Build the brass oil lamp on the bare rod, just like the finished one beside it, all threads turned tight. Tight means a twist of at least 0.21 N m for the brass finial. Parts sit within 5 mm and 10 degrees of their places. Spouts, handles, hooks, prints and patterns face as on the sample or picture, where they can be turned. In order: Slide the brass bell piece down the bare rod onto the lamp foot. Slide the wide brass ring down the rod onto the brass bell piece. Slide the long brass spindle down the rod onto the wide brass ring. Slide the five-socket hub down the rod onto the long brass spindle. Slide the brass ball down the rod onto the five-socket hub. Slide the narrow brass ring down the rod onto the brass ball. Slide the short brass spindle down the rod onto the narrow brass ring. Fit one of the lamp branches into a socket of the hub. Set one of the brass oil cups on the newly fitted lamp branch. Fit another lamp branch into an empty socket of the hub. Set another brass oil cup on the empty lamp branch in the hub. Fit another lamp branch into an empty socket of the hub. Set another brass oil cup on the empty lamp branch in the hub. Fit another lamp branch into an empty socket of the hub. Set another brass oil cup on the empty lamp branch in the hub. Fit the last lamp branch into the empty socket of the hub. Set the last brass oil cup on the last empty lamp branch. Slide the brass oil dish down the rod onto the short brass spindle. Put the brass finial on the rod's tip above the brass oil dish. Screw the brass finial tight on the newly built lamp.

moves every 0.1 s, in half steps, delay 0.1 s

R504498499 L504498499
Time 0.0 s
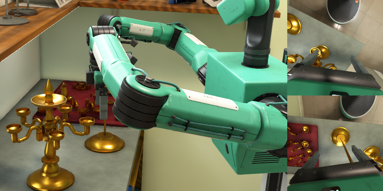C519 R472635683500600500518500402110e540602743 L474625581500600501518501402110e502585493

R508492493500502500500 L509496490
R514484486498506501500 L516492475499500503500
R527470475494510500500 L528486455500498504500
R541458463492516501500 L538480438500498506500
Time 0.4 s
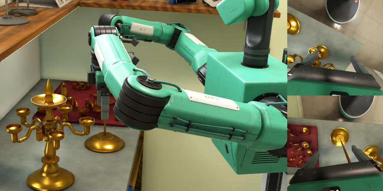C519 R474632680500600498515498401110e540602743 L476624576498600500518500402110e504584488

R552448452491520499500 L548474424498498507500
R556442446489524500500 L552472413498500507500
R557438443487526501500 L554472408498500507500
R556438446488524502500 L555472410499498509500e561490419
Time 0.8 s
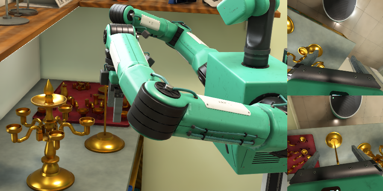C519 R485621670498600490498490400110e540600743 L486619559493600500519501402110e514583471

R550446453490520502500 L555472410497498510500e566490421
R540458461492518501500 L555472410497498508500e574490420
R528472472494512500500 L554472408498498507500e589478425
R517482483496506500500 L554472408498498507500e597482424
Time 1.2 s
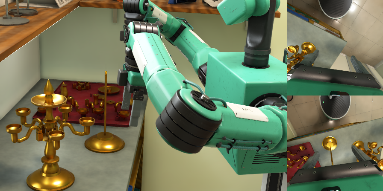C519 R493612662495599485485484402110e540596743 L497614540486599498520501402110e530580454

R510490492 L555472410498498507500e591502430
R505496496500502500500 L554472412498498507500e589514435
L547476422498498507500
R502498499 L540482437498498505500
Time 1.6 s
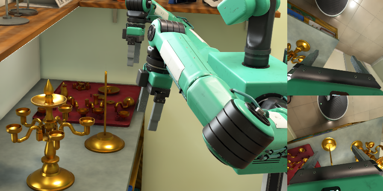C519 R495611661495599484484484403110e540596743 L508608523480598497522502402110e549581441

L528486457
L517490472498500501500
L509494486498500501500
hold
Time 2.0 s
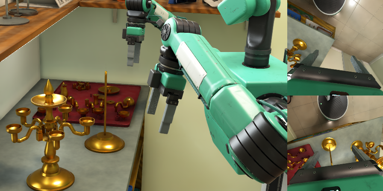C519 R494611661495599484484484403110e540596743 L512606516478598496522501402110e556583437

hold
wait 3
R506496498 L504498499
hold
L504498499
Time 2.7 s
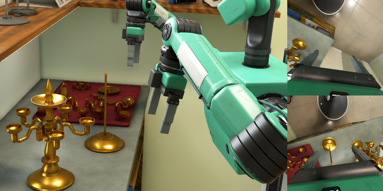C519 R495611661495599484484484403110e540596743 L512606516478598496522500402110e556583437

L504498499
hold
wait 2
R502500495499502498500
R501504487497504497500
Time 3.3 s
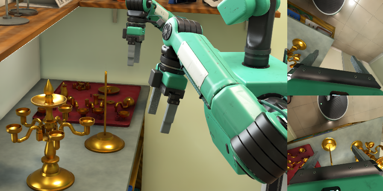C519 R495611660495599484483483403110e540595742 L512606516478598496522501402110e556583437

R501506480497508497500
R499508475496510495500
R499510470495512493500e479492491
R499512464493514492500e474496489
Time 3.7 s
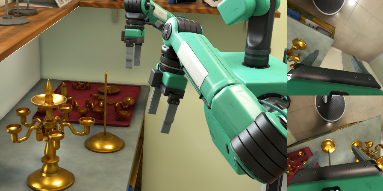C519 R494613655498598481476481405110e537594741 L512606516478598496522501402110e556583437

R500514457492516490500e470498488
R501516452491518488500e467498487
R501520448490520487500e464500486
R504520445490520485500e462502485
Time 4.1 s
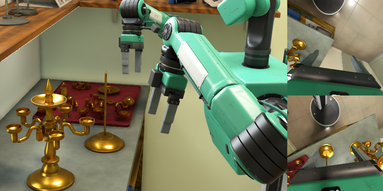C519 R494616647503597476464479409110e533593739 L512606516478598496522500402110e556584437

R507522440486520482500e459510484
R510522438486520480500e458512480
R513522439488522479500e459516482
R515522438489522476500e455520479
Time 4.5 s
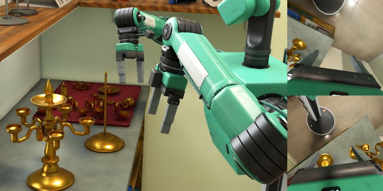C519 R495621633513593466446478419110e522595735 L512606516478598496522500402110e556583437

R517520438488522475500e459524482
R517518440488520475500e458532480
R519516443488520475500e463534482
R520514447488520475500e467536483
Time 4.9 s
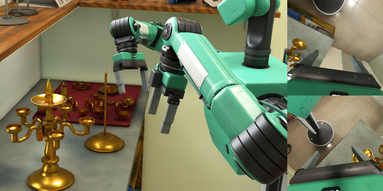C519 R498626620524586456431483430110e514601731 L512606516478598496522501402110e556583437

R521510453488518475500e472538483
R518508459490516474500e475538486
R516506464491516478500e480534486
R516504468492514479500e485528489
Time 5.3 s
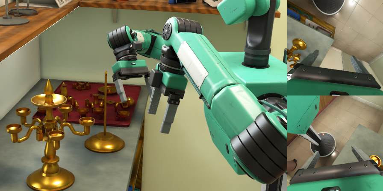C519 R502628611533578446420492440110e509609728 L512606516478598496522501402110e556583437

R513502473493510483500e486526492
R512500480495508487500e489520494
R509500486496506491500e493518494
R505500492498504494500
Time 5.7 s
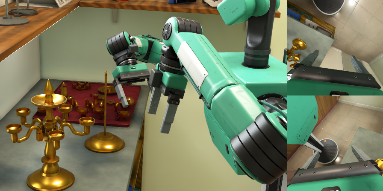C519 R504628607537572442416498445110e507612726 L512606516478598496522501402110e556583437

hold
hold
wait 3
B498495500
B495486499
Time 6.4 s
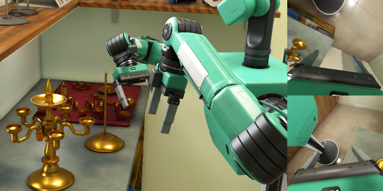C519 R504629606537571441416500446110e507613727 L512606516478598496522501402110e556583437

B491475499
B488465498
B485455498
B482447498
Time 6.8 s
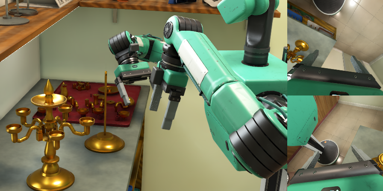C519 R506629618537572441415500447110e510613742 L514606528478598496522501402110e558583452

B480442498
B478438497
B477435496
B477436497
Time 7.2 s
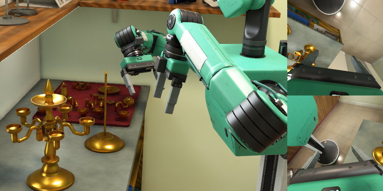C519 R509629642537572441415500447110e513613762 L517606551478598496521501402110e560583472

B478437497
B480440497
B482446497
B484454498
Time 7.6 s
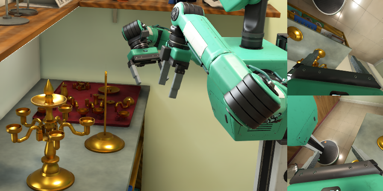C519 R515629674536571440415499448110e520613796 L521606583478598496520500402110e564583505

B487462498
R504498494 B490473499
B494484499
hold
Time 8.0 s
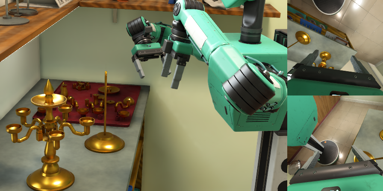C519 R517629689536571440414499448110e522613808 L523606598478598496520500402110e566584517

hold
hold
hold
hold
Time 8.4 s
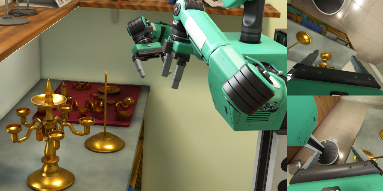C519 R517629689536571440414500448110e523613809 L523606598478598496520501402110e566583519

hold
hold
hold
R498506511500498500460
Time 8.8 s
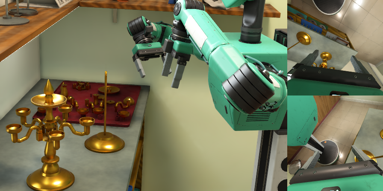C519 R518629690536571440414499448110e523613809 L523606599478598496520501402110e566583519

R495516530500498500460
R487528554500496500460
R481538574500494500476
R478546586500492500500
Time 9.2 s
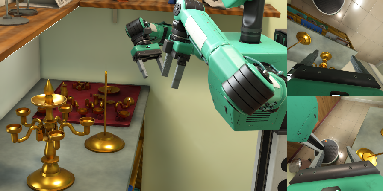C519 R516632696537571440415499447070e528615813 L523606599478598496520501402110e566583519

R475548591500490500500
R474550594502490499500
R474552594503490501500
R475550591501490502500
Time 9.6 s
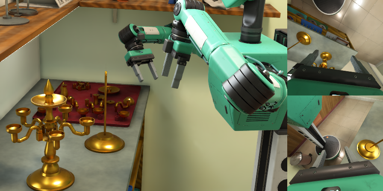C519 R509644717541571443419500441063e545617822 L523606599478598496520501402110e566583519

R476550593500490500500
R476550593502490499500
R475550591503490501500
R474550594503492501500
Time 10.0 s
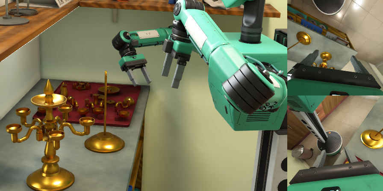C519 R504653734545571446423499436063e551617824 L523606599478598496520501402110e566584519

R473550592503492501500
R474552594502490499500
R474552594500490500500
R473550592501490502500
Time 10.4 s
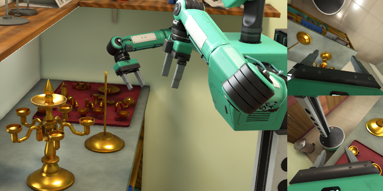C519 R498666757549571449428500431063e555617825 L523606599478598496520501402110e566584519

R473550590503490501500e486504497
R475550589503490501500
R473546586503490501500
R477540573503492501500
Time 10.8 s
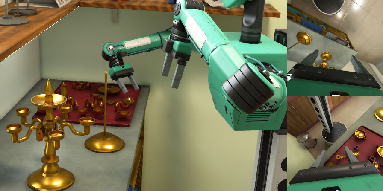C519 R492677776552572453433500426063e552619825 L523606599478598496520501402110e566584519

R481530557501494502500
R489518537501496502500
R495510519
R498504507
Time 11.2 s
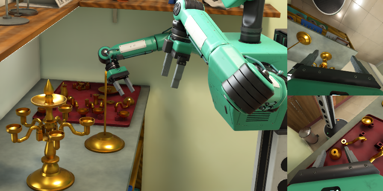C519 R488682787553572455436499423063e550620824 L523606599478598496520500402110e566584519

hold
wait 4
R501496497
hold
hold
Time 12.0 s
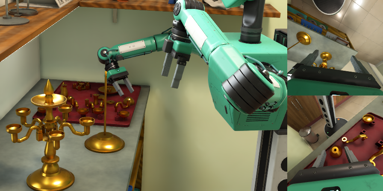C519 R488683788553572455436500423063e549621823 L523606599478598496520500402110e566584519

hold
R507510495500498500500
R512524491
R515536488
R515540490
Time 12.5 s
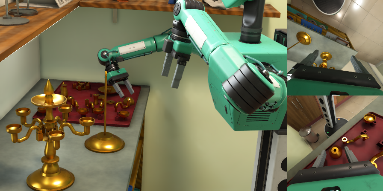C519 R489686787554572456437500423063e549621823 L523606599478598496520500402110e566584519

R512530491
R509516495
R503504497500500500500
hold
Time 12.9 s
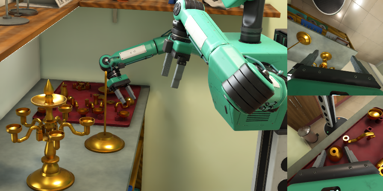C519 R491693785554572456437500423063e549623823 L523606599478598496520500402110e566584519

hold
R504496499500500500482
hold
hold
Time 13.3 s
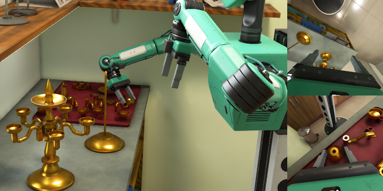C519 R491693785554572456437500423055e549623823 L523606599478598496520500402110e566584519

hold
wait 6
R502480499
R503460497
R503432490500502500500
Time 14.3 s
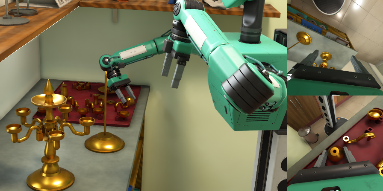C519 R491689785554572456437500423055e550622824 L523606599478598496520500402110e566584519

R502414478500506500500
R504420445500512500500
R505440412500518500500
R499446397500520500500
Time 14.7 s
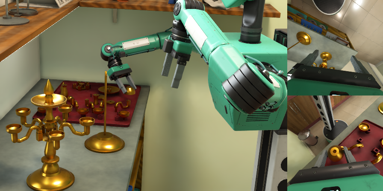C519 R491675775550572452431500428055e553618825 L523606599478598496520500402110e566584519

R492444398499518498500
R487438400497516499500
R483436401498516501500e468498489
R478434405500516500500e460496486
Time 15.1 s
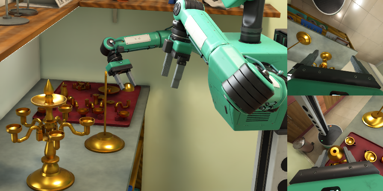C519 R489663754544572446422500437055e550618824 L523606599478598496520500402110e566583519

R476432406500514500500
R475432407498512501500
R475432409498512501500
R476430411498512501500
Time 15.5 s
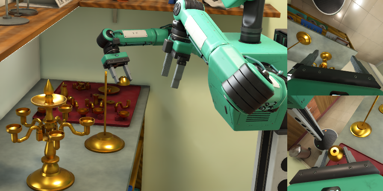C519 R483649735539572442417500445055e539618819 L523606599478598496520500402110e566584519

R478430410500512500500
R478432410500512500500
R480434409500512500500e437486460
R479432407498512501500e435482454
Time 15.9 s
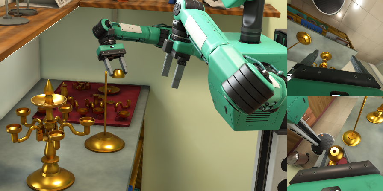C519 R478636716534572439412501452055e527617812 L523606599478598496520500402110e566583519

R479432407498512501500e436480452
R482434408498512501500e437480447
R483434408500512500500e436478441
R483438412500510500500e440478440
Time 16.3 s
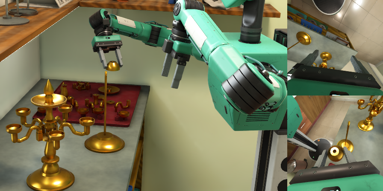C519 R474623697528572437409501460055e514612801 L523606599478598496520500402110e566583519

R486444420498508501500e448476443
R491456439498508501500e464478458
R496470461e475484469
R500484483e486490482
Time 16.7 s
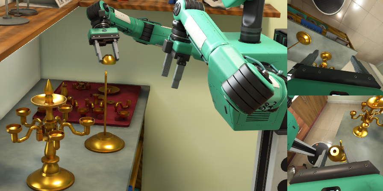C519 R472614683525572435407500464055e506608792 L523606599478598496520501402110e566583519

R500492496
R501496502
hold
hold
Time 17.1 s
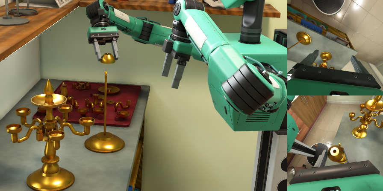C519 R471613682525572435407500464055e505607791 L523606599478598496520501402110e566584519

hold
hold
R503498503
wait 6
R503502486
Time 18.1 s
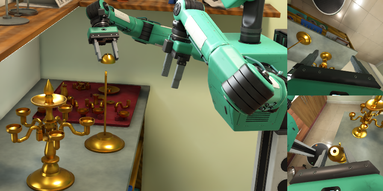C519 R471613683525572435407500464055e506607792 L523606599478598496520501402110e566584519

R500508468
R498514451
R497516443
R500512455
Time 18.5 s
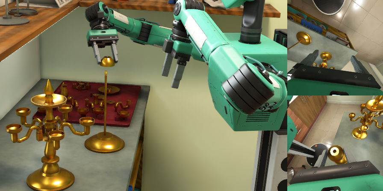C519 R471616675525572435407500464055e501608786 L523606599478598496520501402110e566584519

R503506475
R503504492
R503508501
R501510504
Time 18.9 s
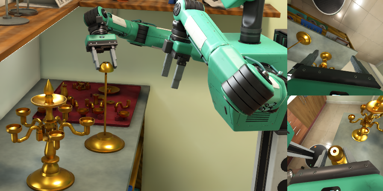C519 R471619670525572435407500464055e500609784 L523606599478598496520501402110e566584519

R503510501
R503506501
R503500501
hold
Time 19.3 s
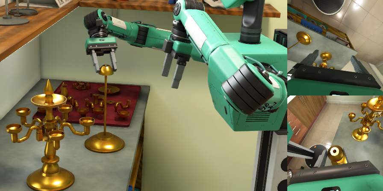C519 R471621670525572435407500464055e500610784 L523606599478598496520501402110e566584519

hold
hold
R503512501
R503532501
R503558501
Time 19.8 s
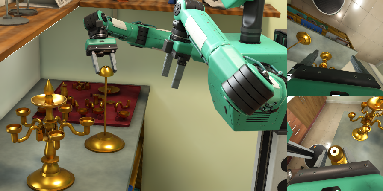C519 R471623670525572435407500464055e500611784 L523606599478598496520501402110e566584519

R503576501e504532505
R503588501e508538510
R503592501e507540506
R503596501e505540502
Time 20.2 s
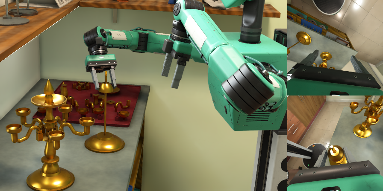C519 R471643670525572435407500464055e502619786 L523606599478598496520501402110e566583519

R503596501
R501592502
R503594501
R503594501
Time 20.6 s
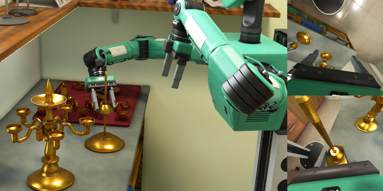C519 R470661670525572435407500464055e503626787 L523606599478598496520501402110e566583519

R503588501
R503574501
R503556501
R501536502
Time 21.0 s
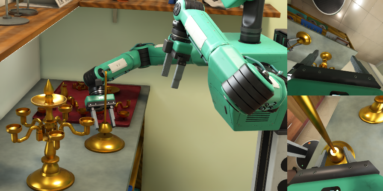C519 R471679670525572435407500464055e505635786 L523606599478598496520501402110e566583519

R501520502
hold
R503500501
hold
hold
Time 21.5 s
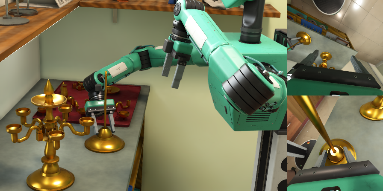C519 R470683670525571435407500464055e505638786 L523606599478598496520501402110e566583519

R503502501500500500510
hold
hold
hold
hold
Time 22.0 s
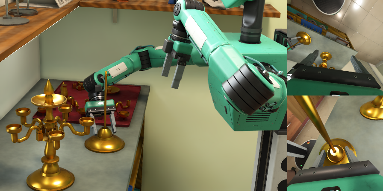C519 R470684670525571435407500464065e505638786 L523606599478598496520501402110e566584519

hold
hold
hold
R500496500
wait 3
R500488511e500488504
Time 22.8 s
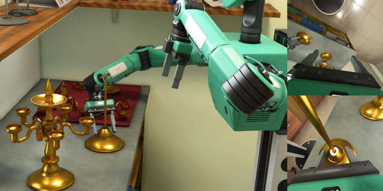C519 R470683670525571435407500464065e505638786 L523606599478598496520501402110e566584519

R494474524
R488458546500504500500
R486454563500508500500
R486466585500516500500
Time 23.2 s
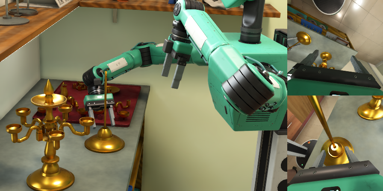C519 R468676678523572434406500467065e508633792 L523606599478598496520501402110e566583519

R488486601497524499500
R490500607497530499500
R491500609497530499509
R492500606497530499500
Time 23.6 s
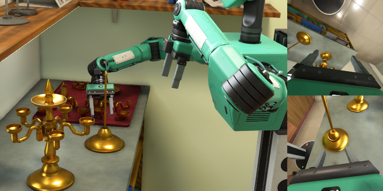C519 R465675697512571430401500483065e519631804 L523606599478598496520501402110e566584519

R490496607497530499500e576474558
R493496608498530501500e576470552
R493494608498528501500e573472545
R493494608498528501500
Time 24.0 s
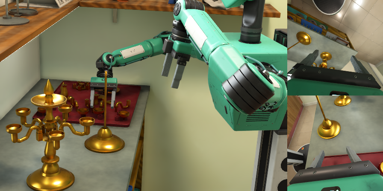C519 R463675720497569428400500505074e535626816 L523606599478598496520501402110e566583519

R490494607498528501500
R490494607498528501500
R491494609498528501500
R492494606496528501500
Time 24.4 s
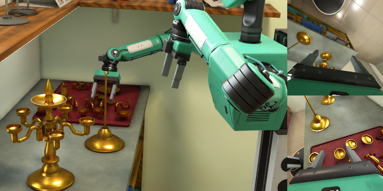C519 R460674743482568429403500525074e551620824 L523606599478598496520501402110e566583519

R491498609498530501500
R493502608498530501500
R493508608498530501500
R491512609499532503500
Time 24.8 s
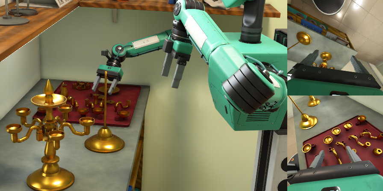C519 R458674769464566434412501548074e565613828 L523606599478598496520501402110e566583519

R491518609499532503500
R492524606499534503500
R492528600498534501500
R494526584498528501500
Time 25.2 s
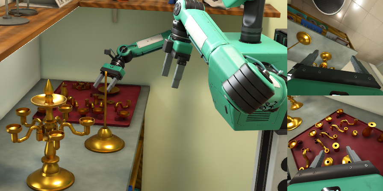C519 R455680792449565444426501568074e571610829 L523606599478598496520500402110e566584519

R497522563499522503500
R499516541501514502500
R501508523501510502500
R501502508
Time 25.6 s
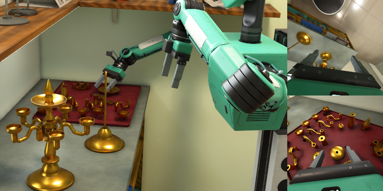C519 R454684802442564450435500576074e572609829 L523606599478598496520500402110e566584519

hold
R501498497
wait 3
R503496497
hold
R503496497
hold
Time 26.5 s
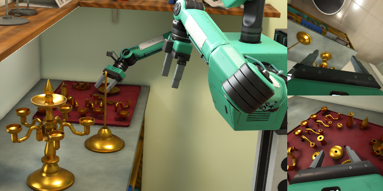C519 R454684802441564450435500576074e572609829 L523606599478598496520500402110e566584519

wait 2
R498510494
R495524491
R491536488
R489538489
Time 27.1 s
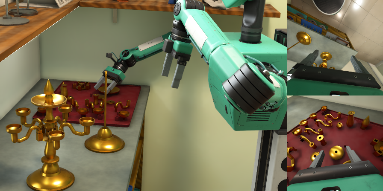C519 R453687801441564450435500576074e569611829 L523606599478598496520500402110e566584519

R492526490
R498512494
R501504497
hold
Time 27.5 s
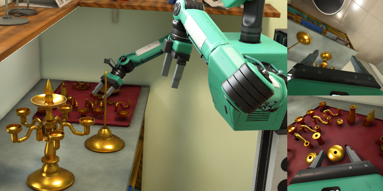C519 R452693800441564450435500576074e567613829 L523606599478598496520500402110e566584519

R502498499
R502496499502500499474
hold
R502496499500500500500
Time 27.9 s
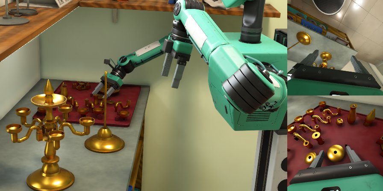C519 R452693800442564450435500576062e567613829 L523606599478598496520500402110e566583519

hold
hold
hold
R504482499
R503462497
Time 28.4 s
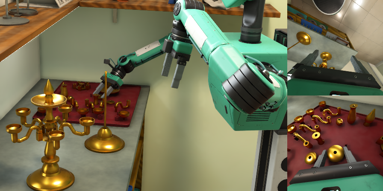C519 R452693800442564450435500576057e567613829 L523606599478598496520500402110e566584519

R502432493
R502412482
R499416453500498500500
R497428420500496500500
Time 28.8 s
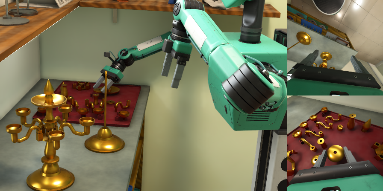C519 R452681798441564450435500576057e570610829 L523606599478598496520500402110e566584519

R496440403498494501500
R499440399
R505442402500496500500
R509440402501496502500
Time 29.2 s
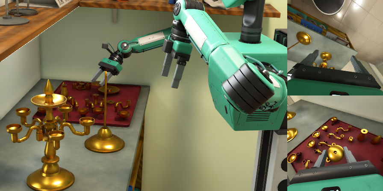C519 R451668780443564448433501574057e571609829 L523606599478598496520500402110e566584519

R514442402498496501500
R516442404498496501500
R518442403500494500500
R521442404
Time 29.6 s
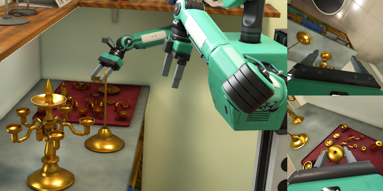C519 R453655758445564447431500572057e566611829 L523606599478598496520500402110e566583519

R524440403498496501500
R527440404498496501500
R528442406500496500500e451514489 Le498502501
R528444406500496500500
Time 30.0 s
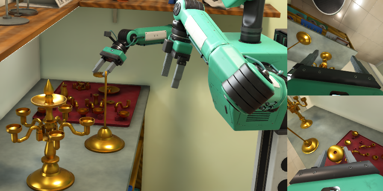C519 R458643738446564445429500570057e559614827 L523606599478598496520500402110e566584519

R527438399498496501500
R527440399500494500500
R524442403
R523442405500496500500
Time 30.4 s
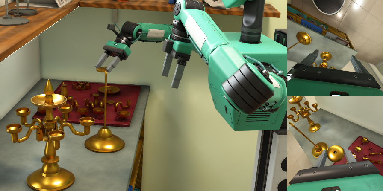C519 R463632718448564443426500567057e543617821 L523606599478598496520500402110e566584519

R521444406498494501500
R521442404498494501500
R520446408
R518450418500496500500e418484438
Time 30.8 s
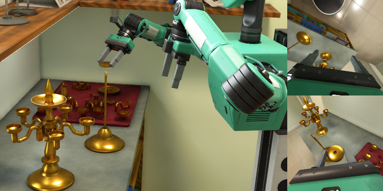C519 R468620698450564441424501565057e524617810 L523606599478598496520500402110e566584519

R514462437e441480454
R509472458498496501500e460488464
R507484480e482494481
Re493502492
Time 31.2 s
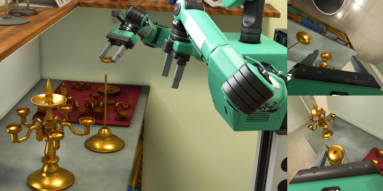C519 R470614686452564440423501563057e516614803 L523606599478598496520501402110e565584519

hold
hold
hold
hold
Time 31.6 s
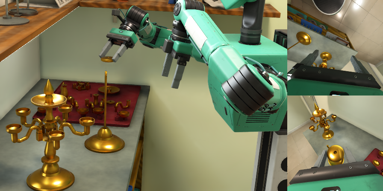C519 R470613686452564440422501563057e515615802 L523606599478598496520501402110e566584519

R503500501
hold
hold
hold
hold
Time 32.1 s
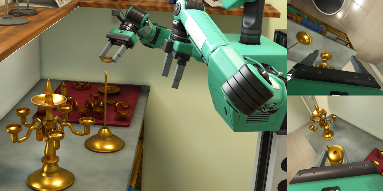C519 R470614686452564440422501563057e515615803 L523606599478598496520501402110e565584519

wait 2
R503500490
R502504478
R502508461
R499510449
R498510445
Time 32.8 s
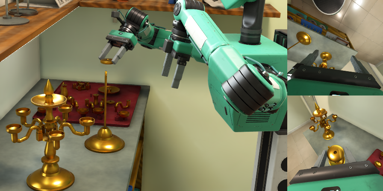C519 R470615680452564440422501563057e510615797 L523606599478598496520500402110e565584519

R500508451
R502504467
R504502483
R502504495
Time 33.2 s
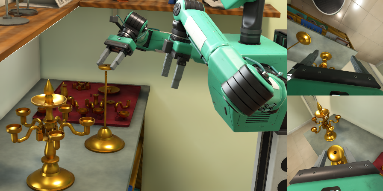C519 R469617671452564440422501563057e504616790 L523606599478598496520501402110e565584519

R502508499
R503512501
R503514501
hold
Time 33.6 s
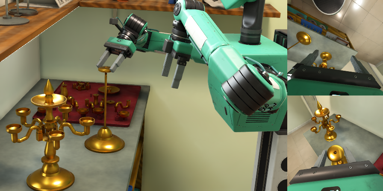C519 R469619670452564440422501563057e504617790 L523606599478598496520501402110e566584519

hold
hold
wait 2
R503496503
hold
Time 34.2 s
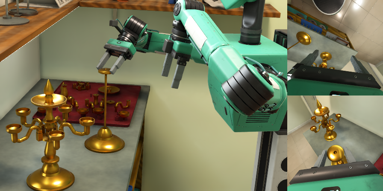C519 R469621670452564440422501563057e505618790 L523606599478598496520501402110e566584519

hold
hold
R503514501
R503536501
R503562501e511528511
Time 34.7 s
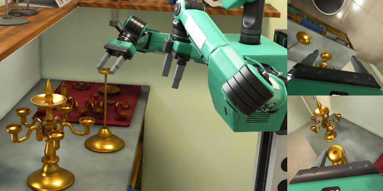C519 R469622670452564440422501563057e505618791 L523606599478598496520501402110e566584519

R503582501e514536514
R503594501
R504600500
R503600501
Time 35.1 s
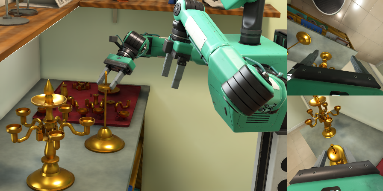C519 R469641670452564440422501563057e508629794 L523606599478598496520501402110e565584519

R503602501
R503600501e519546504
R503596503e519542505
R503580503e515536501
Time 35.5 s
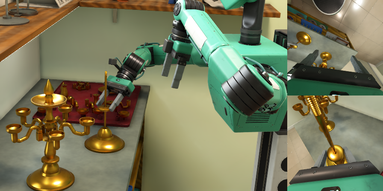C519 R469662670452564440422501563057e512639795 L523606599478598496520501402110e565584519

R503564501
R503540501
R503524501
hold
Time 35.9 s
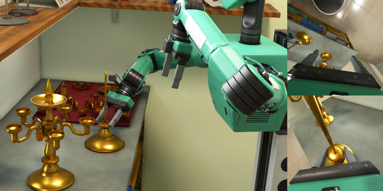C519 R469675670452564440422501563057e515644795 L523606599478598496520501402110e566584519

hold
R503496501
hold
R503498501500500500512
hold
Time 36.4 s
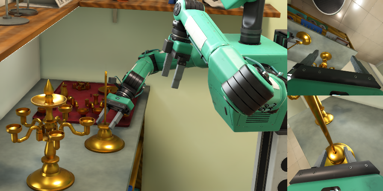C519 R469676670452564440422501563057e515645795 L523606599478598496520501402110e565584519

hold
hold
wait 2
R510488509
R518476523
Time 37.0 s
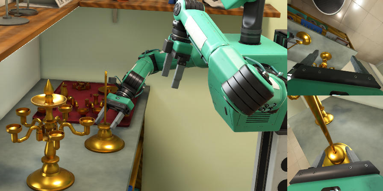C519 R469675671452564440422501563069e515644796 L523606599478598496520501402110e565584519

R524462544500502500500
R521458565500504500500
R494470584502510499500e548452558
R465488597502514499500
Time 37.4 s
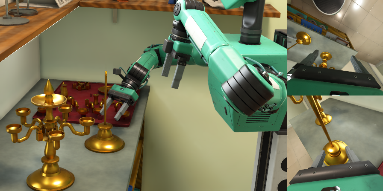C519 R472668684450564442425501566069e523636806 L524606599478598496520501402110e565584519

R449498599502516499500
R447502602502518499473
R447500602502518499500
R449500601502518499500
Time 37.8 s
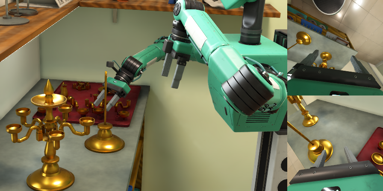C519 R460668705444565449433501575042e535630816 L523606599478598496520501402110e565584519

R449500601502518499500
R449500601502518499500e537472522
R449500601502518499500
R449500601502518499500
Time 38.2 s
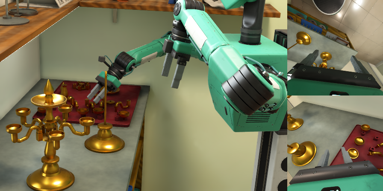C519 R449669726438566457443500583042e543625821 L523606599478598496520501402110e565584519

R450500603502518499500
R449500601500518500500
R449500601499518498500
R449500601501518497500
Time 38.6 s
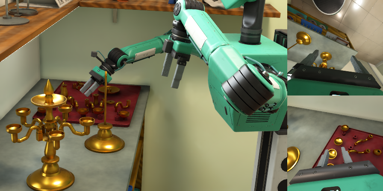C519 R439669745434567465453501588042e548623823 L523606599478598496520501402110e565584519

R451500601502518499500
R451500601502518499500
R451500601502518499500
R451498601502518499500
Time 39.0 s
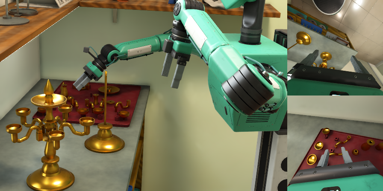C519 R428670767432568474465501594042e549622823 L523606599478598496520501402110e565584519

R451498601502518499500e483498494
R453498595502518499500
R460498580502514499500
R471500563500512500500
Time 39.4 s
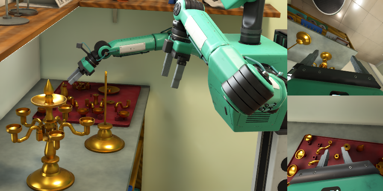C519 R417670789430569484477500597042e546622822 L523606599478598496520500402110e565584519

R482498541500508500500
R490496523
R497496508500502500500
hold
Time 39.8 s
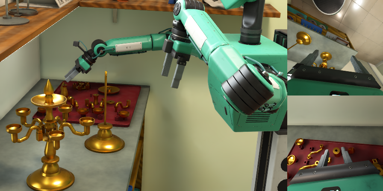C519 R413670795429569486481501598042e544623821 L523606599478598496520500402110e565584519

hold
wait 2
R503496497
hold
hold
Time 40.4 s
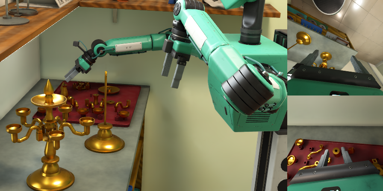C519 R414670795429569486481501598042e544623821 L523606599478598496520500402110e565584519

hold
R497510497
R492524497
R488536496
R486536497
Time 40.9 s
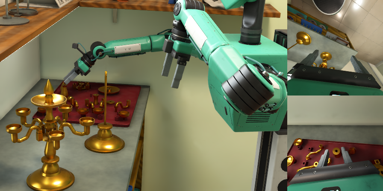C519 R412674795429569486481501598042e543624821 L523606599478598496520500402110e565584519

R490528495503500501500
R497514497
R502502499
hold
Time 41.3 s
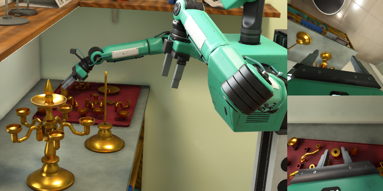C519 R410679794429569487481500598042e540626819 L523606599478598496520500402110e565584519

R502496499500500500476
hold
hold
hold
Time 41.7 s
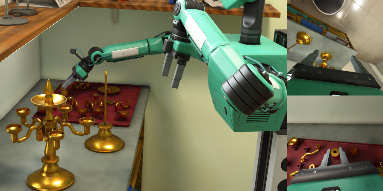C519 R410679794429569487481500598028e540626819 L523606599478598496520500402110e565584519

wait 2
R501482497
R504462499
R510434498
R525418499
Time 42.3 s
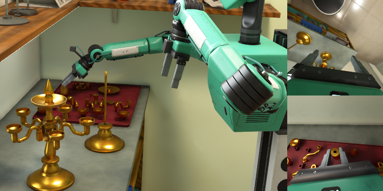C519 R410673794429569487481500598028e541625820 L523606599478598496520500402110e565584519

R559436498
R591466497
R610484491
R609480483
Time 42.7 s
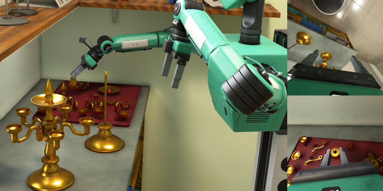C519 R426665794429569487482500598028e556618826 L523606599478598496520500402110e566584519

R606476469
R599468457
R590460444
R580452435
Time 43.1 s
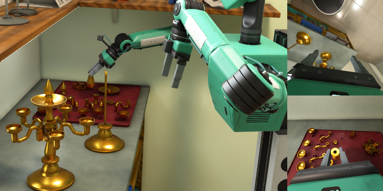C519 R447659786429569487482500598028e572610829 L523606599478598496520500402110e566584519

R567446425
R554442419
R539440414
R531438409
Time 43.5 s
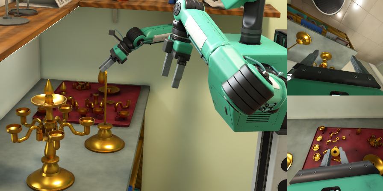C519 R458648771429569487482500598028e575608830 L523606599478598496520500402110e565584519

R523436405
R515434406
R511434406498500501500
R509434406e401524476
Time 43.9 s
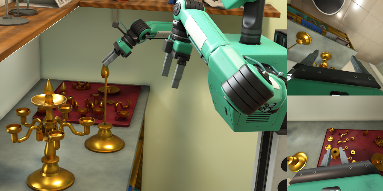C519 R462635751429569487482500598028e562613827 L523606599478598496520500402110e565584519

R509436406e391516467
R508436405e385508457
R508438405
R505438403
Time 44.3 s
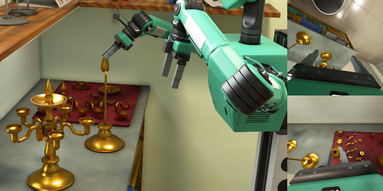C519 R463624735429569487482500598028e545615822 L523606599478598496520500402110e565584519

R505440403
R506440405
R508440405e400466414
R506442405
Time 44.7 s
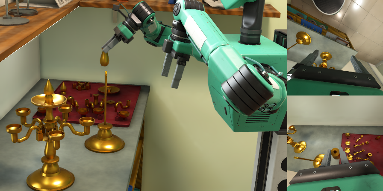C519 R464611712429570487482500598028e516611803 L523606599478598496520500402110e565584519

R505448408
R503454415
R503466437e460460442
R503476458e483456466
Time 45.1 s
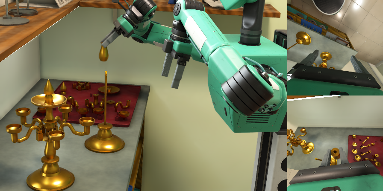C519 R464602694429570487482500598028e502603786 L523606598478598496520501402110e565584519

R504486481e495474487
R505494496e499494496
hold
hold
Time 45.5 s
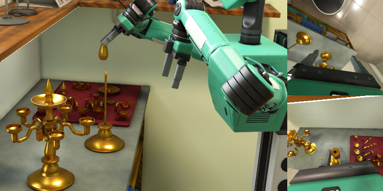C519 R465600692429569486481500598028e502600785 L523606599478598496520501402110e566584519

hold
hold
R503496503
hold
R503498503
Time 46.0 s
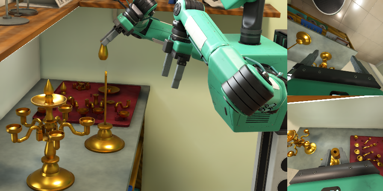C519 R464600692429569486481500598028e502600785 L523606599478598496520501402110e566584519

hold
hold
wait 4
R507498484
R510502466500500500500
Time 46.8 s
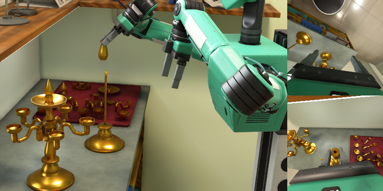C519 R465601692429569487482500598028e501600784 L523606599478598496520501402110e565584519

R513506446501500497500e479470457
R516508431500500496500e477460447
R517508429e474470439
R519508433499500498500e477474440
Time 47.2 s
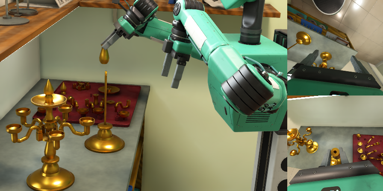C519 R467603680431571487482500598028e496594773 L523606599478598496520501402110e565584519

R512504454499500498500e489472461
R508502476e497478482
R506504493e500492496
R504508500e500502500
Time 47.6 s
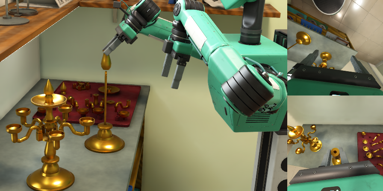C519 R469604671432572487482500598028e495589768 L523606598478598496520501402110e565584519

R503512503
R503512501
R503506501
hold
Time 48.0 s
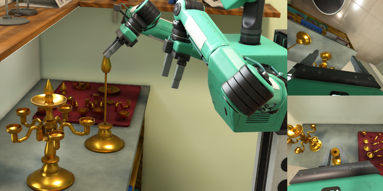C519 R469608671432572487482501598028e495590768 L523606599478598496520501402110e566584519

R503496503
hold
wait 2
R503512501
R503532501
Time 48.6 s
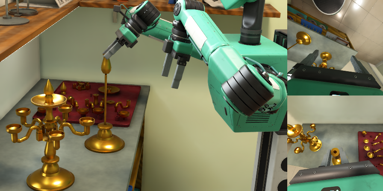C519 R469608671432572487482501598028e495591768 L523606599478598496520501402110e566584519

R503558501
R503574503
R503590503
R503592503e496550506
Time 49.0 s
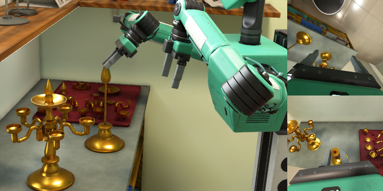C519 R469621671432572487482501598028e493600770 L523606599478598496520501402110e565584519

R503596503e497550503
R504594500e497552503
R504594500e498552505
R504588500
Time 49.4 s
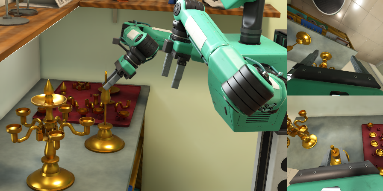C519 R469642671431572487482501598028e493610771 L523606599478598496520501402110e566584519

R505574502
R503556501
R503536501
R503518501
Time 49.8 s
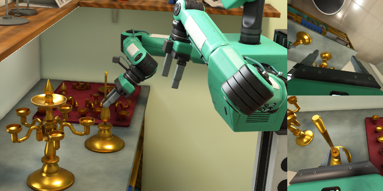C519 R469657671432572487481501598028e493618771 L523606599478598496520501402110e566584519

R503506501
hold
R503496501
hold
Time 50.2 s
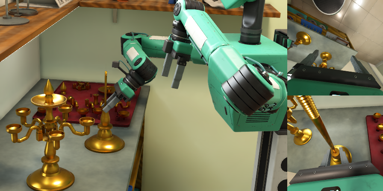C519 R469659671432572487482501598028e493619771 L523606599478598496520501402110e566584519

R503496501500500500511
hold
hold
R503500501
hold
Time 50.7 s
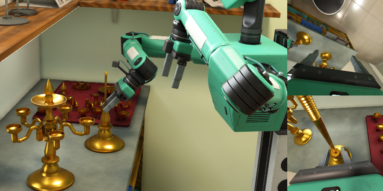C519 R469659671432572487482501598039e493619771 L523606599478598496520501402110e566584519

hold
hold
R514486503
R527474509
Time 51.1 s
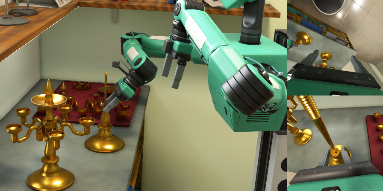C519 R469659671432572487482501598039e493619771 L523606599478598496520501402110e566584519

R538460526e508474521
R542458546500502500500
R522476577500506500500
R497502602500508500500
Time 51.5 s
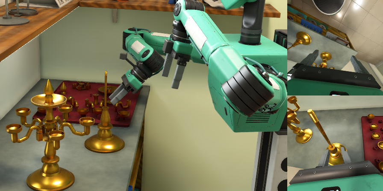C519 R476652681431572488483501599039e497614779 L524606598478598496520501402110e566584519

R478516614500510500500e574508607
R473516612500512500540e578502601
R468516611501514502540e581504593
R467514609501514502540e584506583 Le498500501
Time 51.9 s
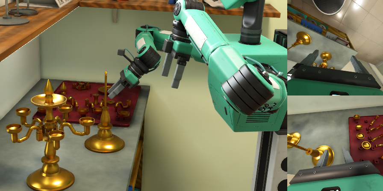C519 R470655704430572493491501600068e513616800 L523606599478598496520501402110e565585519

R466512610500514500534e583502571
R464512611500514500500e583498564 Le497500499
R465516608501514502500e579506553
R462512607501516502500e571498545
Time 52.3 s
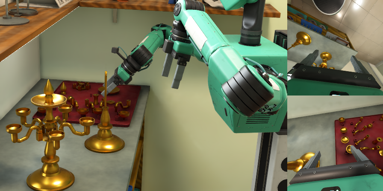C519 R462658727430571500501501600102e531616815 L523606599478598496520501402110e565584519

R462514607501516502500
R460512608501516502500
R464512606501514502500
R465514608501514502500
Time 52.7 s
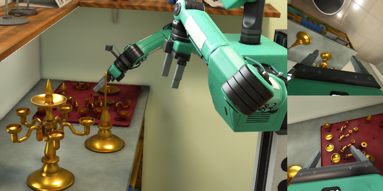C519 R454661747430571508511501599102e541616820 L523606599478598496520501402110e565584519

R467516607501514502500
R467516607501514502500
R469518607500514500500
R469520609500514500500
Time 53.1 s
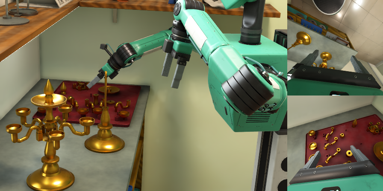C519 R446666772431570515522501597102e554616825 L523606599478598496520501402110e565584519

R471522608501512502500
R472522605501512502500
R473524607501512502500
R475526606501512502500
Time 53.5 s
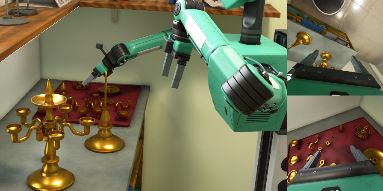C519 R439671795432570522531501595102e558616827 L523606599478598496520501402110e565584519

R477526606503512501500
R479526607500512500500
R480528604500510500500
R481528600501510502500
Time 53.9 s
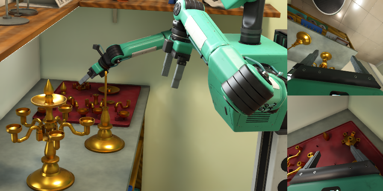C519 R434677818434570527538501592102e558616827 L523606599478598496520501402110e565584519

R485524583503508501500
R490520564503506501500e483500496
R495512543501504502500
R498504527500504500500
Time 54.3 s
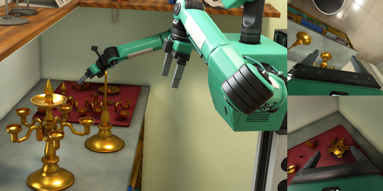C519 R431682833434569530543500590102e556617826 L523606599478598496520500402110e565584519

R501502513
R501498502
hold
hold
hold
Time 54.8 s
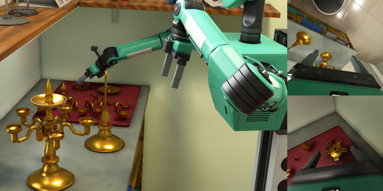C519 R430683834435569531544500590102e555617826 L523606599478598496520500402110e565584519

hold
R500494496
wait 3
R498510501
R491522504501500502500
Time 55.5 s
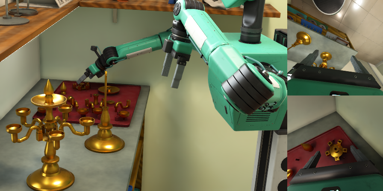C519 R430683834435569531544500590102e555617825 L523606599478598496520500402110e565584519

R487534505
R487536505
R491528504
R496514501
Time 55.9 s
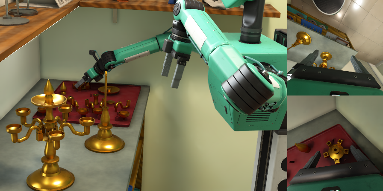C519 R427689835435569531544500590102e551619824 L523606599478598496520500402110e565584519

hold
hold
R502498499500500500476
R502498499
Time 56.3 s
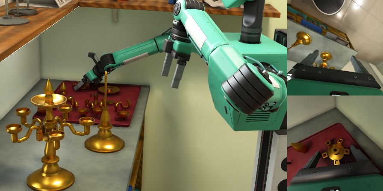C519 R427692836435569531544500590102e550620824 L523606599478598496520500402110e565584519

hold
hold
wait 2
R501478497
R503458497
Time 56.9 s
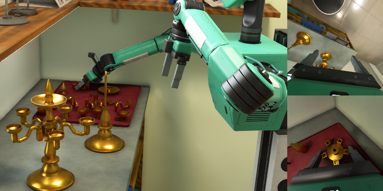C519 R427692836435569531544500590088e550620824 L523606599478598496520500402110e565584519

R509426490
R520408479501498502500
R543416455501496502500
R561436431501494502500
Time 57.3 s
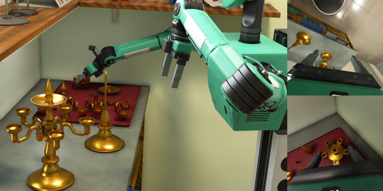C519 R429678833435569531543500590088e557616826 L523606599478598496520500402110e566584519

R568450416500492500500
R564452411500492500500
R562452405500492500500
R557452403499492503500
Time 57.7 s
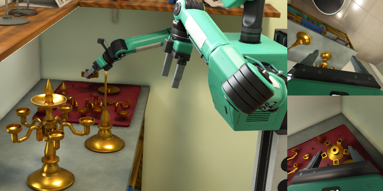C519 R443668816433569528538500592088e568612829 L523606599478598496520500402110e565584519

R551452401499492503500
R546454398500492500500
R540454394500492500500
R534456390500492500500
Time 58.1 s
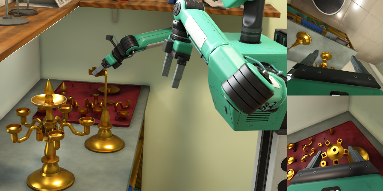C519 R453659796432569524533500594088e571611829 L523606599478598496520500402110e565584519

R530456390500494500500
R523456388500494500500
R518456386499492503500
R511458384499492503500e417510481
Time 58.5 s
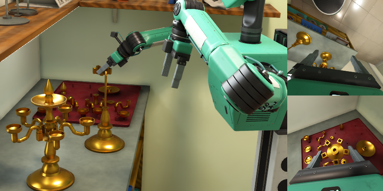C519 R458652776431570521529500596088e564612828 L523606599478598496520500402110e565584519

R506460384500494500500e403506471 Le500500500
R503460385500494500500
R498462385501494502500
R494462386501494502500
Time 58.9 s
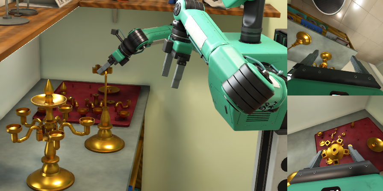C519 R459643750430569517524501597088e540614820 L523606599478598496520500402110e565584519

R493464387500492500500
R491462388500492500500e392488426
R493460389501494502500
R495456388499492503500
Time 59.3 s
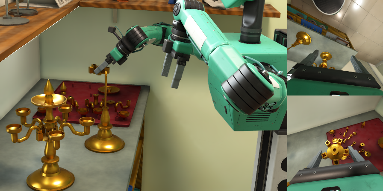C519 R457636726429570514519500598088e518613805 L523606599478598496520500402110e566584519

R496454390498490501500
R500450389500488500500
R505446393501488502500e433468410
R510440399499486503500e449454419
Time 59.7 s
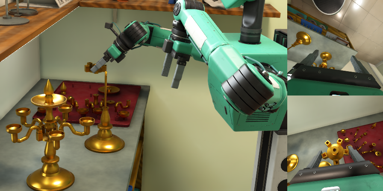C519 R457627703429570509512500599088e501608786 L523606599478598496520500402110e566584519

R520432413498482501500e469438441
R530428433500480500500e483436457
R532438462501482502500e495454476
R527456485499486503500e503478497
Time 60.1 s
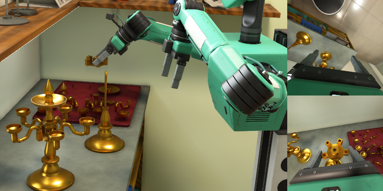C519 R461614686428569500500500600088e497596776 L523606598478598496520501402110e566584519

R515474501
R506488504
hold
hold
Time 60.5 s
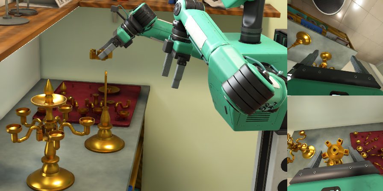C519 R463610685428569496495501600088e498595777 L523606599478598496520501402110e566584519

hold
hold
R503498503
R504498505
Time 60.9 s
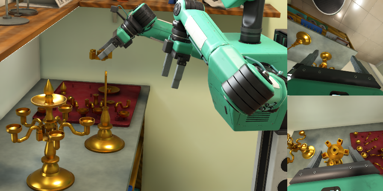C519 R463610685428569496495501600088e498595777 L523606599478598496520501402110e566584519

hold
hold
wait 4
R508500493
R514506480
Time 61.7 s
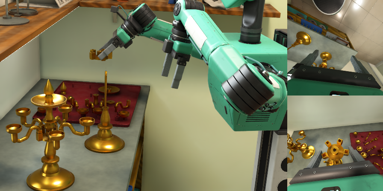C519 R464610685428569496495501600088e498595777 L523606599478598496520501402110e566584519

R520516464e489480472
R525520454e487470462
R526520451e484478455
R525518458e486484458
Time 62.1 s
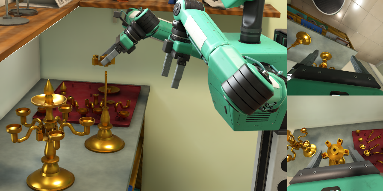C519 R468615676428569496496501600088e495591769 L523606599478598496520501402110e566584519

R517514472e494480472
R511506485e499478487
R507504495e500490496
R504508500e499502498
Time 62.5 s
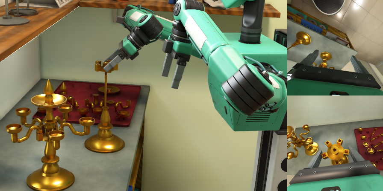C519 R470617672428569496495501600088e494588765 L523606598478598496520501402110e566584519

R503512503
R503512503
hold
R503498501
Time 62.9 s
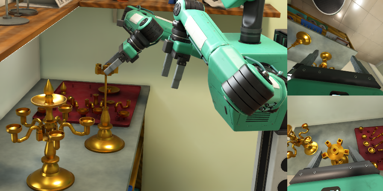C519 R470620672428569496495501600088e494589765 L523606599478598496520501402110e566584519

R503496501
hold
R503500501
R503514501
R503532501
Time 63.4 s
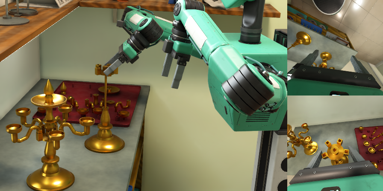C519 R470622672428569496495501600088e493590765 L523606599478598496520501402110e566584519

R503560503
R503584503
R503596503e490552497
R503594501e492548495
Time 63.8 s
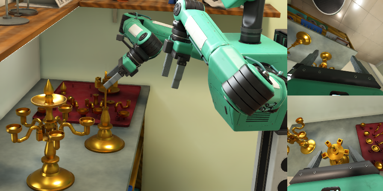C519 R470638672428569496496501600088e492599765 L523606599478598496520501402110e566584519

R504584500e493542494
R504564500e495538498
R505540502
R505522502
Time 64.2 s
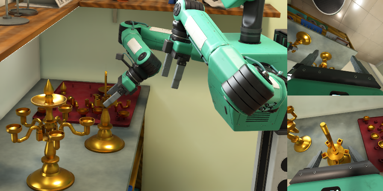C519 R470652672428569496495501600088e491605764 L523606599478598496520501402110e566584519

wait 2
R503496501
hold
R503498501500500500511
hold
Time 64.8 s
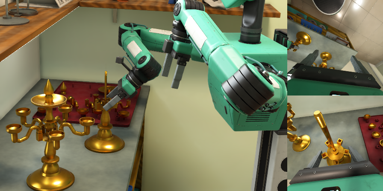C519 R470654672428569496495501600088e490607764 L523606599478598496520501402110e566584519

hold
hold
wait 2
R514488503
R529474504
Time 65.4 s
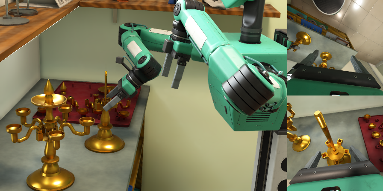C519 R470654672428569496495501600099e490607764 L523606599478598496520501402110e566584519

R549456509500504500500
R562448521500508500500e502460493
R559456548499518498500e512432508
R544474575500528496500e525416525
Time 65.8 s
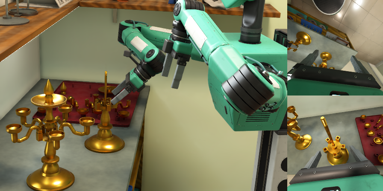C519 R480646675428569499499501600099e491598764 L523606598478598496520501402110e566584519

R509496595500536496500e534426549
R477514601500536494460e539466566
R454526602500534494460e537506578
R443532597500532496462e533524573
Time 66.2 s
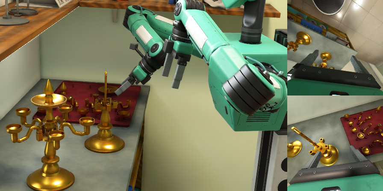C519 R480646694432572516523501597075e499590777 L524606598478598496520501402110e566584519

R439534590499530496500e532530565
R438534584499528496500e530528555
R435536581499526498500e527528547
R501498504500500500500
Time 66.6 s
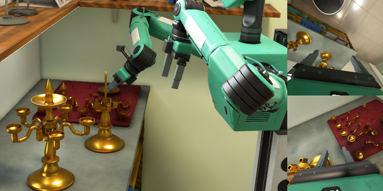C519 R471651706437573525537500593048e502594784 L523606598478598496520501402110e566584519

R500500504
hold
hold
hold
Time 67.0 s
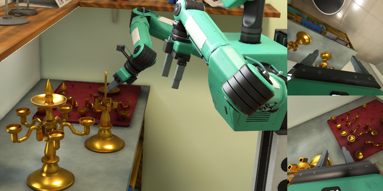C519 R471651706437573525537500593048e502594784 L523606598478598496520501402110e566584519

hold
L501504504
Re503506501 L501510504e498514501
Re505512502 L503518503e498524501
R501496504e505516502 L503524503e498530501
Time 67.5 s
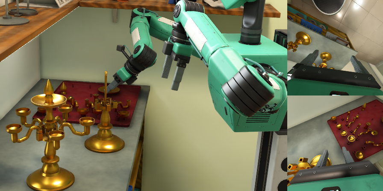C519 R471651706437573525537500593048e503595784 L523609598478598496520501402110e566586519

Re505516502 L501528504e498532501
Re507520502 L502534506e498538501
Re508522503 L503538507e498544501
Re507522502 L503538507e498544501
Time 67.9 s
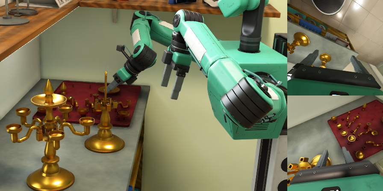C519 R471651706437573525537500593048e504599785 L523616598478598496520501402110e566594519

Re506522500 L501538504e498544501
R501498497e504522500 L502538499e498542501
Re504522500 L503534497e498538501
Re504518500 L502530499e498532501
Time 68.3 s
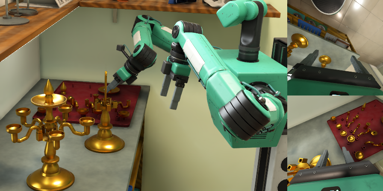C519 R471651706437573525537500593048e506602786 L523624599478598496520501402110e565600519

R503500501e504516500 L503524501e498528501
Re502512499 L503518503e498520501
L503510501e498512501
hold
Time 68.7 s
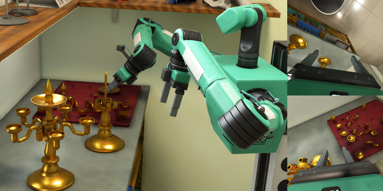C519 R471651706437573525537500593048e507605786 L523629599478598496520501402110e566606519

hold
hold
R503500503
R502500506 B500501501
R501500513 B499503503
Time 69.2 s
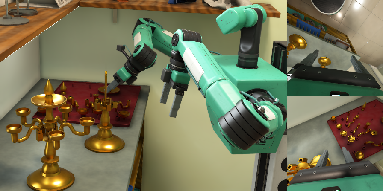C519 R471651707437573525537500593048e507605786 L523629599478598496520501402110e566606519

R500498517500502500500 B499505505
R501498523500504500500 B499506506
R500498528 B498507507
R499500537500504500500 B497509509
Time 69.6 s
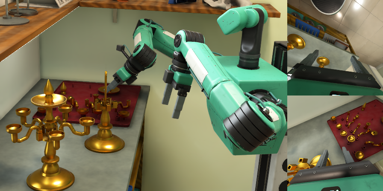C519 R470651706437574525537500593048e508607786 L526629595478598496521501402110e569606516

R501498542 B497511510
R502496544501504502500 B497512511
R499498548500506500500 B497513512
R498500555500506500500 B497514514
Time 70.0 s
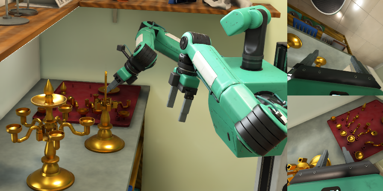C519 R471651707437573525537500593048e512610786 L530629588479598495524501403110e576606510

R498498556500506500500e537512541 B497515514
R499498558500506500500e540512542 B496516515
R500498560500506500500e540518542 B496516516
R500498560501506502500e540522542 B496516516
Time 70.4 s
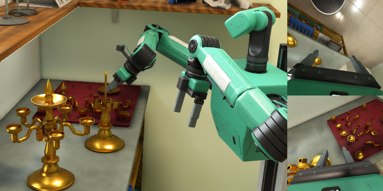C519 R471651707437574525537501593048e518613785 L537629578479598494529501404110e586606502

R499500563500506500500e542522542 B496516516
R497500563500508500500 L501500502 B496517516
R498498561500508500500 B496516515
R499498558500506500500 B496516515
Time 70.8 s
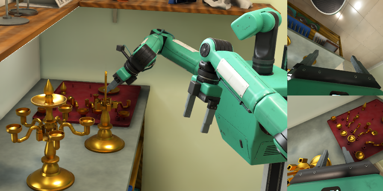C519 R470651706437574525537501593048e524618784 L544629568479598493533501406110e596606495

R499498558500506500500 B496515515
R500498556501506502500 B496515514
R500498549 B497514513
R498500546500504500500 B497513512
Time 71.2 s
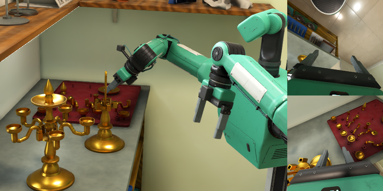C519 R471651706436573525537501593048e531624782 L551629560479598492537501407110e606606488

R497498542500506500500 B497511511
R497498537 B497510509
R502498532500502500500 B498508508
R502500527500502500500 B499507507
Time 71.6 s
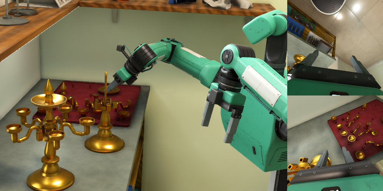C519 R471651706437573524537501593048e535627780 L556629554480598492540501408110e613606484

R501498519 B499505505
R499500513500502500500 B499504503
R501498508
hold
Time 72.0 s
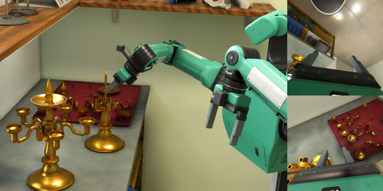C519 R471651706437573524537501593048e537628779 L557629552480598492541501409110e616606483

hold
hold
hold
hold
R494504513500504500500
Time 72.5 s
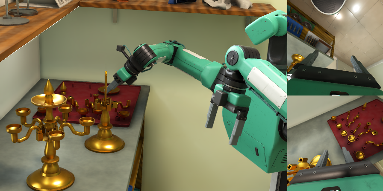C519 R471651706437573525537501593048e537628779 L557629552480598492541501409110e616606483

R483510533500508500500
R468520555499512498500
R455526573499518498500
R447530585499520498500
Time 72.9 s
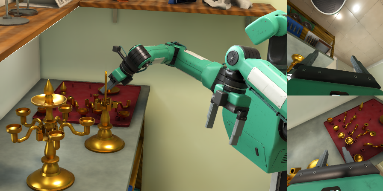C519 R464655716440574530545501589048e541631781 L557629552480598492541501409110e616606483

R444532593499522498500
R444530593499522498500
R443528595499524498500
R443526595497524499500
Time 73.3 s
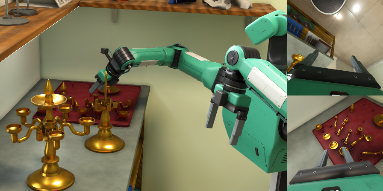C519 R451662736447576538559500581048e544633783 L557629552480598492541501409110e616606483

R444526593497524499500
R442528593499522498500
R441530592500522500500
R445534590498522501500
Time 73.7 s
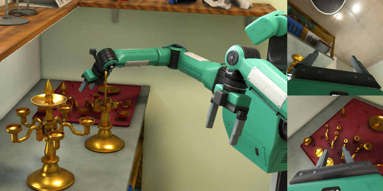C519 R439669756455577545571500570048e542633782 L557629552480598492541501409110e616606483

R444536588498522501500e470490484 Le498500501
R445538586499522498500e463486478
R446538583500522500500
R457538571498518501500
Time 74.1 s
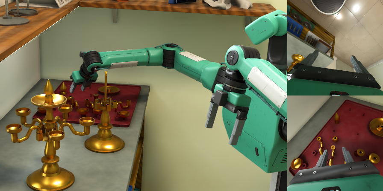C519 R427677775464578551582500558048e535632778 L557629552480598491541500409110e616606483

R465530554498514501500
R479516534500508500500
R488508518500504500500
R496502506501502502500
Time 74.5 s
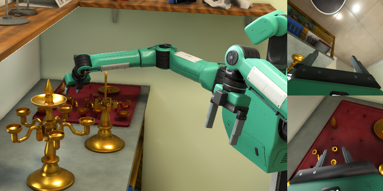C519 R421682783468579553586500552048e531632775 L557629552480598491541500409110e616606483

hold
hold
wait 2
R503494497
R502494495
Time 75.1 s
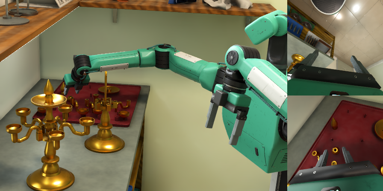C519 R421683783468578553586500551048e530632774 L557629552480598491541500409110e616606483

hold
hold
hold
R499510503
R497522508
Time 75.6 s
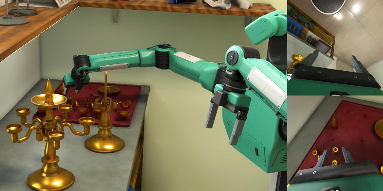C519 R421683783468578553586500551048e530632774 L557629552480598491541500409110e616606483

R495534510
R496538512
R497528510
R499514503
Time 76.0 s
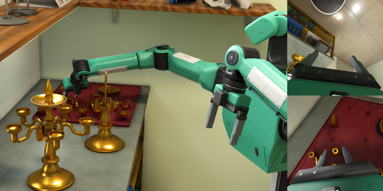C519 R419689785468578553586500551048e528633773 L557629552480598491541500409110e616606483

hold
hold
R502496499500500500475
hold
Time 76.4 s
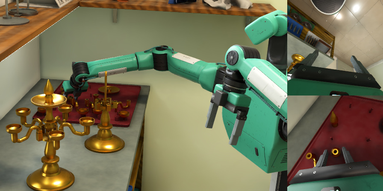C519 R419692786468578553586500551048e528633773 L557629552480598492541500409110e616606483

hold
hold
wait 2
R504480499
R504462499
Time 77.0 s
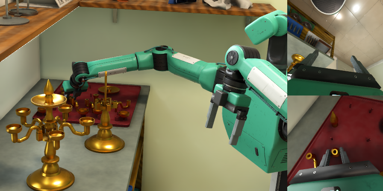C519 R419692786468579553586500551032e528633773 L557629552480598491541500409110e616606483

R505434496
R509416486500496500500
R521416460500490500500
R534426433500482500500
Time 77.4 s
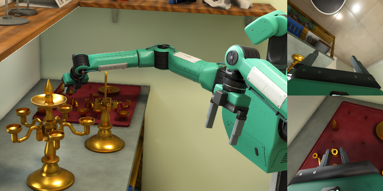C519 R420678784467579552585500553032e531631775 L557629552480598491541500409110e616606483

R542436419500478500500
R544440414500478500500
R544442414500476500500
R543442412500474500500
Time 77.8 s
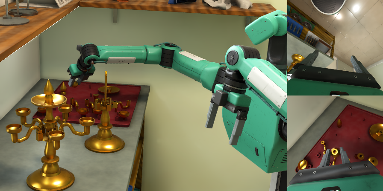C519 R428665767459578547576500565032e537631779 L557629552480598491541500409110e616606483

R544442414500474500500
R546442414499476498500
R548444413499474498500e504488500
R547444411500474500500
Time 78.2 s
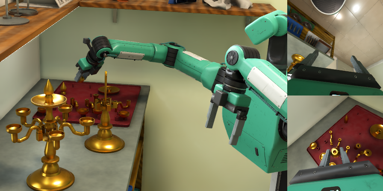C519 R436655752452578540564500577032e539631780 L557629552480598491541500409110e616606483

R547444411500472500500
R548446413500472500500
R547444411499472498500
R547444411499472498500
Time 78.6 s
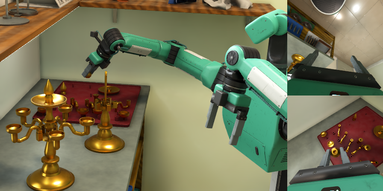C519 R447642732445578528546500589032e539629780 L557629552480598491541500409110e616606483

R549444410500472500500e481472484
R550444412498474501500
R550442412498474501500
R549444410499474498500
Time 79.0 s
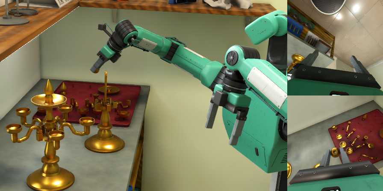C519 R457631714440578517528500596032e535623777 L557629552480598492541500409110e616606483

R547444411500474500500
R547444411500474500500
R545446418500476500500
R542450426500478500500e473460470
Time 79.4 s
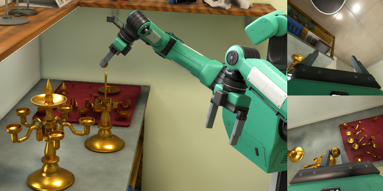C519 R465621698438578507512500599032e530618772 L557629552480598491541500409110e616606483

R533462442500484500500e482462475
R524474463500490500500
R512486482499494498500
hold
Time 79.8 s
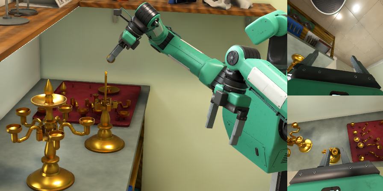C519 R472613685438578500500500600032e526610767 L557629552480598492541501409110e616606483

hold
R503498501
hold
hold
hold
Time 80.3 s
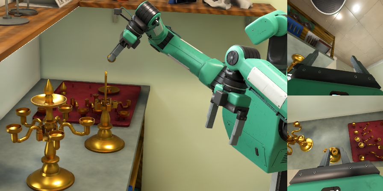C519 R473613685439579499499500600032e525610767 L557629552480598492541501409110e616606483

R503500501
hold
R504498500
hold
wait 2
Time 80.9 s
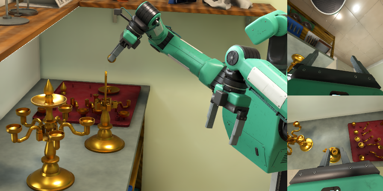C519 R473613685439579499499500600032e526610767 L557629552480598492541501409110e616606483

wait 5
R498502484499500503500
R491508467
R486514447500500504500
R483516440500500504500
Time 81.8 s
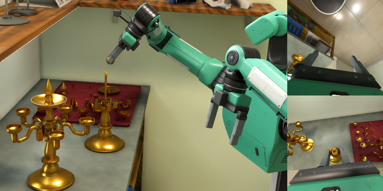C519 R471615679437578499499500600032e522608763 L557629552480598491541500409110e616606483

R488512453
R494506474499500503500
R501504491
R502508499
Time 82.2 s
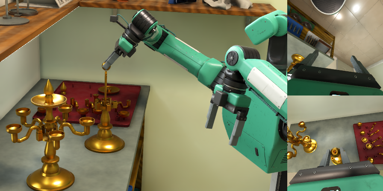C519 R469617672436577499499501600032e519607759 L557629552480598492541501409110e616606483

R502512499
R502514499
hold
hold
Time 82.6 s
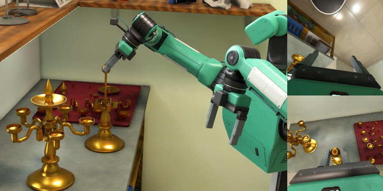C519 R469620672436577499499501600032e518608759 L557629552480598492541501409110e616606483

hold
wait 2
R503512501
R503528501
R503552501
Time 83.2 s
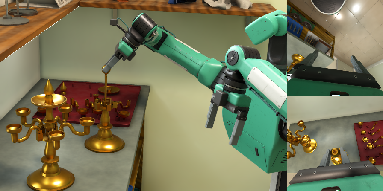C519 R469622672436577499499501600032e519610760 L557629552480598492541501409110e616606483

R502570499e502524512
R504580499e503526514
R504580500e502528512
R504568500e501524508
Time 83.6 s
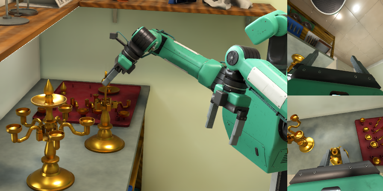C519 R468635672436577499499501600032e519613762 L557629552480598492541501409110e616606483

R504550500
R504530499
R502516499
R502504499
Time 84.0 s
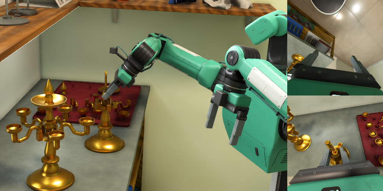C519 R469647672436577499499501600033e519618764 L557629552480598492541501409110e616606483

R504500500
hold
hold
R502498499500500500511
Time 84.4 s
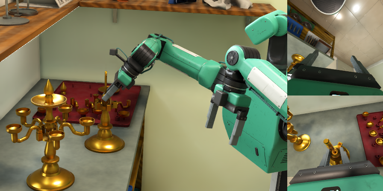C519 R469648672436577499499501600032e519618764 L557629552480598492541501409110e616606483

hold
hold
hold
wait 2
R513484501
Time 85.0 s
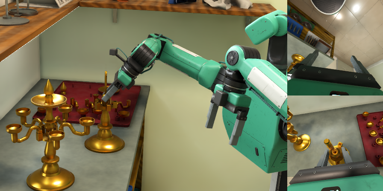C519 R468648672436577499499501600043e519618764 L557629552480598492541501409110e616606483

R527470504
R540452519
R541446540500498500500
R525462574499496498500
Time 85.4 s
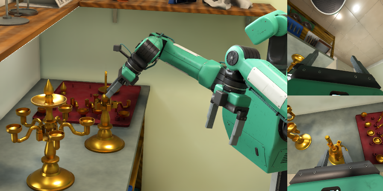C519 R474641674436577498499501600043e523617767 L557629552480598492541501409110e616606483

R505488601499494498500
R496514615499494498500
R495526614500494500513
R493534610
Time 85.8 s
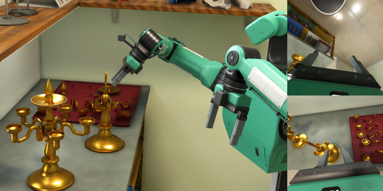C519 R475640695437577495494502600047e542630782 L557629552480598492541501409110e616606483

R495540607502496499500
R496546605502496499500e596560531
R497548602500496500500e590562523
R494552601500496500500e588554517
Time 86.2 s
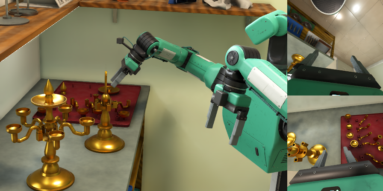C519 R473648715437578494491501600056e558640788 L557629552480598492541501409110e616606483

R494554601e584542512
R495554598502498499500e576536507
R496554600502496499500
R496552600500496500500
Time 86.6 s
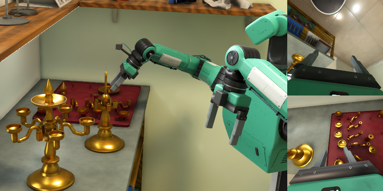C519 R472659736438578493489501599056e576650791 L557629552480598492541501409110e616606483

R497552602500496500500e558524499
R498552604501496502500e550526496
R499550601500496500500e539520496
R498546600502496499500e526512496
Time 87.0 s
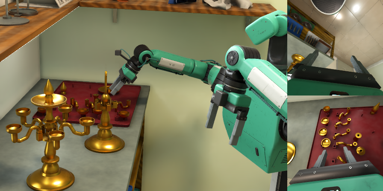C519 R470672760438578490485501599056e591656791 L557629552480598492541501409110e616606483

R498546600502496499500e520510496
R497538587501496502500e514510497
R501530568e506506498
R502518544502498499500e502504499
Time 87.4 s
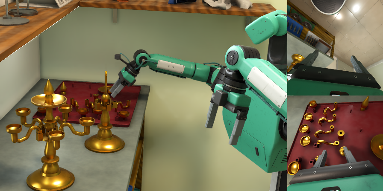C519 R469682780438578488482501598056e594658790 L557629552480598491541500409110e616606483

R501508525
R501502508
hold
hold
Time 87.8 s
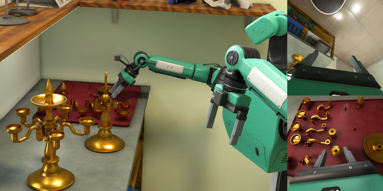C519 R469684785439578488481500598056e594658790 L557629552480598492541500409110e616606483

hold
hold
R502496499
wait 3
R497510499
R493522498
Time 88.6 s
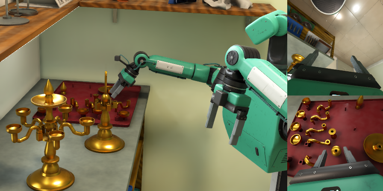C519 R468685785439578489482500598056e594658790 L557629552480598491541500409110e616606483

R489534498
R489536498
R493526498e491506499
R497514499
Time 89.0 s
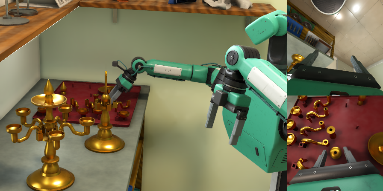C519 R466692785439578489482500598056e592658790 L557629552480598491541500409110e616606483

hold
hold
R503496497500500500475
hold
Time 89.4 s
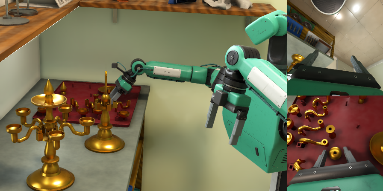C519 R466693785439578489482500598053e592659790 L557629552480598491541500409110e616606483

R502496499
hold
hold
hold
R502482499
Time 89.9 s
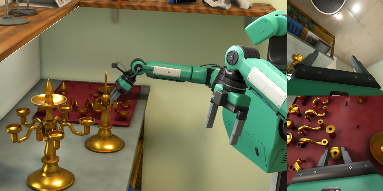C519 R466693785439579489482500598041e592659790 L557629552480598491541500409110e616606483

R502462499
R504434499e490494502
R503414492e488492502
R503408469e486488503
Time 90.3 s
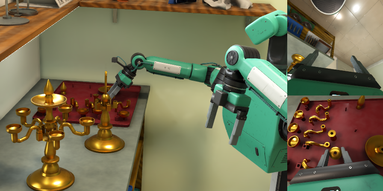C519 R466683785439579489482500598041e592658790 L557629552480598491541500409110e616606483

R504416443e480486504
R504428421e475484503
R504436411e471484503
R504438404e467484502
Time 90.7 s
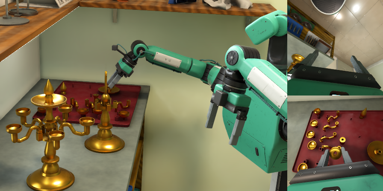C519 R466667772439579489482500598041e588655791 L557629552480598491541500409110e616606483

R504438406e465482503
R504438406e453476501
R505440403e446476499
R505440403
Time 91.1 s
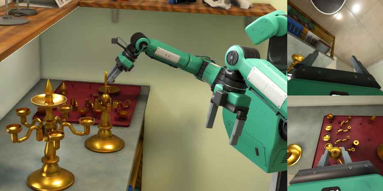C519 R467654750439579489482500598041e577650791 L557629552480598491541500409110e616607483

R504438406
R504438406
R504438406
R506438405
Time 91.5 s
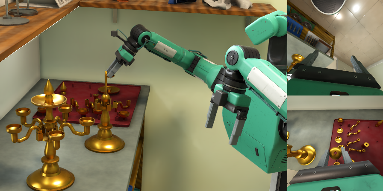C519 R467641730439579489482500598041e563642790 L557629552480598491541500409110e616607483

R506440405
R505438403
R504438406
R504440406
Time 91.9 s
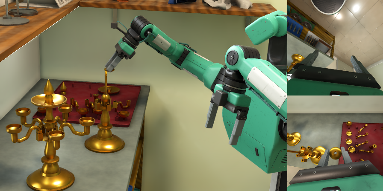C519 R468629710439579489482500598041e546632784 L557629552480598491541500409110e616606483

R505440408e425438456
R505442412
R506444421
R506460438
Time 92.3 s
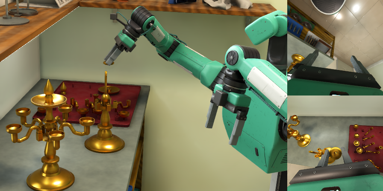C519 R469618694439579489482500598041e535622777 L557629552480598491541500409110e616606483

R503472458
R503486480
hold
hold
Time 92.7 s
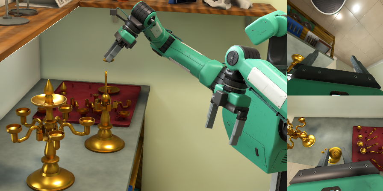C519 R469614686439579489482500598041e528616770 L557629552480598492541501409110e616606483

hold
hold
hold
R503498501
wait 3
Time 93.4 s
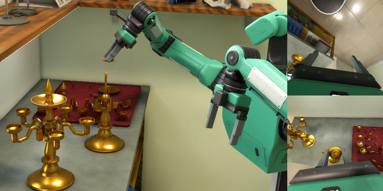C519 R469614686439579488481500598041e528616770 L557629552480598492541501409110e616606483

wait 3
R502500489
R501504476
R499508460
R498512449
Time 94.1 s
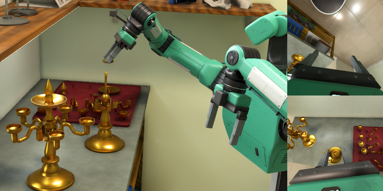C519 R469615682439579488482500598041e525614768 L557629552480598491541500409110e616606483

R499512447
R501510452
R500506468
R502502482
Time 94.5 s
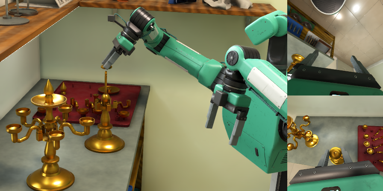C519 R468618672439579489482500598041e520612762 L557629552480598492541501409110e616606483

R502504493
R504508499
R503512501
R503512501e504500505
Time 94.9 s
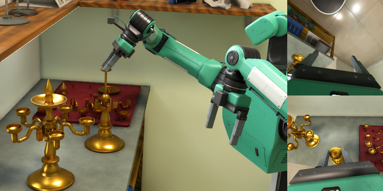C519 R468619671439579488481500598041e520612762 L557629552480598492541501409110e616606483

R502508499
hold
hold
hold
R503512501
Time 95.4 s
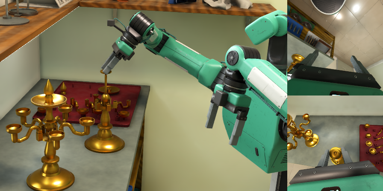C519 R468621671439579488481500598041e520612763 L557629552480598492541501409110e616606483

R503532501
R503558501
R503572501
R503570501
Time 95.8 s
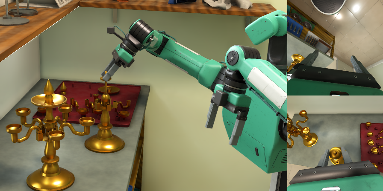C519 R468632671439579488481500598041e521617765 L557629552480598492541501409110e616606483

R503556501
R504536500
R504520499
R502506499
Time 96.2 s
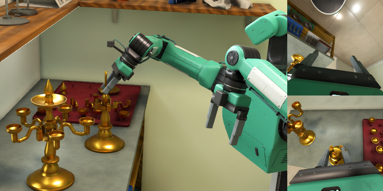C519 R468641671439579488481500598041e522620766 L557629552480598492541501409110e616606483

hold
R503498501
hold
R503498501500500500511
hold
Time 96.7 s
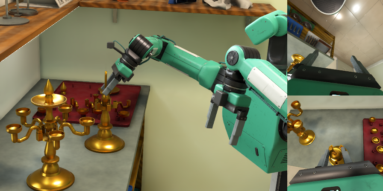C519 R468642671439579488481500598042e522620766 L557629552480598492541501409110e616606483

hold
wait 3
R511486502
R524472506
R535460523
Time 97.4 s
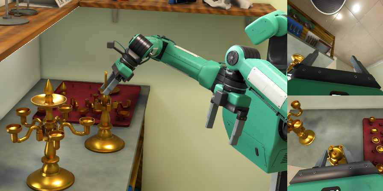C519 R469640672439579488481500598052e522620767 L557629552480598492541501409110e616606483

R536460544500498500500
R517488571500496500500
R493520593500496500500
R480540602500496500500
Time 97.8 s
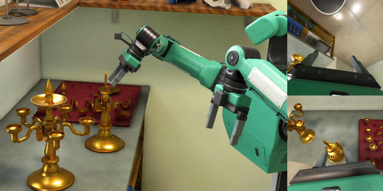C519 R473636683439579487480500598052e534625776 L558629552480598492541501409110e616606483

R480542602500496500490
R482540602500496500500
R482540602501496502500
R481538600501494502500e579540527
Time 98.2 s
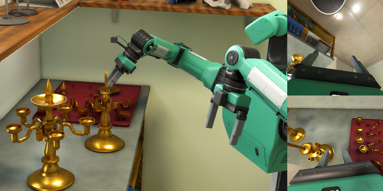C519 R468645704440579485477501597042e552635786 L557629552480598492541501409110e616606483

R482540602e576540524
R482540602500496500500e567534517
R481538600500496500500e562526515
R481540600500496500500e550524508
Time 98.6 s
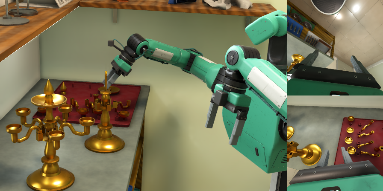C519 R464653723440578483474500596042e564641790 L557629552480598492541501409110e616606483

R481538600500496500500
R482538602500494500500
R482540602
R482540602501496502500e520512501
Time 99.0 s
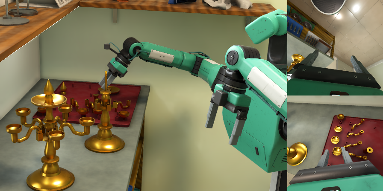C519 R460661744441578481470501595042e574645791 L557629552480598492541500409110e616606483

R481538600501496502500e515514501
R483538599501496502500e506508500
R483536599500496500500
R485532583500496500500
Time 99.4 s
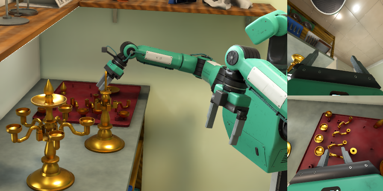C519 R455671769441578479467500594042e578648792 L557629552480598492541501409110e616606483

R488524563
R493514542503498501500
R499506524
R501500508e497506499
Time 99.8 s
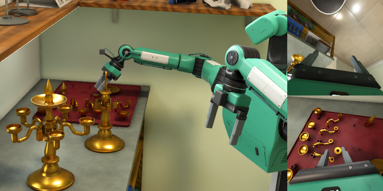C519 R452676781442578478464500593042e577647792 L557629552480598491541500409110e616606483

hold
hold
hold
hold
hold
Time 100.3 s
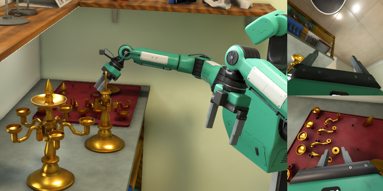C519 R452677782442578478465500594042e576648792 L557629552480598491541500409110e616606483

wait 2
R499508496
R494522496
R490534495
R489536494
R493526494
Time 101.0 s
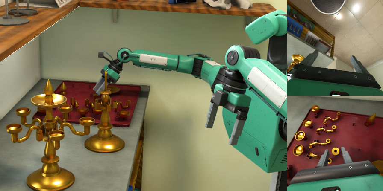C519 R450681781442578478465500594042e575647792 L557629552480598491541500409110e616606483

R497514497
hold
hold
hold
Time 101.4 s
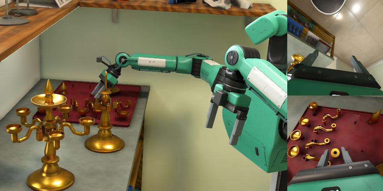C519 R449685781442578478465500594042e574646791 L557629552480598491541500409110e616606483

R504496499500500500475
hold
hold
R502498499
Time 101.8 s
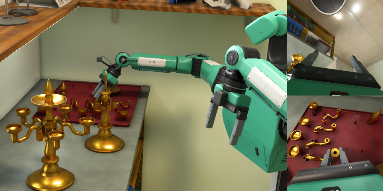C519 R449685781442578478465500594027e575646791 L557629552480598491541500409110e616606483

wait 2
R502480499
R501460497e497504499
R503430490e493504498
R507410478
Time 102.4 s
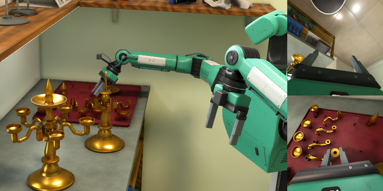C519 R449678780442578478465500594027e574647791 L557629552480598491541500409110e616606483

R512408448500498500500
R516420421500496500500
R518430407500494500500
R518430403500494500500e480496497
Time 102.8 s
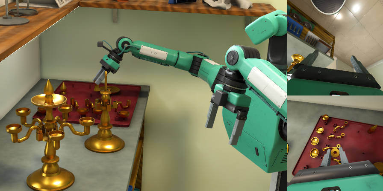C519 R451663768442578477463500593027e573645791 L557629552480598491541500409110e616606483

R518432403500494500500e473496496
R517430401498494501500e466490494
R518432403498494501500
R518432403500494500500
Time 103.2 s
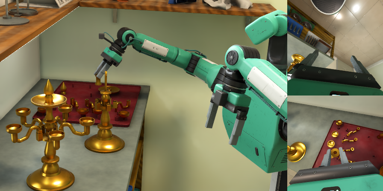C519 R455649748443578475459500591027e568644791 L557629552480598491541500409110e616606483

R519432405500494500500
R518430403
R519432405500496500500
R518430403500494500500
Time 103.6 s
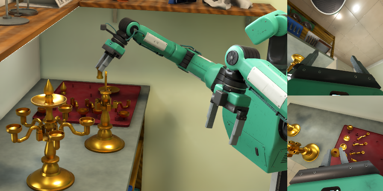C519 R458634726444579473456500590027e555637787 L557629552480598491541500409110e616606483

R518432403500494500500
R519432405498494501500
R518432403498494501500
R519432405500494500500e436450463
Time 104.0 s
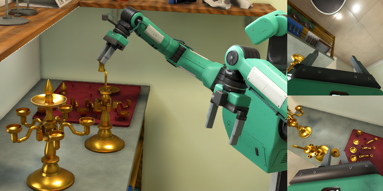C519 R462622708446578470453500588027e545631783 L557629552480598491541500409110e616606483

R518436407e439446459
R517438416501496502500e447444458
R515452434e458458465
R510466455498496501500
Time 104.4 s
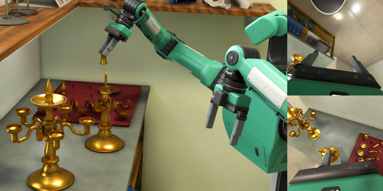C519 R465608688446578469450500586027e531618773 L557629552480598492541500409110e616606483

R507484478
hold
hold
hold
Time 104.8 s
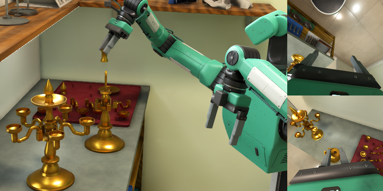C519 R466607685447578468449501586027e529617772 L557629552480598492541500409110e616606483

hold
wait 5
R505498490
R507502478
R510508460
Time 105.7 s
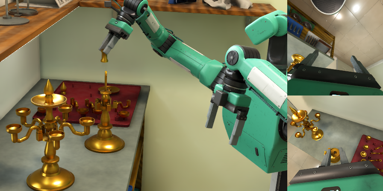C519 R466607684447578468449501586027e529617771 L557629552480598491541500409110e616606483

R512510448
R513510446
R512508453
R509506469
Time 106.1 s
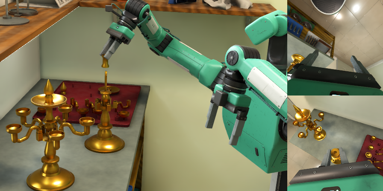C519 R468610673447578468449500586027e524614767 L557629552480598492541501409110e616606483

R506504483
R504506494
R504508499
R503512501
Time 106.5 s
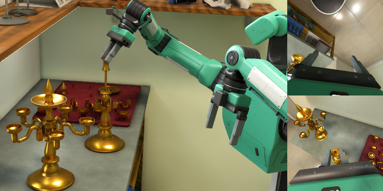C519 R468612671447578468449501586027e523614766 L557629552480598492541501409110e616606483

R503512501
hold
hold
R504498499
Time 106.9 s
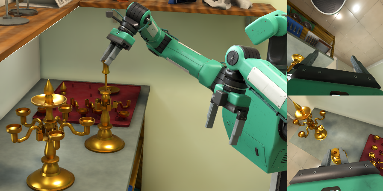C519 R468614671447578468449501586027e524615767 L557629552480598492541501409110e616606483

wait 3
R503498501
hold
hold
R503498501
hold
hold
R504510500
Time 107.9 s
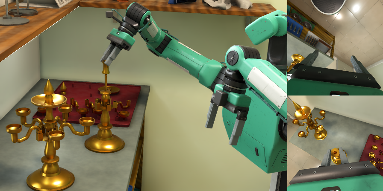C519 R468614671447578468449501586027e524615767 L557629552480598492541501409110e616606483

R504526500
R503548501e511514513
R502562499
R503558501
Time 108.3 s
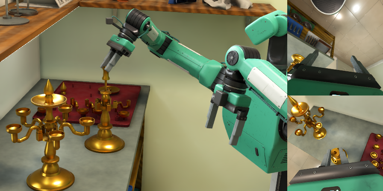C519 R468623671447578468449501586027e526618769 L557629552480598492541501409110e616606483

R504548500
R503530501
R502516499
hold
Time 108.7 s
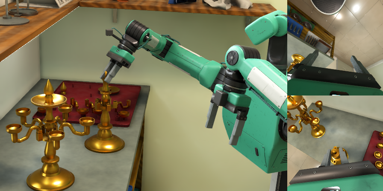C519 R468631671447578468449501586027e527621771 L557629552480598492541501409110e616606483

hold
R504498500
hold
R503498501500500500511
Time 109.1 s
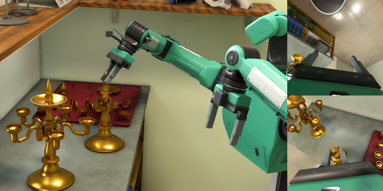C519 R468631671447578468449501586027e527621771 L557629552480598492541501409110e616606483

hold
R502498499
hold
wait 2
R510484505
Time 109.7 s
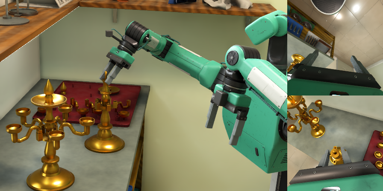C519 R468631671447578468449501586038e527621771 L557629552480598492541501409110e616606483

R522472513
R534462532
R541466551502496499500
R532498571501494497500
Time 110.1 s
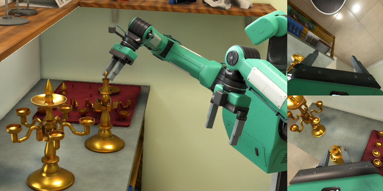C519 R472627674447578468449501586038e529621773 L557629552480598492541501409110e616606483

R518536585501492497500
R510558593503490497500
R511560594503490497489
R510560593503490497500
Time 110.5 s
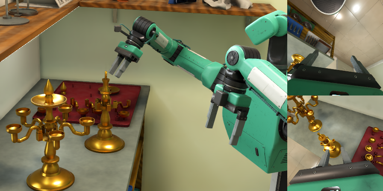C519 R476633693451580466443500582038e548633785 L557629552480598492541501409110e616606483

R510558593503490497500
R510558591503490497500e582544524
R510558593503490497500e575542516
R510560593503490497500e571538511
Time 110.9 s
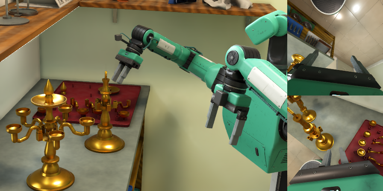C519 R478646713455581464437500578027e566643790 L557629552480598492541501409110e616606483

R511560594505490496500e568532508
R510560593505490496500e562528506
R510558593503492497500e557522504
R510558593503492497500e550518502
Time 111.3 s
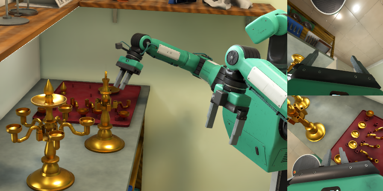C519 R479659733460584462432500573027e580649792 L557629552480598492541501409110e616606483

R510556591506490498500e543516500
R510556591506490498500e536514499
R511556590503490497500e532512498
R510548575503492497500e521510498
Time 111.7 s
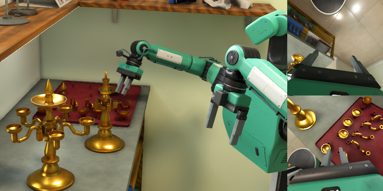C519 R481672752464585462427500568027e588652792 L557629552480598492541501409110e616606483

R508538559504494499500
R506522536
R504512522
hold
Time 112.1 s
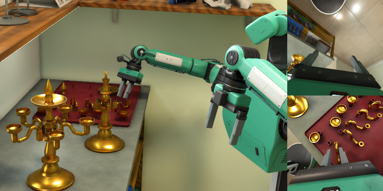C519 R482679763467586462424500565027e591653791 L557629552480598491541500409110e616606483

hold
hold
hold
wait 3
R497504493
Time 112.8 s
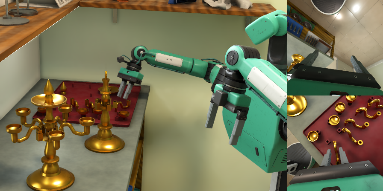C519 R482680764467586462424499566027e591653791 L557629552480598491541500409110e616606483

R491512488
R487522484
R485526482500502500500
R484528481
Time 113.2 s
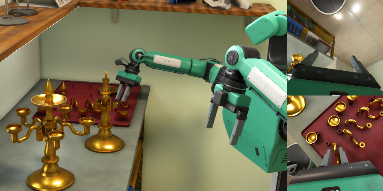C519 R479684761467586462425500566027e589652792 L557629552480598491541500409110e616606483

R486524482
R492516486
R497508493
hold
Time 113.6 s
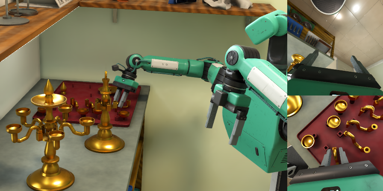C519 R476688758467586462425500566027e587651792 L557629552480598491541500409110e616606483

R501498497
R501496497500500500473
hold
hold
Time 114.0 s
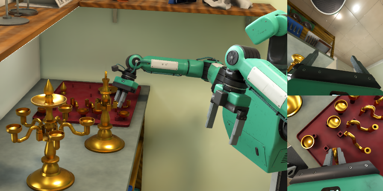C519 R476688758467586462425500566014e587651792 L557629552480598491541500409110e616606483

hold
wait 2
R502480499e496504500
R503460497e496504500
R505438479500504500500e489498500
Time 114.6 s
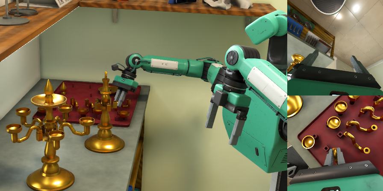C519 R476686758467586462425500566013e587651792 L557629552480598491541500409110e616606483

R506426455502512499500e486490501
R508430428502518499500e481490501
R511438408502524499500e479488502
R511444401500526500500e470484501
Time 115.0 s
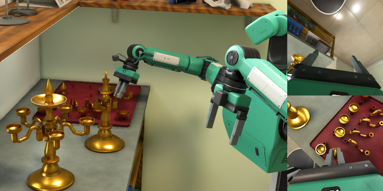C519 R477671745463587467434499575013e583650792 L557629552480598491541500409110e616606483

R512444399499528498500e454482498
R513444401501528497500
R513442401501528497500
R513442401499528498500
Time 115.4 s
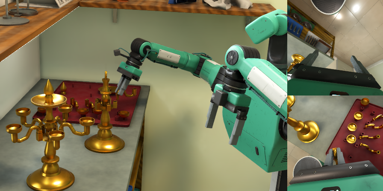C519 R479662727458587475448500585013e575646792 L557629552480598491541500409110e616606483

R513442401499528498500
R512446399501528497500
R511450397501530497500
R513456394499530498500
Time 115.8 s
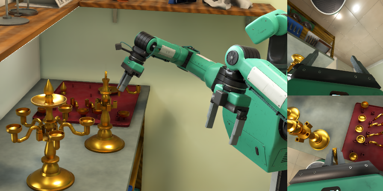C519 R482649703455588485469500595013e551634786 L557629552480598491541500409110e616606483

R513460396500528500500
R515466400500528500500
R515472406499526498500e402436424
R512480427499520498500
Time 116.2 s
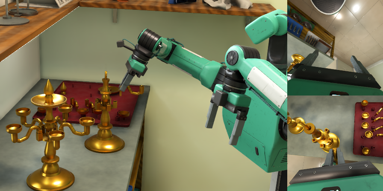C519 R485643682454589495489500599013e528622772 L557629552480598491541500409110e616606483

R508486450499514498500
R506492476499508498500
hold
hold
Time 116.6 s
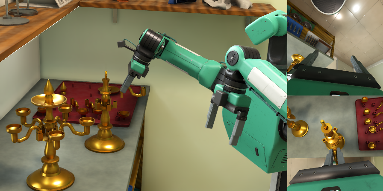C519 R485641675454589498496500600013e521617765 L557629552480598492541501409110e616606483

hold
R502498499
hold
R502500499
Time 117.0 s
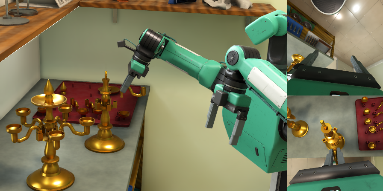C519 R485641675454589498495500600013e521617765 L557629552480598492541501409110e616606483

hold
hold
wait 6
R503496503
hold
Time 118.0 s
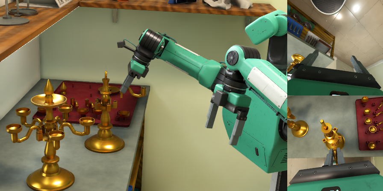C519 R485642675454589498495500600013e521617765 L557629552480598492541501409110e616606483

hold
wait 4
R497500497
R488502492
R480504488
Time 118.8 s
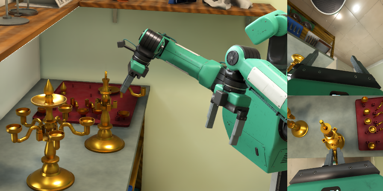C519 R485642675454589498495500600013e521617765 L557629552480598492541501409110e616606483

R478504487
R483504489
R492502495
R499502498
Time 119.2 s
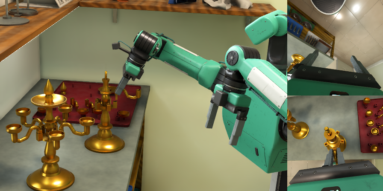C519 R480643672455589498495500600013e519617763 L557629552480598492541501409110e616606483

R502506499
R502508499
R503506501
R504506500
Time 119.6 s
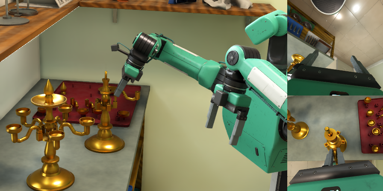C519 R480645672454589498495500600013e519618763 L557629552480598492541501409110e616606483

R504506500
hold
hold
hold
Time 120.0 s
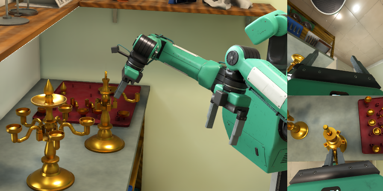C519 R480646672454589498495500600013e519618763 L557629552480598492541501409110e616606483

R504506500
R504516500
R504518500
R504514500
R504506499
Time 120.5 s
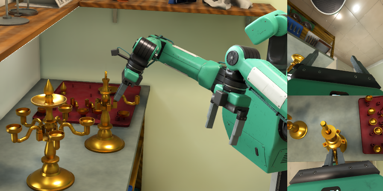C519 R480649672454589498495500600013e519620764 L557629552480598492541501409110e616606483

hold
hold
R504504499499500498510
hold
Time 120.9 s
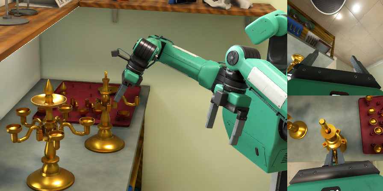C519 R480650672454589498496500600013e519620764 L557629552480598492541501409110e616606483

hold
hold
hold
hold
R509484501
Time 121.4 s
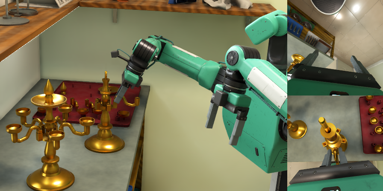C519 R480650672454589498496501600023e519620764 L557629552480598492541501409110e616606483

R518468502
R530446505500498500500e507478502
R538438515
R533466547500492496500
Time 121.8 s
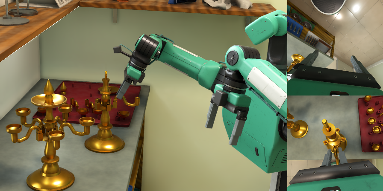C519 R484643673455589497495501600023e521617765 L557629552480598492541501409110e616606483

R523506581500484489500
R512538598501480487500
R507550596502480489538
R502558589504480488500
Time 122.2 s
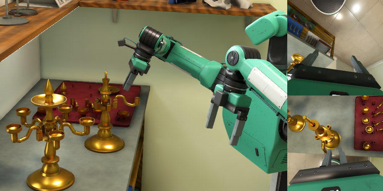C519 R488643687460591493486501599023e532624775 L557629552480598492541501409110e616606483

R501560585504480488500
R498564582504480488500
R496566583504480488500
R498566582505480490500
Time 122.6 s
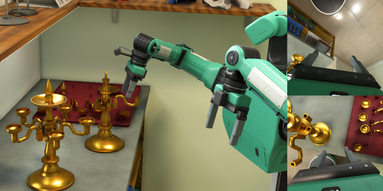C519 R487656705469595490471501596061e550635785 L557629552480598492541501409110e616606483

R498566584505480490500e568528521
R500566584505480490500e557526514
R501562579505482492500
R501554568505484492500
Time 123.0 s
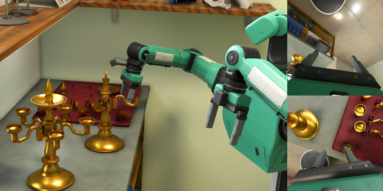C519 R486673725480597489456501590061e567641791 L557629552480598492541501409110e616607483

R501540553504488494500
R502524532503492497500
R502512516
R502504506502498499500
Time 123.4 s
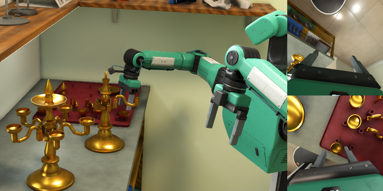C519 R486680734484598490450501586061e571642791 L557629552480598492541500409110e616606483

hold
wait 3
R502496499
hold
hold
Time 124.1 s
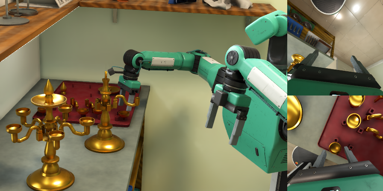C519 R486681735485598491449500586061e571642791 L557629552480598492541500409110e616606483

hold
R501510497
R501522497
R500534496
R499538498
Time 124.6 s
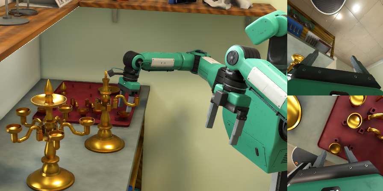C519 R486684735485598491449500586061e571641791 L557629552480598492541500409110e616606483

R499528498
R501514497
R502504499
hold
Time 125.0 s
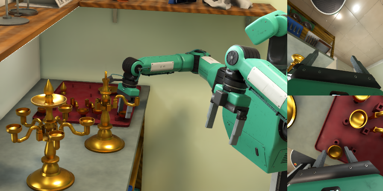C519 R485690734485598491449500586061e571641791 L557629552480598492541500409110e616606483

hold
R502496499501500502476
hold
R502498499500500500500
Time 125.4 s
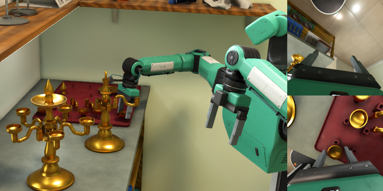C519 R485690734484598491449500586053e571641791 L557629552480598492541500409110e616606483

hold
hold
hold
R504484499e497508499
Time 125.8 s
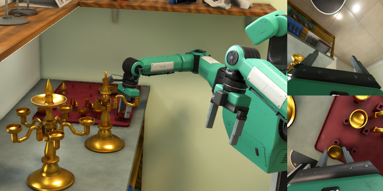C519 R485690734485598491449500586047e571641791 L557629552480598492541500409110e616606483

R504470499
R502454499
R504446494
R509434473
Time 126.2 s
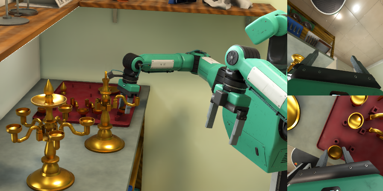C519 R485682734484598491449500586047e570642791 L557629552480598491541500409110e616606483

R517428450501500502500
R525428426499500503500
R529432416
R530434411
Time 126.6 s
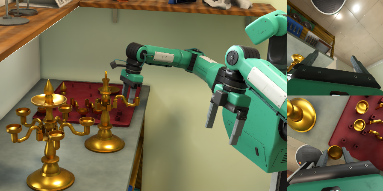C519 R490668721483598491449500586047e562639790 L557629552480598491541500409110e616606483

R532436410499500503500
R531436409
R532436410
R532436410
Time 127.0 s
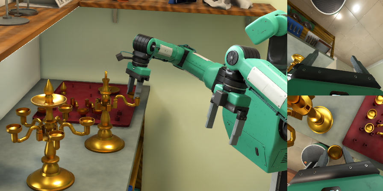C519 R495656704482598490449499586047e552635786 L557629552480598491541500409110e616606483

R530436411499500503500e421452458
R529438414
R528444423
R524458441
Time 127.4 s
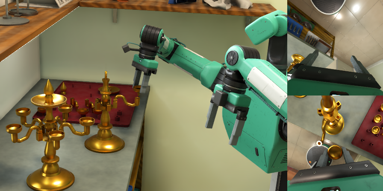C519 R502642684481598490449499586047e531623774 L557629552480598491541500409110e616606483

R515470462499498503500
R508484482
hold
hold
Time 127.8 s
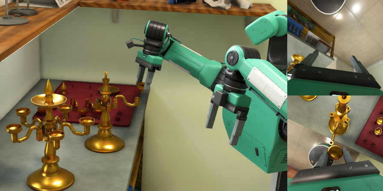C519 R504638679480597489449499586047e527619771 L557629552480598492541501409110e616606483

hold
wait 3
R503500501
hold
hold
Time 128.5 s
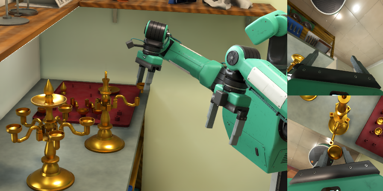C519 R504639679480597489449499586047e527619771 L557629552480598492541501409110e616606483

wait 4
R497500493
R492502484
R486504475503500501500
R485506472
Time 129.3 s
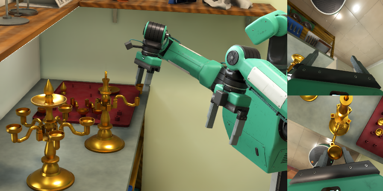C519 R502640676480597490449498586047e525618768 L557629552480598492541500409110e616606483

R489504476501500502500
R495502487
R500502496
R502506499
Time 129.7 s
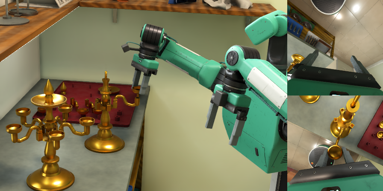C519 R500641673479597491449497586047e522617766 L557629552480598492541501409110e616606483

R502508499
R502506499
R503506501
R503508501
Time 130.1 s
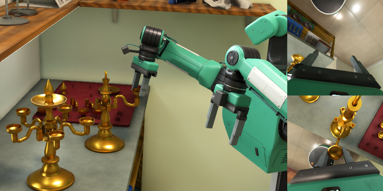C519 R500643673479597490449497586047e522618766 L557629552480598492541501409110e616606483

R503510501
R503510501
R504508500
R504506499
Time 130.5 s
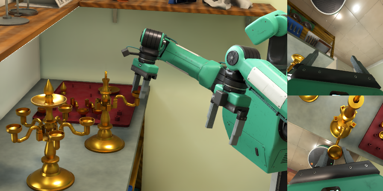C519 R500645673479597490449497586047e522619767 L557629552480598492541501409110e616606483

hold
R504500500
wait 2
R503500501500500500511
hold
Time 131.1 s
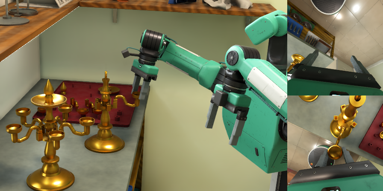C519 R500646673479597490449497586047e522619767 L557629552480598492541501409110e616606483

hold
hold
R502498499
hold
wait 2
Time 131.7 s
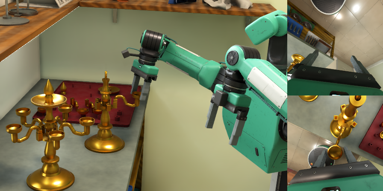C519 R500646673479597490449497586058e522619767 L557629552480598492541501409110e616606483

R503480501e501486497
R501462504
R492452524499492503500
R478454549497482503500
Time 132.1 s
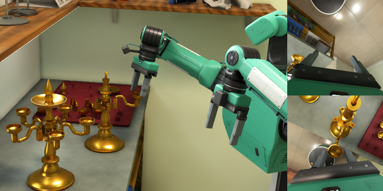C519 R500641673479597490448497585058e523617767 L557629552480598492541501409110e616606483

R468474577494472507500
R460498595492468507500
R456520603492468507500
R457532598494470507469
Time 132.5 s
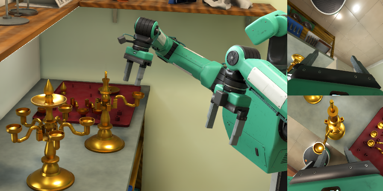C519 R492638690477596481432498574058e534624776 L557629552480598492541501409110e616606483

R457540594494470507500
R460546591494472507500
R462550590495476504500
R462554590495476504500
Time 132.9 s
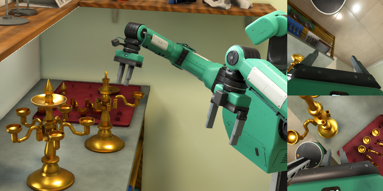C519 R482647710478593472419498558027e551634786 L557629552480598492541501409110e616606483

R463556587493476505500e546524514 Le496500501
R463554587493476505500
R463554587493476505500
R466556588494474502500
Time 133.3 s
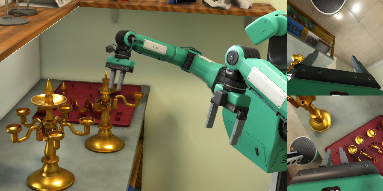C519 R474659729482591464410499543027e561639789 L557629552480598492541501409110e616606483

R466552590494474502500
R466550588493474503500
R466550588493472503500
R468548588493472503500
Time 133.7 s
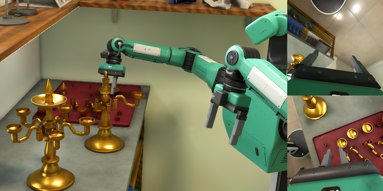C519 R466671748488589456403500526027e563639790 L557629552480598492541501409110e616607483

R473538575494476502500
R478530560496480501500
R487518539498486501500
R493508522498492501500
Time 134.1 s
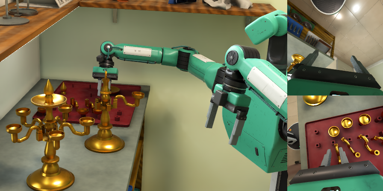C519 R460679764496587451400500508027e556637788 L557629552480598491541500409110e616607483

R499500509
hold
hold
hold
hold
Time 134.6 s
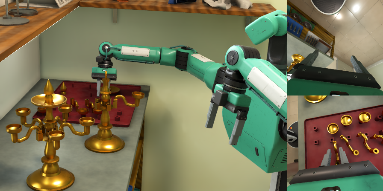C519 R459680765496587450400500507027e555637787 L557629552480598491541500409110e616607483

hold
R503496497
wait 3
R502504493
R501512485500502500500
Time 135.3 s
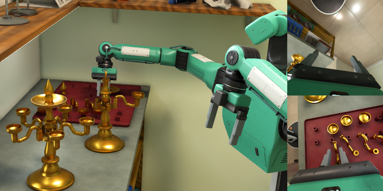C519 R459680764496587450400500507027e555637787 L557629552480598491541500409110e616607483

R499522477
R501526474
R501528474
R501526476
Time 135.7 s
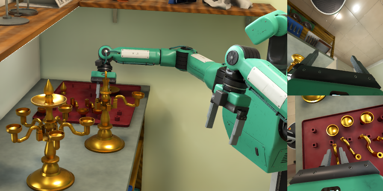C519 R459685760496587450400500508027e555637787 L557629552480598491541500409110e616607483

R502518482
R503508490
hold
hold
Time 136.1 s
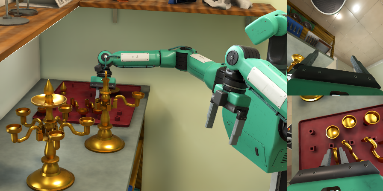C519 R459689757496587450400500508027e555637787 L557629552480598491541500409110e616607483

R502496499500500500473
hold
hold
hold
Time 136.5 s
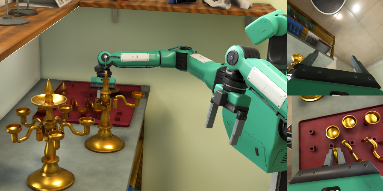C519 R459689757496587450400500508014e555637787 L557629552480598491541500409110e616607483

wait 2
R502482499
R501464497
R502438495
R506422487e497504497
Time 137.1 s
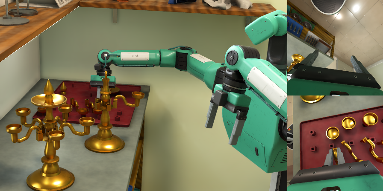C519 R459684757496586450400500508013e555637787 L557629552480598491541500409110e616607483

R512422459503504501500e501506497
R517434429503506501500e504504499
R521446410503506501500e502500499
R523452405500506500500
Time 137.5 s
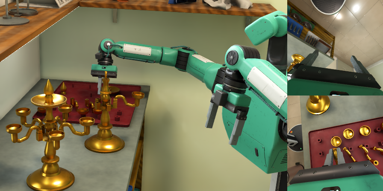C519 R461670747494587451401499511013e556638788 L557629552480598491541500409110e616607483

R523454405500508500500
R521452406500508500500
R521452406503508501500
R521452406503506501500
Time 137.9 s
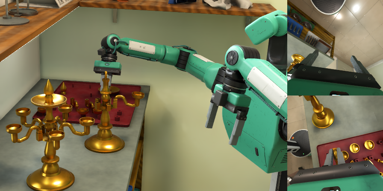C519 R465662729491587452401499516013e554637787 L557629552480598491541500409110e616607483

R523452405500506500500
R523452405500506500500
R521452406500508500500
R520454408503508501500
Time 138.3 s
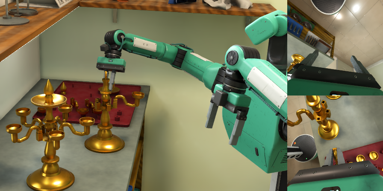C519 R470651707488588454402499522013e546633784 L557629552480598491541500409110e616606483

R520456413503506501500
R520458419502506499500e456472474
R517468440500504500500e466474479
R512476459500502500500e477480485
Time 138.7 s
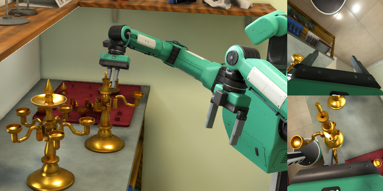C519 R473644691486589456403498526013e539630780 L557629552480598491541500409110e616606483

hold
R504494494
hold
R502498499
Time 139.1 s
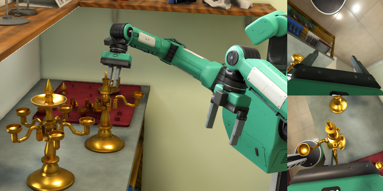C519 R474641686486589456404498527013e536627778 L557629552480598492541500409110e616607483

hold
hold
R503498501
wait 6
R499502487
R496506474502502499500
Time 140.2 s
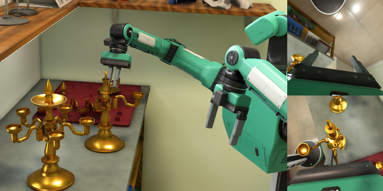C519 R474641686486589456404498527013e536627778 L557629552480598492541500409110e616607483

R496506474
R496502480
R499504492
R502506499
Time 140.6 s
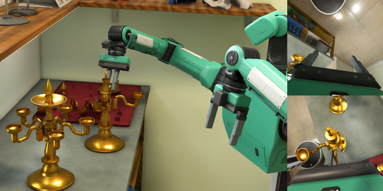C519 R473643681486589456404499528013e533626776 L557629552480598492541501409110e616607483

R503506501
R503506501
R504506499
R504506499
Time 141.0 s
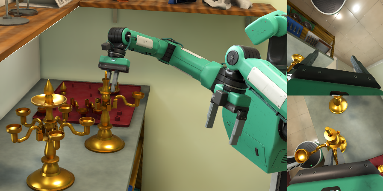C519 R473645681486589456404499528013e533626776 L557629552480598492541500409110e616607483

hold
R503498501
hold
hold
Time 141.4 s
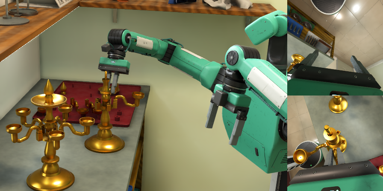C519 R473646681486589456404499528013e534627776 L557629552480598492541501409110e616607483

R503506501
R503514501
R504518500
R504514500
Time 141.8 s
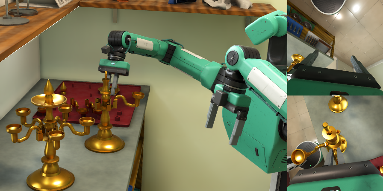C519 R473648681486589456404499528013e534627777 L557629552480598492541501409110e616607483

hold
R503502501
hold
hold
R506500498502508499500
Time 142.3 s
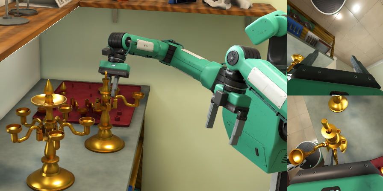C519 R473649681486589456404498528014e534628777 L557629552480598492541501409110e616607483

R507498497502518499500
R511498496499530498500
R515498494499536498500
R517498493499538498500
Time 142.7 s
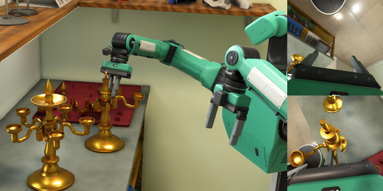C519 R474649681478589459411499546014e535628778 L557629552480598492541500409110e616607483

R516498492502538499500
R515498490502540499500
R515498490499540498500
R515498488499540498500
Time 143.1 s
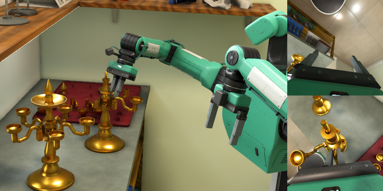C519 R477649679467589467428499569014e535627777 L557629552480598492541500409110e616607483

R513498489499538498500
R512498487500538500500e479482485
R512498487500540500500e479476485
R511498485499540498500e472478479
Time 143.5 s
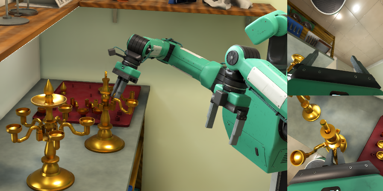C519 R478649677459588478450499587014e531624774 L557629552480598491541500409110e616606483

R509498486499538498500e469484476
R508498486499538498500e468480472
R508498486500540500500e467476470
R507498484500540500500e465474466
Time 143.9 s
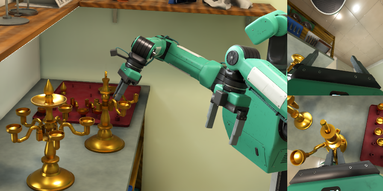C519 R479649674455589490477499597014e525620769 L557629552480598491541500409110e616606483

R507498484500536500500
R504498488499528498500
R503498492499518498500
R502498495499510498500
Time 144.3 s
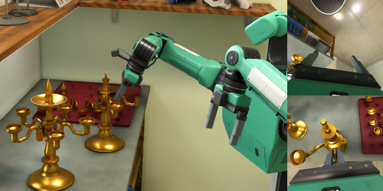C519 R480649672454589500498499600014e519616763 L557629552480598492541501409110e616607483

R504498499
hold
hold
R504500499498498501510
hold
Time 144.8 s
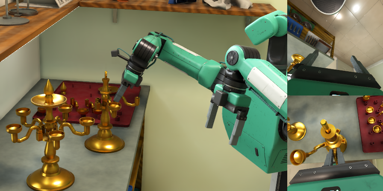C519 R480649672454589500500500600019e519616763 L557629552480598492541501409110e616607483

hold
hold
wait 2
R509484501
R518466502
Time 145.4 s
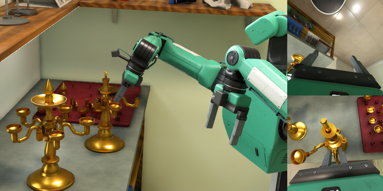C519 R480650672454589500499500600024e519616763 L557629552480598492541501409110e616607483

R528444506
R531434518501498497500
R511462551502494493500
R485500583500490489500
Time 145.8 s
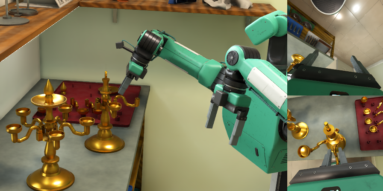C519 R485638674455589499498500600024e523615766 L557629552480598492541501409110e616607483

R465528597500488489500
R455540595500486489538
R449548584500488489500
R447552574503488490500
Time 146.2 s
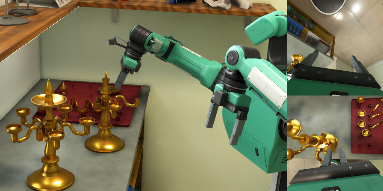C519 R477645694462593496489500599042e535626777 L557629552480598492541501409110e616607483

R444556571503490492500
R443558569502490493500
R443560567502490493500
R442560566502490493500
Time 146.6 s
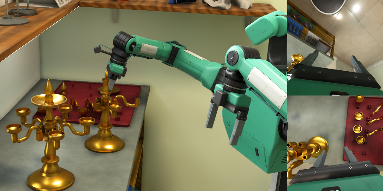C519 R466655707468595494482500598062e539630780 L557629552480598492541501409110e616607483

R442558566503490492500
R443558567503488490500e497500497
R444556571503488490500e490494491
R448552570503488492500
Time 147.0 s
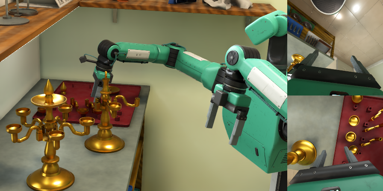C519 R451670723477597493473500596062e539631780 L557629552480598492541501409110e616606483

R459542559503488492500
R467534547503490492500
R479518530
R491508516502498499500
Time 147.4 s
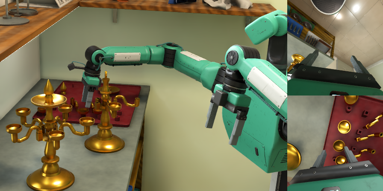C519 R443679735483598494466500594062e536631778 L557629552480598491541500409110e616606483

R498500505
hold
hold
hold
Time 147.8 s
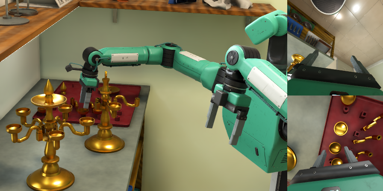C519 R442680736483598494465500594062e536631778 L557629552480598491541500409110e616606483

hold
hold
R504496499
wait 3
R502508499
R501522497
R499534498
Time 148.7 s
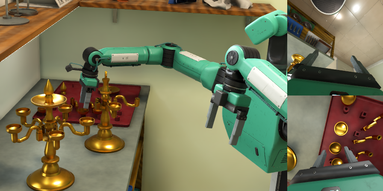C519 R442681736483598494465500594062e536631778 L557629552480598492541500409110e616606483

R499538498
R499528498
R501512497
R502502499
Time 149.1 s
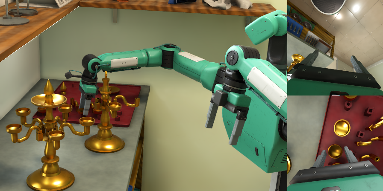C519 R441688736483598494465500594062e535632778 L557629552480598491541500409110e616606483

hold
hold
R504496499498498501476
hold
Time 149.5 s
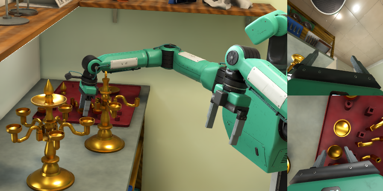C519 R441689736483598494465500594062e536633778 L557629552480598491541500409110e616606483

R502498499500500500500
hold
hold
hold
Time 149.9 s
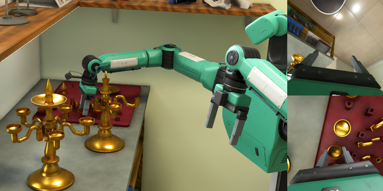C519 R441689736483598494465500594047e536632778 L557629552480598492541500409110e616606483

R502484499
R502470499
R504456499
R507448495
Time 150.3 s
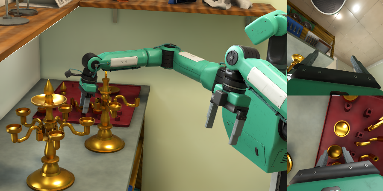C519 R441684736483598494465500594047e536632778 L557629552480598491541500409110e616606483

R522438481500496500500
R539434461503490501500
R558440445503486501500
R569446435503484501500
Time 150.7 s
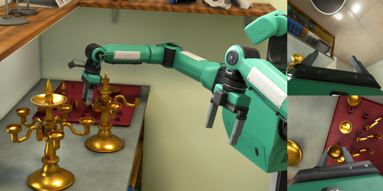C519 R448672729483598494459499591047e538631779 L557629552480598491541500409110e616606483

R575452432503482501500
R576452430503480501500
R574452431501482502500
R573452429501482502500
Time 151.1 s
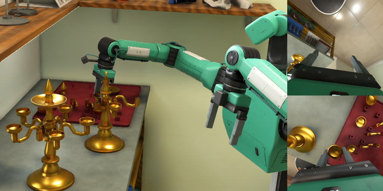C519 R463662715482598493448496585047e540631780 L557629552480598491541500409110e616606483

R573454429500482500500e493484494
R574454431502482499500
R575452428503480501500
R575454428503480501500
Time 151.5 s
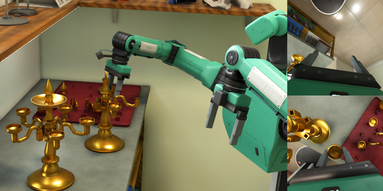C519 R478653701482598493437494577047e537628779 L557629552480598491541500409110e616606483

R575452428501482502500
R574452431501482502500
R571454434501482502500e471460475
R562460439501484502500
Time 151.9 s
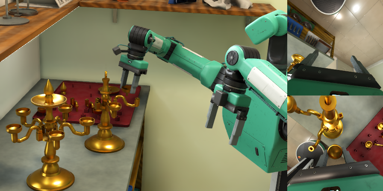C519 R491645688481598492429492570047e533624776 L557629552480598491541500409110e616606483

R550468453500488500500
R534478467500492500500
R518488485
hold
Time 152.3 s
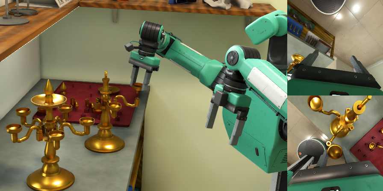C519 R500639679480598491424491564047e528617771 L557629552480598492541501409110e616606483

hold
R502498499
hold
hold
hold
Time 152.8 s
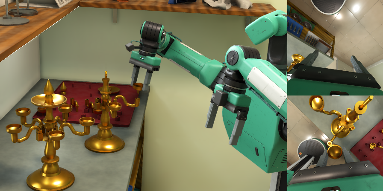C519 R500639679481598490424491564047e528617771 L557629552480598492541501409110e616606483

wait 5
R501500491
R502502482
R502504471
R502504467
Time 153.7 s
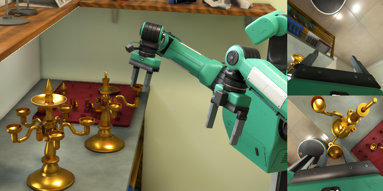C519 R500640676481598490424491564047e526615768 L557629552480598492541500409110e616606483

R502502471
R502502484
R502504495
R502506499
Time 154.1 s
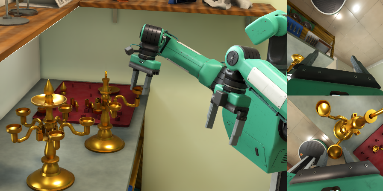C519 R500641672481598490424491564047e523614766 L557629552480598492541501409110e616606483

R503506501
R503506501
R503508501
R502510499
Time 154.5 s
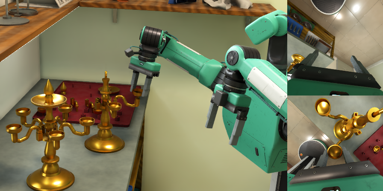C519 R500643672481598490424491564047e523615766 L557629552480598492541501409110e616606483

R502510499
R503508501
R503508501
R503506501
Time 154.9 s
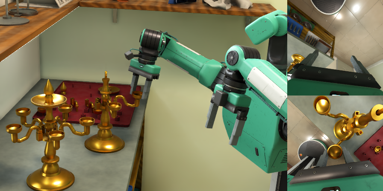C519 R500646672481598490424491564047e523616767 L557629552480598492541501409110e616606483

R504502499
R504500499
hold
hold
R503500501499500498511
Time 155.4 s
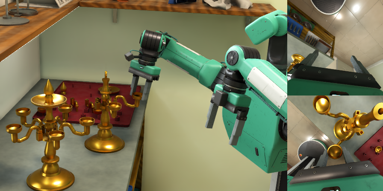C519 R500646672480598490424491564047e523616766 L557629552480598492541501409110e616606483

hold
hold
hold
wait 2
R502482499
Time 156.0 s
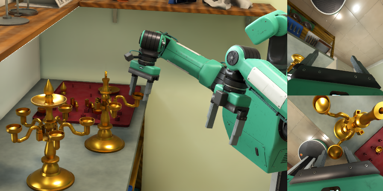C519 R500646672481598490423492564058e523616767 L557629552480598492541501409110e616606483

R501466504
R495454519500494500500
R486456540498486501500
R472474567498476501500
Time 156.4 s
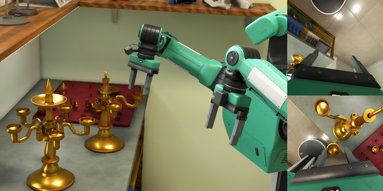C519 R498638676482598489421492560058e525616768 L557629551480598492541501409110e616606483

R461498586498470501500
R455516593496468500500
R453522589496468500469
R452528585497468499500
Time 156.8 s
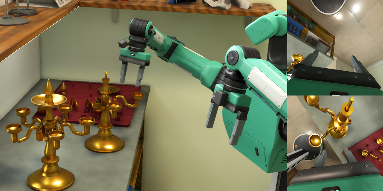C519 R490640692485597483410494544058e534624776 L557629552480598492541501409110e616606483

R448534582497468499500
R447542579497470499500
R448546576498470501500
R447548574498472501500
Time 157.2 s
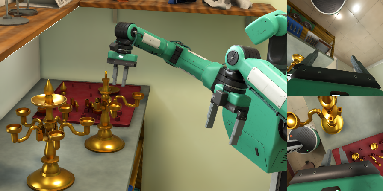C519 R477649711491597477402496520027e544632783 L557629552480598492541501409110e616606483

R447550572498472501500
R448552572497472499500
R450552571497472499500
R449550573497472499500
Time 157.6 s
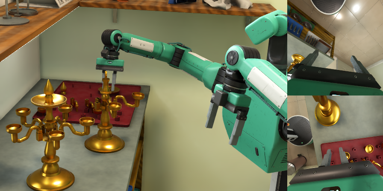C519 R467659724496597474400497503027e546633784 L557629552480598492541501409110e616606483

R450548575499472498500
R452546576499470498500
R455546578500470500500
R456542579500470500500e467488483 Le500500500
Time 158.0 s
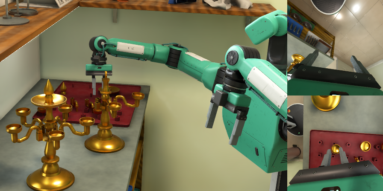C519 R456670740504596473402498482027e543633782 L557629552480598492541500409110e616606483

R460540578499470498500
R466528567499474498500
R477524552499480498500
R485512534500486500500
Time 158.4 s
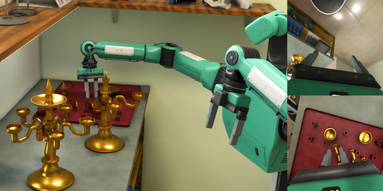C519 R448679757511596473408500461027e535631778 L557629552480598491541500409110e616606483

R493506520501492502500
R498500507
hold
hold
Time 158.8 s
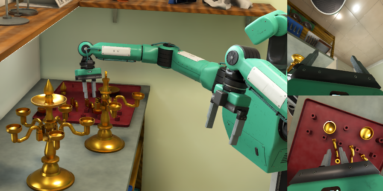C519 R446680760511596473409499458027e534631777 L557629552480598491541500409110e616606483

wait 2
R503510497
R502524495
R504534494
R506536493
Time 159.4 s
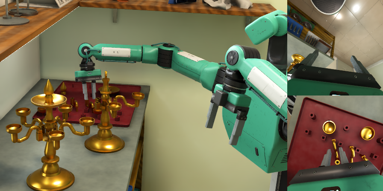C519 R446683759511596474409499458027e534632777 L557629552480598491541500409110e616606483

R504528494
R503514497
R503502497500500500500
hold
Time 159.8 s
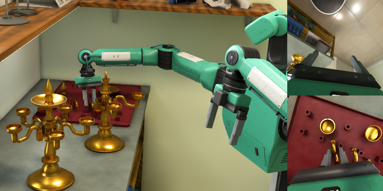C519 R446689759512596474409499458027e534633777 L557629552480598491541500409110e616606483

hold
R502496499500500500473
hold
hold
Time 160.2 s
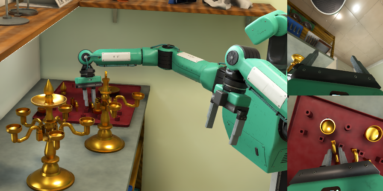C519 R447689758512596473409500458012e534633777 L557629552480598491541500409110e616606483

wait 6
R504496499
hold
hold
hold
R502480499
R502462499
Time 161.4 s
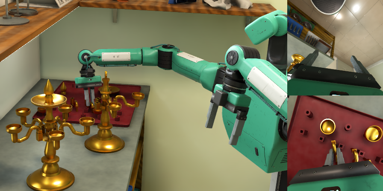C519 R447689758512596473409500458012e534633777 L557629552480598491541500409110e616606483

R504436494500502500500
R509420486500504500500
R521422460501512502500
R531436432503520503500
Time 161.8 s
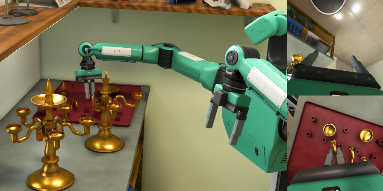C519 R447676756511596473408500460012e536631778 L557629552480598491541500409110e616606483

R538444415503526503500
R541448411501528502500
R542452409501528502500
R540452409501528502500
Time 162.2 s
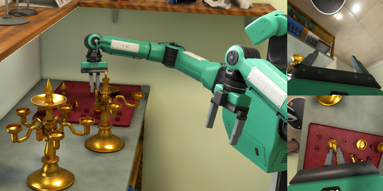C519 R454666742505596474403498476012e540632780 L557629552480598491541500409110e616606483

R541450411503526501500
R541450411503526501500
R542452409503528501500
R541452411501528502500e485480489
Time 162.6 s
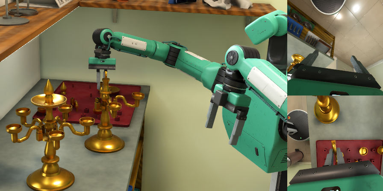C519 R462656723499597475400497495012e541631781 L557629552480598491541500409110e616606483

R541452411503528501500e480474486
R541452413503526501500
R538454416503526501500
R535458424503524501500
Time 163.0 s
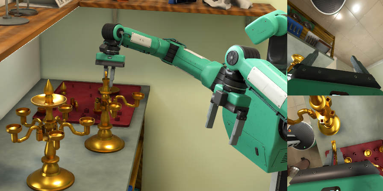C519 R470647705493597478401496515012e537627778 L557629552480598491541500409110e616606483

R528468444503518501500
R520478462502512499500
R510488481
R506494493
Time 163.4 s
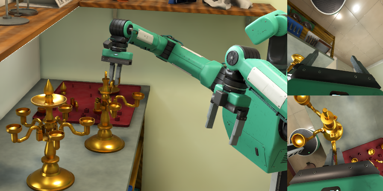C519 R476640692490598481404495529012e531622774 L557629552480598492541500409110e616606483

hold
hold
hold
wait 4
R497502486498500501500
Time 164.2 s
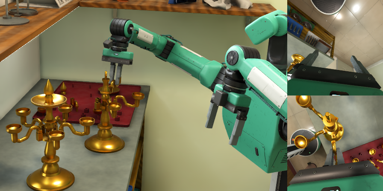C519 R476640692490598481404496529012e531622774 L557629552480598492541500409110e616606483

R492508475497500499500
R492508475497500497500
R495504482
R501504491
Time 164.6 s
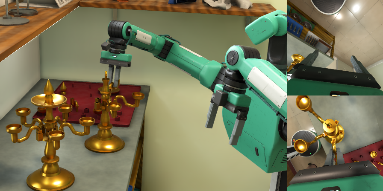C519 R475642688491597479404497529012e528622772 L557629552480598492541501409110e616606483

R503506497
R503506501
R503506501
R502506499
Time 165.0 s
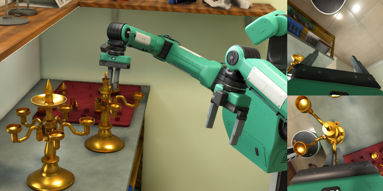C519 R475644687491597479404497529012e528622772 L557629552480598492541500409110e616606483

R502506499500502500500
hold
R504498500500500500500
hold
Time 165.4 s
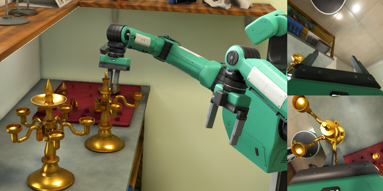C519 R474645687491597479405498530012e529623772 L557629552480598492541500409110e616606483

hold
R502504499
R502514499
R504518499
R504514500
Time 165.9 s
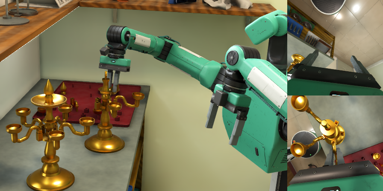C519 R474648687491597479405498530012e529623773 L557629552480598492541501409110e616606483

R504506500
hold
hold
R502500499502500499512
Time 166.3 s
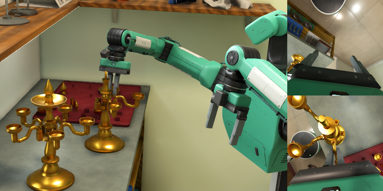C519 R475649687490597478405497530012e529624773 L557629552480598492541500409110e616606483

hold
hold
hold
hold
hold
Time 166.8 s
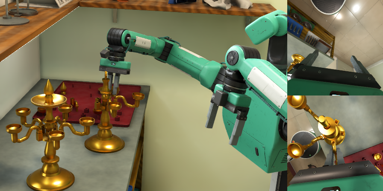C519 R475649687491597479405497530022e529624773 L557629552480598492541501409110e616606483

hold
hold
R505484502
R505466507
R508442514e502484499
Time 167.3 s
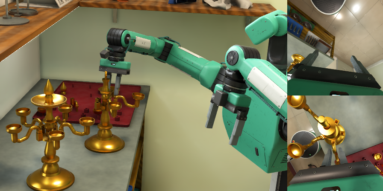C519 R475648687491597479405497530024e529624773 L557629552480598492541501409110e616606483

R506430526497498499500e504482500
R498452555496492500500
R487486582496486500500
R481524593496486501500
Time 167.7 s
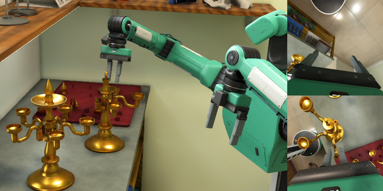C519 R474637696492597477404498526024e533624776 L557629551480598492541501409110e616606483

R479544585494486502537
R480560576496488500500
R480570570496488500500
R480576566496488501500
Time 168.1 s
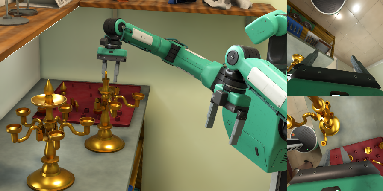C519 R470645712494596473402499518047e540629781 L557629552480598492541500409110e616606483

R478578564496490501500
R476576565496490501500
R475574563496488501500
R475572561496488500500
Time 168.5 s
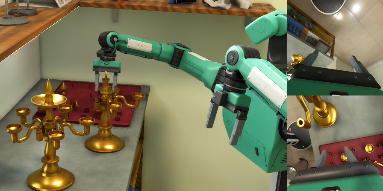C519 R464664727496595469400499508061e548634785 L557629552480598492541501409110e616606483

R476566559497490499500
R479556551498492501500
R483542539498492501500
R490526525498494501500
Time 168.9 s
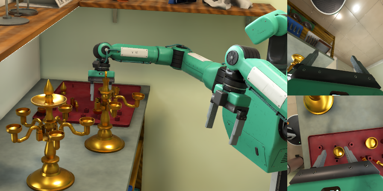C519 R459677739499594466400499501061e548635785 L557629552480598492541500409110e616606483

R494514513
R500504506
hold
R502496499
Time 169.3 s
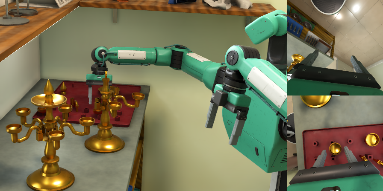C519 R457681742500594465400499499061e548635785 L557629552480598492541500409110e616606483

hold
R501498497
R503510497
R504522494
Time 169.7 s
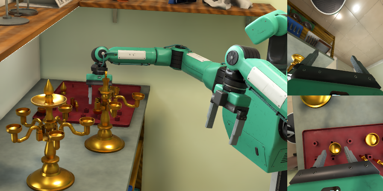C519 R457681742500594466400499499061e548635785 L557629552480598491541500409110e616606483

R503532492
R503536492
R502528493
R502514495
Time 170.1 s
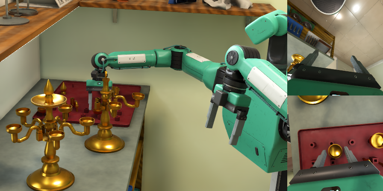C519 R457689740500594466400499499061e548635784 L557629552480598491541500409110e616606483

hold
R502498499
R502498499500500500477
R502498499
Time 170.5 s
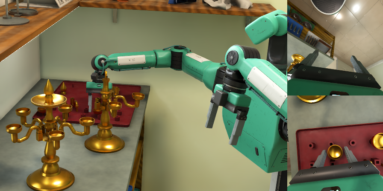C519 R457690740500594466400499499053e547635784 L557629552480598491541500409110e616606483

hold
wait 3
R502484499
R502470499
R502456499
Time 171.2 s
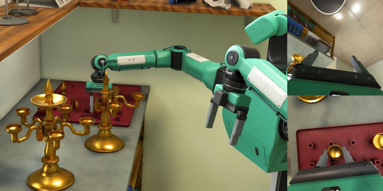C519 R457688740500594466400500499047e547635784 L557629552480598491541500409110e616606483

R505446496
R513432484
R524420469499500503500
R537416451
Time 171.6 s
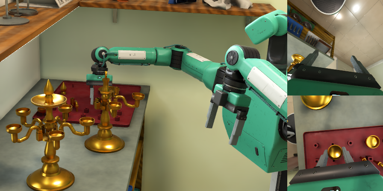C519 R458676738500594466400499499047e548635785 L557629552480598491541500409110e616606483

R543418440499500503500
R546420435499500503500
R546420435497500503500
R546422435
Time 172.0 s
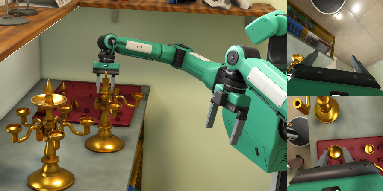C519 R467659726497594465400497500047e549634785 L557629552480598491541500409110e616606483

R546422437497498503500
R543426440
R539432446499500503500
R530446456
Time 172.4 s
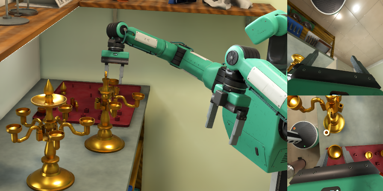C519 R476644714495593464400495499047e546632784 L557629552480598491541500409110e616606483

R521464470498500501500
R511482485
R507492495
hold
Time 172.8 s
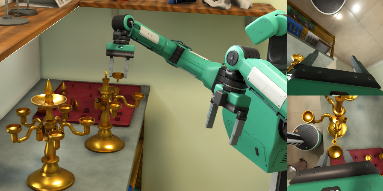C519 R479638708495593463400494499047e544631783 L557629552480598492541500409110e616606483

hold
R502498499
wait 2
R502500489
R501502476
R501506465
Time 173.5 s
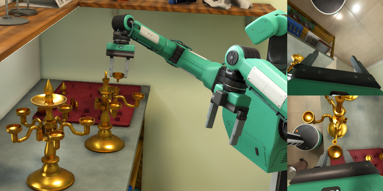C519 R479638707495593463400494499047e543631782 L557629552480598491541500409110e616606483

R500506461
R501504470498500501500
R501502480
R503504492
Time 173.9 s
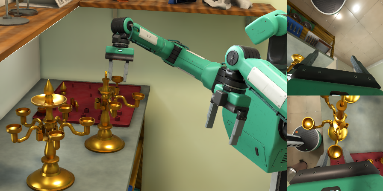C519 R479640700495592462400494499047e541630781 L557629552480598492541500409110e616606483

R503506497
R502506499
R502506499
R503506501
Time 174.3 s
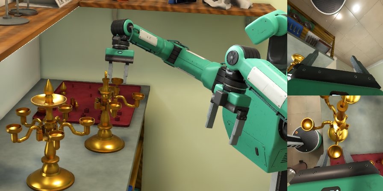C519 R479642700495592462400494499047e541631781 L557629552480598491541500409110e616606483

R504508500
R504510499
R502510499
R502508499
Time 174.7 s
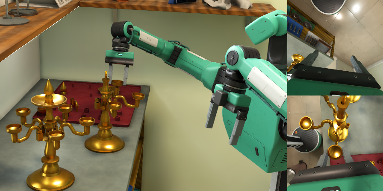C519 R479644700494592462400494499047e542631782 L557629552480598492541500409110e616606483

R502504499
R504502499
hold
hold
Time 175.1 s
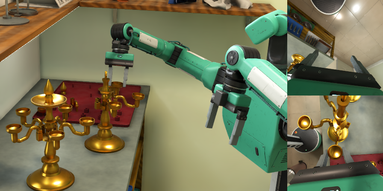C519 R479645700494592462400494499047e542631782 L557629552480598492541500409110e616606483

hold
R502498499500500500512
hold
hold
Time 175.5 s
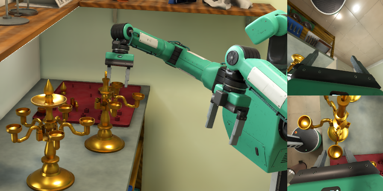C519 R479645700495592462400494499059e542631782 L557629552480598492541500409110e616606483

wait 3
R502482499
R501466504
R493464526503496501500
R482478554506494500500
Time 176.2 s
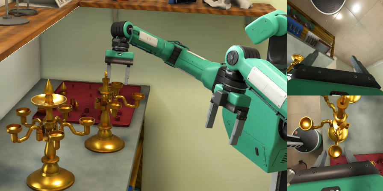C519 R479642700494592462400494499059e541631781 L557629552480598492541500409110e616606483

R471502580508490499500
R461528592510486498500
R451546594513482499500
R445550590513480501468
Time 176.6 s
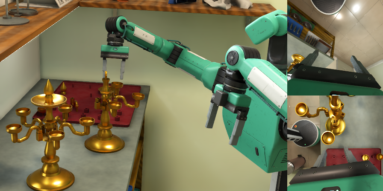C519 R471644717498594467401495490059e543632782 L557629552480598492541501409110e616606483

R439554581516478502500e484494491
R434556573519476504500e473490485 Le500496500
R428560564519474504500e463488476
R423562560519472505500
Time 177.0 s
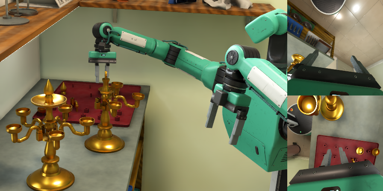C519 R460654732501597476403496476027e540631781 L557629552480598491541500409110e616605483

R418560553520472507500
R415560552523470508500
R413554553521470509500
R411550558521470511500
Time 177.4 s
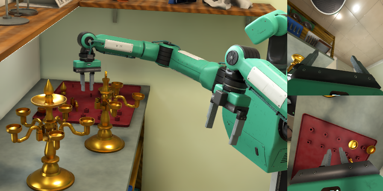C519 R440669746501600492412497453027e527629772 L557629552480598491541500409110e616606483

R410542561521470511500
R411536563520468512500
R421526556516472513500
R438516545513478512500
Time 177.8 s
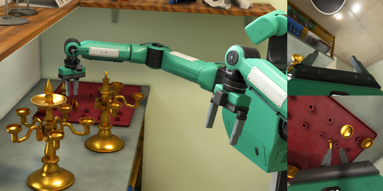C519 R423677757496600503422499437027e519629765 L557629552480598491541500409110e616606483

R462506530510486509500
R480500514506492504500
R491498505
hold
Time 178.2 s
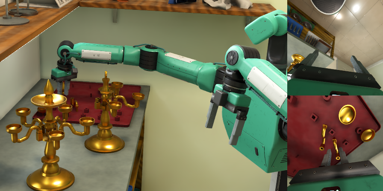C519 R414680764490599509430500428027e513630758 L557629552480598491541500409110e616606483

hold
R502496499501500502500
hold
R501498497
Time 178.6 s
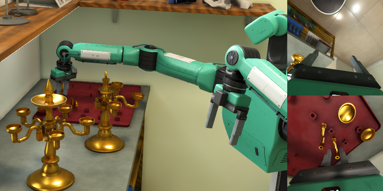C519 R413680765490599509430500428027e513630759 L557629552480598491541500409110e616606483

R501508497
R499522498
R500532500
R501536502
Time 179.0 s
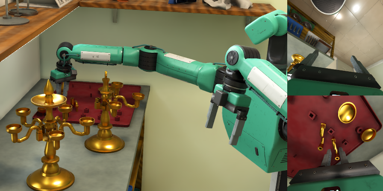C519 R413682765489599509430499428027e513631758 L557629552480598492541500409110e616606483

R503528501
R502514499
hold
R501498497
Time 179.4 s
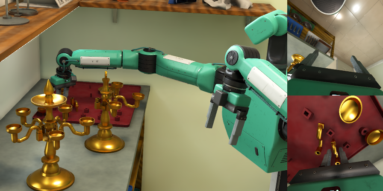C519 R413689765489599510430499428027e512633758 L557629552480598491541500409110e616606483

R501496497501500502473
hold
R504496499
hold
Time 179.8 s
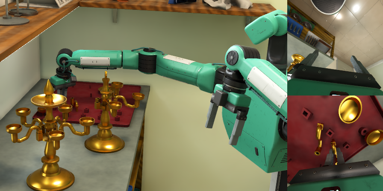C519 R412689765489599510430499428012e512633758 L557629552480598491541500409110e616606483

hold
hold
R503480501e495486493
R503460497
R509438479500492500500
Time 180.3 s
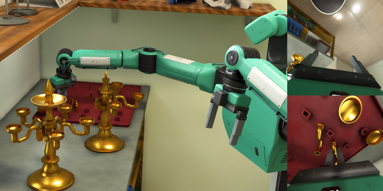C519 R412687765489599510430499428012e513631758 L557629552480598491541500409110e616606483

R516428457502482499500
R524434435503472501500
R528448418503466501500
R532454410501460502500
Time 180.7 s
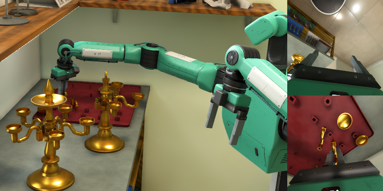C519 R416674755487599509442500419012e516627762 L557629552480598491541500409110e616606483

R530456411501460502500
R531458409501460502500
R530456407503460501500
R530456407503460501500
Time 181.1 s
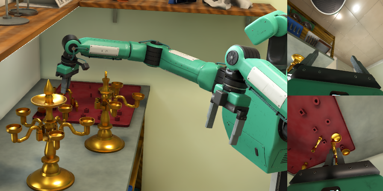C519 R422666736483598506467500405012e518626764 L557629552480598491541500409110e616606483

R530456407501462502500
R531456409501460502500
R531456409501460502500e490480487
R530456407501460502500
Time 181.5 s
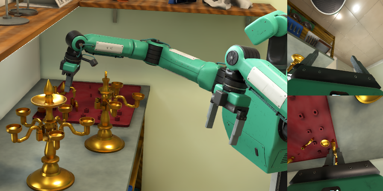C519 R428657717481598503496502400012e517623762 L557629552480598491541500409110e616606483

R531456409501462502500
R532458410499462503500
R531456409499460503500
R532458410499460503500
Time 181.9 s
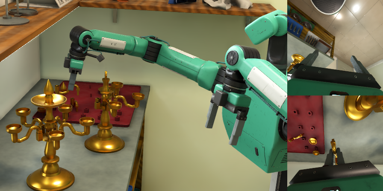C519 R434649698479598497524502403012e514620758 L557629552480598491541500409110e616606483

R529458409499460503500
R531458413500462504500e478474466
R528460418499464503500
R524466435499472503500
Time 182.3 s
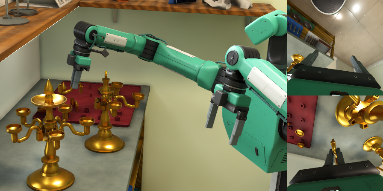C519 R440641680479597491550503413012e509615751 L557629552480598491541500409110e616606483

R517478455501480502500
R510486477
hold
R503496501498500501500
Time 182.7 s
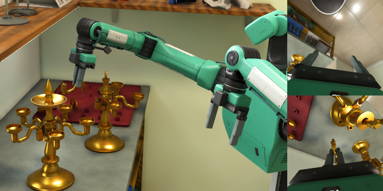C519 R443637671479597489560504420012e507614748 L557629552480598492541501409110e616606483

hold
R503498501
hold
hold
hold
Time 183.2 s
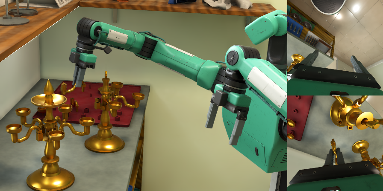C519 R443637672479597488560503420012e508614749 L557629552480598492541501409110e616606483

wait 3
R512500493
R524504484499500498500
R541510473499502498500
R552512467499502496500
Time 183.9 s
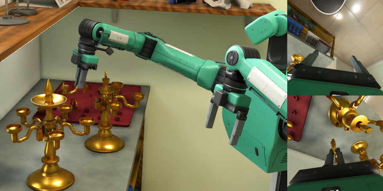C519 R447639669480597488560502420012e508615749 L557629552480598492541500409110e616606483

R553514466499502496500
R548512469
R534508478
R520504486497500499500
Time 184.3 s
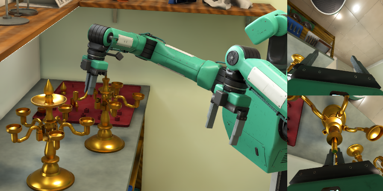C519 R456642662482598488559501419012e507615749 L557629552480598492541501409110e616606483

R509504495
R504506499
R503506501
R503504501
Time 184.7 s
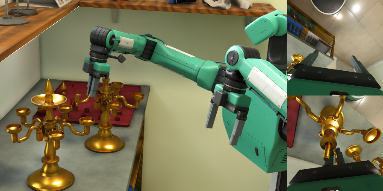C519 R457643662482598487559500419012e507616749 L557629552480598492541501409110e616606483

R503504501
R503506501
hold
hold
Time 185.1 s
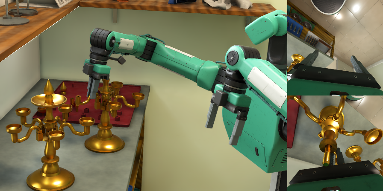C519 R457645662482598487559500419012e507617749 L557629552480598492541501409110e616606483

hold
R502506499
R502514499
R503518501
R503514501
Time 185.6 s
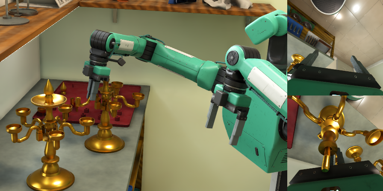C519 R457647662482598487559500419012e508618750 L557629552480598492541501409110e616606483

hold
hold
hold
R502500499500500500512
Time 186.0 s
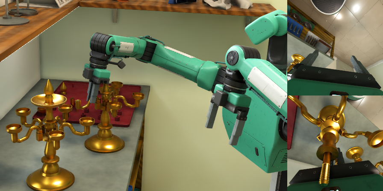C519 R457649662482598487559500419012e508618750 L557629552480598492541501409110e616606483

hold
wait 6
R503498501
hold
hold
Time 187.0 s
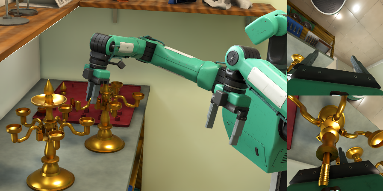C519 R457649662482598487559500419024e508618750 L557629552480598492541501409110e616606483

R503498501
hold
R503496501
R505482502e501488497
R507464506
R508442514500504500500
R502434527502508499500
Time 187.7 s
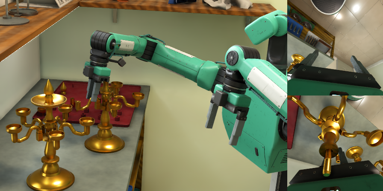C519 R458644663482598487559500419024e509616750 L557629552480598492541501409110e616606483

R480468553503520497500
R457512577504530494500
R447542591503536492500
R452548592503536492537e516516526
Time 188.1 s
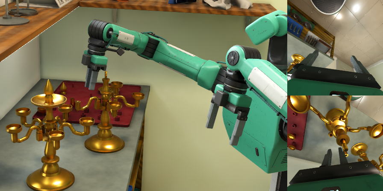C519 R452641675484598492545500411024e511617754 L557629552480598492541501409110e616606483

R456552590503536492500
R461552588502536495500
R466556588502536493500
R466556590502534493500
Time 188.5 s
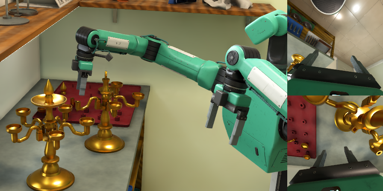C519 R442652694488599497520500402061e514621759 L557629552480598492541501409110e616606483

R466558588502534493500
R466556588502534493500
R465554587500532494500
R466554588500532494500e501508502
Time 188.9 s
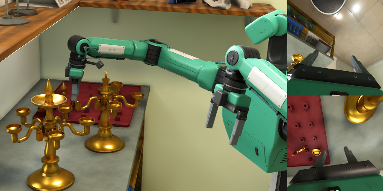C519 R434664713494600500495500400061e516626762 L557629552480598492541501409110e616606483

R463552587500530496500
R464548583500528496500
R467542571499522496500
R474534555499518498500
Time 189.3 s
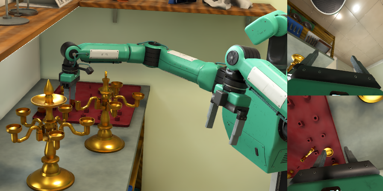C519 R426676731498600500474499403061e515628761 L557629552480598492541500409110e616606483

R484520536499512498500
R493508520500506500500
R498502507
hold
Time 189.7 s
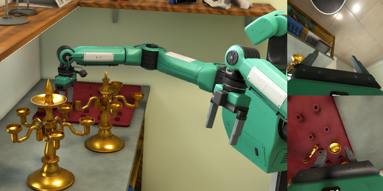C519 R422680738499600499467499406061e514629760 L557629552480598491541500409110e616606483

hold
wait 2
R504496499
R503494497
hold
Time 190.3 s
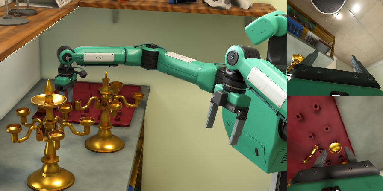C519 R423680738499600499467499406061e514629760 L557629552480598491541500409110e616606483

hold
hold
R503510497502502499500
R503522497
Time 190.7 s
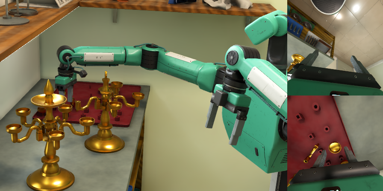C519 R422681737499600500467499406061e514629760 L557629552480598491541500409110e616606483

R501534497
R502536499
R502528499
R504514500
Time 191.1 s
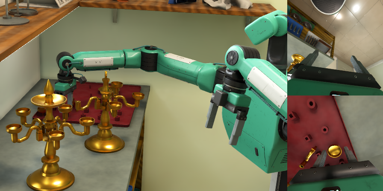C519 R422688737500600500466500406061e514631760 L557629552480598491541500409110e616606483

R504502499
hold
hold
R502498499500500500477
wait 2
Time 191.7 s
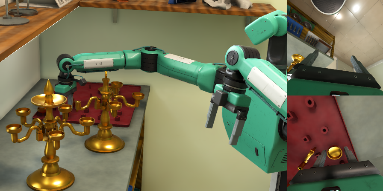C519 R422689737500600500466500406061e514632760 L557629552480598491541500409110e616606483

hold
hold
hold
hold
hold
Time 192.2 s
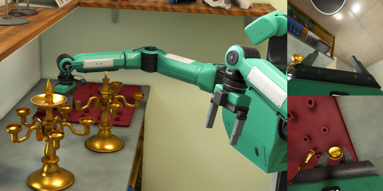C519 R423689737500600500466500406047e514632760 L557629552480598491541500409110e616606483

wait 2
R502484499
R502470499
R501454497
R504446494
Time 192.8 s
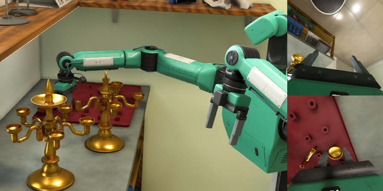C519 R422684737500600500466500406047e514630760 L557629552480598491541500409110e616606483

R509440473
R516436447
R522440423
R527448410502500499500e490478485
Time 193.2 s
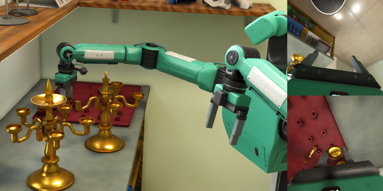C519 R425672728499600500466500406047e513627759 L557629552480598491541500409110e616606483

R531454402e486476480
R533454402
R534456405502500499500
R534454405
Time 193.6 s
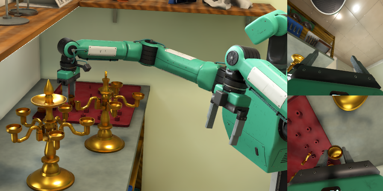C519 R431663708500600502466501406047e511623755 L557629552480598491541500409110e616606483

R535456403
R536454405500500500500
R532452406
R527450404503498501500e473466448
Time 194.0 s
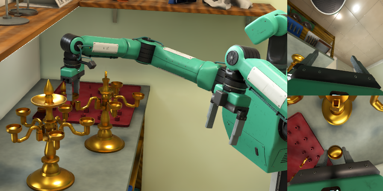C519 R438654688499600502466502406047e506619748 L557629552480598491541500409110e616606483

R521448404
R517446405
R512448414
R506450422500500500500
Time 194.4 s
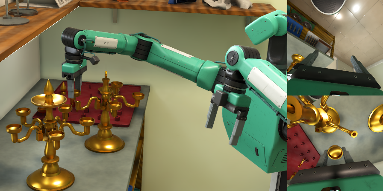C519 R441644668499600504467503406047e501612735 L557629552480598492541500409110e616606483

R505460442
R504472460e491474461
R502486482e496482478
R502492495500500500500e498490488
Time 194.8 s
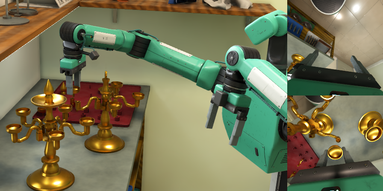C519 R442638659499600504467503406047e499607728 L557629552480598492541501409110e616606483

hold
hold
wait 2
R501498504
hold
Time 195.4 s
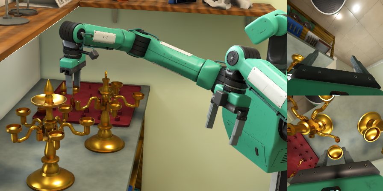C519 R442638659500600504467504406047e499607728 L557629552480598492541501409110e616606483

hold
R503498501
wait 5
R509500495
R516502485
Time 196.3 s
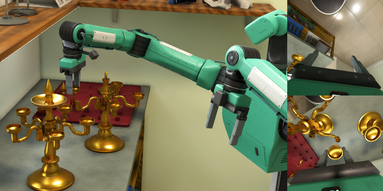C519 R442638659500600504467504406047e499607728 L557629552480598492541501409110e616606483

R522504479
R525506475
R520506479
R512502487
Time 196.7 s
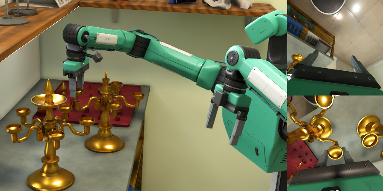C519 R446640654499600504467504406047e498607727 L557629552480598492541501409110e616606483

R507502495
R504506500
R503508501
R503506501
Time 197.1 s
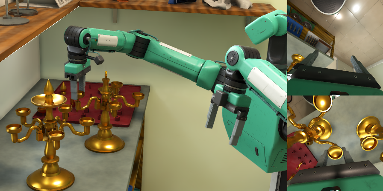C519 R447641653500600504467504406047e498608727 L557629552480598492541501409110e616606483

R503508501
R503508501
R503508501
R503508501
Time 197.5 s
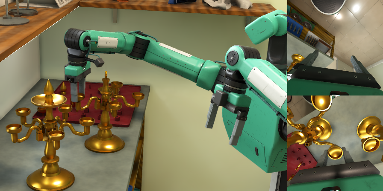C519 R447644653500600504467504406047e498609727 L557629552480598492541501409110e616606483

R501508502
R501508502
hold
hold
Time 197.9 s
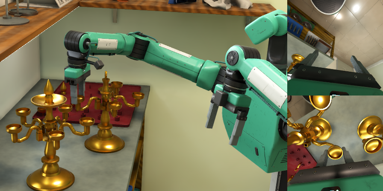C519 R446645653500600504467504406047e498610728 L557629552480598492541501409110e616606483

hold
R503498501500500500512
hold
hold
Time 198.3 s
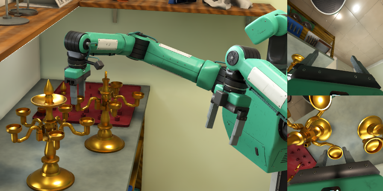C519 R447645653500600504467504406059e498610728 L557629552480598492541501409110e616606483

hold
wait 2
R502482499
R501466504500502500500
R501452523498508501500
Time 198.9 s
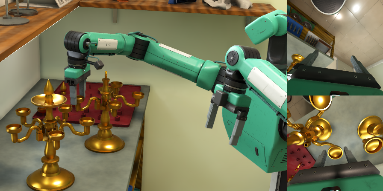C519 R446644653500600504467504406059e498609727 L557629552480598492541501409110e616606483

R498454550497518499500e517472521
R495474581497526497500e529476547
R495502603497530497500e531498563
R498522610497530497500
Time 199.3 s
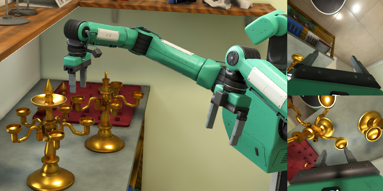C519 R445637666501600502454503411059e503605737 L558629551480598492541501409110e616606483

R501532607497530499468
R504538604499528498500
R506542603499526498500
R507546600497524499500
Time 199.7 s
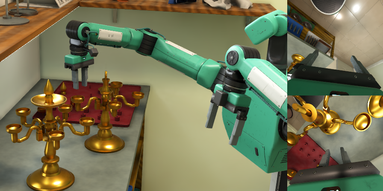C519 R445644688503600500437502423027e511612752 L557629552480598492541501409110e616606483

R509550600497522499500
R506550598497522499500e540532553
R502550598497522499500e540526547
R495548597497520499500
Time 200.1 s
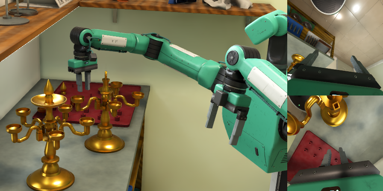C519 R446653706504600497426501433027e518618762 L557629552480598492541501409110e616606483

R490546596498520501500
R485548598500520500500
R480546598499518498500
R473544596498518501500
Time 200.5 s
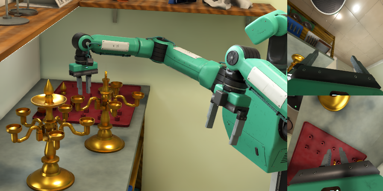C519 R443664727504600495417500444027e525624770 L557629552480598492541501409110e616606483

R469542596498518501500
R465540593498516501500
R463538587500514500500e479500485
R466530571501512502500e476498482
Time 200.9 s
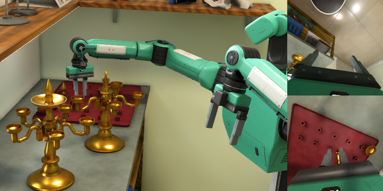C519 R435675750504600492410500457027e525627770 L557629552480598491541500409110e616606483

R472520554501510502500e478498481
R481512535
R489504521500502500500
R497500510
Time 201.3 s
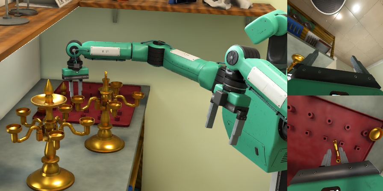C519 R430679760503600492408500462027e522627767 L557629552480598491541500409110e616606483

R501498502
hold
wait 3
R503496497
hold
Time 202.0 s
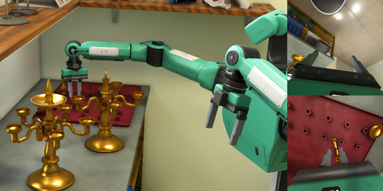C519 R429680761503600492407500462027e521627767 L557629552480598491541500409110e616606483

R503496497
hold
hold
R501508497501502502500
R501522497
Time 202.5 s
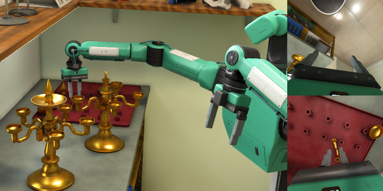C519 R429680761503600492407500463027e521627767 L557629552480598491541500409110e616606483

R503534497
R503536497
R503526497
R504512499
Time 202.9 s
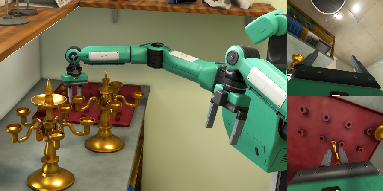C519 R429688760503600492407500463027e521629767 L557629552480598491541500409110e616606483

R502502499
hold
hold
R504498499500500500474
hold
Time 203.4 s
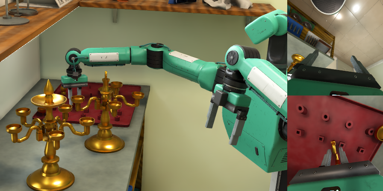C519 R429688760503600492407499463025e521630767 L557629552480598491541500409110e616606483

hold
hold
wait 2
R502480499
R503460497
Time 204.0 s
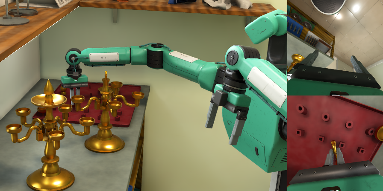C519 R429688760503600492407500463012e521629767 L557629552480598491541500409110e616606483

R507436478500496500500
R513422456501490502500
R521424427503482501500
R525436411503478501500
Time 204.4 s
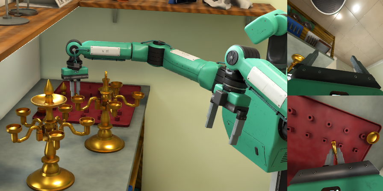C519 R431674752502600493410499457012e523626768 L557629552480598491541500409110e616606483

R526442402503476501500e495480493
R527444399503476501500e494474490
R530444400503476501500e488476485
R531442398501476502500
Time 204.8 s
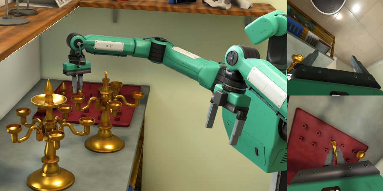C519 R436663732502600496419499442012e522622767 L557629552480598491541500409110e616606483

R532442400501476502500
R531446402503476501500
R530444400503476501500
R530444400501476502500
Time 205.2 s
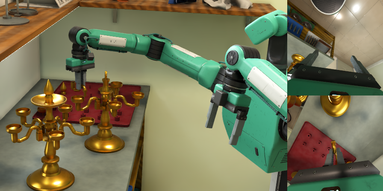C519 R443652711502600498430500429012e518618762 L557629552480598491541500409110e616606483

R530444405501476502500
R527450414501480502500e474466461
R520460434501486502500
R512472454501490502500
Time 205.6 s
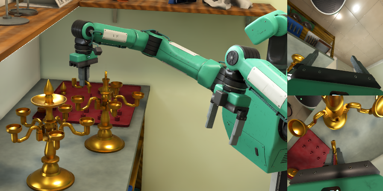C519 R448642693501600499441499419012e514612755 L557629552480598492541500409110e616606483

R508486477500494500500
hold
R503496501
hold
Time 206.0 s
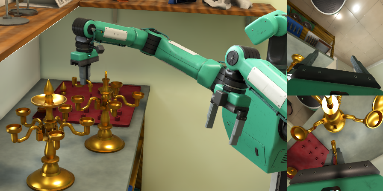C519 R448641690501600499444500417012e513611754 L557629552480598492541500409110e616606483

hold
hold
R503498501
hold
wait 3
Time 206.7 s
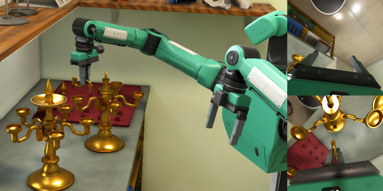C519 R448641690501600499443500418012e513611754 L557629552480598492541500409110e616606483

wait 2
R513498489
R523502476498502501500
R534504461
R540504454498502501500
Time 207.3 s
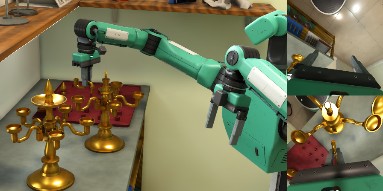C519 R452642686500600498443499418012e513611754 L557629552480598492541500409110e616606483

R533502464498500501500
R520502479
R508504493
R504506499
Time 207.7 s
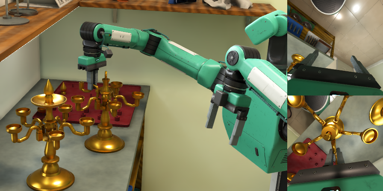C519 R457643681500600497443498418012e512612754 L557629552480598492541501409110e616606483

R503506501
R503506501
R503504501
R502504499
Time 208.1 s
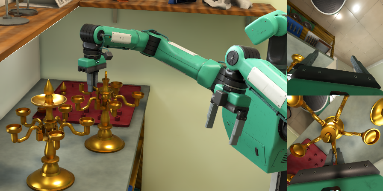C519 R457645681500600497443498418012e512612754 L557629552480598492541501409110e616606483

R502502499
hold
hold
R503506501
R503514501
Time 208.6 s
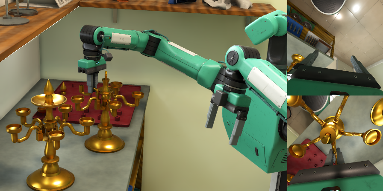C519 R457646681500600497443498418012e512613754 L557629552480598492541501409110e616606483

R503518501
R502514499
R502508499
hold
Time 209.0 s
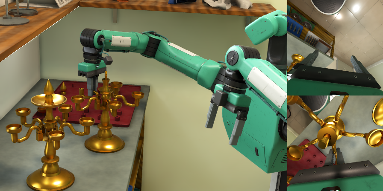C519 R457649681500600497443498418012e512614755 L557629552480598492541501409110e616606483

hold
R502502499500502500512
hold
hold
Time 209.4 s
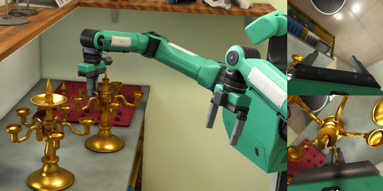C519 R456650681501600497442498419024e512614755 L557629552480598492541501409110e616606483

R504496500
hold
hold
hold
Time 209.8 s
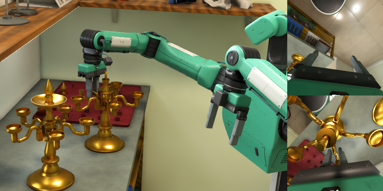C519 R457650681500600497442498419024e512614755 L557629552480598492541501409110e616606483

R501482502e500486496
R501462502
R501442502
R499438503500504500500
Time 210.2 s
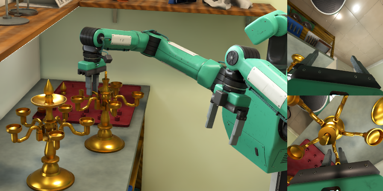C519 R456645681500600497442498419024e513611754 L557629552480598492541500409110e616606483

R488470509497516497500
R475510514495528493500
R467538521493536492500
R467542526493538494537
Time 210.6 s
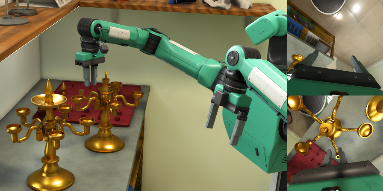C519 R453641683503600494431498427024e512612753 L557629552480598492541501409110e616606483

R467542530493538494500
R468540534492538495500
R465540537492538495500
R464536540490536495500e504512509
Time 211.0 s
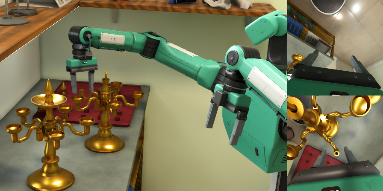C519 R445650690505599487414498450061e513616756 L557629552480598492541501409110e616606483

R465534543490536497500
R466532545490538497500
R464532551490538497500
R463532553490538497500
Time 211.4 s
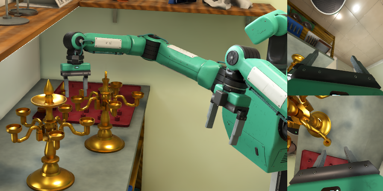C519 R438657698504598480404498471061e514618758 L557629552480598492541501409110e616606483

R463528553491538499500
R461528554489538500500
R461526554490538502500
R462526551490538502500
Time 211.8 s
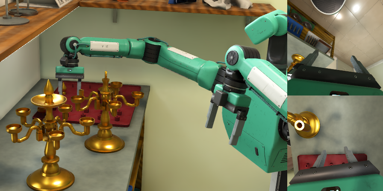C519 R428665710498596471400499502061e516623761 L557629552480598492541501409110e616606483

R459524550490538502500
R459524548490538502500
R456524547491536504500
R456522547491538505500
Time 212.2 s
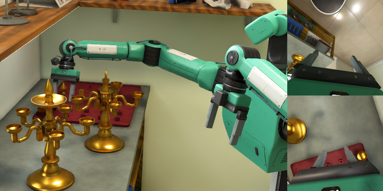C519 R419671721489593465404500530061e516626762 L557629552480598492541500409110e616606483

R455520545491538505500e493504494
R457520543491538505500
R454518542491538505500
R454520542492536507500
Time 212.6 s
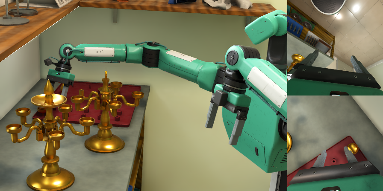C519 R409676730476590464416500554061e515628761 L557629552480598491541500409110e616606483

R455518539492536507500
R461514532494532507500
R473508524496524506500
R484502515498514505500
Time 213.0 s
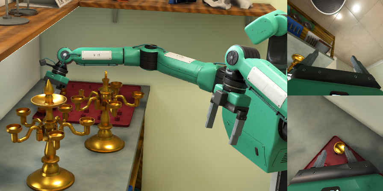C519 R401679738465587466430500571061e514630759 L557629552480598491541500409110e616606483

R494500507499506503500
hold
hold
hold
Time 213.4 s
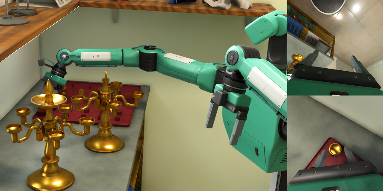C519 R398680740461586467435500576061e513630759 L557629552480598491541500409110e616606483

hold
R504496499
hold
R504494499
hold
R504496499
hold
R502500499
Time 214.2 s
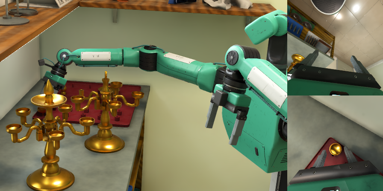C519 R398680740461586467435500576061e513630759 L557629552480598491541500409110e616606483

R500510496
R497522493
R495532491
R493536492
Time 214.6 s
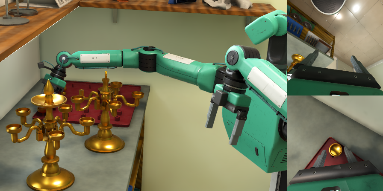C519 R397685739462586467435500576061e512632758 L557629552480598491541500409110e616606483

R497528493
R500514496
hold
hold
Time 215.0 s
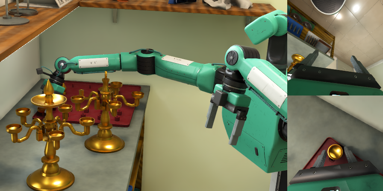C519 R396689738462586467435500576061e511634757 L557629552480598491541500409110e616606483

R502496499502500499477
hold
hold
hold
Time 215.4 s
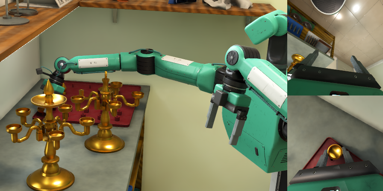C519 R396689738462587468435500576047e511634756 L557629552480598491541500409110e616606483

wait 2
R504482499
R504466499
R504450499
R507442497500502500500
R527432481498504501500
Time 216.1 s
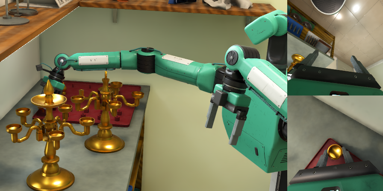C519 R396684738462587468435500576047e511632757 L557629552480598491541500409110e616606483

R550426463500504500500e539468540
R568426448499506498500
R576430441499508498500
R579436439497508499500
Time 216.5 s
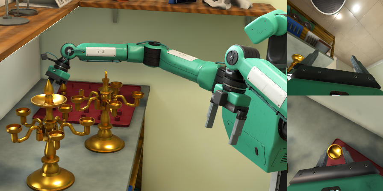C519 R407668730461587469438500579047e521625767 L557629552480598491541500409110e616606483

R579436439497506499500
R579436439499506496500
R579436439499508496500
R581436438499508496500
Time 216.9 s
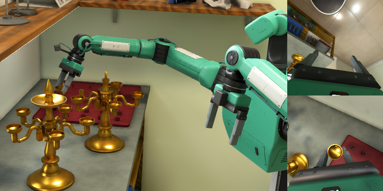C519 R423655718460587471443501582047e529625773 L557629552480598491541500409110e616606483

R581434438499508498500
R576438442499506498500
R570444447499506498500e504484500
R554456457499504498500
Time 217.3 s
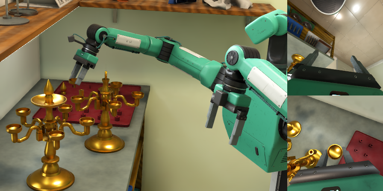C519 R439643706459587472447503585047e532623775 L557629552480598492541500409110e616606483

R538468470499502498500
R520484486
R509494495
hold
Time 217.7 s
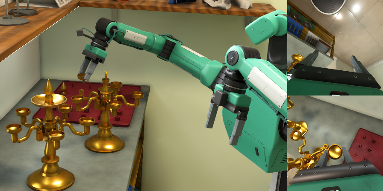C519 R445638701460587473449503586047e532622775 L557629552480598492541500409110e616606483

hold
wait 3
R501498485
R500500468
R498504449
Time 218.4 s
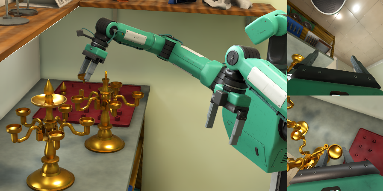C519 R445638699460587472449503586047e531621774 L557629552480598491541500409110e616606483

R496504441
R499502453
R501500474500500500500
R503502492
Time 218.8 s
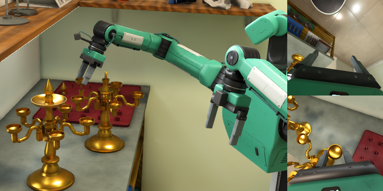C519 R444639689460588473449503586047e526619770 L557629552480598492541501409110e616606483

R504506499
R503508501
R502506499
R502506499
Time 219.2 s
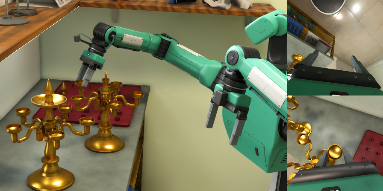C519 R444641688460588473449503586047e526620770 L557629552480598491541500409110e616606483

R504508499
R504510499
R504510499
R503508501
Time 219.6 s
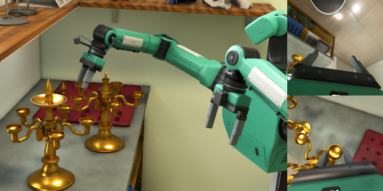C519 R444644688460588473449503586047e527620770 L557629552480598492541500409110e616606483

R503504501
R502502499
hold
R504498499
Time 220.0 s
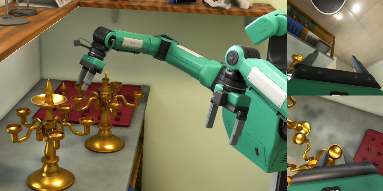C519 R444645688460587473449504586047e527621771 L557629552480598492541500409110e616606483

hold
R502498499500500500512
hold
hold
hold
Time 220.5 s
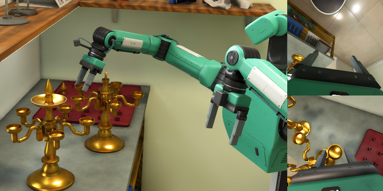C519 R444645688460588473449504586059e527621771 L557629552480598492541500409110e616606483

R504498500
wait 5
R500498500
hold
hold
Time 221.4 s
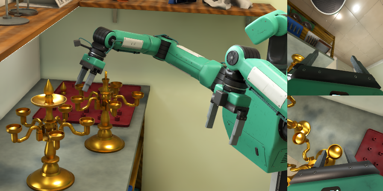C519 R444645688460588473449504586059e527621771 L557629552480598492541500409110e616606483

hold
R504482500
R504466505
R508458525e508492505
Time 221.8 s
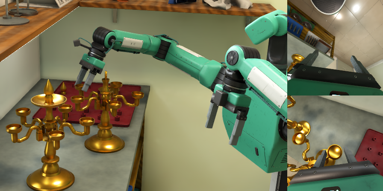C519 R444644689460588473449504586059e527621771 L557629552480598492541500409110e616606483

R511466551e524500518
R515486582
R518510600501500502500
R519524609
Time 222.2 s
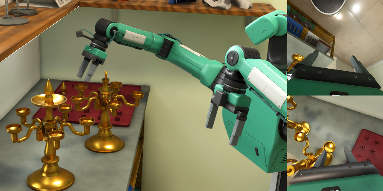C519 R446638701460587473449503586059e535624777 L557629552480598492541501409110e616606483

R519526609501500502479
R519528609
R518530607501502502500
R518530607
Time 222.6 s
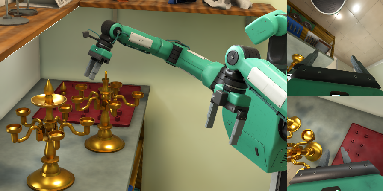C519 R449645724459587473449503586038e548634784 L557629552480598492541501409110e616606483

R519532604
R518534602501500502500
R518536602e548536513
R519536604e545538510
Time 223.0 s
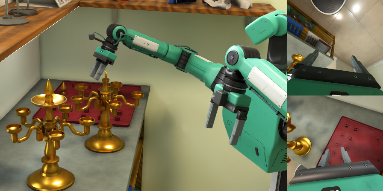C519 R452652746458586473449502586038e559641789 L557629552480598492541501409110e616606483

R518538602501500502500
R518540602
R518540600501500502500
R518538602
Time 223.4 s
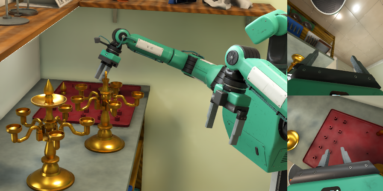C519 R456661768457586473449502586038e568647790 L557629552480598491541500409110e616606483

R518538602e522516502
R518536602501502502500e515518501
R518536602e511514500
R519538604501500502500e506506500
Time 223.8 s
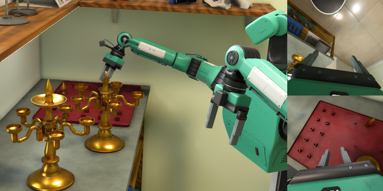C519 R459669790456586473449501586038e572650791 L557629552480598492541500409110e616606483

R518536602501500502500e499504498
R516534603
R517534599501500502500
R514528585
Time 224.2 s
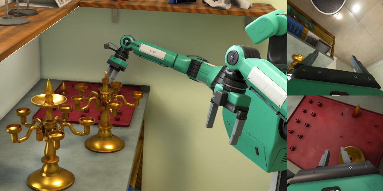C519 R462677812455585473449501586038e570649790 L557629552480598491541500409110e616606483

R513520566
R507510540503502501500
R507506523
R504500509501500502500
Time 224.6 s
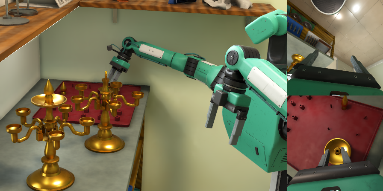C519 R464682825454585473450500586038e567648790 L557629552480598491541500409110e616606483

hold
R502496499
hold
R501498497
R499510496
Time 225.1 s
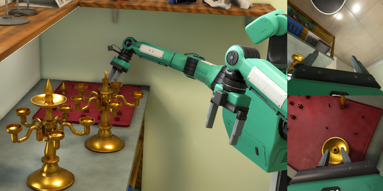C519 R464682826454585473449500586038e567647790 L557629552480598491541500409110e616606483

R495522493
R493534494e495508498
R491536493
R493526494
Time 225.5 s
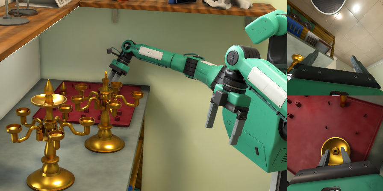C519 R462688825454585473449500586038e566649790 L557629552480598491541500409110e616606483

R499514496
hold
hold
hold
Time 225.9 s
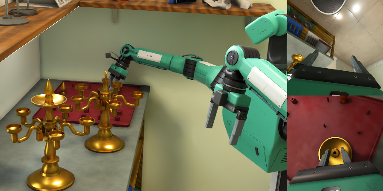C519 R461691824454585473449500586038e566648790 L557629552480598491541500409110e616606483

R502496499500500500476
hold
hold
hold
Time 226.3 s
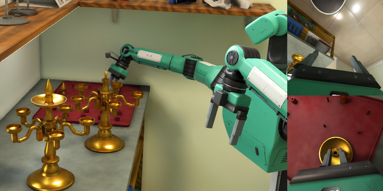C519 R461691824454585473449500586024e566648790 L557629552480598491541500409110e616606483

hold
R503498497
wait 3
R502482499
R503462497
R502430489
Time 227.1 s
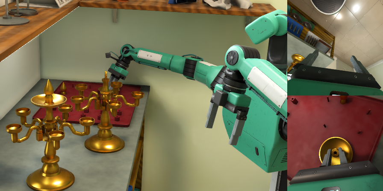C519 R461690824454585473449500586024e566648790 L557629552480598491541500409110e616606483

R504410477e500498500
R504418445
R503438415
R505452397
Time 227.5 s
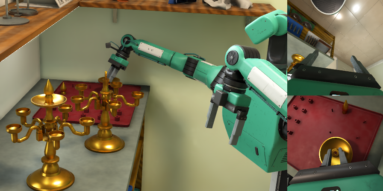C519 R462676819454585473450500586024e568648790 L557629552480598491541500409110e616606483

R507452392e522516502
R507450392e515514501
R506448395e511506500
R509448396e504500500
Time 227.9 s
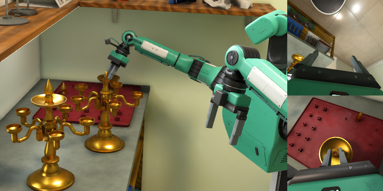C519 R462667797454585474450499586024e574651791 L557629552480598491541500409110e616606483

R509446396e496496500
R509446396e487496499
R508444398
R510442399
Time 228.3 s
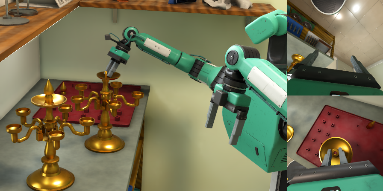C519 R464657776454585474450499586024e573651791 L557629552480598491541500409110e616606483

R510438398
R508438400
R509438402e457478493
R511440401
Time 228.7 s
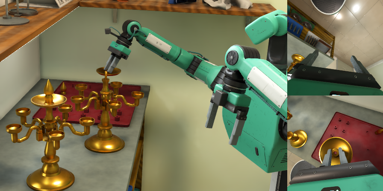C519 R465645755454585473450500586024e568647790 L557629552480598491541500409110e616606483

R511438401
R510440399
R510440399
R510442399
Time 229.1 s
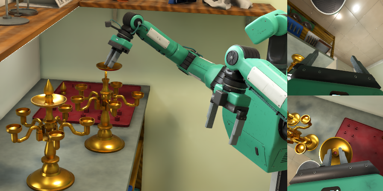C519 R467632732454585473449500586024e556638788 L557629552480598491541500409110e616606483

R511442401
R509444402
R508444400
R510448404
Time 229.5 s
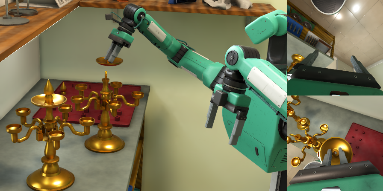C519 R469621711454585473449500586024e543628782 L557629552480598491541500409110e616606483

R509452413e450444466
R509462434e463454471
R507472457
R507486478
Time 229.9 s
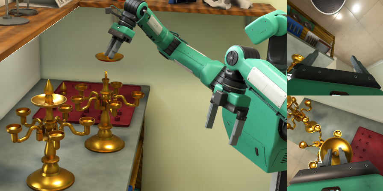C519 R470613695454585473449500586024e534619776 L557629552480598492541500409110e616606483

R504492494
hold
hold
hold
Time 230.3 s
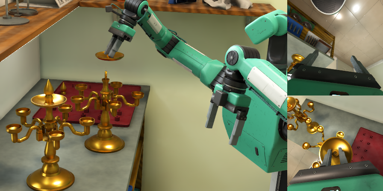C519 R470612693454584473449500586024e534618775 L557629552480598491541500409110e616606483

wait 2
R502498482
R499502464
R498506441
R497508426
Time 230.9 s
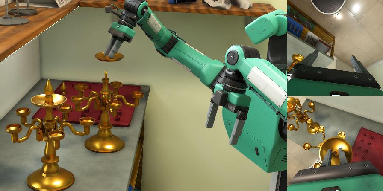C519 R469613689454585473449500586024e530616773 L557629552480598491541500409110e616606483

R497510420
R498508428
R500504451
R502500471e487484484
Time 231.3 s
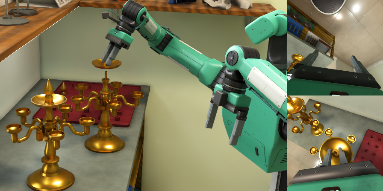C519 R468616673454585473449500586024e523611765 L557629552480598492541500409110e616606483

R503502490
R504506499
R504510500
R504512500
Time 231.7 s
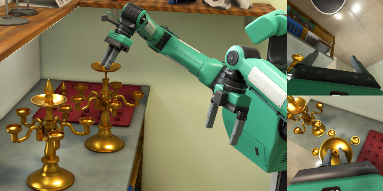C519 R468618671454584473449500586024e523611765 L557629552480598492541500409110e616606483

hold
hold
hold
R502504499
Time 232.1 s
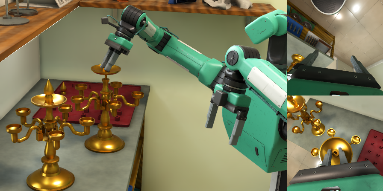C519 R468620671454585473449500586024e523612766 L557629552480598492541500409110e616606483

R502514499
R503520501
R504520500
R504516500
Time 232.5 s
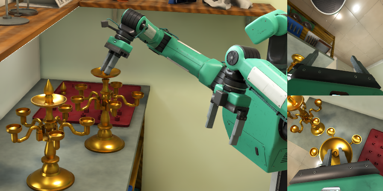C519 R468624671454585473449500586024e524614767 L557629552480598492541500409110e616606483

R504508499
hold
hold
hold
R503498501500500500511
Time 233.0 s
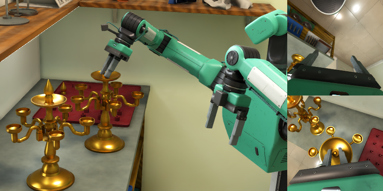C519 R468626671454585473449500586024e524614767 L557629552480598492541500409110e616606483

hold
hold
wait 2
R502498499
hold
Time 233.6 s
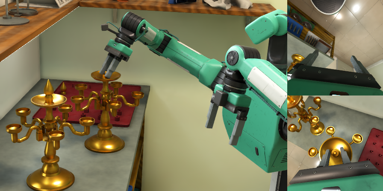C519 R468626671454585473449500586035e524614767 L557629552480598492541501409110e616606483

hold
R504482500
R505464507
R498452527499504503500
R488452552498510505500
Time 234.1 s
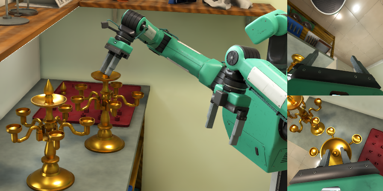C519 R468621672454585473449500586035e524613767 L557629552480598492541501409110e616606483

R473472579496514506500
R461498599497516508500e540530538
R456516607497518508500
R458522607497516508511
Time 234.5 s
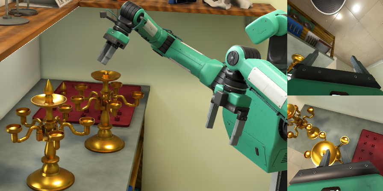C519 R462617689447582476458500591035e532619774 L557629552480598492541501409110e616606483

R457530605498516507500
R458532602498516507500
R459536600498516507500
R459538600499514509500
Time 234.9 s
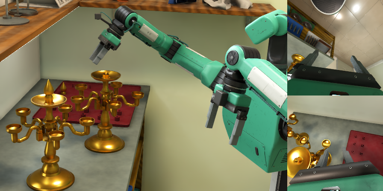C519 R453623708442579480468501595046e539626780 L557629552480598492541501409110e616606483

R459542600499512509500
R460544597498512507500
R460546597498514507500
R462546594500514506500
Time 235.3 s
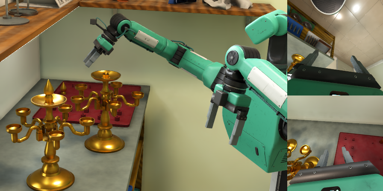C519 R443633732436575485478501598046e550634785 L557629552480598492541501409110e616606483

R463548594500512506500
R462548594500512506500e520516507
R462548596498512507500e515516505
R462548596498514507500e510512503 Le497504499
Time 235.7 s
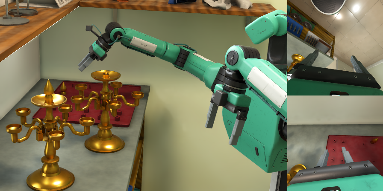C519 R435643749432573490486500599046e554637787 L557629552480598492541501409110e616606483

R462546594500514506500
R462544594501514508500
R464546595501514508500
R463544598501514508500
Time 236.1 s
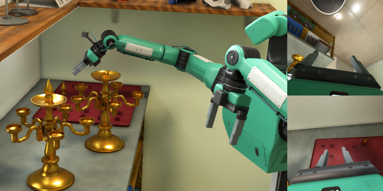C519 R425655773428569497497500600046e555638787 L557629552480598492541501409110e616607483

R463544598501514508500
R460544597501514508500
R462540596501514508500
R463540594501516508500
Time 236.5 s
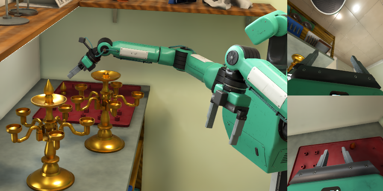C519 R416665794424565505506500600046e551636786 L557629552480598491541500409110e616607483

R470532578500514506500
R476522561500510506500
R486512540501506504500
R492506524501504502500
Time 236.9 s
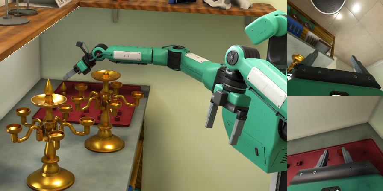C519 R411671808422562511514500599046e545635783 L557629552480598491541500409110e616607483

R497500510501504502500
hold
hold
hold
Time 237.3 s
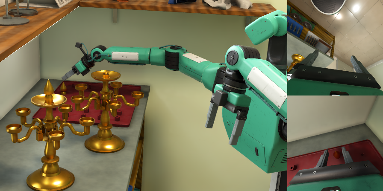C519 R409673812422561513517500599046e543635782 L557629552480598491541500409110e616607483

hold
hold
R503496497
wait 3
R499512498
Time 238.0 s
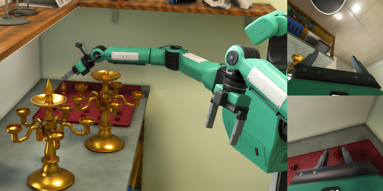C519 R409673811422561513517500599046e543635782 L557629552480598491541500409110e616607483

R496530500500498500500
R492544501
R490548502
R490550502
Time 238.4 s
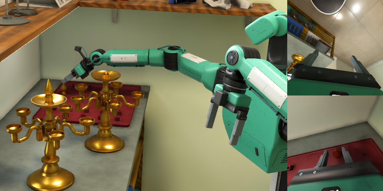C519 R408679812422561513516500599046e541635781 L557629552480598491541500409110e616607483

R492546501
R496532500
R497516499
hold
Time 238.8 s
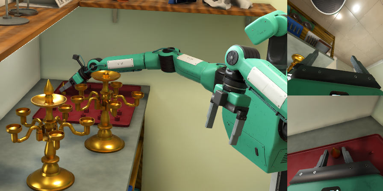C519 R406689812422561512516500599046e537637779 L557629552480598491541500409110e616607483

hold
hold
R504496499500500500476
hold
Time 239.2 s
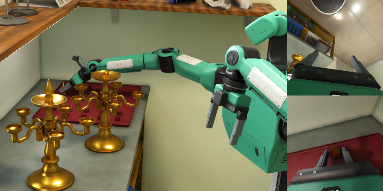C519 R405690812422561513516500599042e536637778 L557629552480598491541500409110e616607483

hold
hold
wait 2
R501480497
R503460497
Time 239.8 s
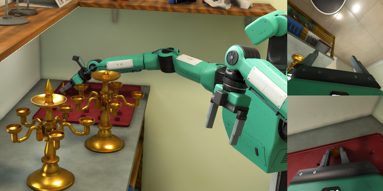C519 R405690812422561512516500599031e536637778 L557629552480598491541500409110e616607483

R505430490500498500500
R511412479501492502500
R522416451501480502500
R532434423498468501500
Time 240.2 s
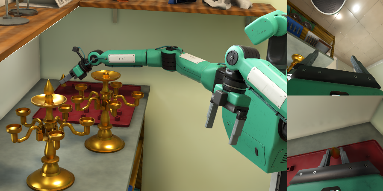C519 R406676809422561510512500599031e539635780 L557629552480598491541500409110e616607483

R537446406498462501500
R538450404500460500500
R539450401500458500500
R540450403500458500500
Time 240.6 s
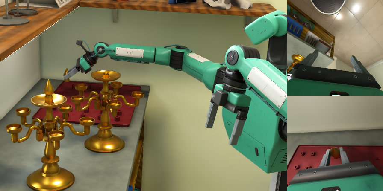C519 R415664788422562486482500598031e550636786 L557629552480598491541500409110e616607483

R540450403498460501500
R540450405498460501500
R541450402500460500500
R541450402500460500500
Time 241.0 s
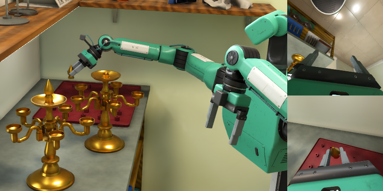C519 R423654769429562465455500589031e554636787 L557629552480598491541500409110e616607483

R542450404498460501500
R542450404498458501500
R543452406500458500500
R542450404500460500500
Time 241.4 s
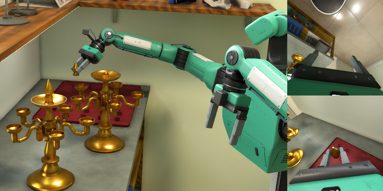C519 R431645750442562446432499573031e553636787 L557629552480598491541500409110e616607483

R543450406498460501500
R544450403498460501500
R545450405500460500500
R545452407500460500500
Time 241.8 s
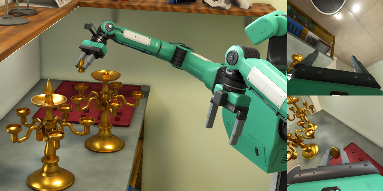C519 R440635731459562433414499552031e549634785 L557629552480598491541500409110e616607483

R545450407499458498500
R544450410497460499500e460478479 Le500500500
R545450412498462501500
R548446408499460503500
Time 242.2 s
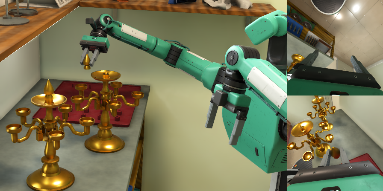C519 R449625712480561424403500525031e541630781 L557629552480598491541500409110e616606483

R548450408500460500500
R545452412499460498500
R545452416500462500500
R541456424500464500500e457470465
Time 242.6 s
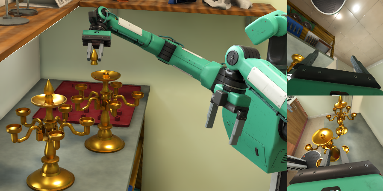C519 R457617696500561421400500500031e534626776 L557629552480598491541500409110e616606483

R533464440500472500500e464470469
R525474458500482500500
R514486480500490500500
R506492493498496501500
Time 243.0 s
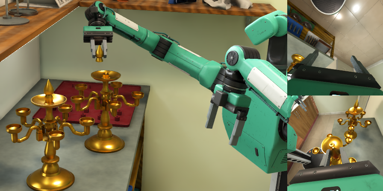C519 R463611685514562423402500482031e527621770 L557629552480598492541501409110e616606483

hold
hold
hold
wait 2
R509500490
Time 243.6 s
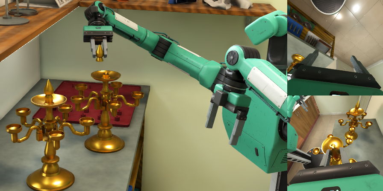C519 R463611684514561422402500481031e526621770 L557629552480598491541500409110e616606483

R515504477
R523508459
R527510449
R529510448
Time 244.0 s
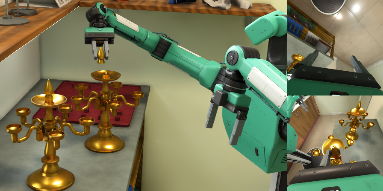C519 R465612680514561422402499482031e526621770 L557629552480598491541500409110e616606483

R525510454
R517506467
R512502480
R508502493
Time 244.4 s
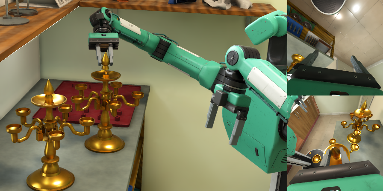C519 R470615670514562423402499481031e525621769 L557629552480598492541500409110e616606483

R504506499
R503508501
R503508501
R503506501
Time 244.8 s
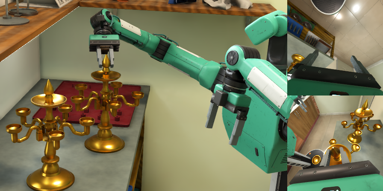C519 R470617670514561422402499482031e525622770 L557629552480598492541500409110e616606483

R504504499
R504502499
R504502499
hold
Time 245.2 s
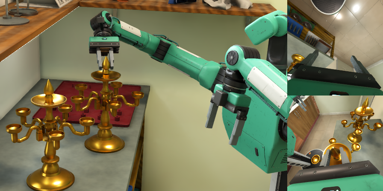C519 R470618670514561422402500482031e525623770 L557629552480598492541500409110e616606483

hold
R504500499500500500513
hold
hold
hold
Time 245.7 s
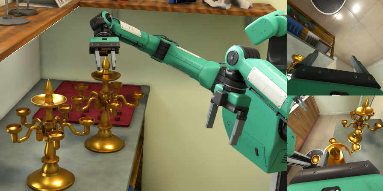C519 R470618670514561422402500482044e526623770 L557629552480598492541500409110e616606483

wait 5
R503500501
hold
hold
hold
R502496499511500502500
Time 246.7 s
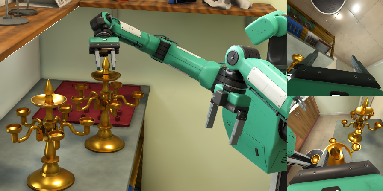C519 R470619670514561422402500482044e526623770 L557629552480598492541500409110e616606483

R502496499526500505500e481472479
R502498499533500507500
R503500501537500507500
R501500502537500507500
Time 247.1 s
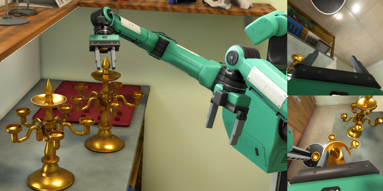C519 R470619670512574434402500482044e523619767 L557629552480598492541500409110e616606483

R501498502537500507500
R501498504537500507500
R503500503537500507500e480460465
R503500503537500507500
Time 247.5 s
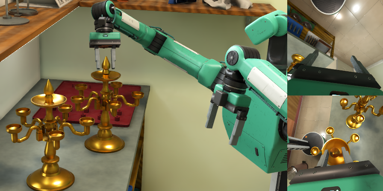C519 R470619671507591460402500481044e517610759 L557629552480598491541500409110e616606483

R503498503537500507500
R501498504537500507500
R501498504537500507500
R503500501535500508500
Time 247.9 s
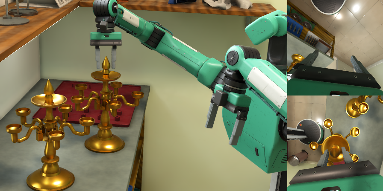C519 R470619671503599485402500482044e514603752 L557629552480598492541500409110e616606483

R503498501530500505500e494462468
R503498501519500504500
hold
hold
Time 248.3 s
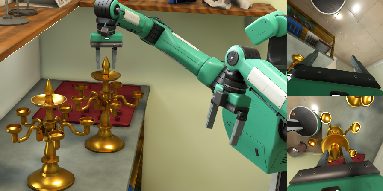C519 R470619671499600500402500482044e513598747 L557629552480598492541501409110e616606483

hold
R503498501
hold
hold
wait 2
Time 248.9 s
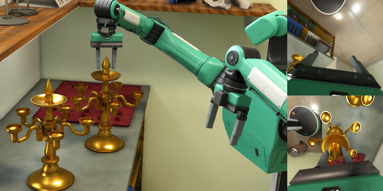C519 R470619672500600500402500482044e513598748 L557629552480598492541501409110e616606483

hold
Re502494499
R503500501500500500477
hold
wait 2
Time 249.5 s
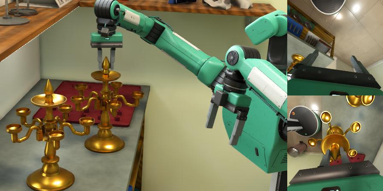C519 R470619672500600500402500482031e514597748 L557629552480598492541501409110e616606483

R503498501500506500500
R503498501500544500500e506488498
R503498501500586500500
R503498501500608500500
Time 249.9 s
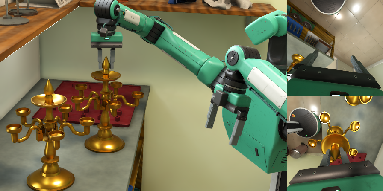C519 R470619672500600500400500502031e515595748 L557629552480598492541501409110e616606483

R503498501500614500500e507484497
R504498499500614500500
R504498499500612500500
R504498499500612500500e509480496
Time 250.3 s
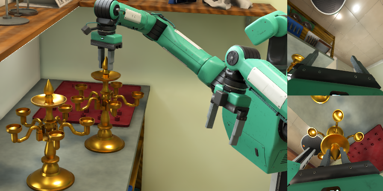C519 R470619672500600500433500575031e517592748 L557629552480598492541501409110e616606483

R504498500500612500500
R504498500500612500500
R504498499500612500500e509480496
R504498499500612500500
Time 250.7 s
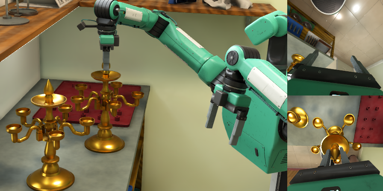C519 R470619672500600500498500600031e518590748 L557629552480598492541501409110e616606483

R504498499500612500500
R504498499500612500500e510478494
R504498499500612500500
R504498499500614500500
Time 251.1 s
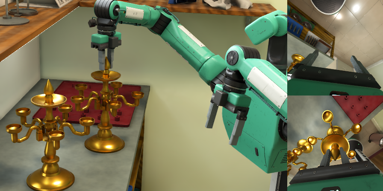C519 R470619672499600500571501570031e521585748 L557629552480598492541500409110e616606483

R504498499500612500500e513476490
R504498499500612500500
R504498499500604500510
R504498499500568500509
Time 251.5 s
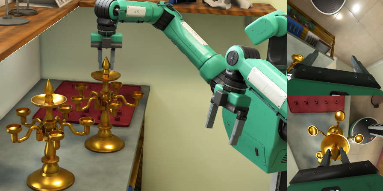C519 R470619672499600500600501497031e524580747 L557629552480598492541500409110e616606483

R502498499500528500500
hold
R503498501500492500500
R503498501500454500500
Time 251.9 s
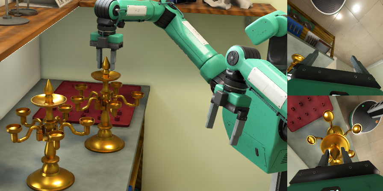C519 R470619672499600500594501467040e525579746 L557629552480598492541501409110e616606483

R503498501500414500500e487514501
R503498501500394500500
R503498501500390500500
R503498501500388500500
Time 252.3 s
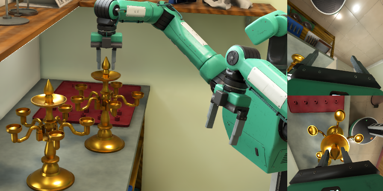C519 R470619672499600500597501526040e522583747 L557629552480598492541501409110e616606483

R502498499500390500500e485518499
R503498501500390500500
R503498501500390500500
R503498501500390500500e487518499
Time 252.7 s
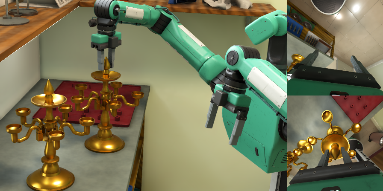C519 R470619672500600500548500588040e519588748 L557629552480598492541501409110e616606483

R502498499498390501500
R502498499500390500500
R503500501500390500500e489516498
R503500501500390500500
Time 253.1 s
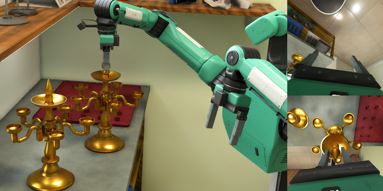C519 R470619672500600500481500598040e518590748 L557629552480598492541501409110e616606483

R503498501500390500500
R503498501500390500500e490514497
R502498499498390501500
R503498501498390501500
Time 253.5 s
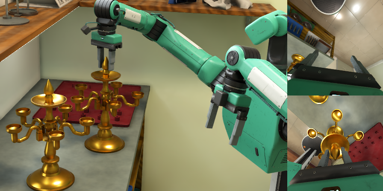C519 R470619672500600500416500555040e516594748 L557629552480598492541501409110e616606483

R503498501500398500500e490512495
R503498501500434500500
R502498499500474500500
hold
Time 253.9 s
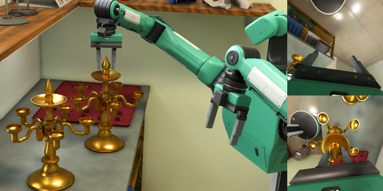C519 R470619672500600500401500489040e514596748 L557629552480598492541501409110e616606483

R502498499500500500481
hold
R504498499
hold
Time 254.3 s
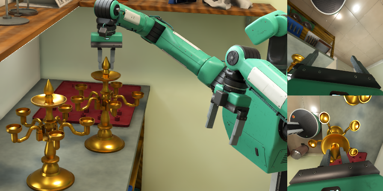C519 R470619672500600500401500488031e514596748 L557629552480598492541500409110e616606483

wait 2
R504498499500544500500
R504498499500588500500
R504498499500610500500e508484499
R504498499500610500500
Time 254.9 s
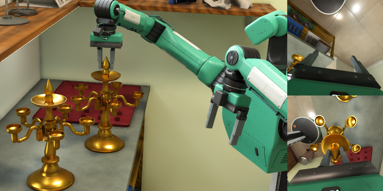C519 R470619672500600500404500528031e515595748 L557629552480598492541500409110e616606483

R504498499500612500500
R504498499500610500500e509482496
R504498499500610500500
R504498499500610500500
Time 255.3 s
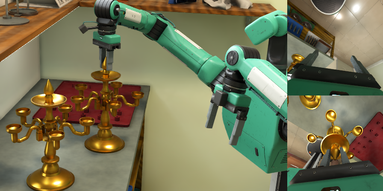C519 R470619672499600500445500583031e517592748 L557629552480598492541500409110e616606483

R504498499500610500500e509480495
R504498499500610500500
R504498499500610500500
R504498499500610500500e509478495
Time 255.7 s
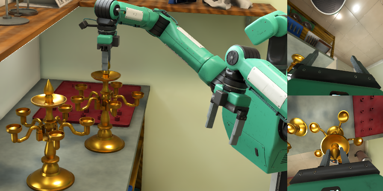C519 R470619672499600500531501595031e520588748 L557629552480598492541500409110e616606483

R504498499500610500500
R504498499500610500500
R504498499500610500500e512478491
R504498499500612500500
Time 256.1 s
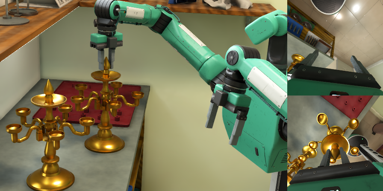C519 R470619672499600500590501544031e522583747 L557629552480598491541500409110e616606483

R504498499500612500500
R504498499500604500510e513474489
R504498499500564500509
R502496499500526500500
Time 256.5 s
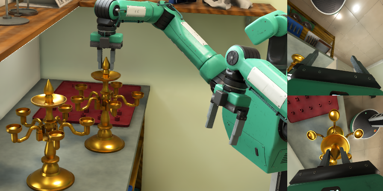C519 R470619672499600500597501478041e525580746 L557629552480598492541500409110e616606483

hold
R501498502500492500500
R503498501500454500500
R503498501500414500500
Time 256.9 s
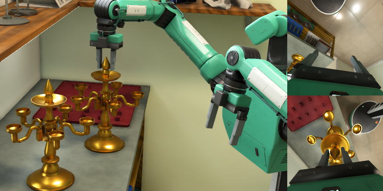C519 R470619672499600500595501468040e525579746 L557629552480598492541501409110e616606483

R503500501500394500500e484522504
R503500501500390500500
R503498501500388500500
R503498501500388500500e486522501
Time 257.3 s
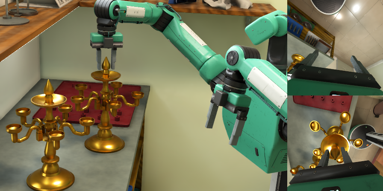C519 R470619672499600500589501545040e521584747 L557629552480598492541501409110e616606483

R503498501500390500500
R503498501500388500500
R503498501500388500500e487516499
R502498499500390500500
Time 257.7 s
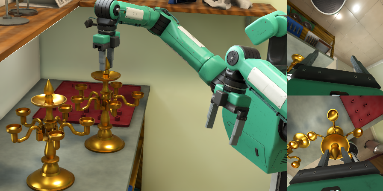C519 R470619672499600500529500596040e519589748 L557629552480598492541501409110e616606483

R504498499500388500500
R503500501500390500500e489516498
R501500502500390500500
R503498501500390500500
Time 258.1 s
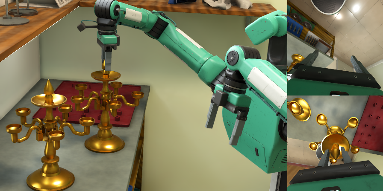C519 R470619672499600500460500592040e517591748 L557629552480598492541501409110e616606483

R503498501500388500500
R503498501500388500500e490512497
R503498501500388500500
R504498499500388500500e492508495
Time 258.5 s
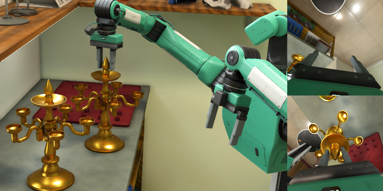C519 R470619672499600500403499525040e515595748 L557629552480598492541501409110e616606483

R502498499500390500500e500496496
R502498499500398500500
R503496501500434500500
R503498501
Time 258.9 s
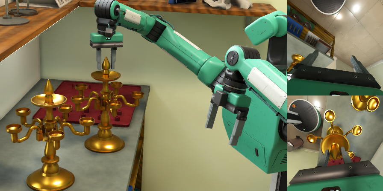C519 R470619672499600500412499453040e515596748 L557629552480598492541501409110e616606483

R503498501500496500500
R504500500500500500481
hold
R502498499
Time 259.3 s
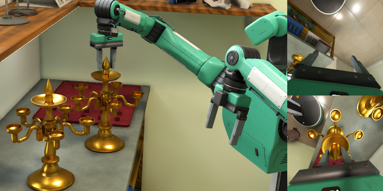C519 R470619672499600500414499449031e515596748 L557629552480598492541501409110e616606483

hold
hold
hold
R502498499500546500500e504488499
R502498499500590500500
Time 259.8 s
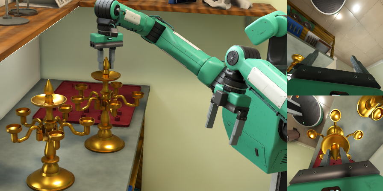C519 R470619672499600500413499451031e514596748 L557629552480598492541501409110e616606483

R504498499500610500500
R504498499500610500500e509482496
R504498499500612500500
R504498499500612500500
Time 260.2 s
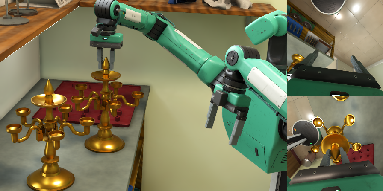C519 R470619672499600500407499537031e517592748 L557629552480598492541500409110e616606483

R504498499500612500500e510482498
R504498499500612500500
R504498499500612500500
R504498499500612500500e511480496
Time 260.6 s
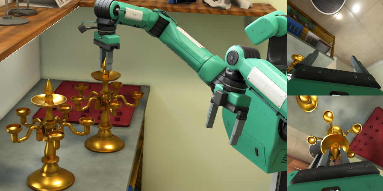C519 R470619672500600500463500593031e519588748 L557629552480598492541500409110e616606483

R504498499500612500500
R504498499500612500500
R504498499500612500500e510478494
R504498499500612500500
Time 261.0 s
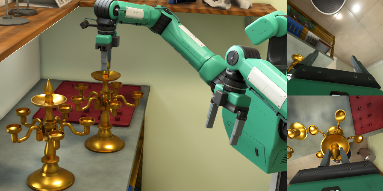C519 R470619672500600500542500591031e522584747 L557629552480598492541500409110e616606483

R504498499500612500500
R504498499500612500500
R504498499500610500500e504490494
R504498499500612500500
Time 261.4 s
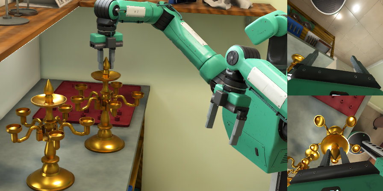C519 R470619672499600500595501533031e524581747 L557629552480598492541500409110e616606483

R504498499500612500500
R504498499500606500510
R504496499500568500509
R502496499
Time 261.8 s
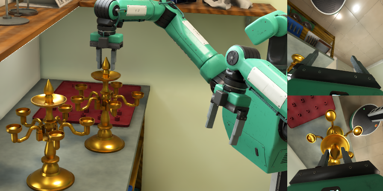C519 R470619672499600500594501465040e526578746 L557629552480598492541501409110e616606483

R501498502500504500500
R501500502500492500500
R503498501500456500500
R503498501500414500500e486516501
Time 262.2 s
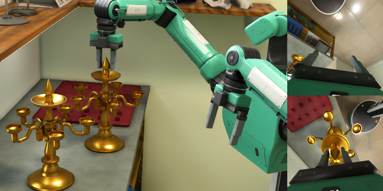C519 R470619672499600500595500468040e526578746 L557629552480598492541501409110e616606483

R503498501500392500500
R503500501500388500500
R503498501500390500500
R503498501500390500500e487518501
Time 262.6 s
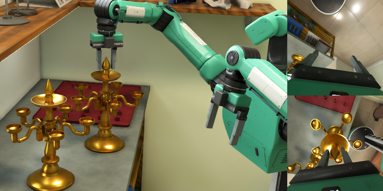C519 R470619672500600500590500543040e523582747 L557629552480598492541501409110e616606483

R503498501500388500500
R503498501501388502500
R502498499498390501500e486520501
R502500499500390500500
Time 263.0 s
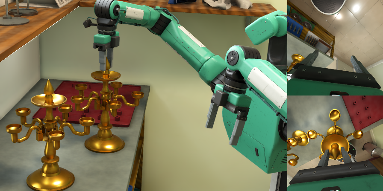C519 R470619672499600500522500598040e520588748 L557629552480598492541501409110e616606483

R503498501500390500500
R503498501500390500500e489516498
R503498501500388500500
R502498499500388500500
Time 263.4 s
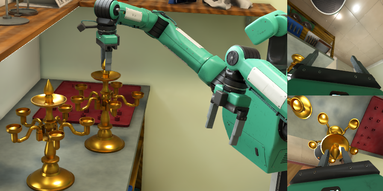C519 R470619672499600500445500584040e517591748 L557629552480598492541501409110e616606483

R503498501500388500500e489516498
R503498501500388500500
R503498501500390500500
R502500499500388500500e490514495
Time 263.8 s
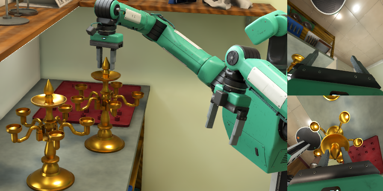C519 R470619672499600500402499518040e515595748 L557629552480598492541501409110e616606483

R502500499500388500500e495506498
R504498499500388500500e501494497
R504496500500390500500
R503498501500396500500e495506498
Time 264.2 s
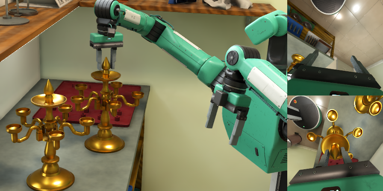C519 R470619672499600500419499442040e515595748 L557629552480598492541501409110e616606483

R501500502500434500500
R503498501500476500500
hold
R502498499500500500481
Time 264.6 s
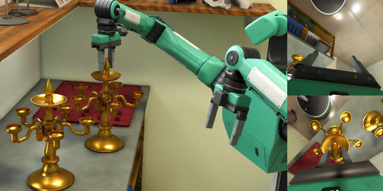C519 R470619672499600500440500420040e514596748 L557629552480598492541501409110e616606483

R502498499
hold
hold
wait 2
R502498499500546500500
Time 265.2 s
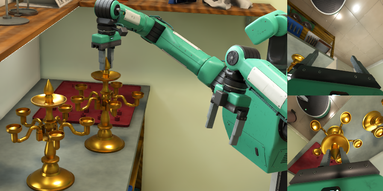C519 R470619672499600500440499420031e514596748 L557629552480598492541501409110e616606483

R502500499500590500500
R502498499500610500500e507484497
R502498499500612500500
R504498499500612500500e510480498
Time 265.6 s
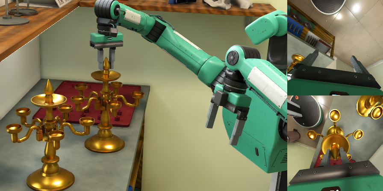C519 R470619672499600500405499470031e516594748 L557629552480598492541501409110e616606483

R504498499500612500500
R504498499500612500500
R504498499500612500500e509482496
R504498499500612500500
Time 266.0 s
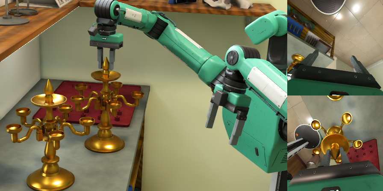C519 R470619672499600500412500548031e518590748 L557629552480598492541500409110e616606483

R504498499500614500500e511480496
R504498499500612500500
R504498499500614500500e511478496
R504498499500614500500
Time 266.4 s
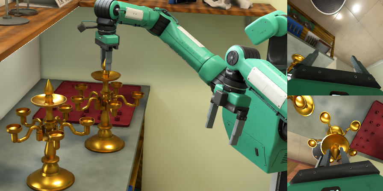C519 R470619672499600500475500597031e520586748 L557629552480598492541500409110e616606483

R504498499500610500500e512478493
R504498499500610500500
R504498499500612500500
R504498499500614500500
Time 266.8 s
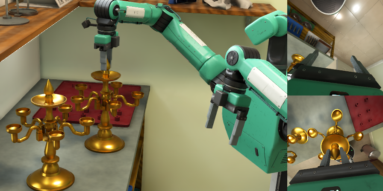C519 R470619672499600500544500590031e523583747 L557629552480598492541500409110e616606483

R504498499500612500500e502490495
R504498499500612500500
R504498499500612500500
R504498499500614500500
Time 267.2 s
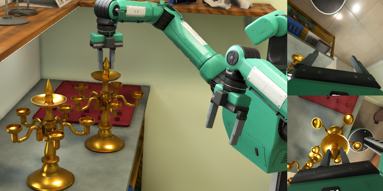C519 R470619672499600500595501530031e524580747 L557629552480598491541500409110e616606483

R504498499500606500510
R504498499500568500509
R502498499500526500500
hold
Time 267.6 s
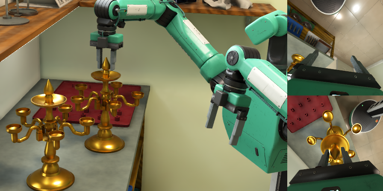C519 R470619672499600500592501462040e527577746 L557629552480598492541501409110e616606483

hold
R503498501
hold
hold
R503498501500456500500
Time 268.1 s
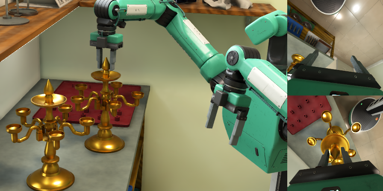C519 R470619672499600500592500460040e527577746 L557629552480598492541501409110e616606483

R503498501500410500500
R503500501500390500500
R501498502501388502500
R503498501500388500500
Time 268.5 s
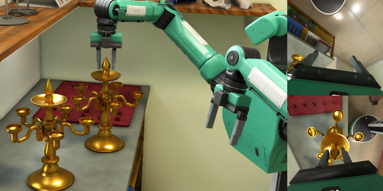C519 R470619672500600500599500510040e524581747 L557629552480598492541501409110e616606483

R503498501500388500500e485520499
R503498501500390500500
R502498499500388500500
R502498499500386500500e487518499
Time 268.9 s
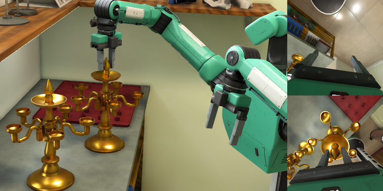C519 R470619672499600500553500585040e520587748 L557629552480598492541501409110e616606483

R503498501500388500500
R503498501498388501500
R503500501500388500500e487518501
R503498501500388500500
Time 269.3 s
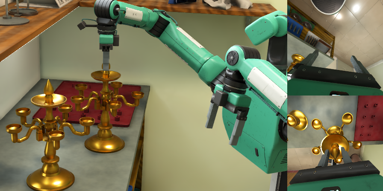C519 R470619672500600500475500597040e518591748 L557629552480598492541501409110e616606483

R504498499500388500500
R502498499500390500500e490514497
R503498501500390500500
R503498501500388500500
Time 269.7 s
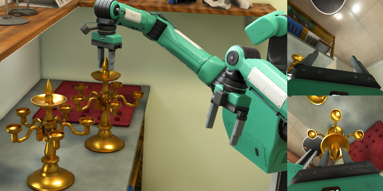C519 R470619672500600500413500549040e516594748 L557629552480598492541501409110e616606483

R503500501500388500500e489516498
R502500499500388500500e497500497
R502498499500386500500e501494497
R504496500500388500500
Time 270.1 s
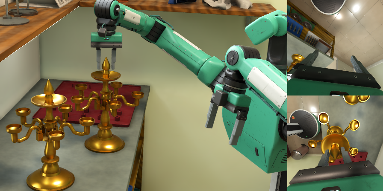C519 R470619672499600500404500470040e515595748 L557629552480598492541501409110e616606483

R504496500500390500500e495506498
R503500501500390500500e501494497
R502498499500396500500
R502498499500432500500
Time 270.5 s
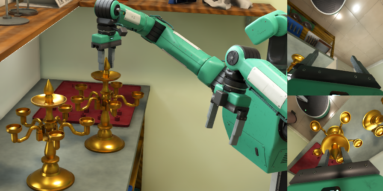C519 R470619672499600500446500416040e515595748 L557629552480598492541501409110e616606483

hold
R503498501500496500500
R503498501500500500481
hold
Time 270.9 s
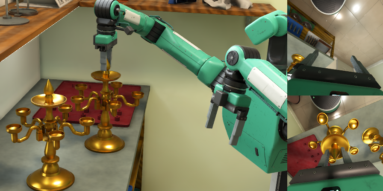C519 R470619672499600500474500403036e514596748 L557629552480598492541501409110e616606483

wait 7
R502500499
Re501494497
hold
hold
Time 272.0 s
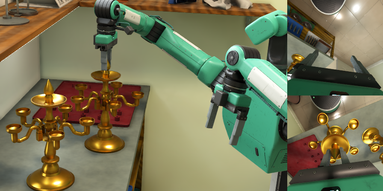C519 R470619672499600500474500403031e515595748 L557629552480598492541501409110e616606483

R502500499500544500500
R502500499500586500500
R502500499500608500500e508484499
R502500499500608500500
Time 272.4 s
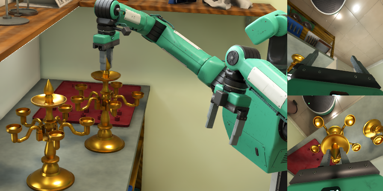C519 R470619672500600500439500421031e516594748 L557629552480598492541501409110e616606483

R502500499500608500500
R502500499500608500500e510482498
R502500499500610500500
R502500499500608500500
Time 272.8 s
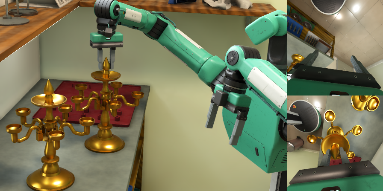C519 R470619672500600500401500487031e518590748 L557629552480598492541501409110e616606483

R502500499500608500500e509482496
R502500499500608500500
R502500499500606500500
R502500499500608500500e510480494
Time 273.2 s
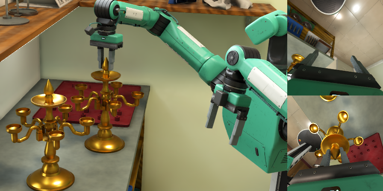C519 R470619672499600500420500561031e520587748 L557629552480598492541501409110e616606483

R502500499500608500500
R502500499500608500500
R502500499500608500500e512476493
R502500499500606500500
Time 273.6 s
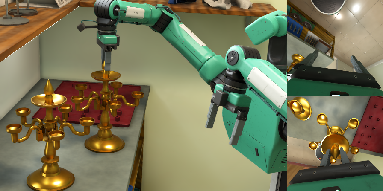C519 R470619672499600500486500599031e523582747 L557629552480598492541501409110e616606483

R502500499500608500500e506486493
R502500499500608500500e500498496
R502500499500608500500
R502500499500608500500e495502498
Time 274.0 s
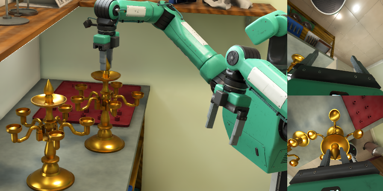C519 R470619672499600500560501580031e525580747 L557629552480598492541501409110e616606483

R502498499500608500500
R502498499500608500500e493506498
R502498499500608500500
R502498499500600500510
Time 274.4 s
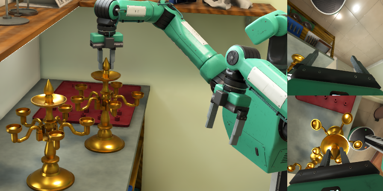C519 R470619672499600500599501515031e524580747 L557629552480598492541501409110e616606483

R502498499500566500509
hold
hold
hold
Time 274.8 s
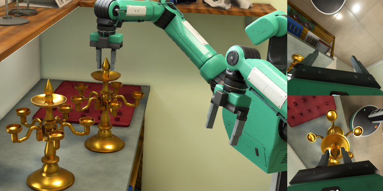C519 R470619672499600500597501477040e525579746 L557629552480598492541501409110e616606483

hold
hold
R503498501500454500500
R503498501500408500500
R503500501500388500500
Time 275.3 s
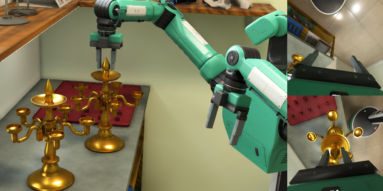C519 R470619672499600500600501499040e523581747 L557629552480598492541501409110e616606483

R503500501500386500500e486520501
R502498499500386500500
R503496501500386500500
R503498501500386500500e486520501
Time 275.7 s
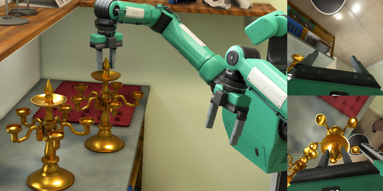C519 R470619672499600500569500573040e520586748 L557629552480598492541501409110e616606483

R503500501500386500500
R502498499500384500500
R502498499500384500500e487518499
R503498501500386500500
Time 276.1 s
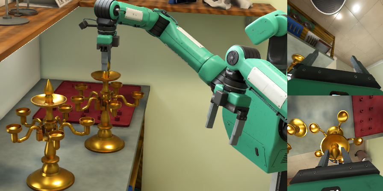C519 R470619672500600500492500600040e518590748 L557629552480598492541501409110e616606483

R503500501498386501500
R503498501498384501500e490516497
R503498501500384500500
R502498499500386500500
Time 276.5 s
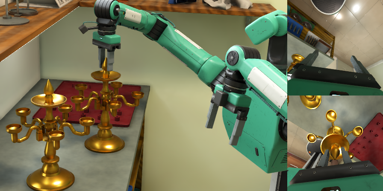C519 R470619672499600499428500570040e516593748 L557629552480598492541501409110e616606483

R502498499500386500500e488514496
R503498501500384500500e492506497
R504498500500384500500e501494497
R504500500500386500500
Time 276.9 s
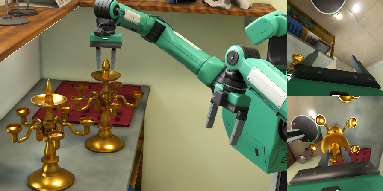C519 R470619672500600500401500483040e515595748 L557629552480598492541501409110e616606483

R503498501500386500500e494506496
R500498500500386500500e501494497
R502498499500392500500
R504498500500430500500
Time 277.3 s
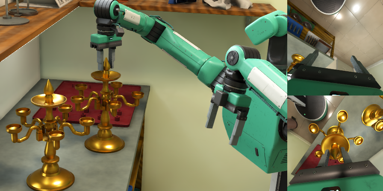C519 R470619672500600500445500416040e515595748 L557629552480598492541501409110e616606483

R503500501500474500500
hold
R502498499500500500481
hold
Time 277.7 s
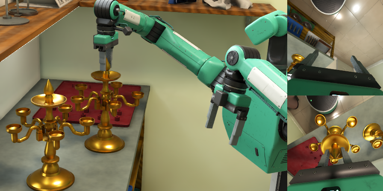C519 R470619672500600500464500407040e514596748 L557629552480598492541501409110e616606483

hold
hold
hold
hold
hold
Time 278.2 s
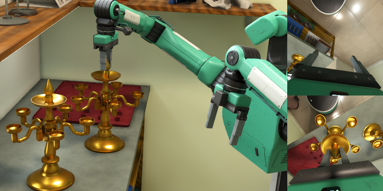C519 R470619672500600500464500407031e514596748 L557629552480598492541501409110e616606483

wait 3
R504498499500544500500e506488500
R504498499500588500500
R504498499500608500500
R504498499501610502500e508484499
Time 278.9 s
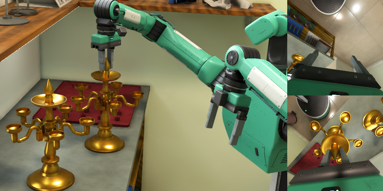C519 R470619672500600500423500436031e516594748 L557629552480598492541500409110e616606483

R504498499501610502500
R504498499500612500500e510482498
R502498499498610501500
R502498499500610500500e511480496
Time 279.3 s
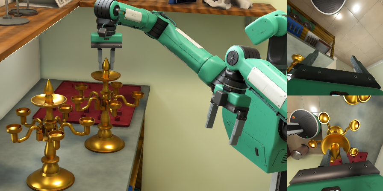C519 R470619672500600500401500510031e518590748 L557629552480598492541500409110e616606483

R502498499500610500500
R501498497500612500500
R501498497500612500500e510478494
R501498497500610500500
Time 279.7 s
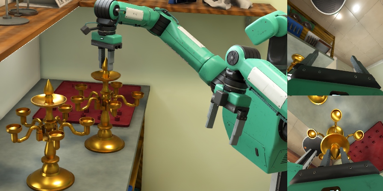C519 R470619672500600500438500578031e520586748 L557629552480598491541500409110e616606483

R502498499500610500500
R502498499500610500500e512476493
R502498499500610500500
R502498499500612500500
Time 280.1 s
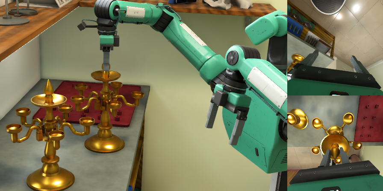C519 R470620672499600499512501599031e523582747 L557629552480598492541501409110e616606483

R502498499500610500500e502492493
R502498499500610500500
R502496499500610500500e494504496
R502496499502610499500
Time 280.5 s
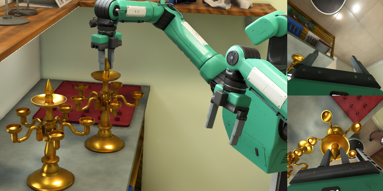C519 R470620672499600500580501560031e524581747 L557629552480598492541501409110e616606483

R502496499500610500500
R502496499500612500500e502490493
R502496499500610500500e496498495
R503496501500602500510
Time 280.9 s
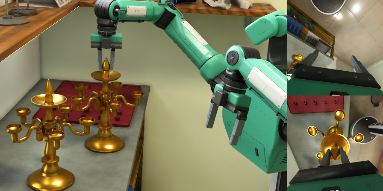C519 R470620672499600500599501485031e525579746 L557629552480598492541501409110e616606483

R503496501500566500509
R503496501500526500500
hold
R503498501500492500500
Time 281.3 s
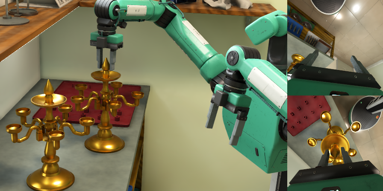C519 R470619672499600500590501457040e526578746 L557629552480598492541501409110e616606483

R503498501500454500500
R503500501500414500500
R503500501500394500500e484520502
R503498501500390500500
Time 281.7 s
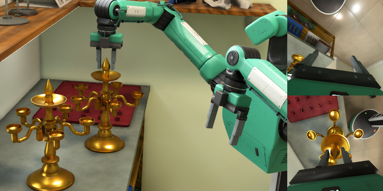C519 R470619672499600500600501506040e523582747 L557629552480598492541501409110e616606483

R502498499500388500500
R502498499500388500500
R503498501500388500500e487518499
R503498501500388500500
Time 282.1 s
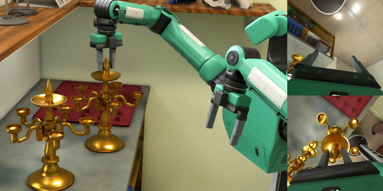C519 R470619672500600500565500576040e520586748 L557629552480598492541501409110e616606483

R503498501501388502500
R503500501500398500500e489516498
R503500501500434500500
hold
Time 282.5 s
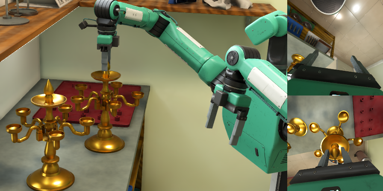C519 R470619672500600500505500600040e519589748 L557629552480598492541501409110e616606483

hold
R502496499500500500481
R502498499
hold
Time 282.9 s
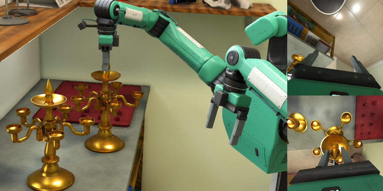C519 R470619672499600500500500600031e518589748 L557629552480598492541501409110e616606483

hold
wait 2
R504500499500540500500
R504500499500578500500
R504500499500596500500e507482497
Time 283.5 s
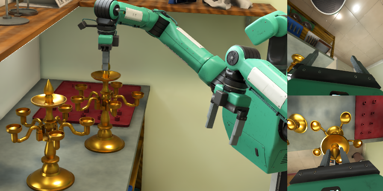C519 R470619672499600500518500598031e519589748 L557629552480598492541501409110e616606483

R504500499500596500500
R504500499500598500500
R504500499500590500500e510482494
R504500499500560500500
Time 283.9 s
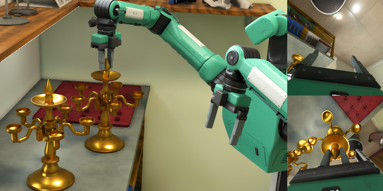C519 R470619672499600500577500564031e521585748 L557629552480598492541500409110e616606483

hold
hold
hold
R504498499500544500500
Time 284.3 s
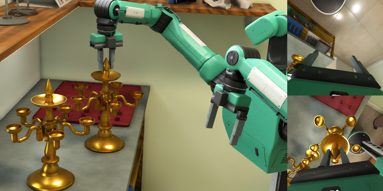C519 R470619672499600500587500550031e522584747 L557629552480598492541500409110e616606483

R504500499500580500500
R502498499500564500500
hold
hold
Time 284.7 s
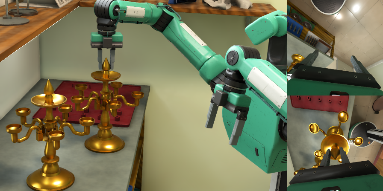C519 R470619672499600500599501516031e523582747 L557629552480598492541501409110e616606483

hold
R501498497500502500519
hold
hold
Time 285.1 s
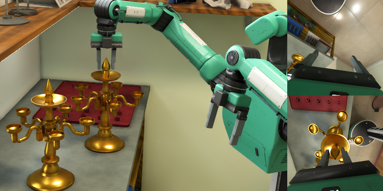C519 R470619672499600500599501514050e523582747 L557629552480598492541501409110e616606483

hold
R505492502
R505478502
R503458501
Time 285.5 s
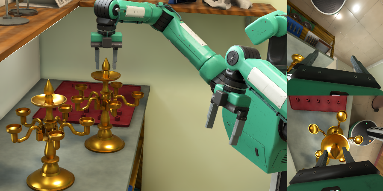C519 R470618672500600500599500514050e523582747 L557629552480598492541501409110e616606483

R502436499
R515430490500496500500e510468477
R538442477500486500500
R562460461501478502500
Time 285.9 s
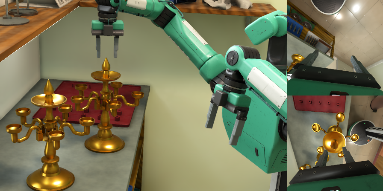C519 R472606670500600500599500516050e524578744 L557629552480598492541500409110e616606483

R577482451500472500500
R580496447500470500500
R573500450500470500500
R561500459500476500500
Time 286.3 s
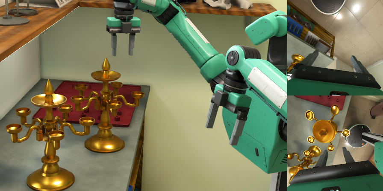C519 R489603659499600500593501538050e526573741 L557629552480598492541501409110e616606483

R545498472499484498500
R527498485499490498500
R511500496
hold
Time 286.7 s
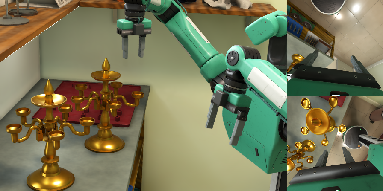C519 R495603655499600500589500546050e526572740 L557629552480598492541501409110e616606483

hold
R503498501
hold
hold
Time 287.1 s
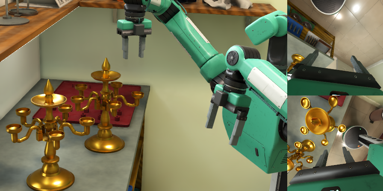C519 R495603655500600500589500545050e526572740 L557629552480598492541501409110e616606483

hold
hold
hold
hold
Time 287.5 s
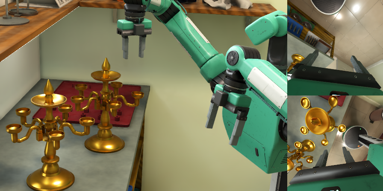C519 R495603655500600500589500545050e526572740 L557629552480598492541501409110e616606483

done
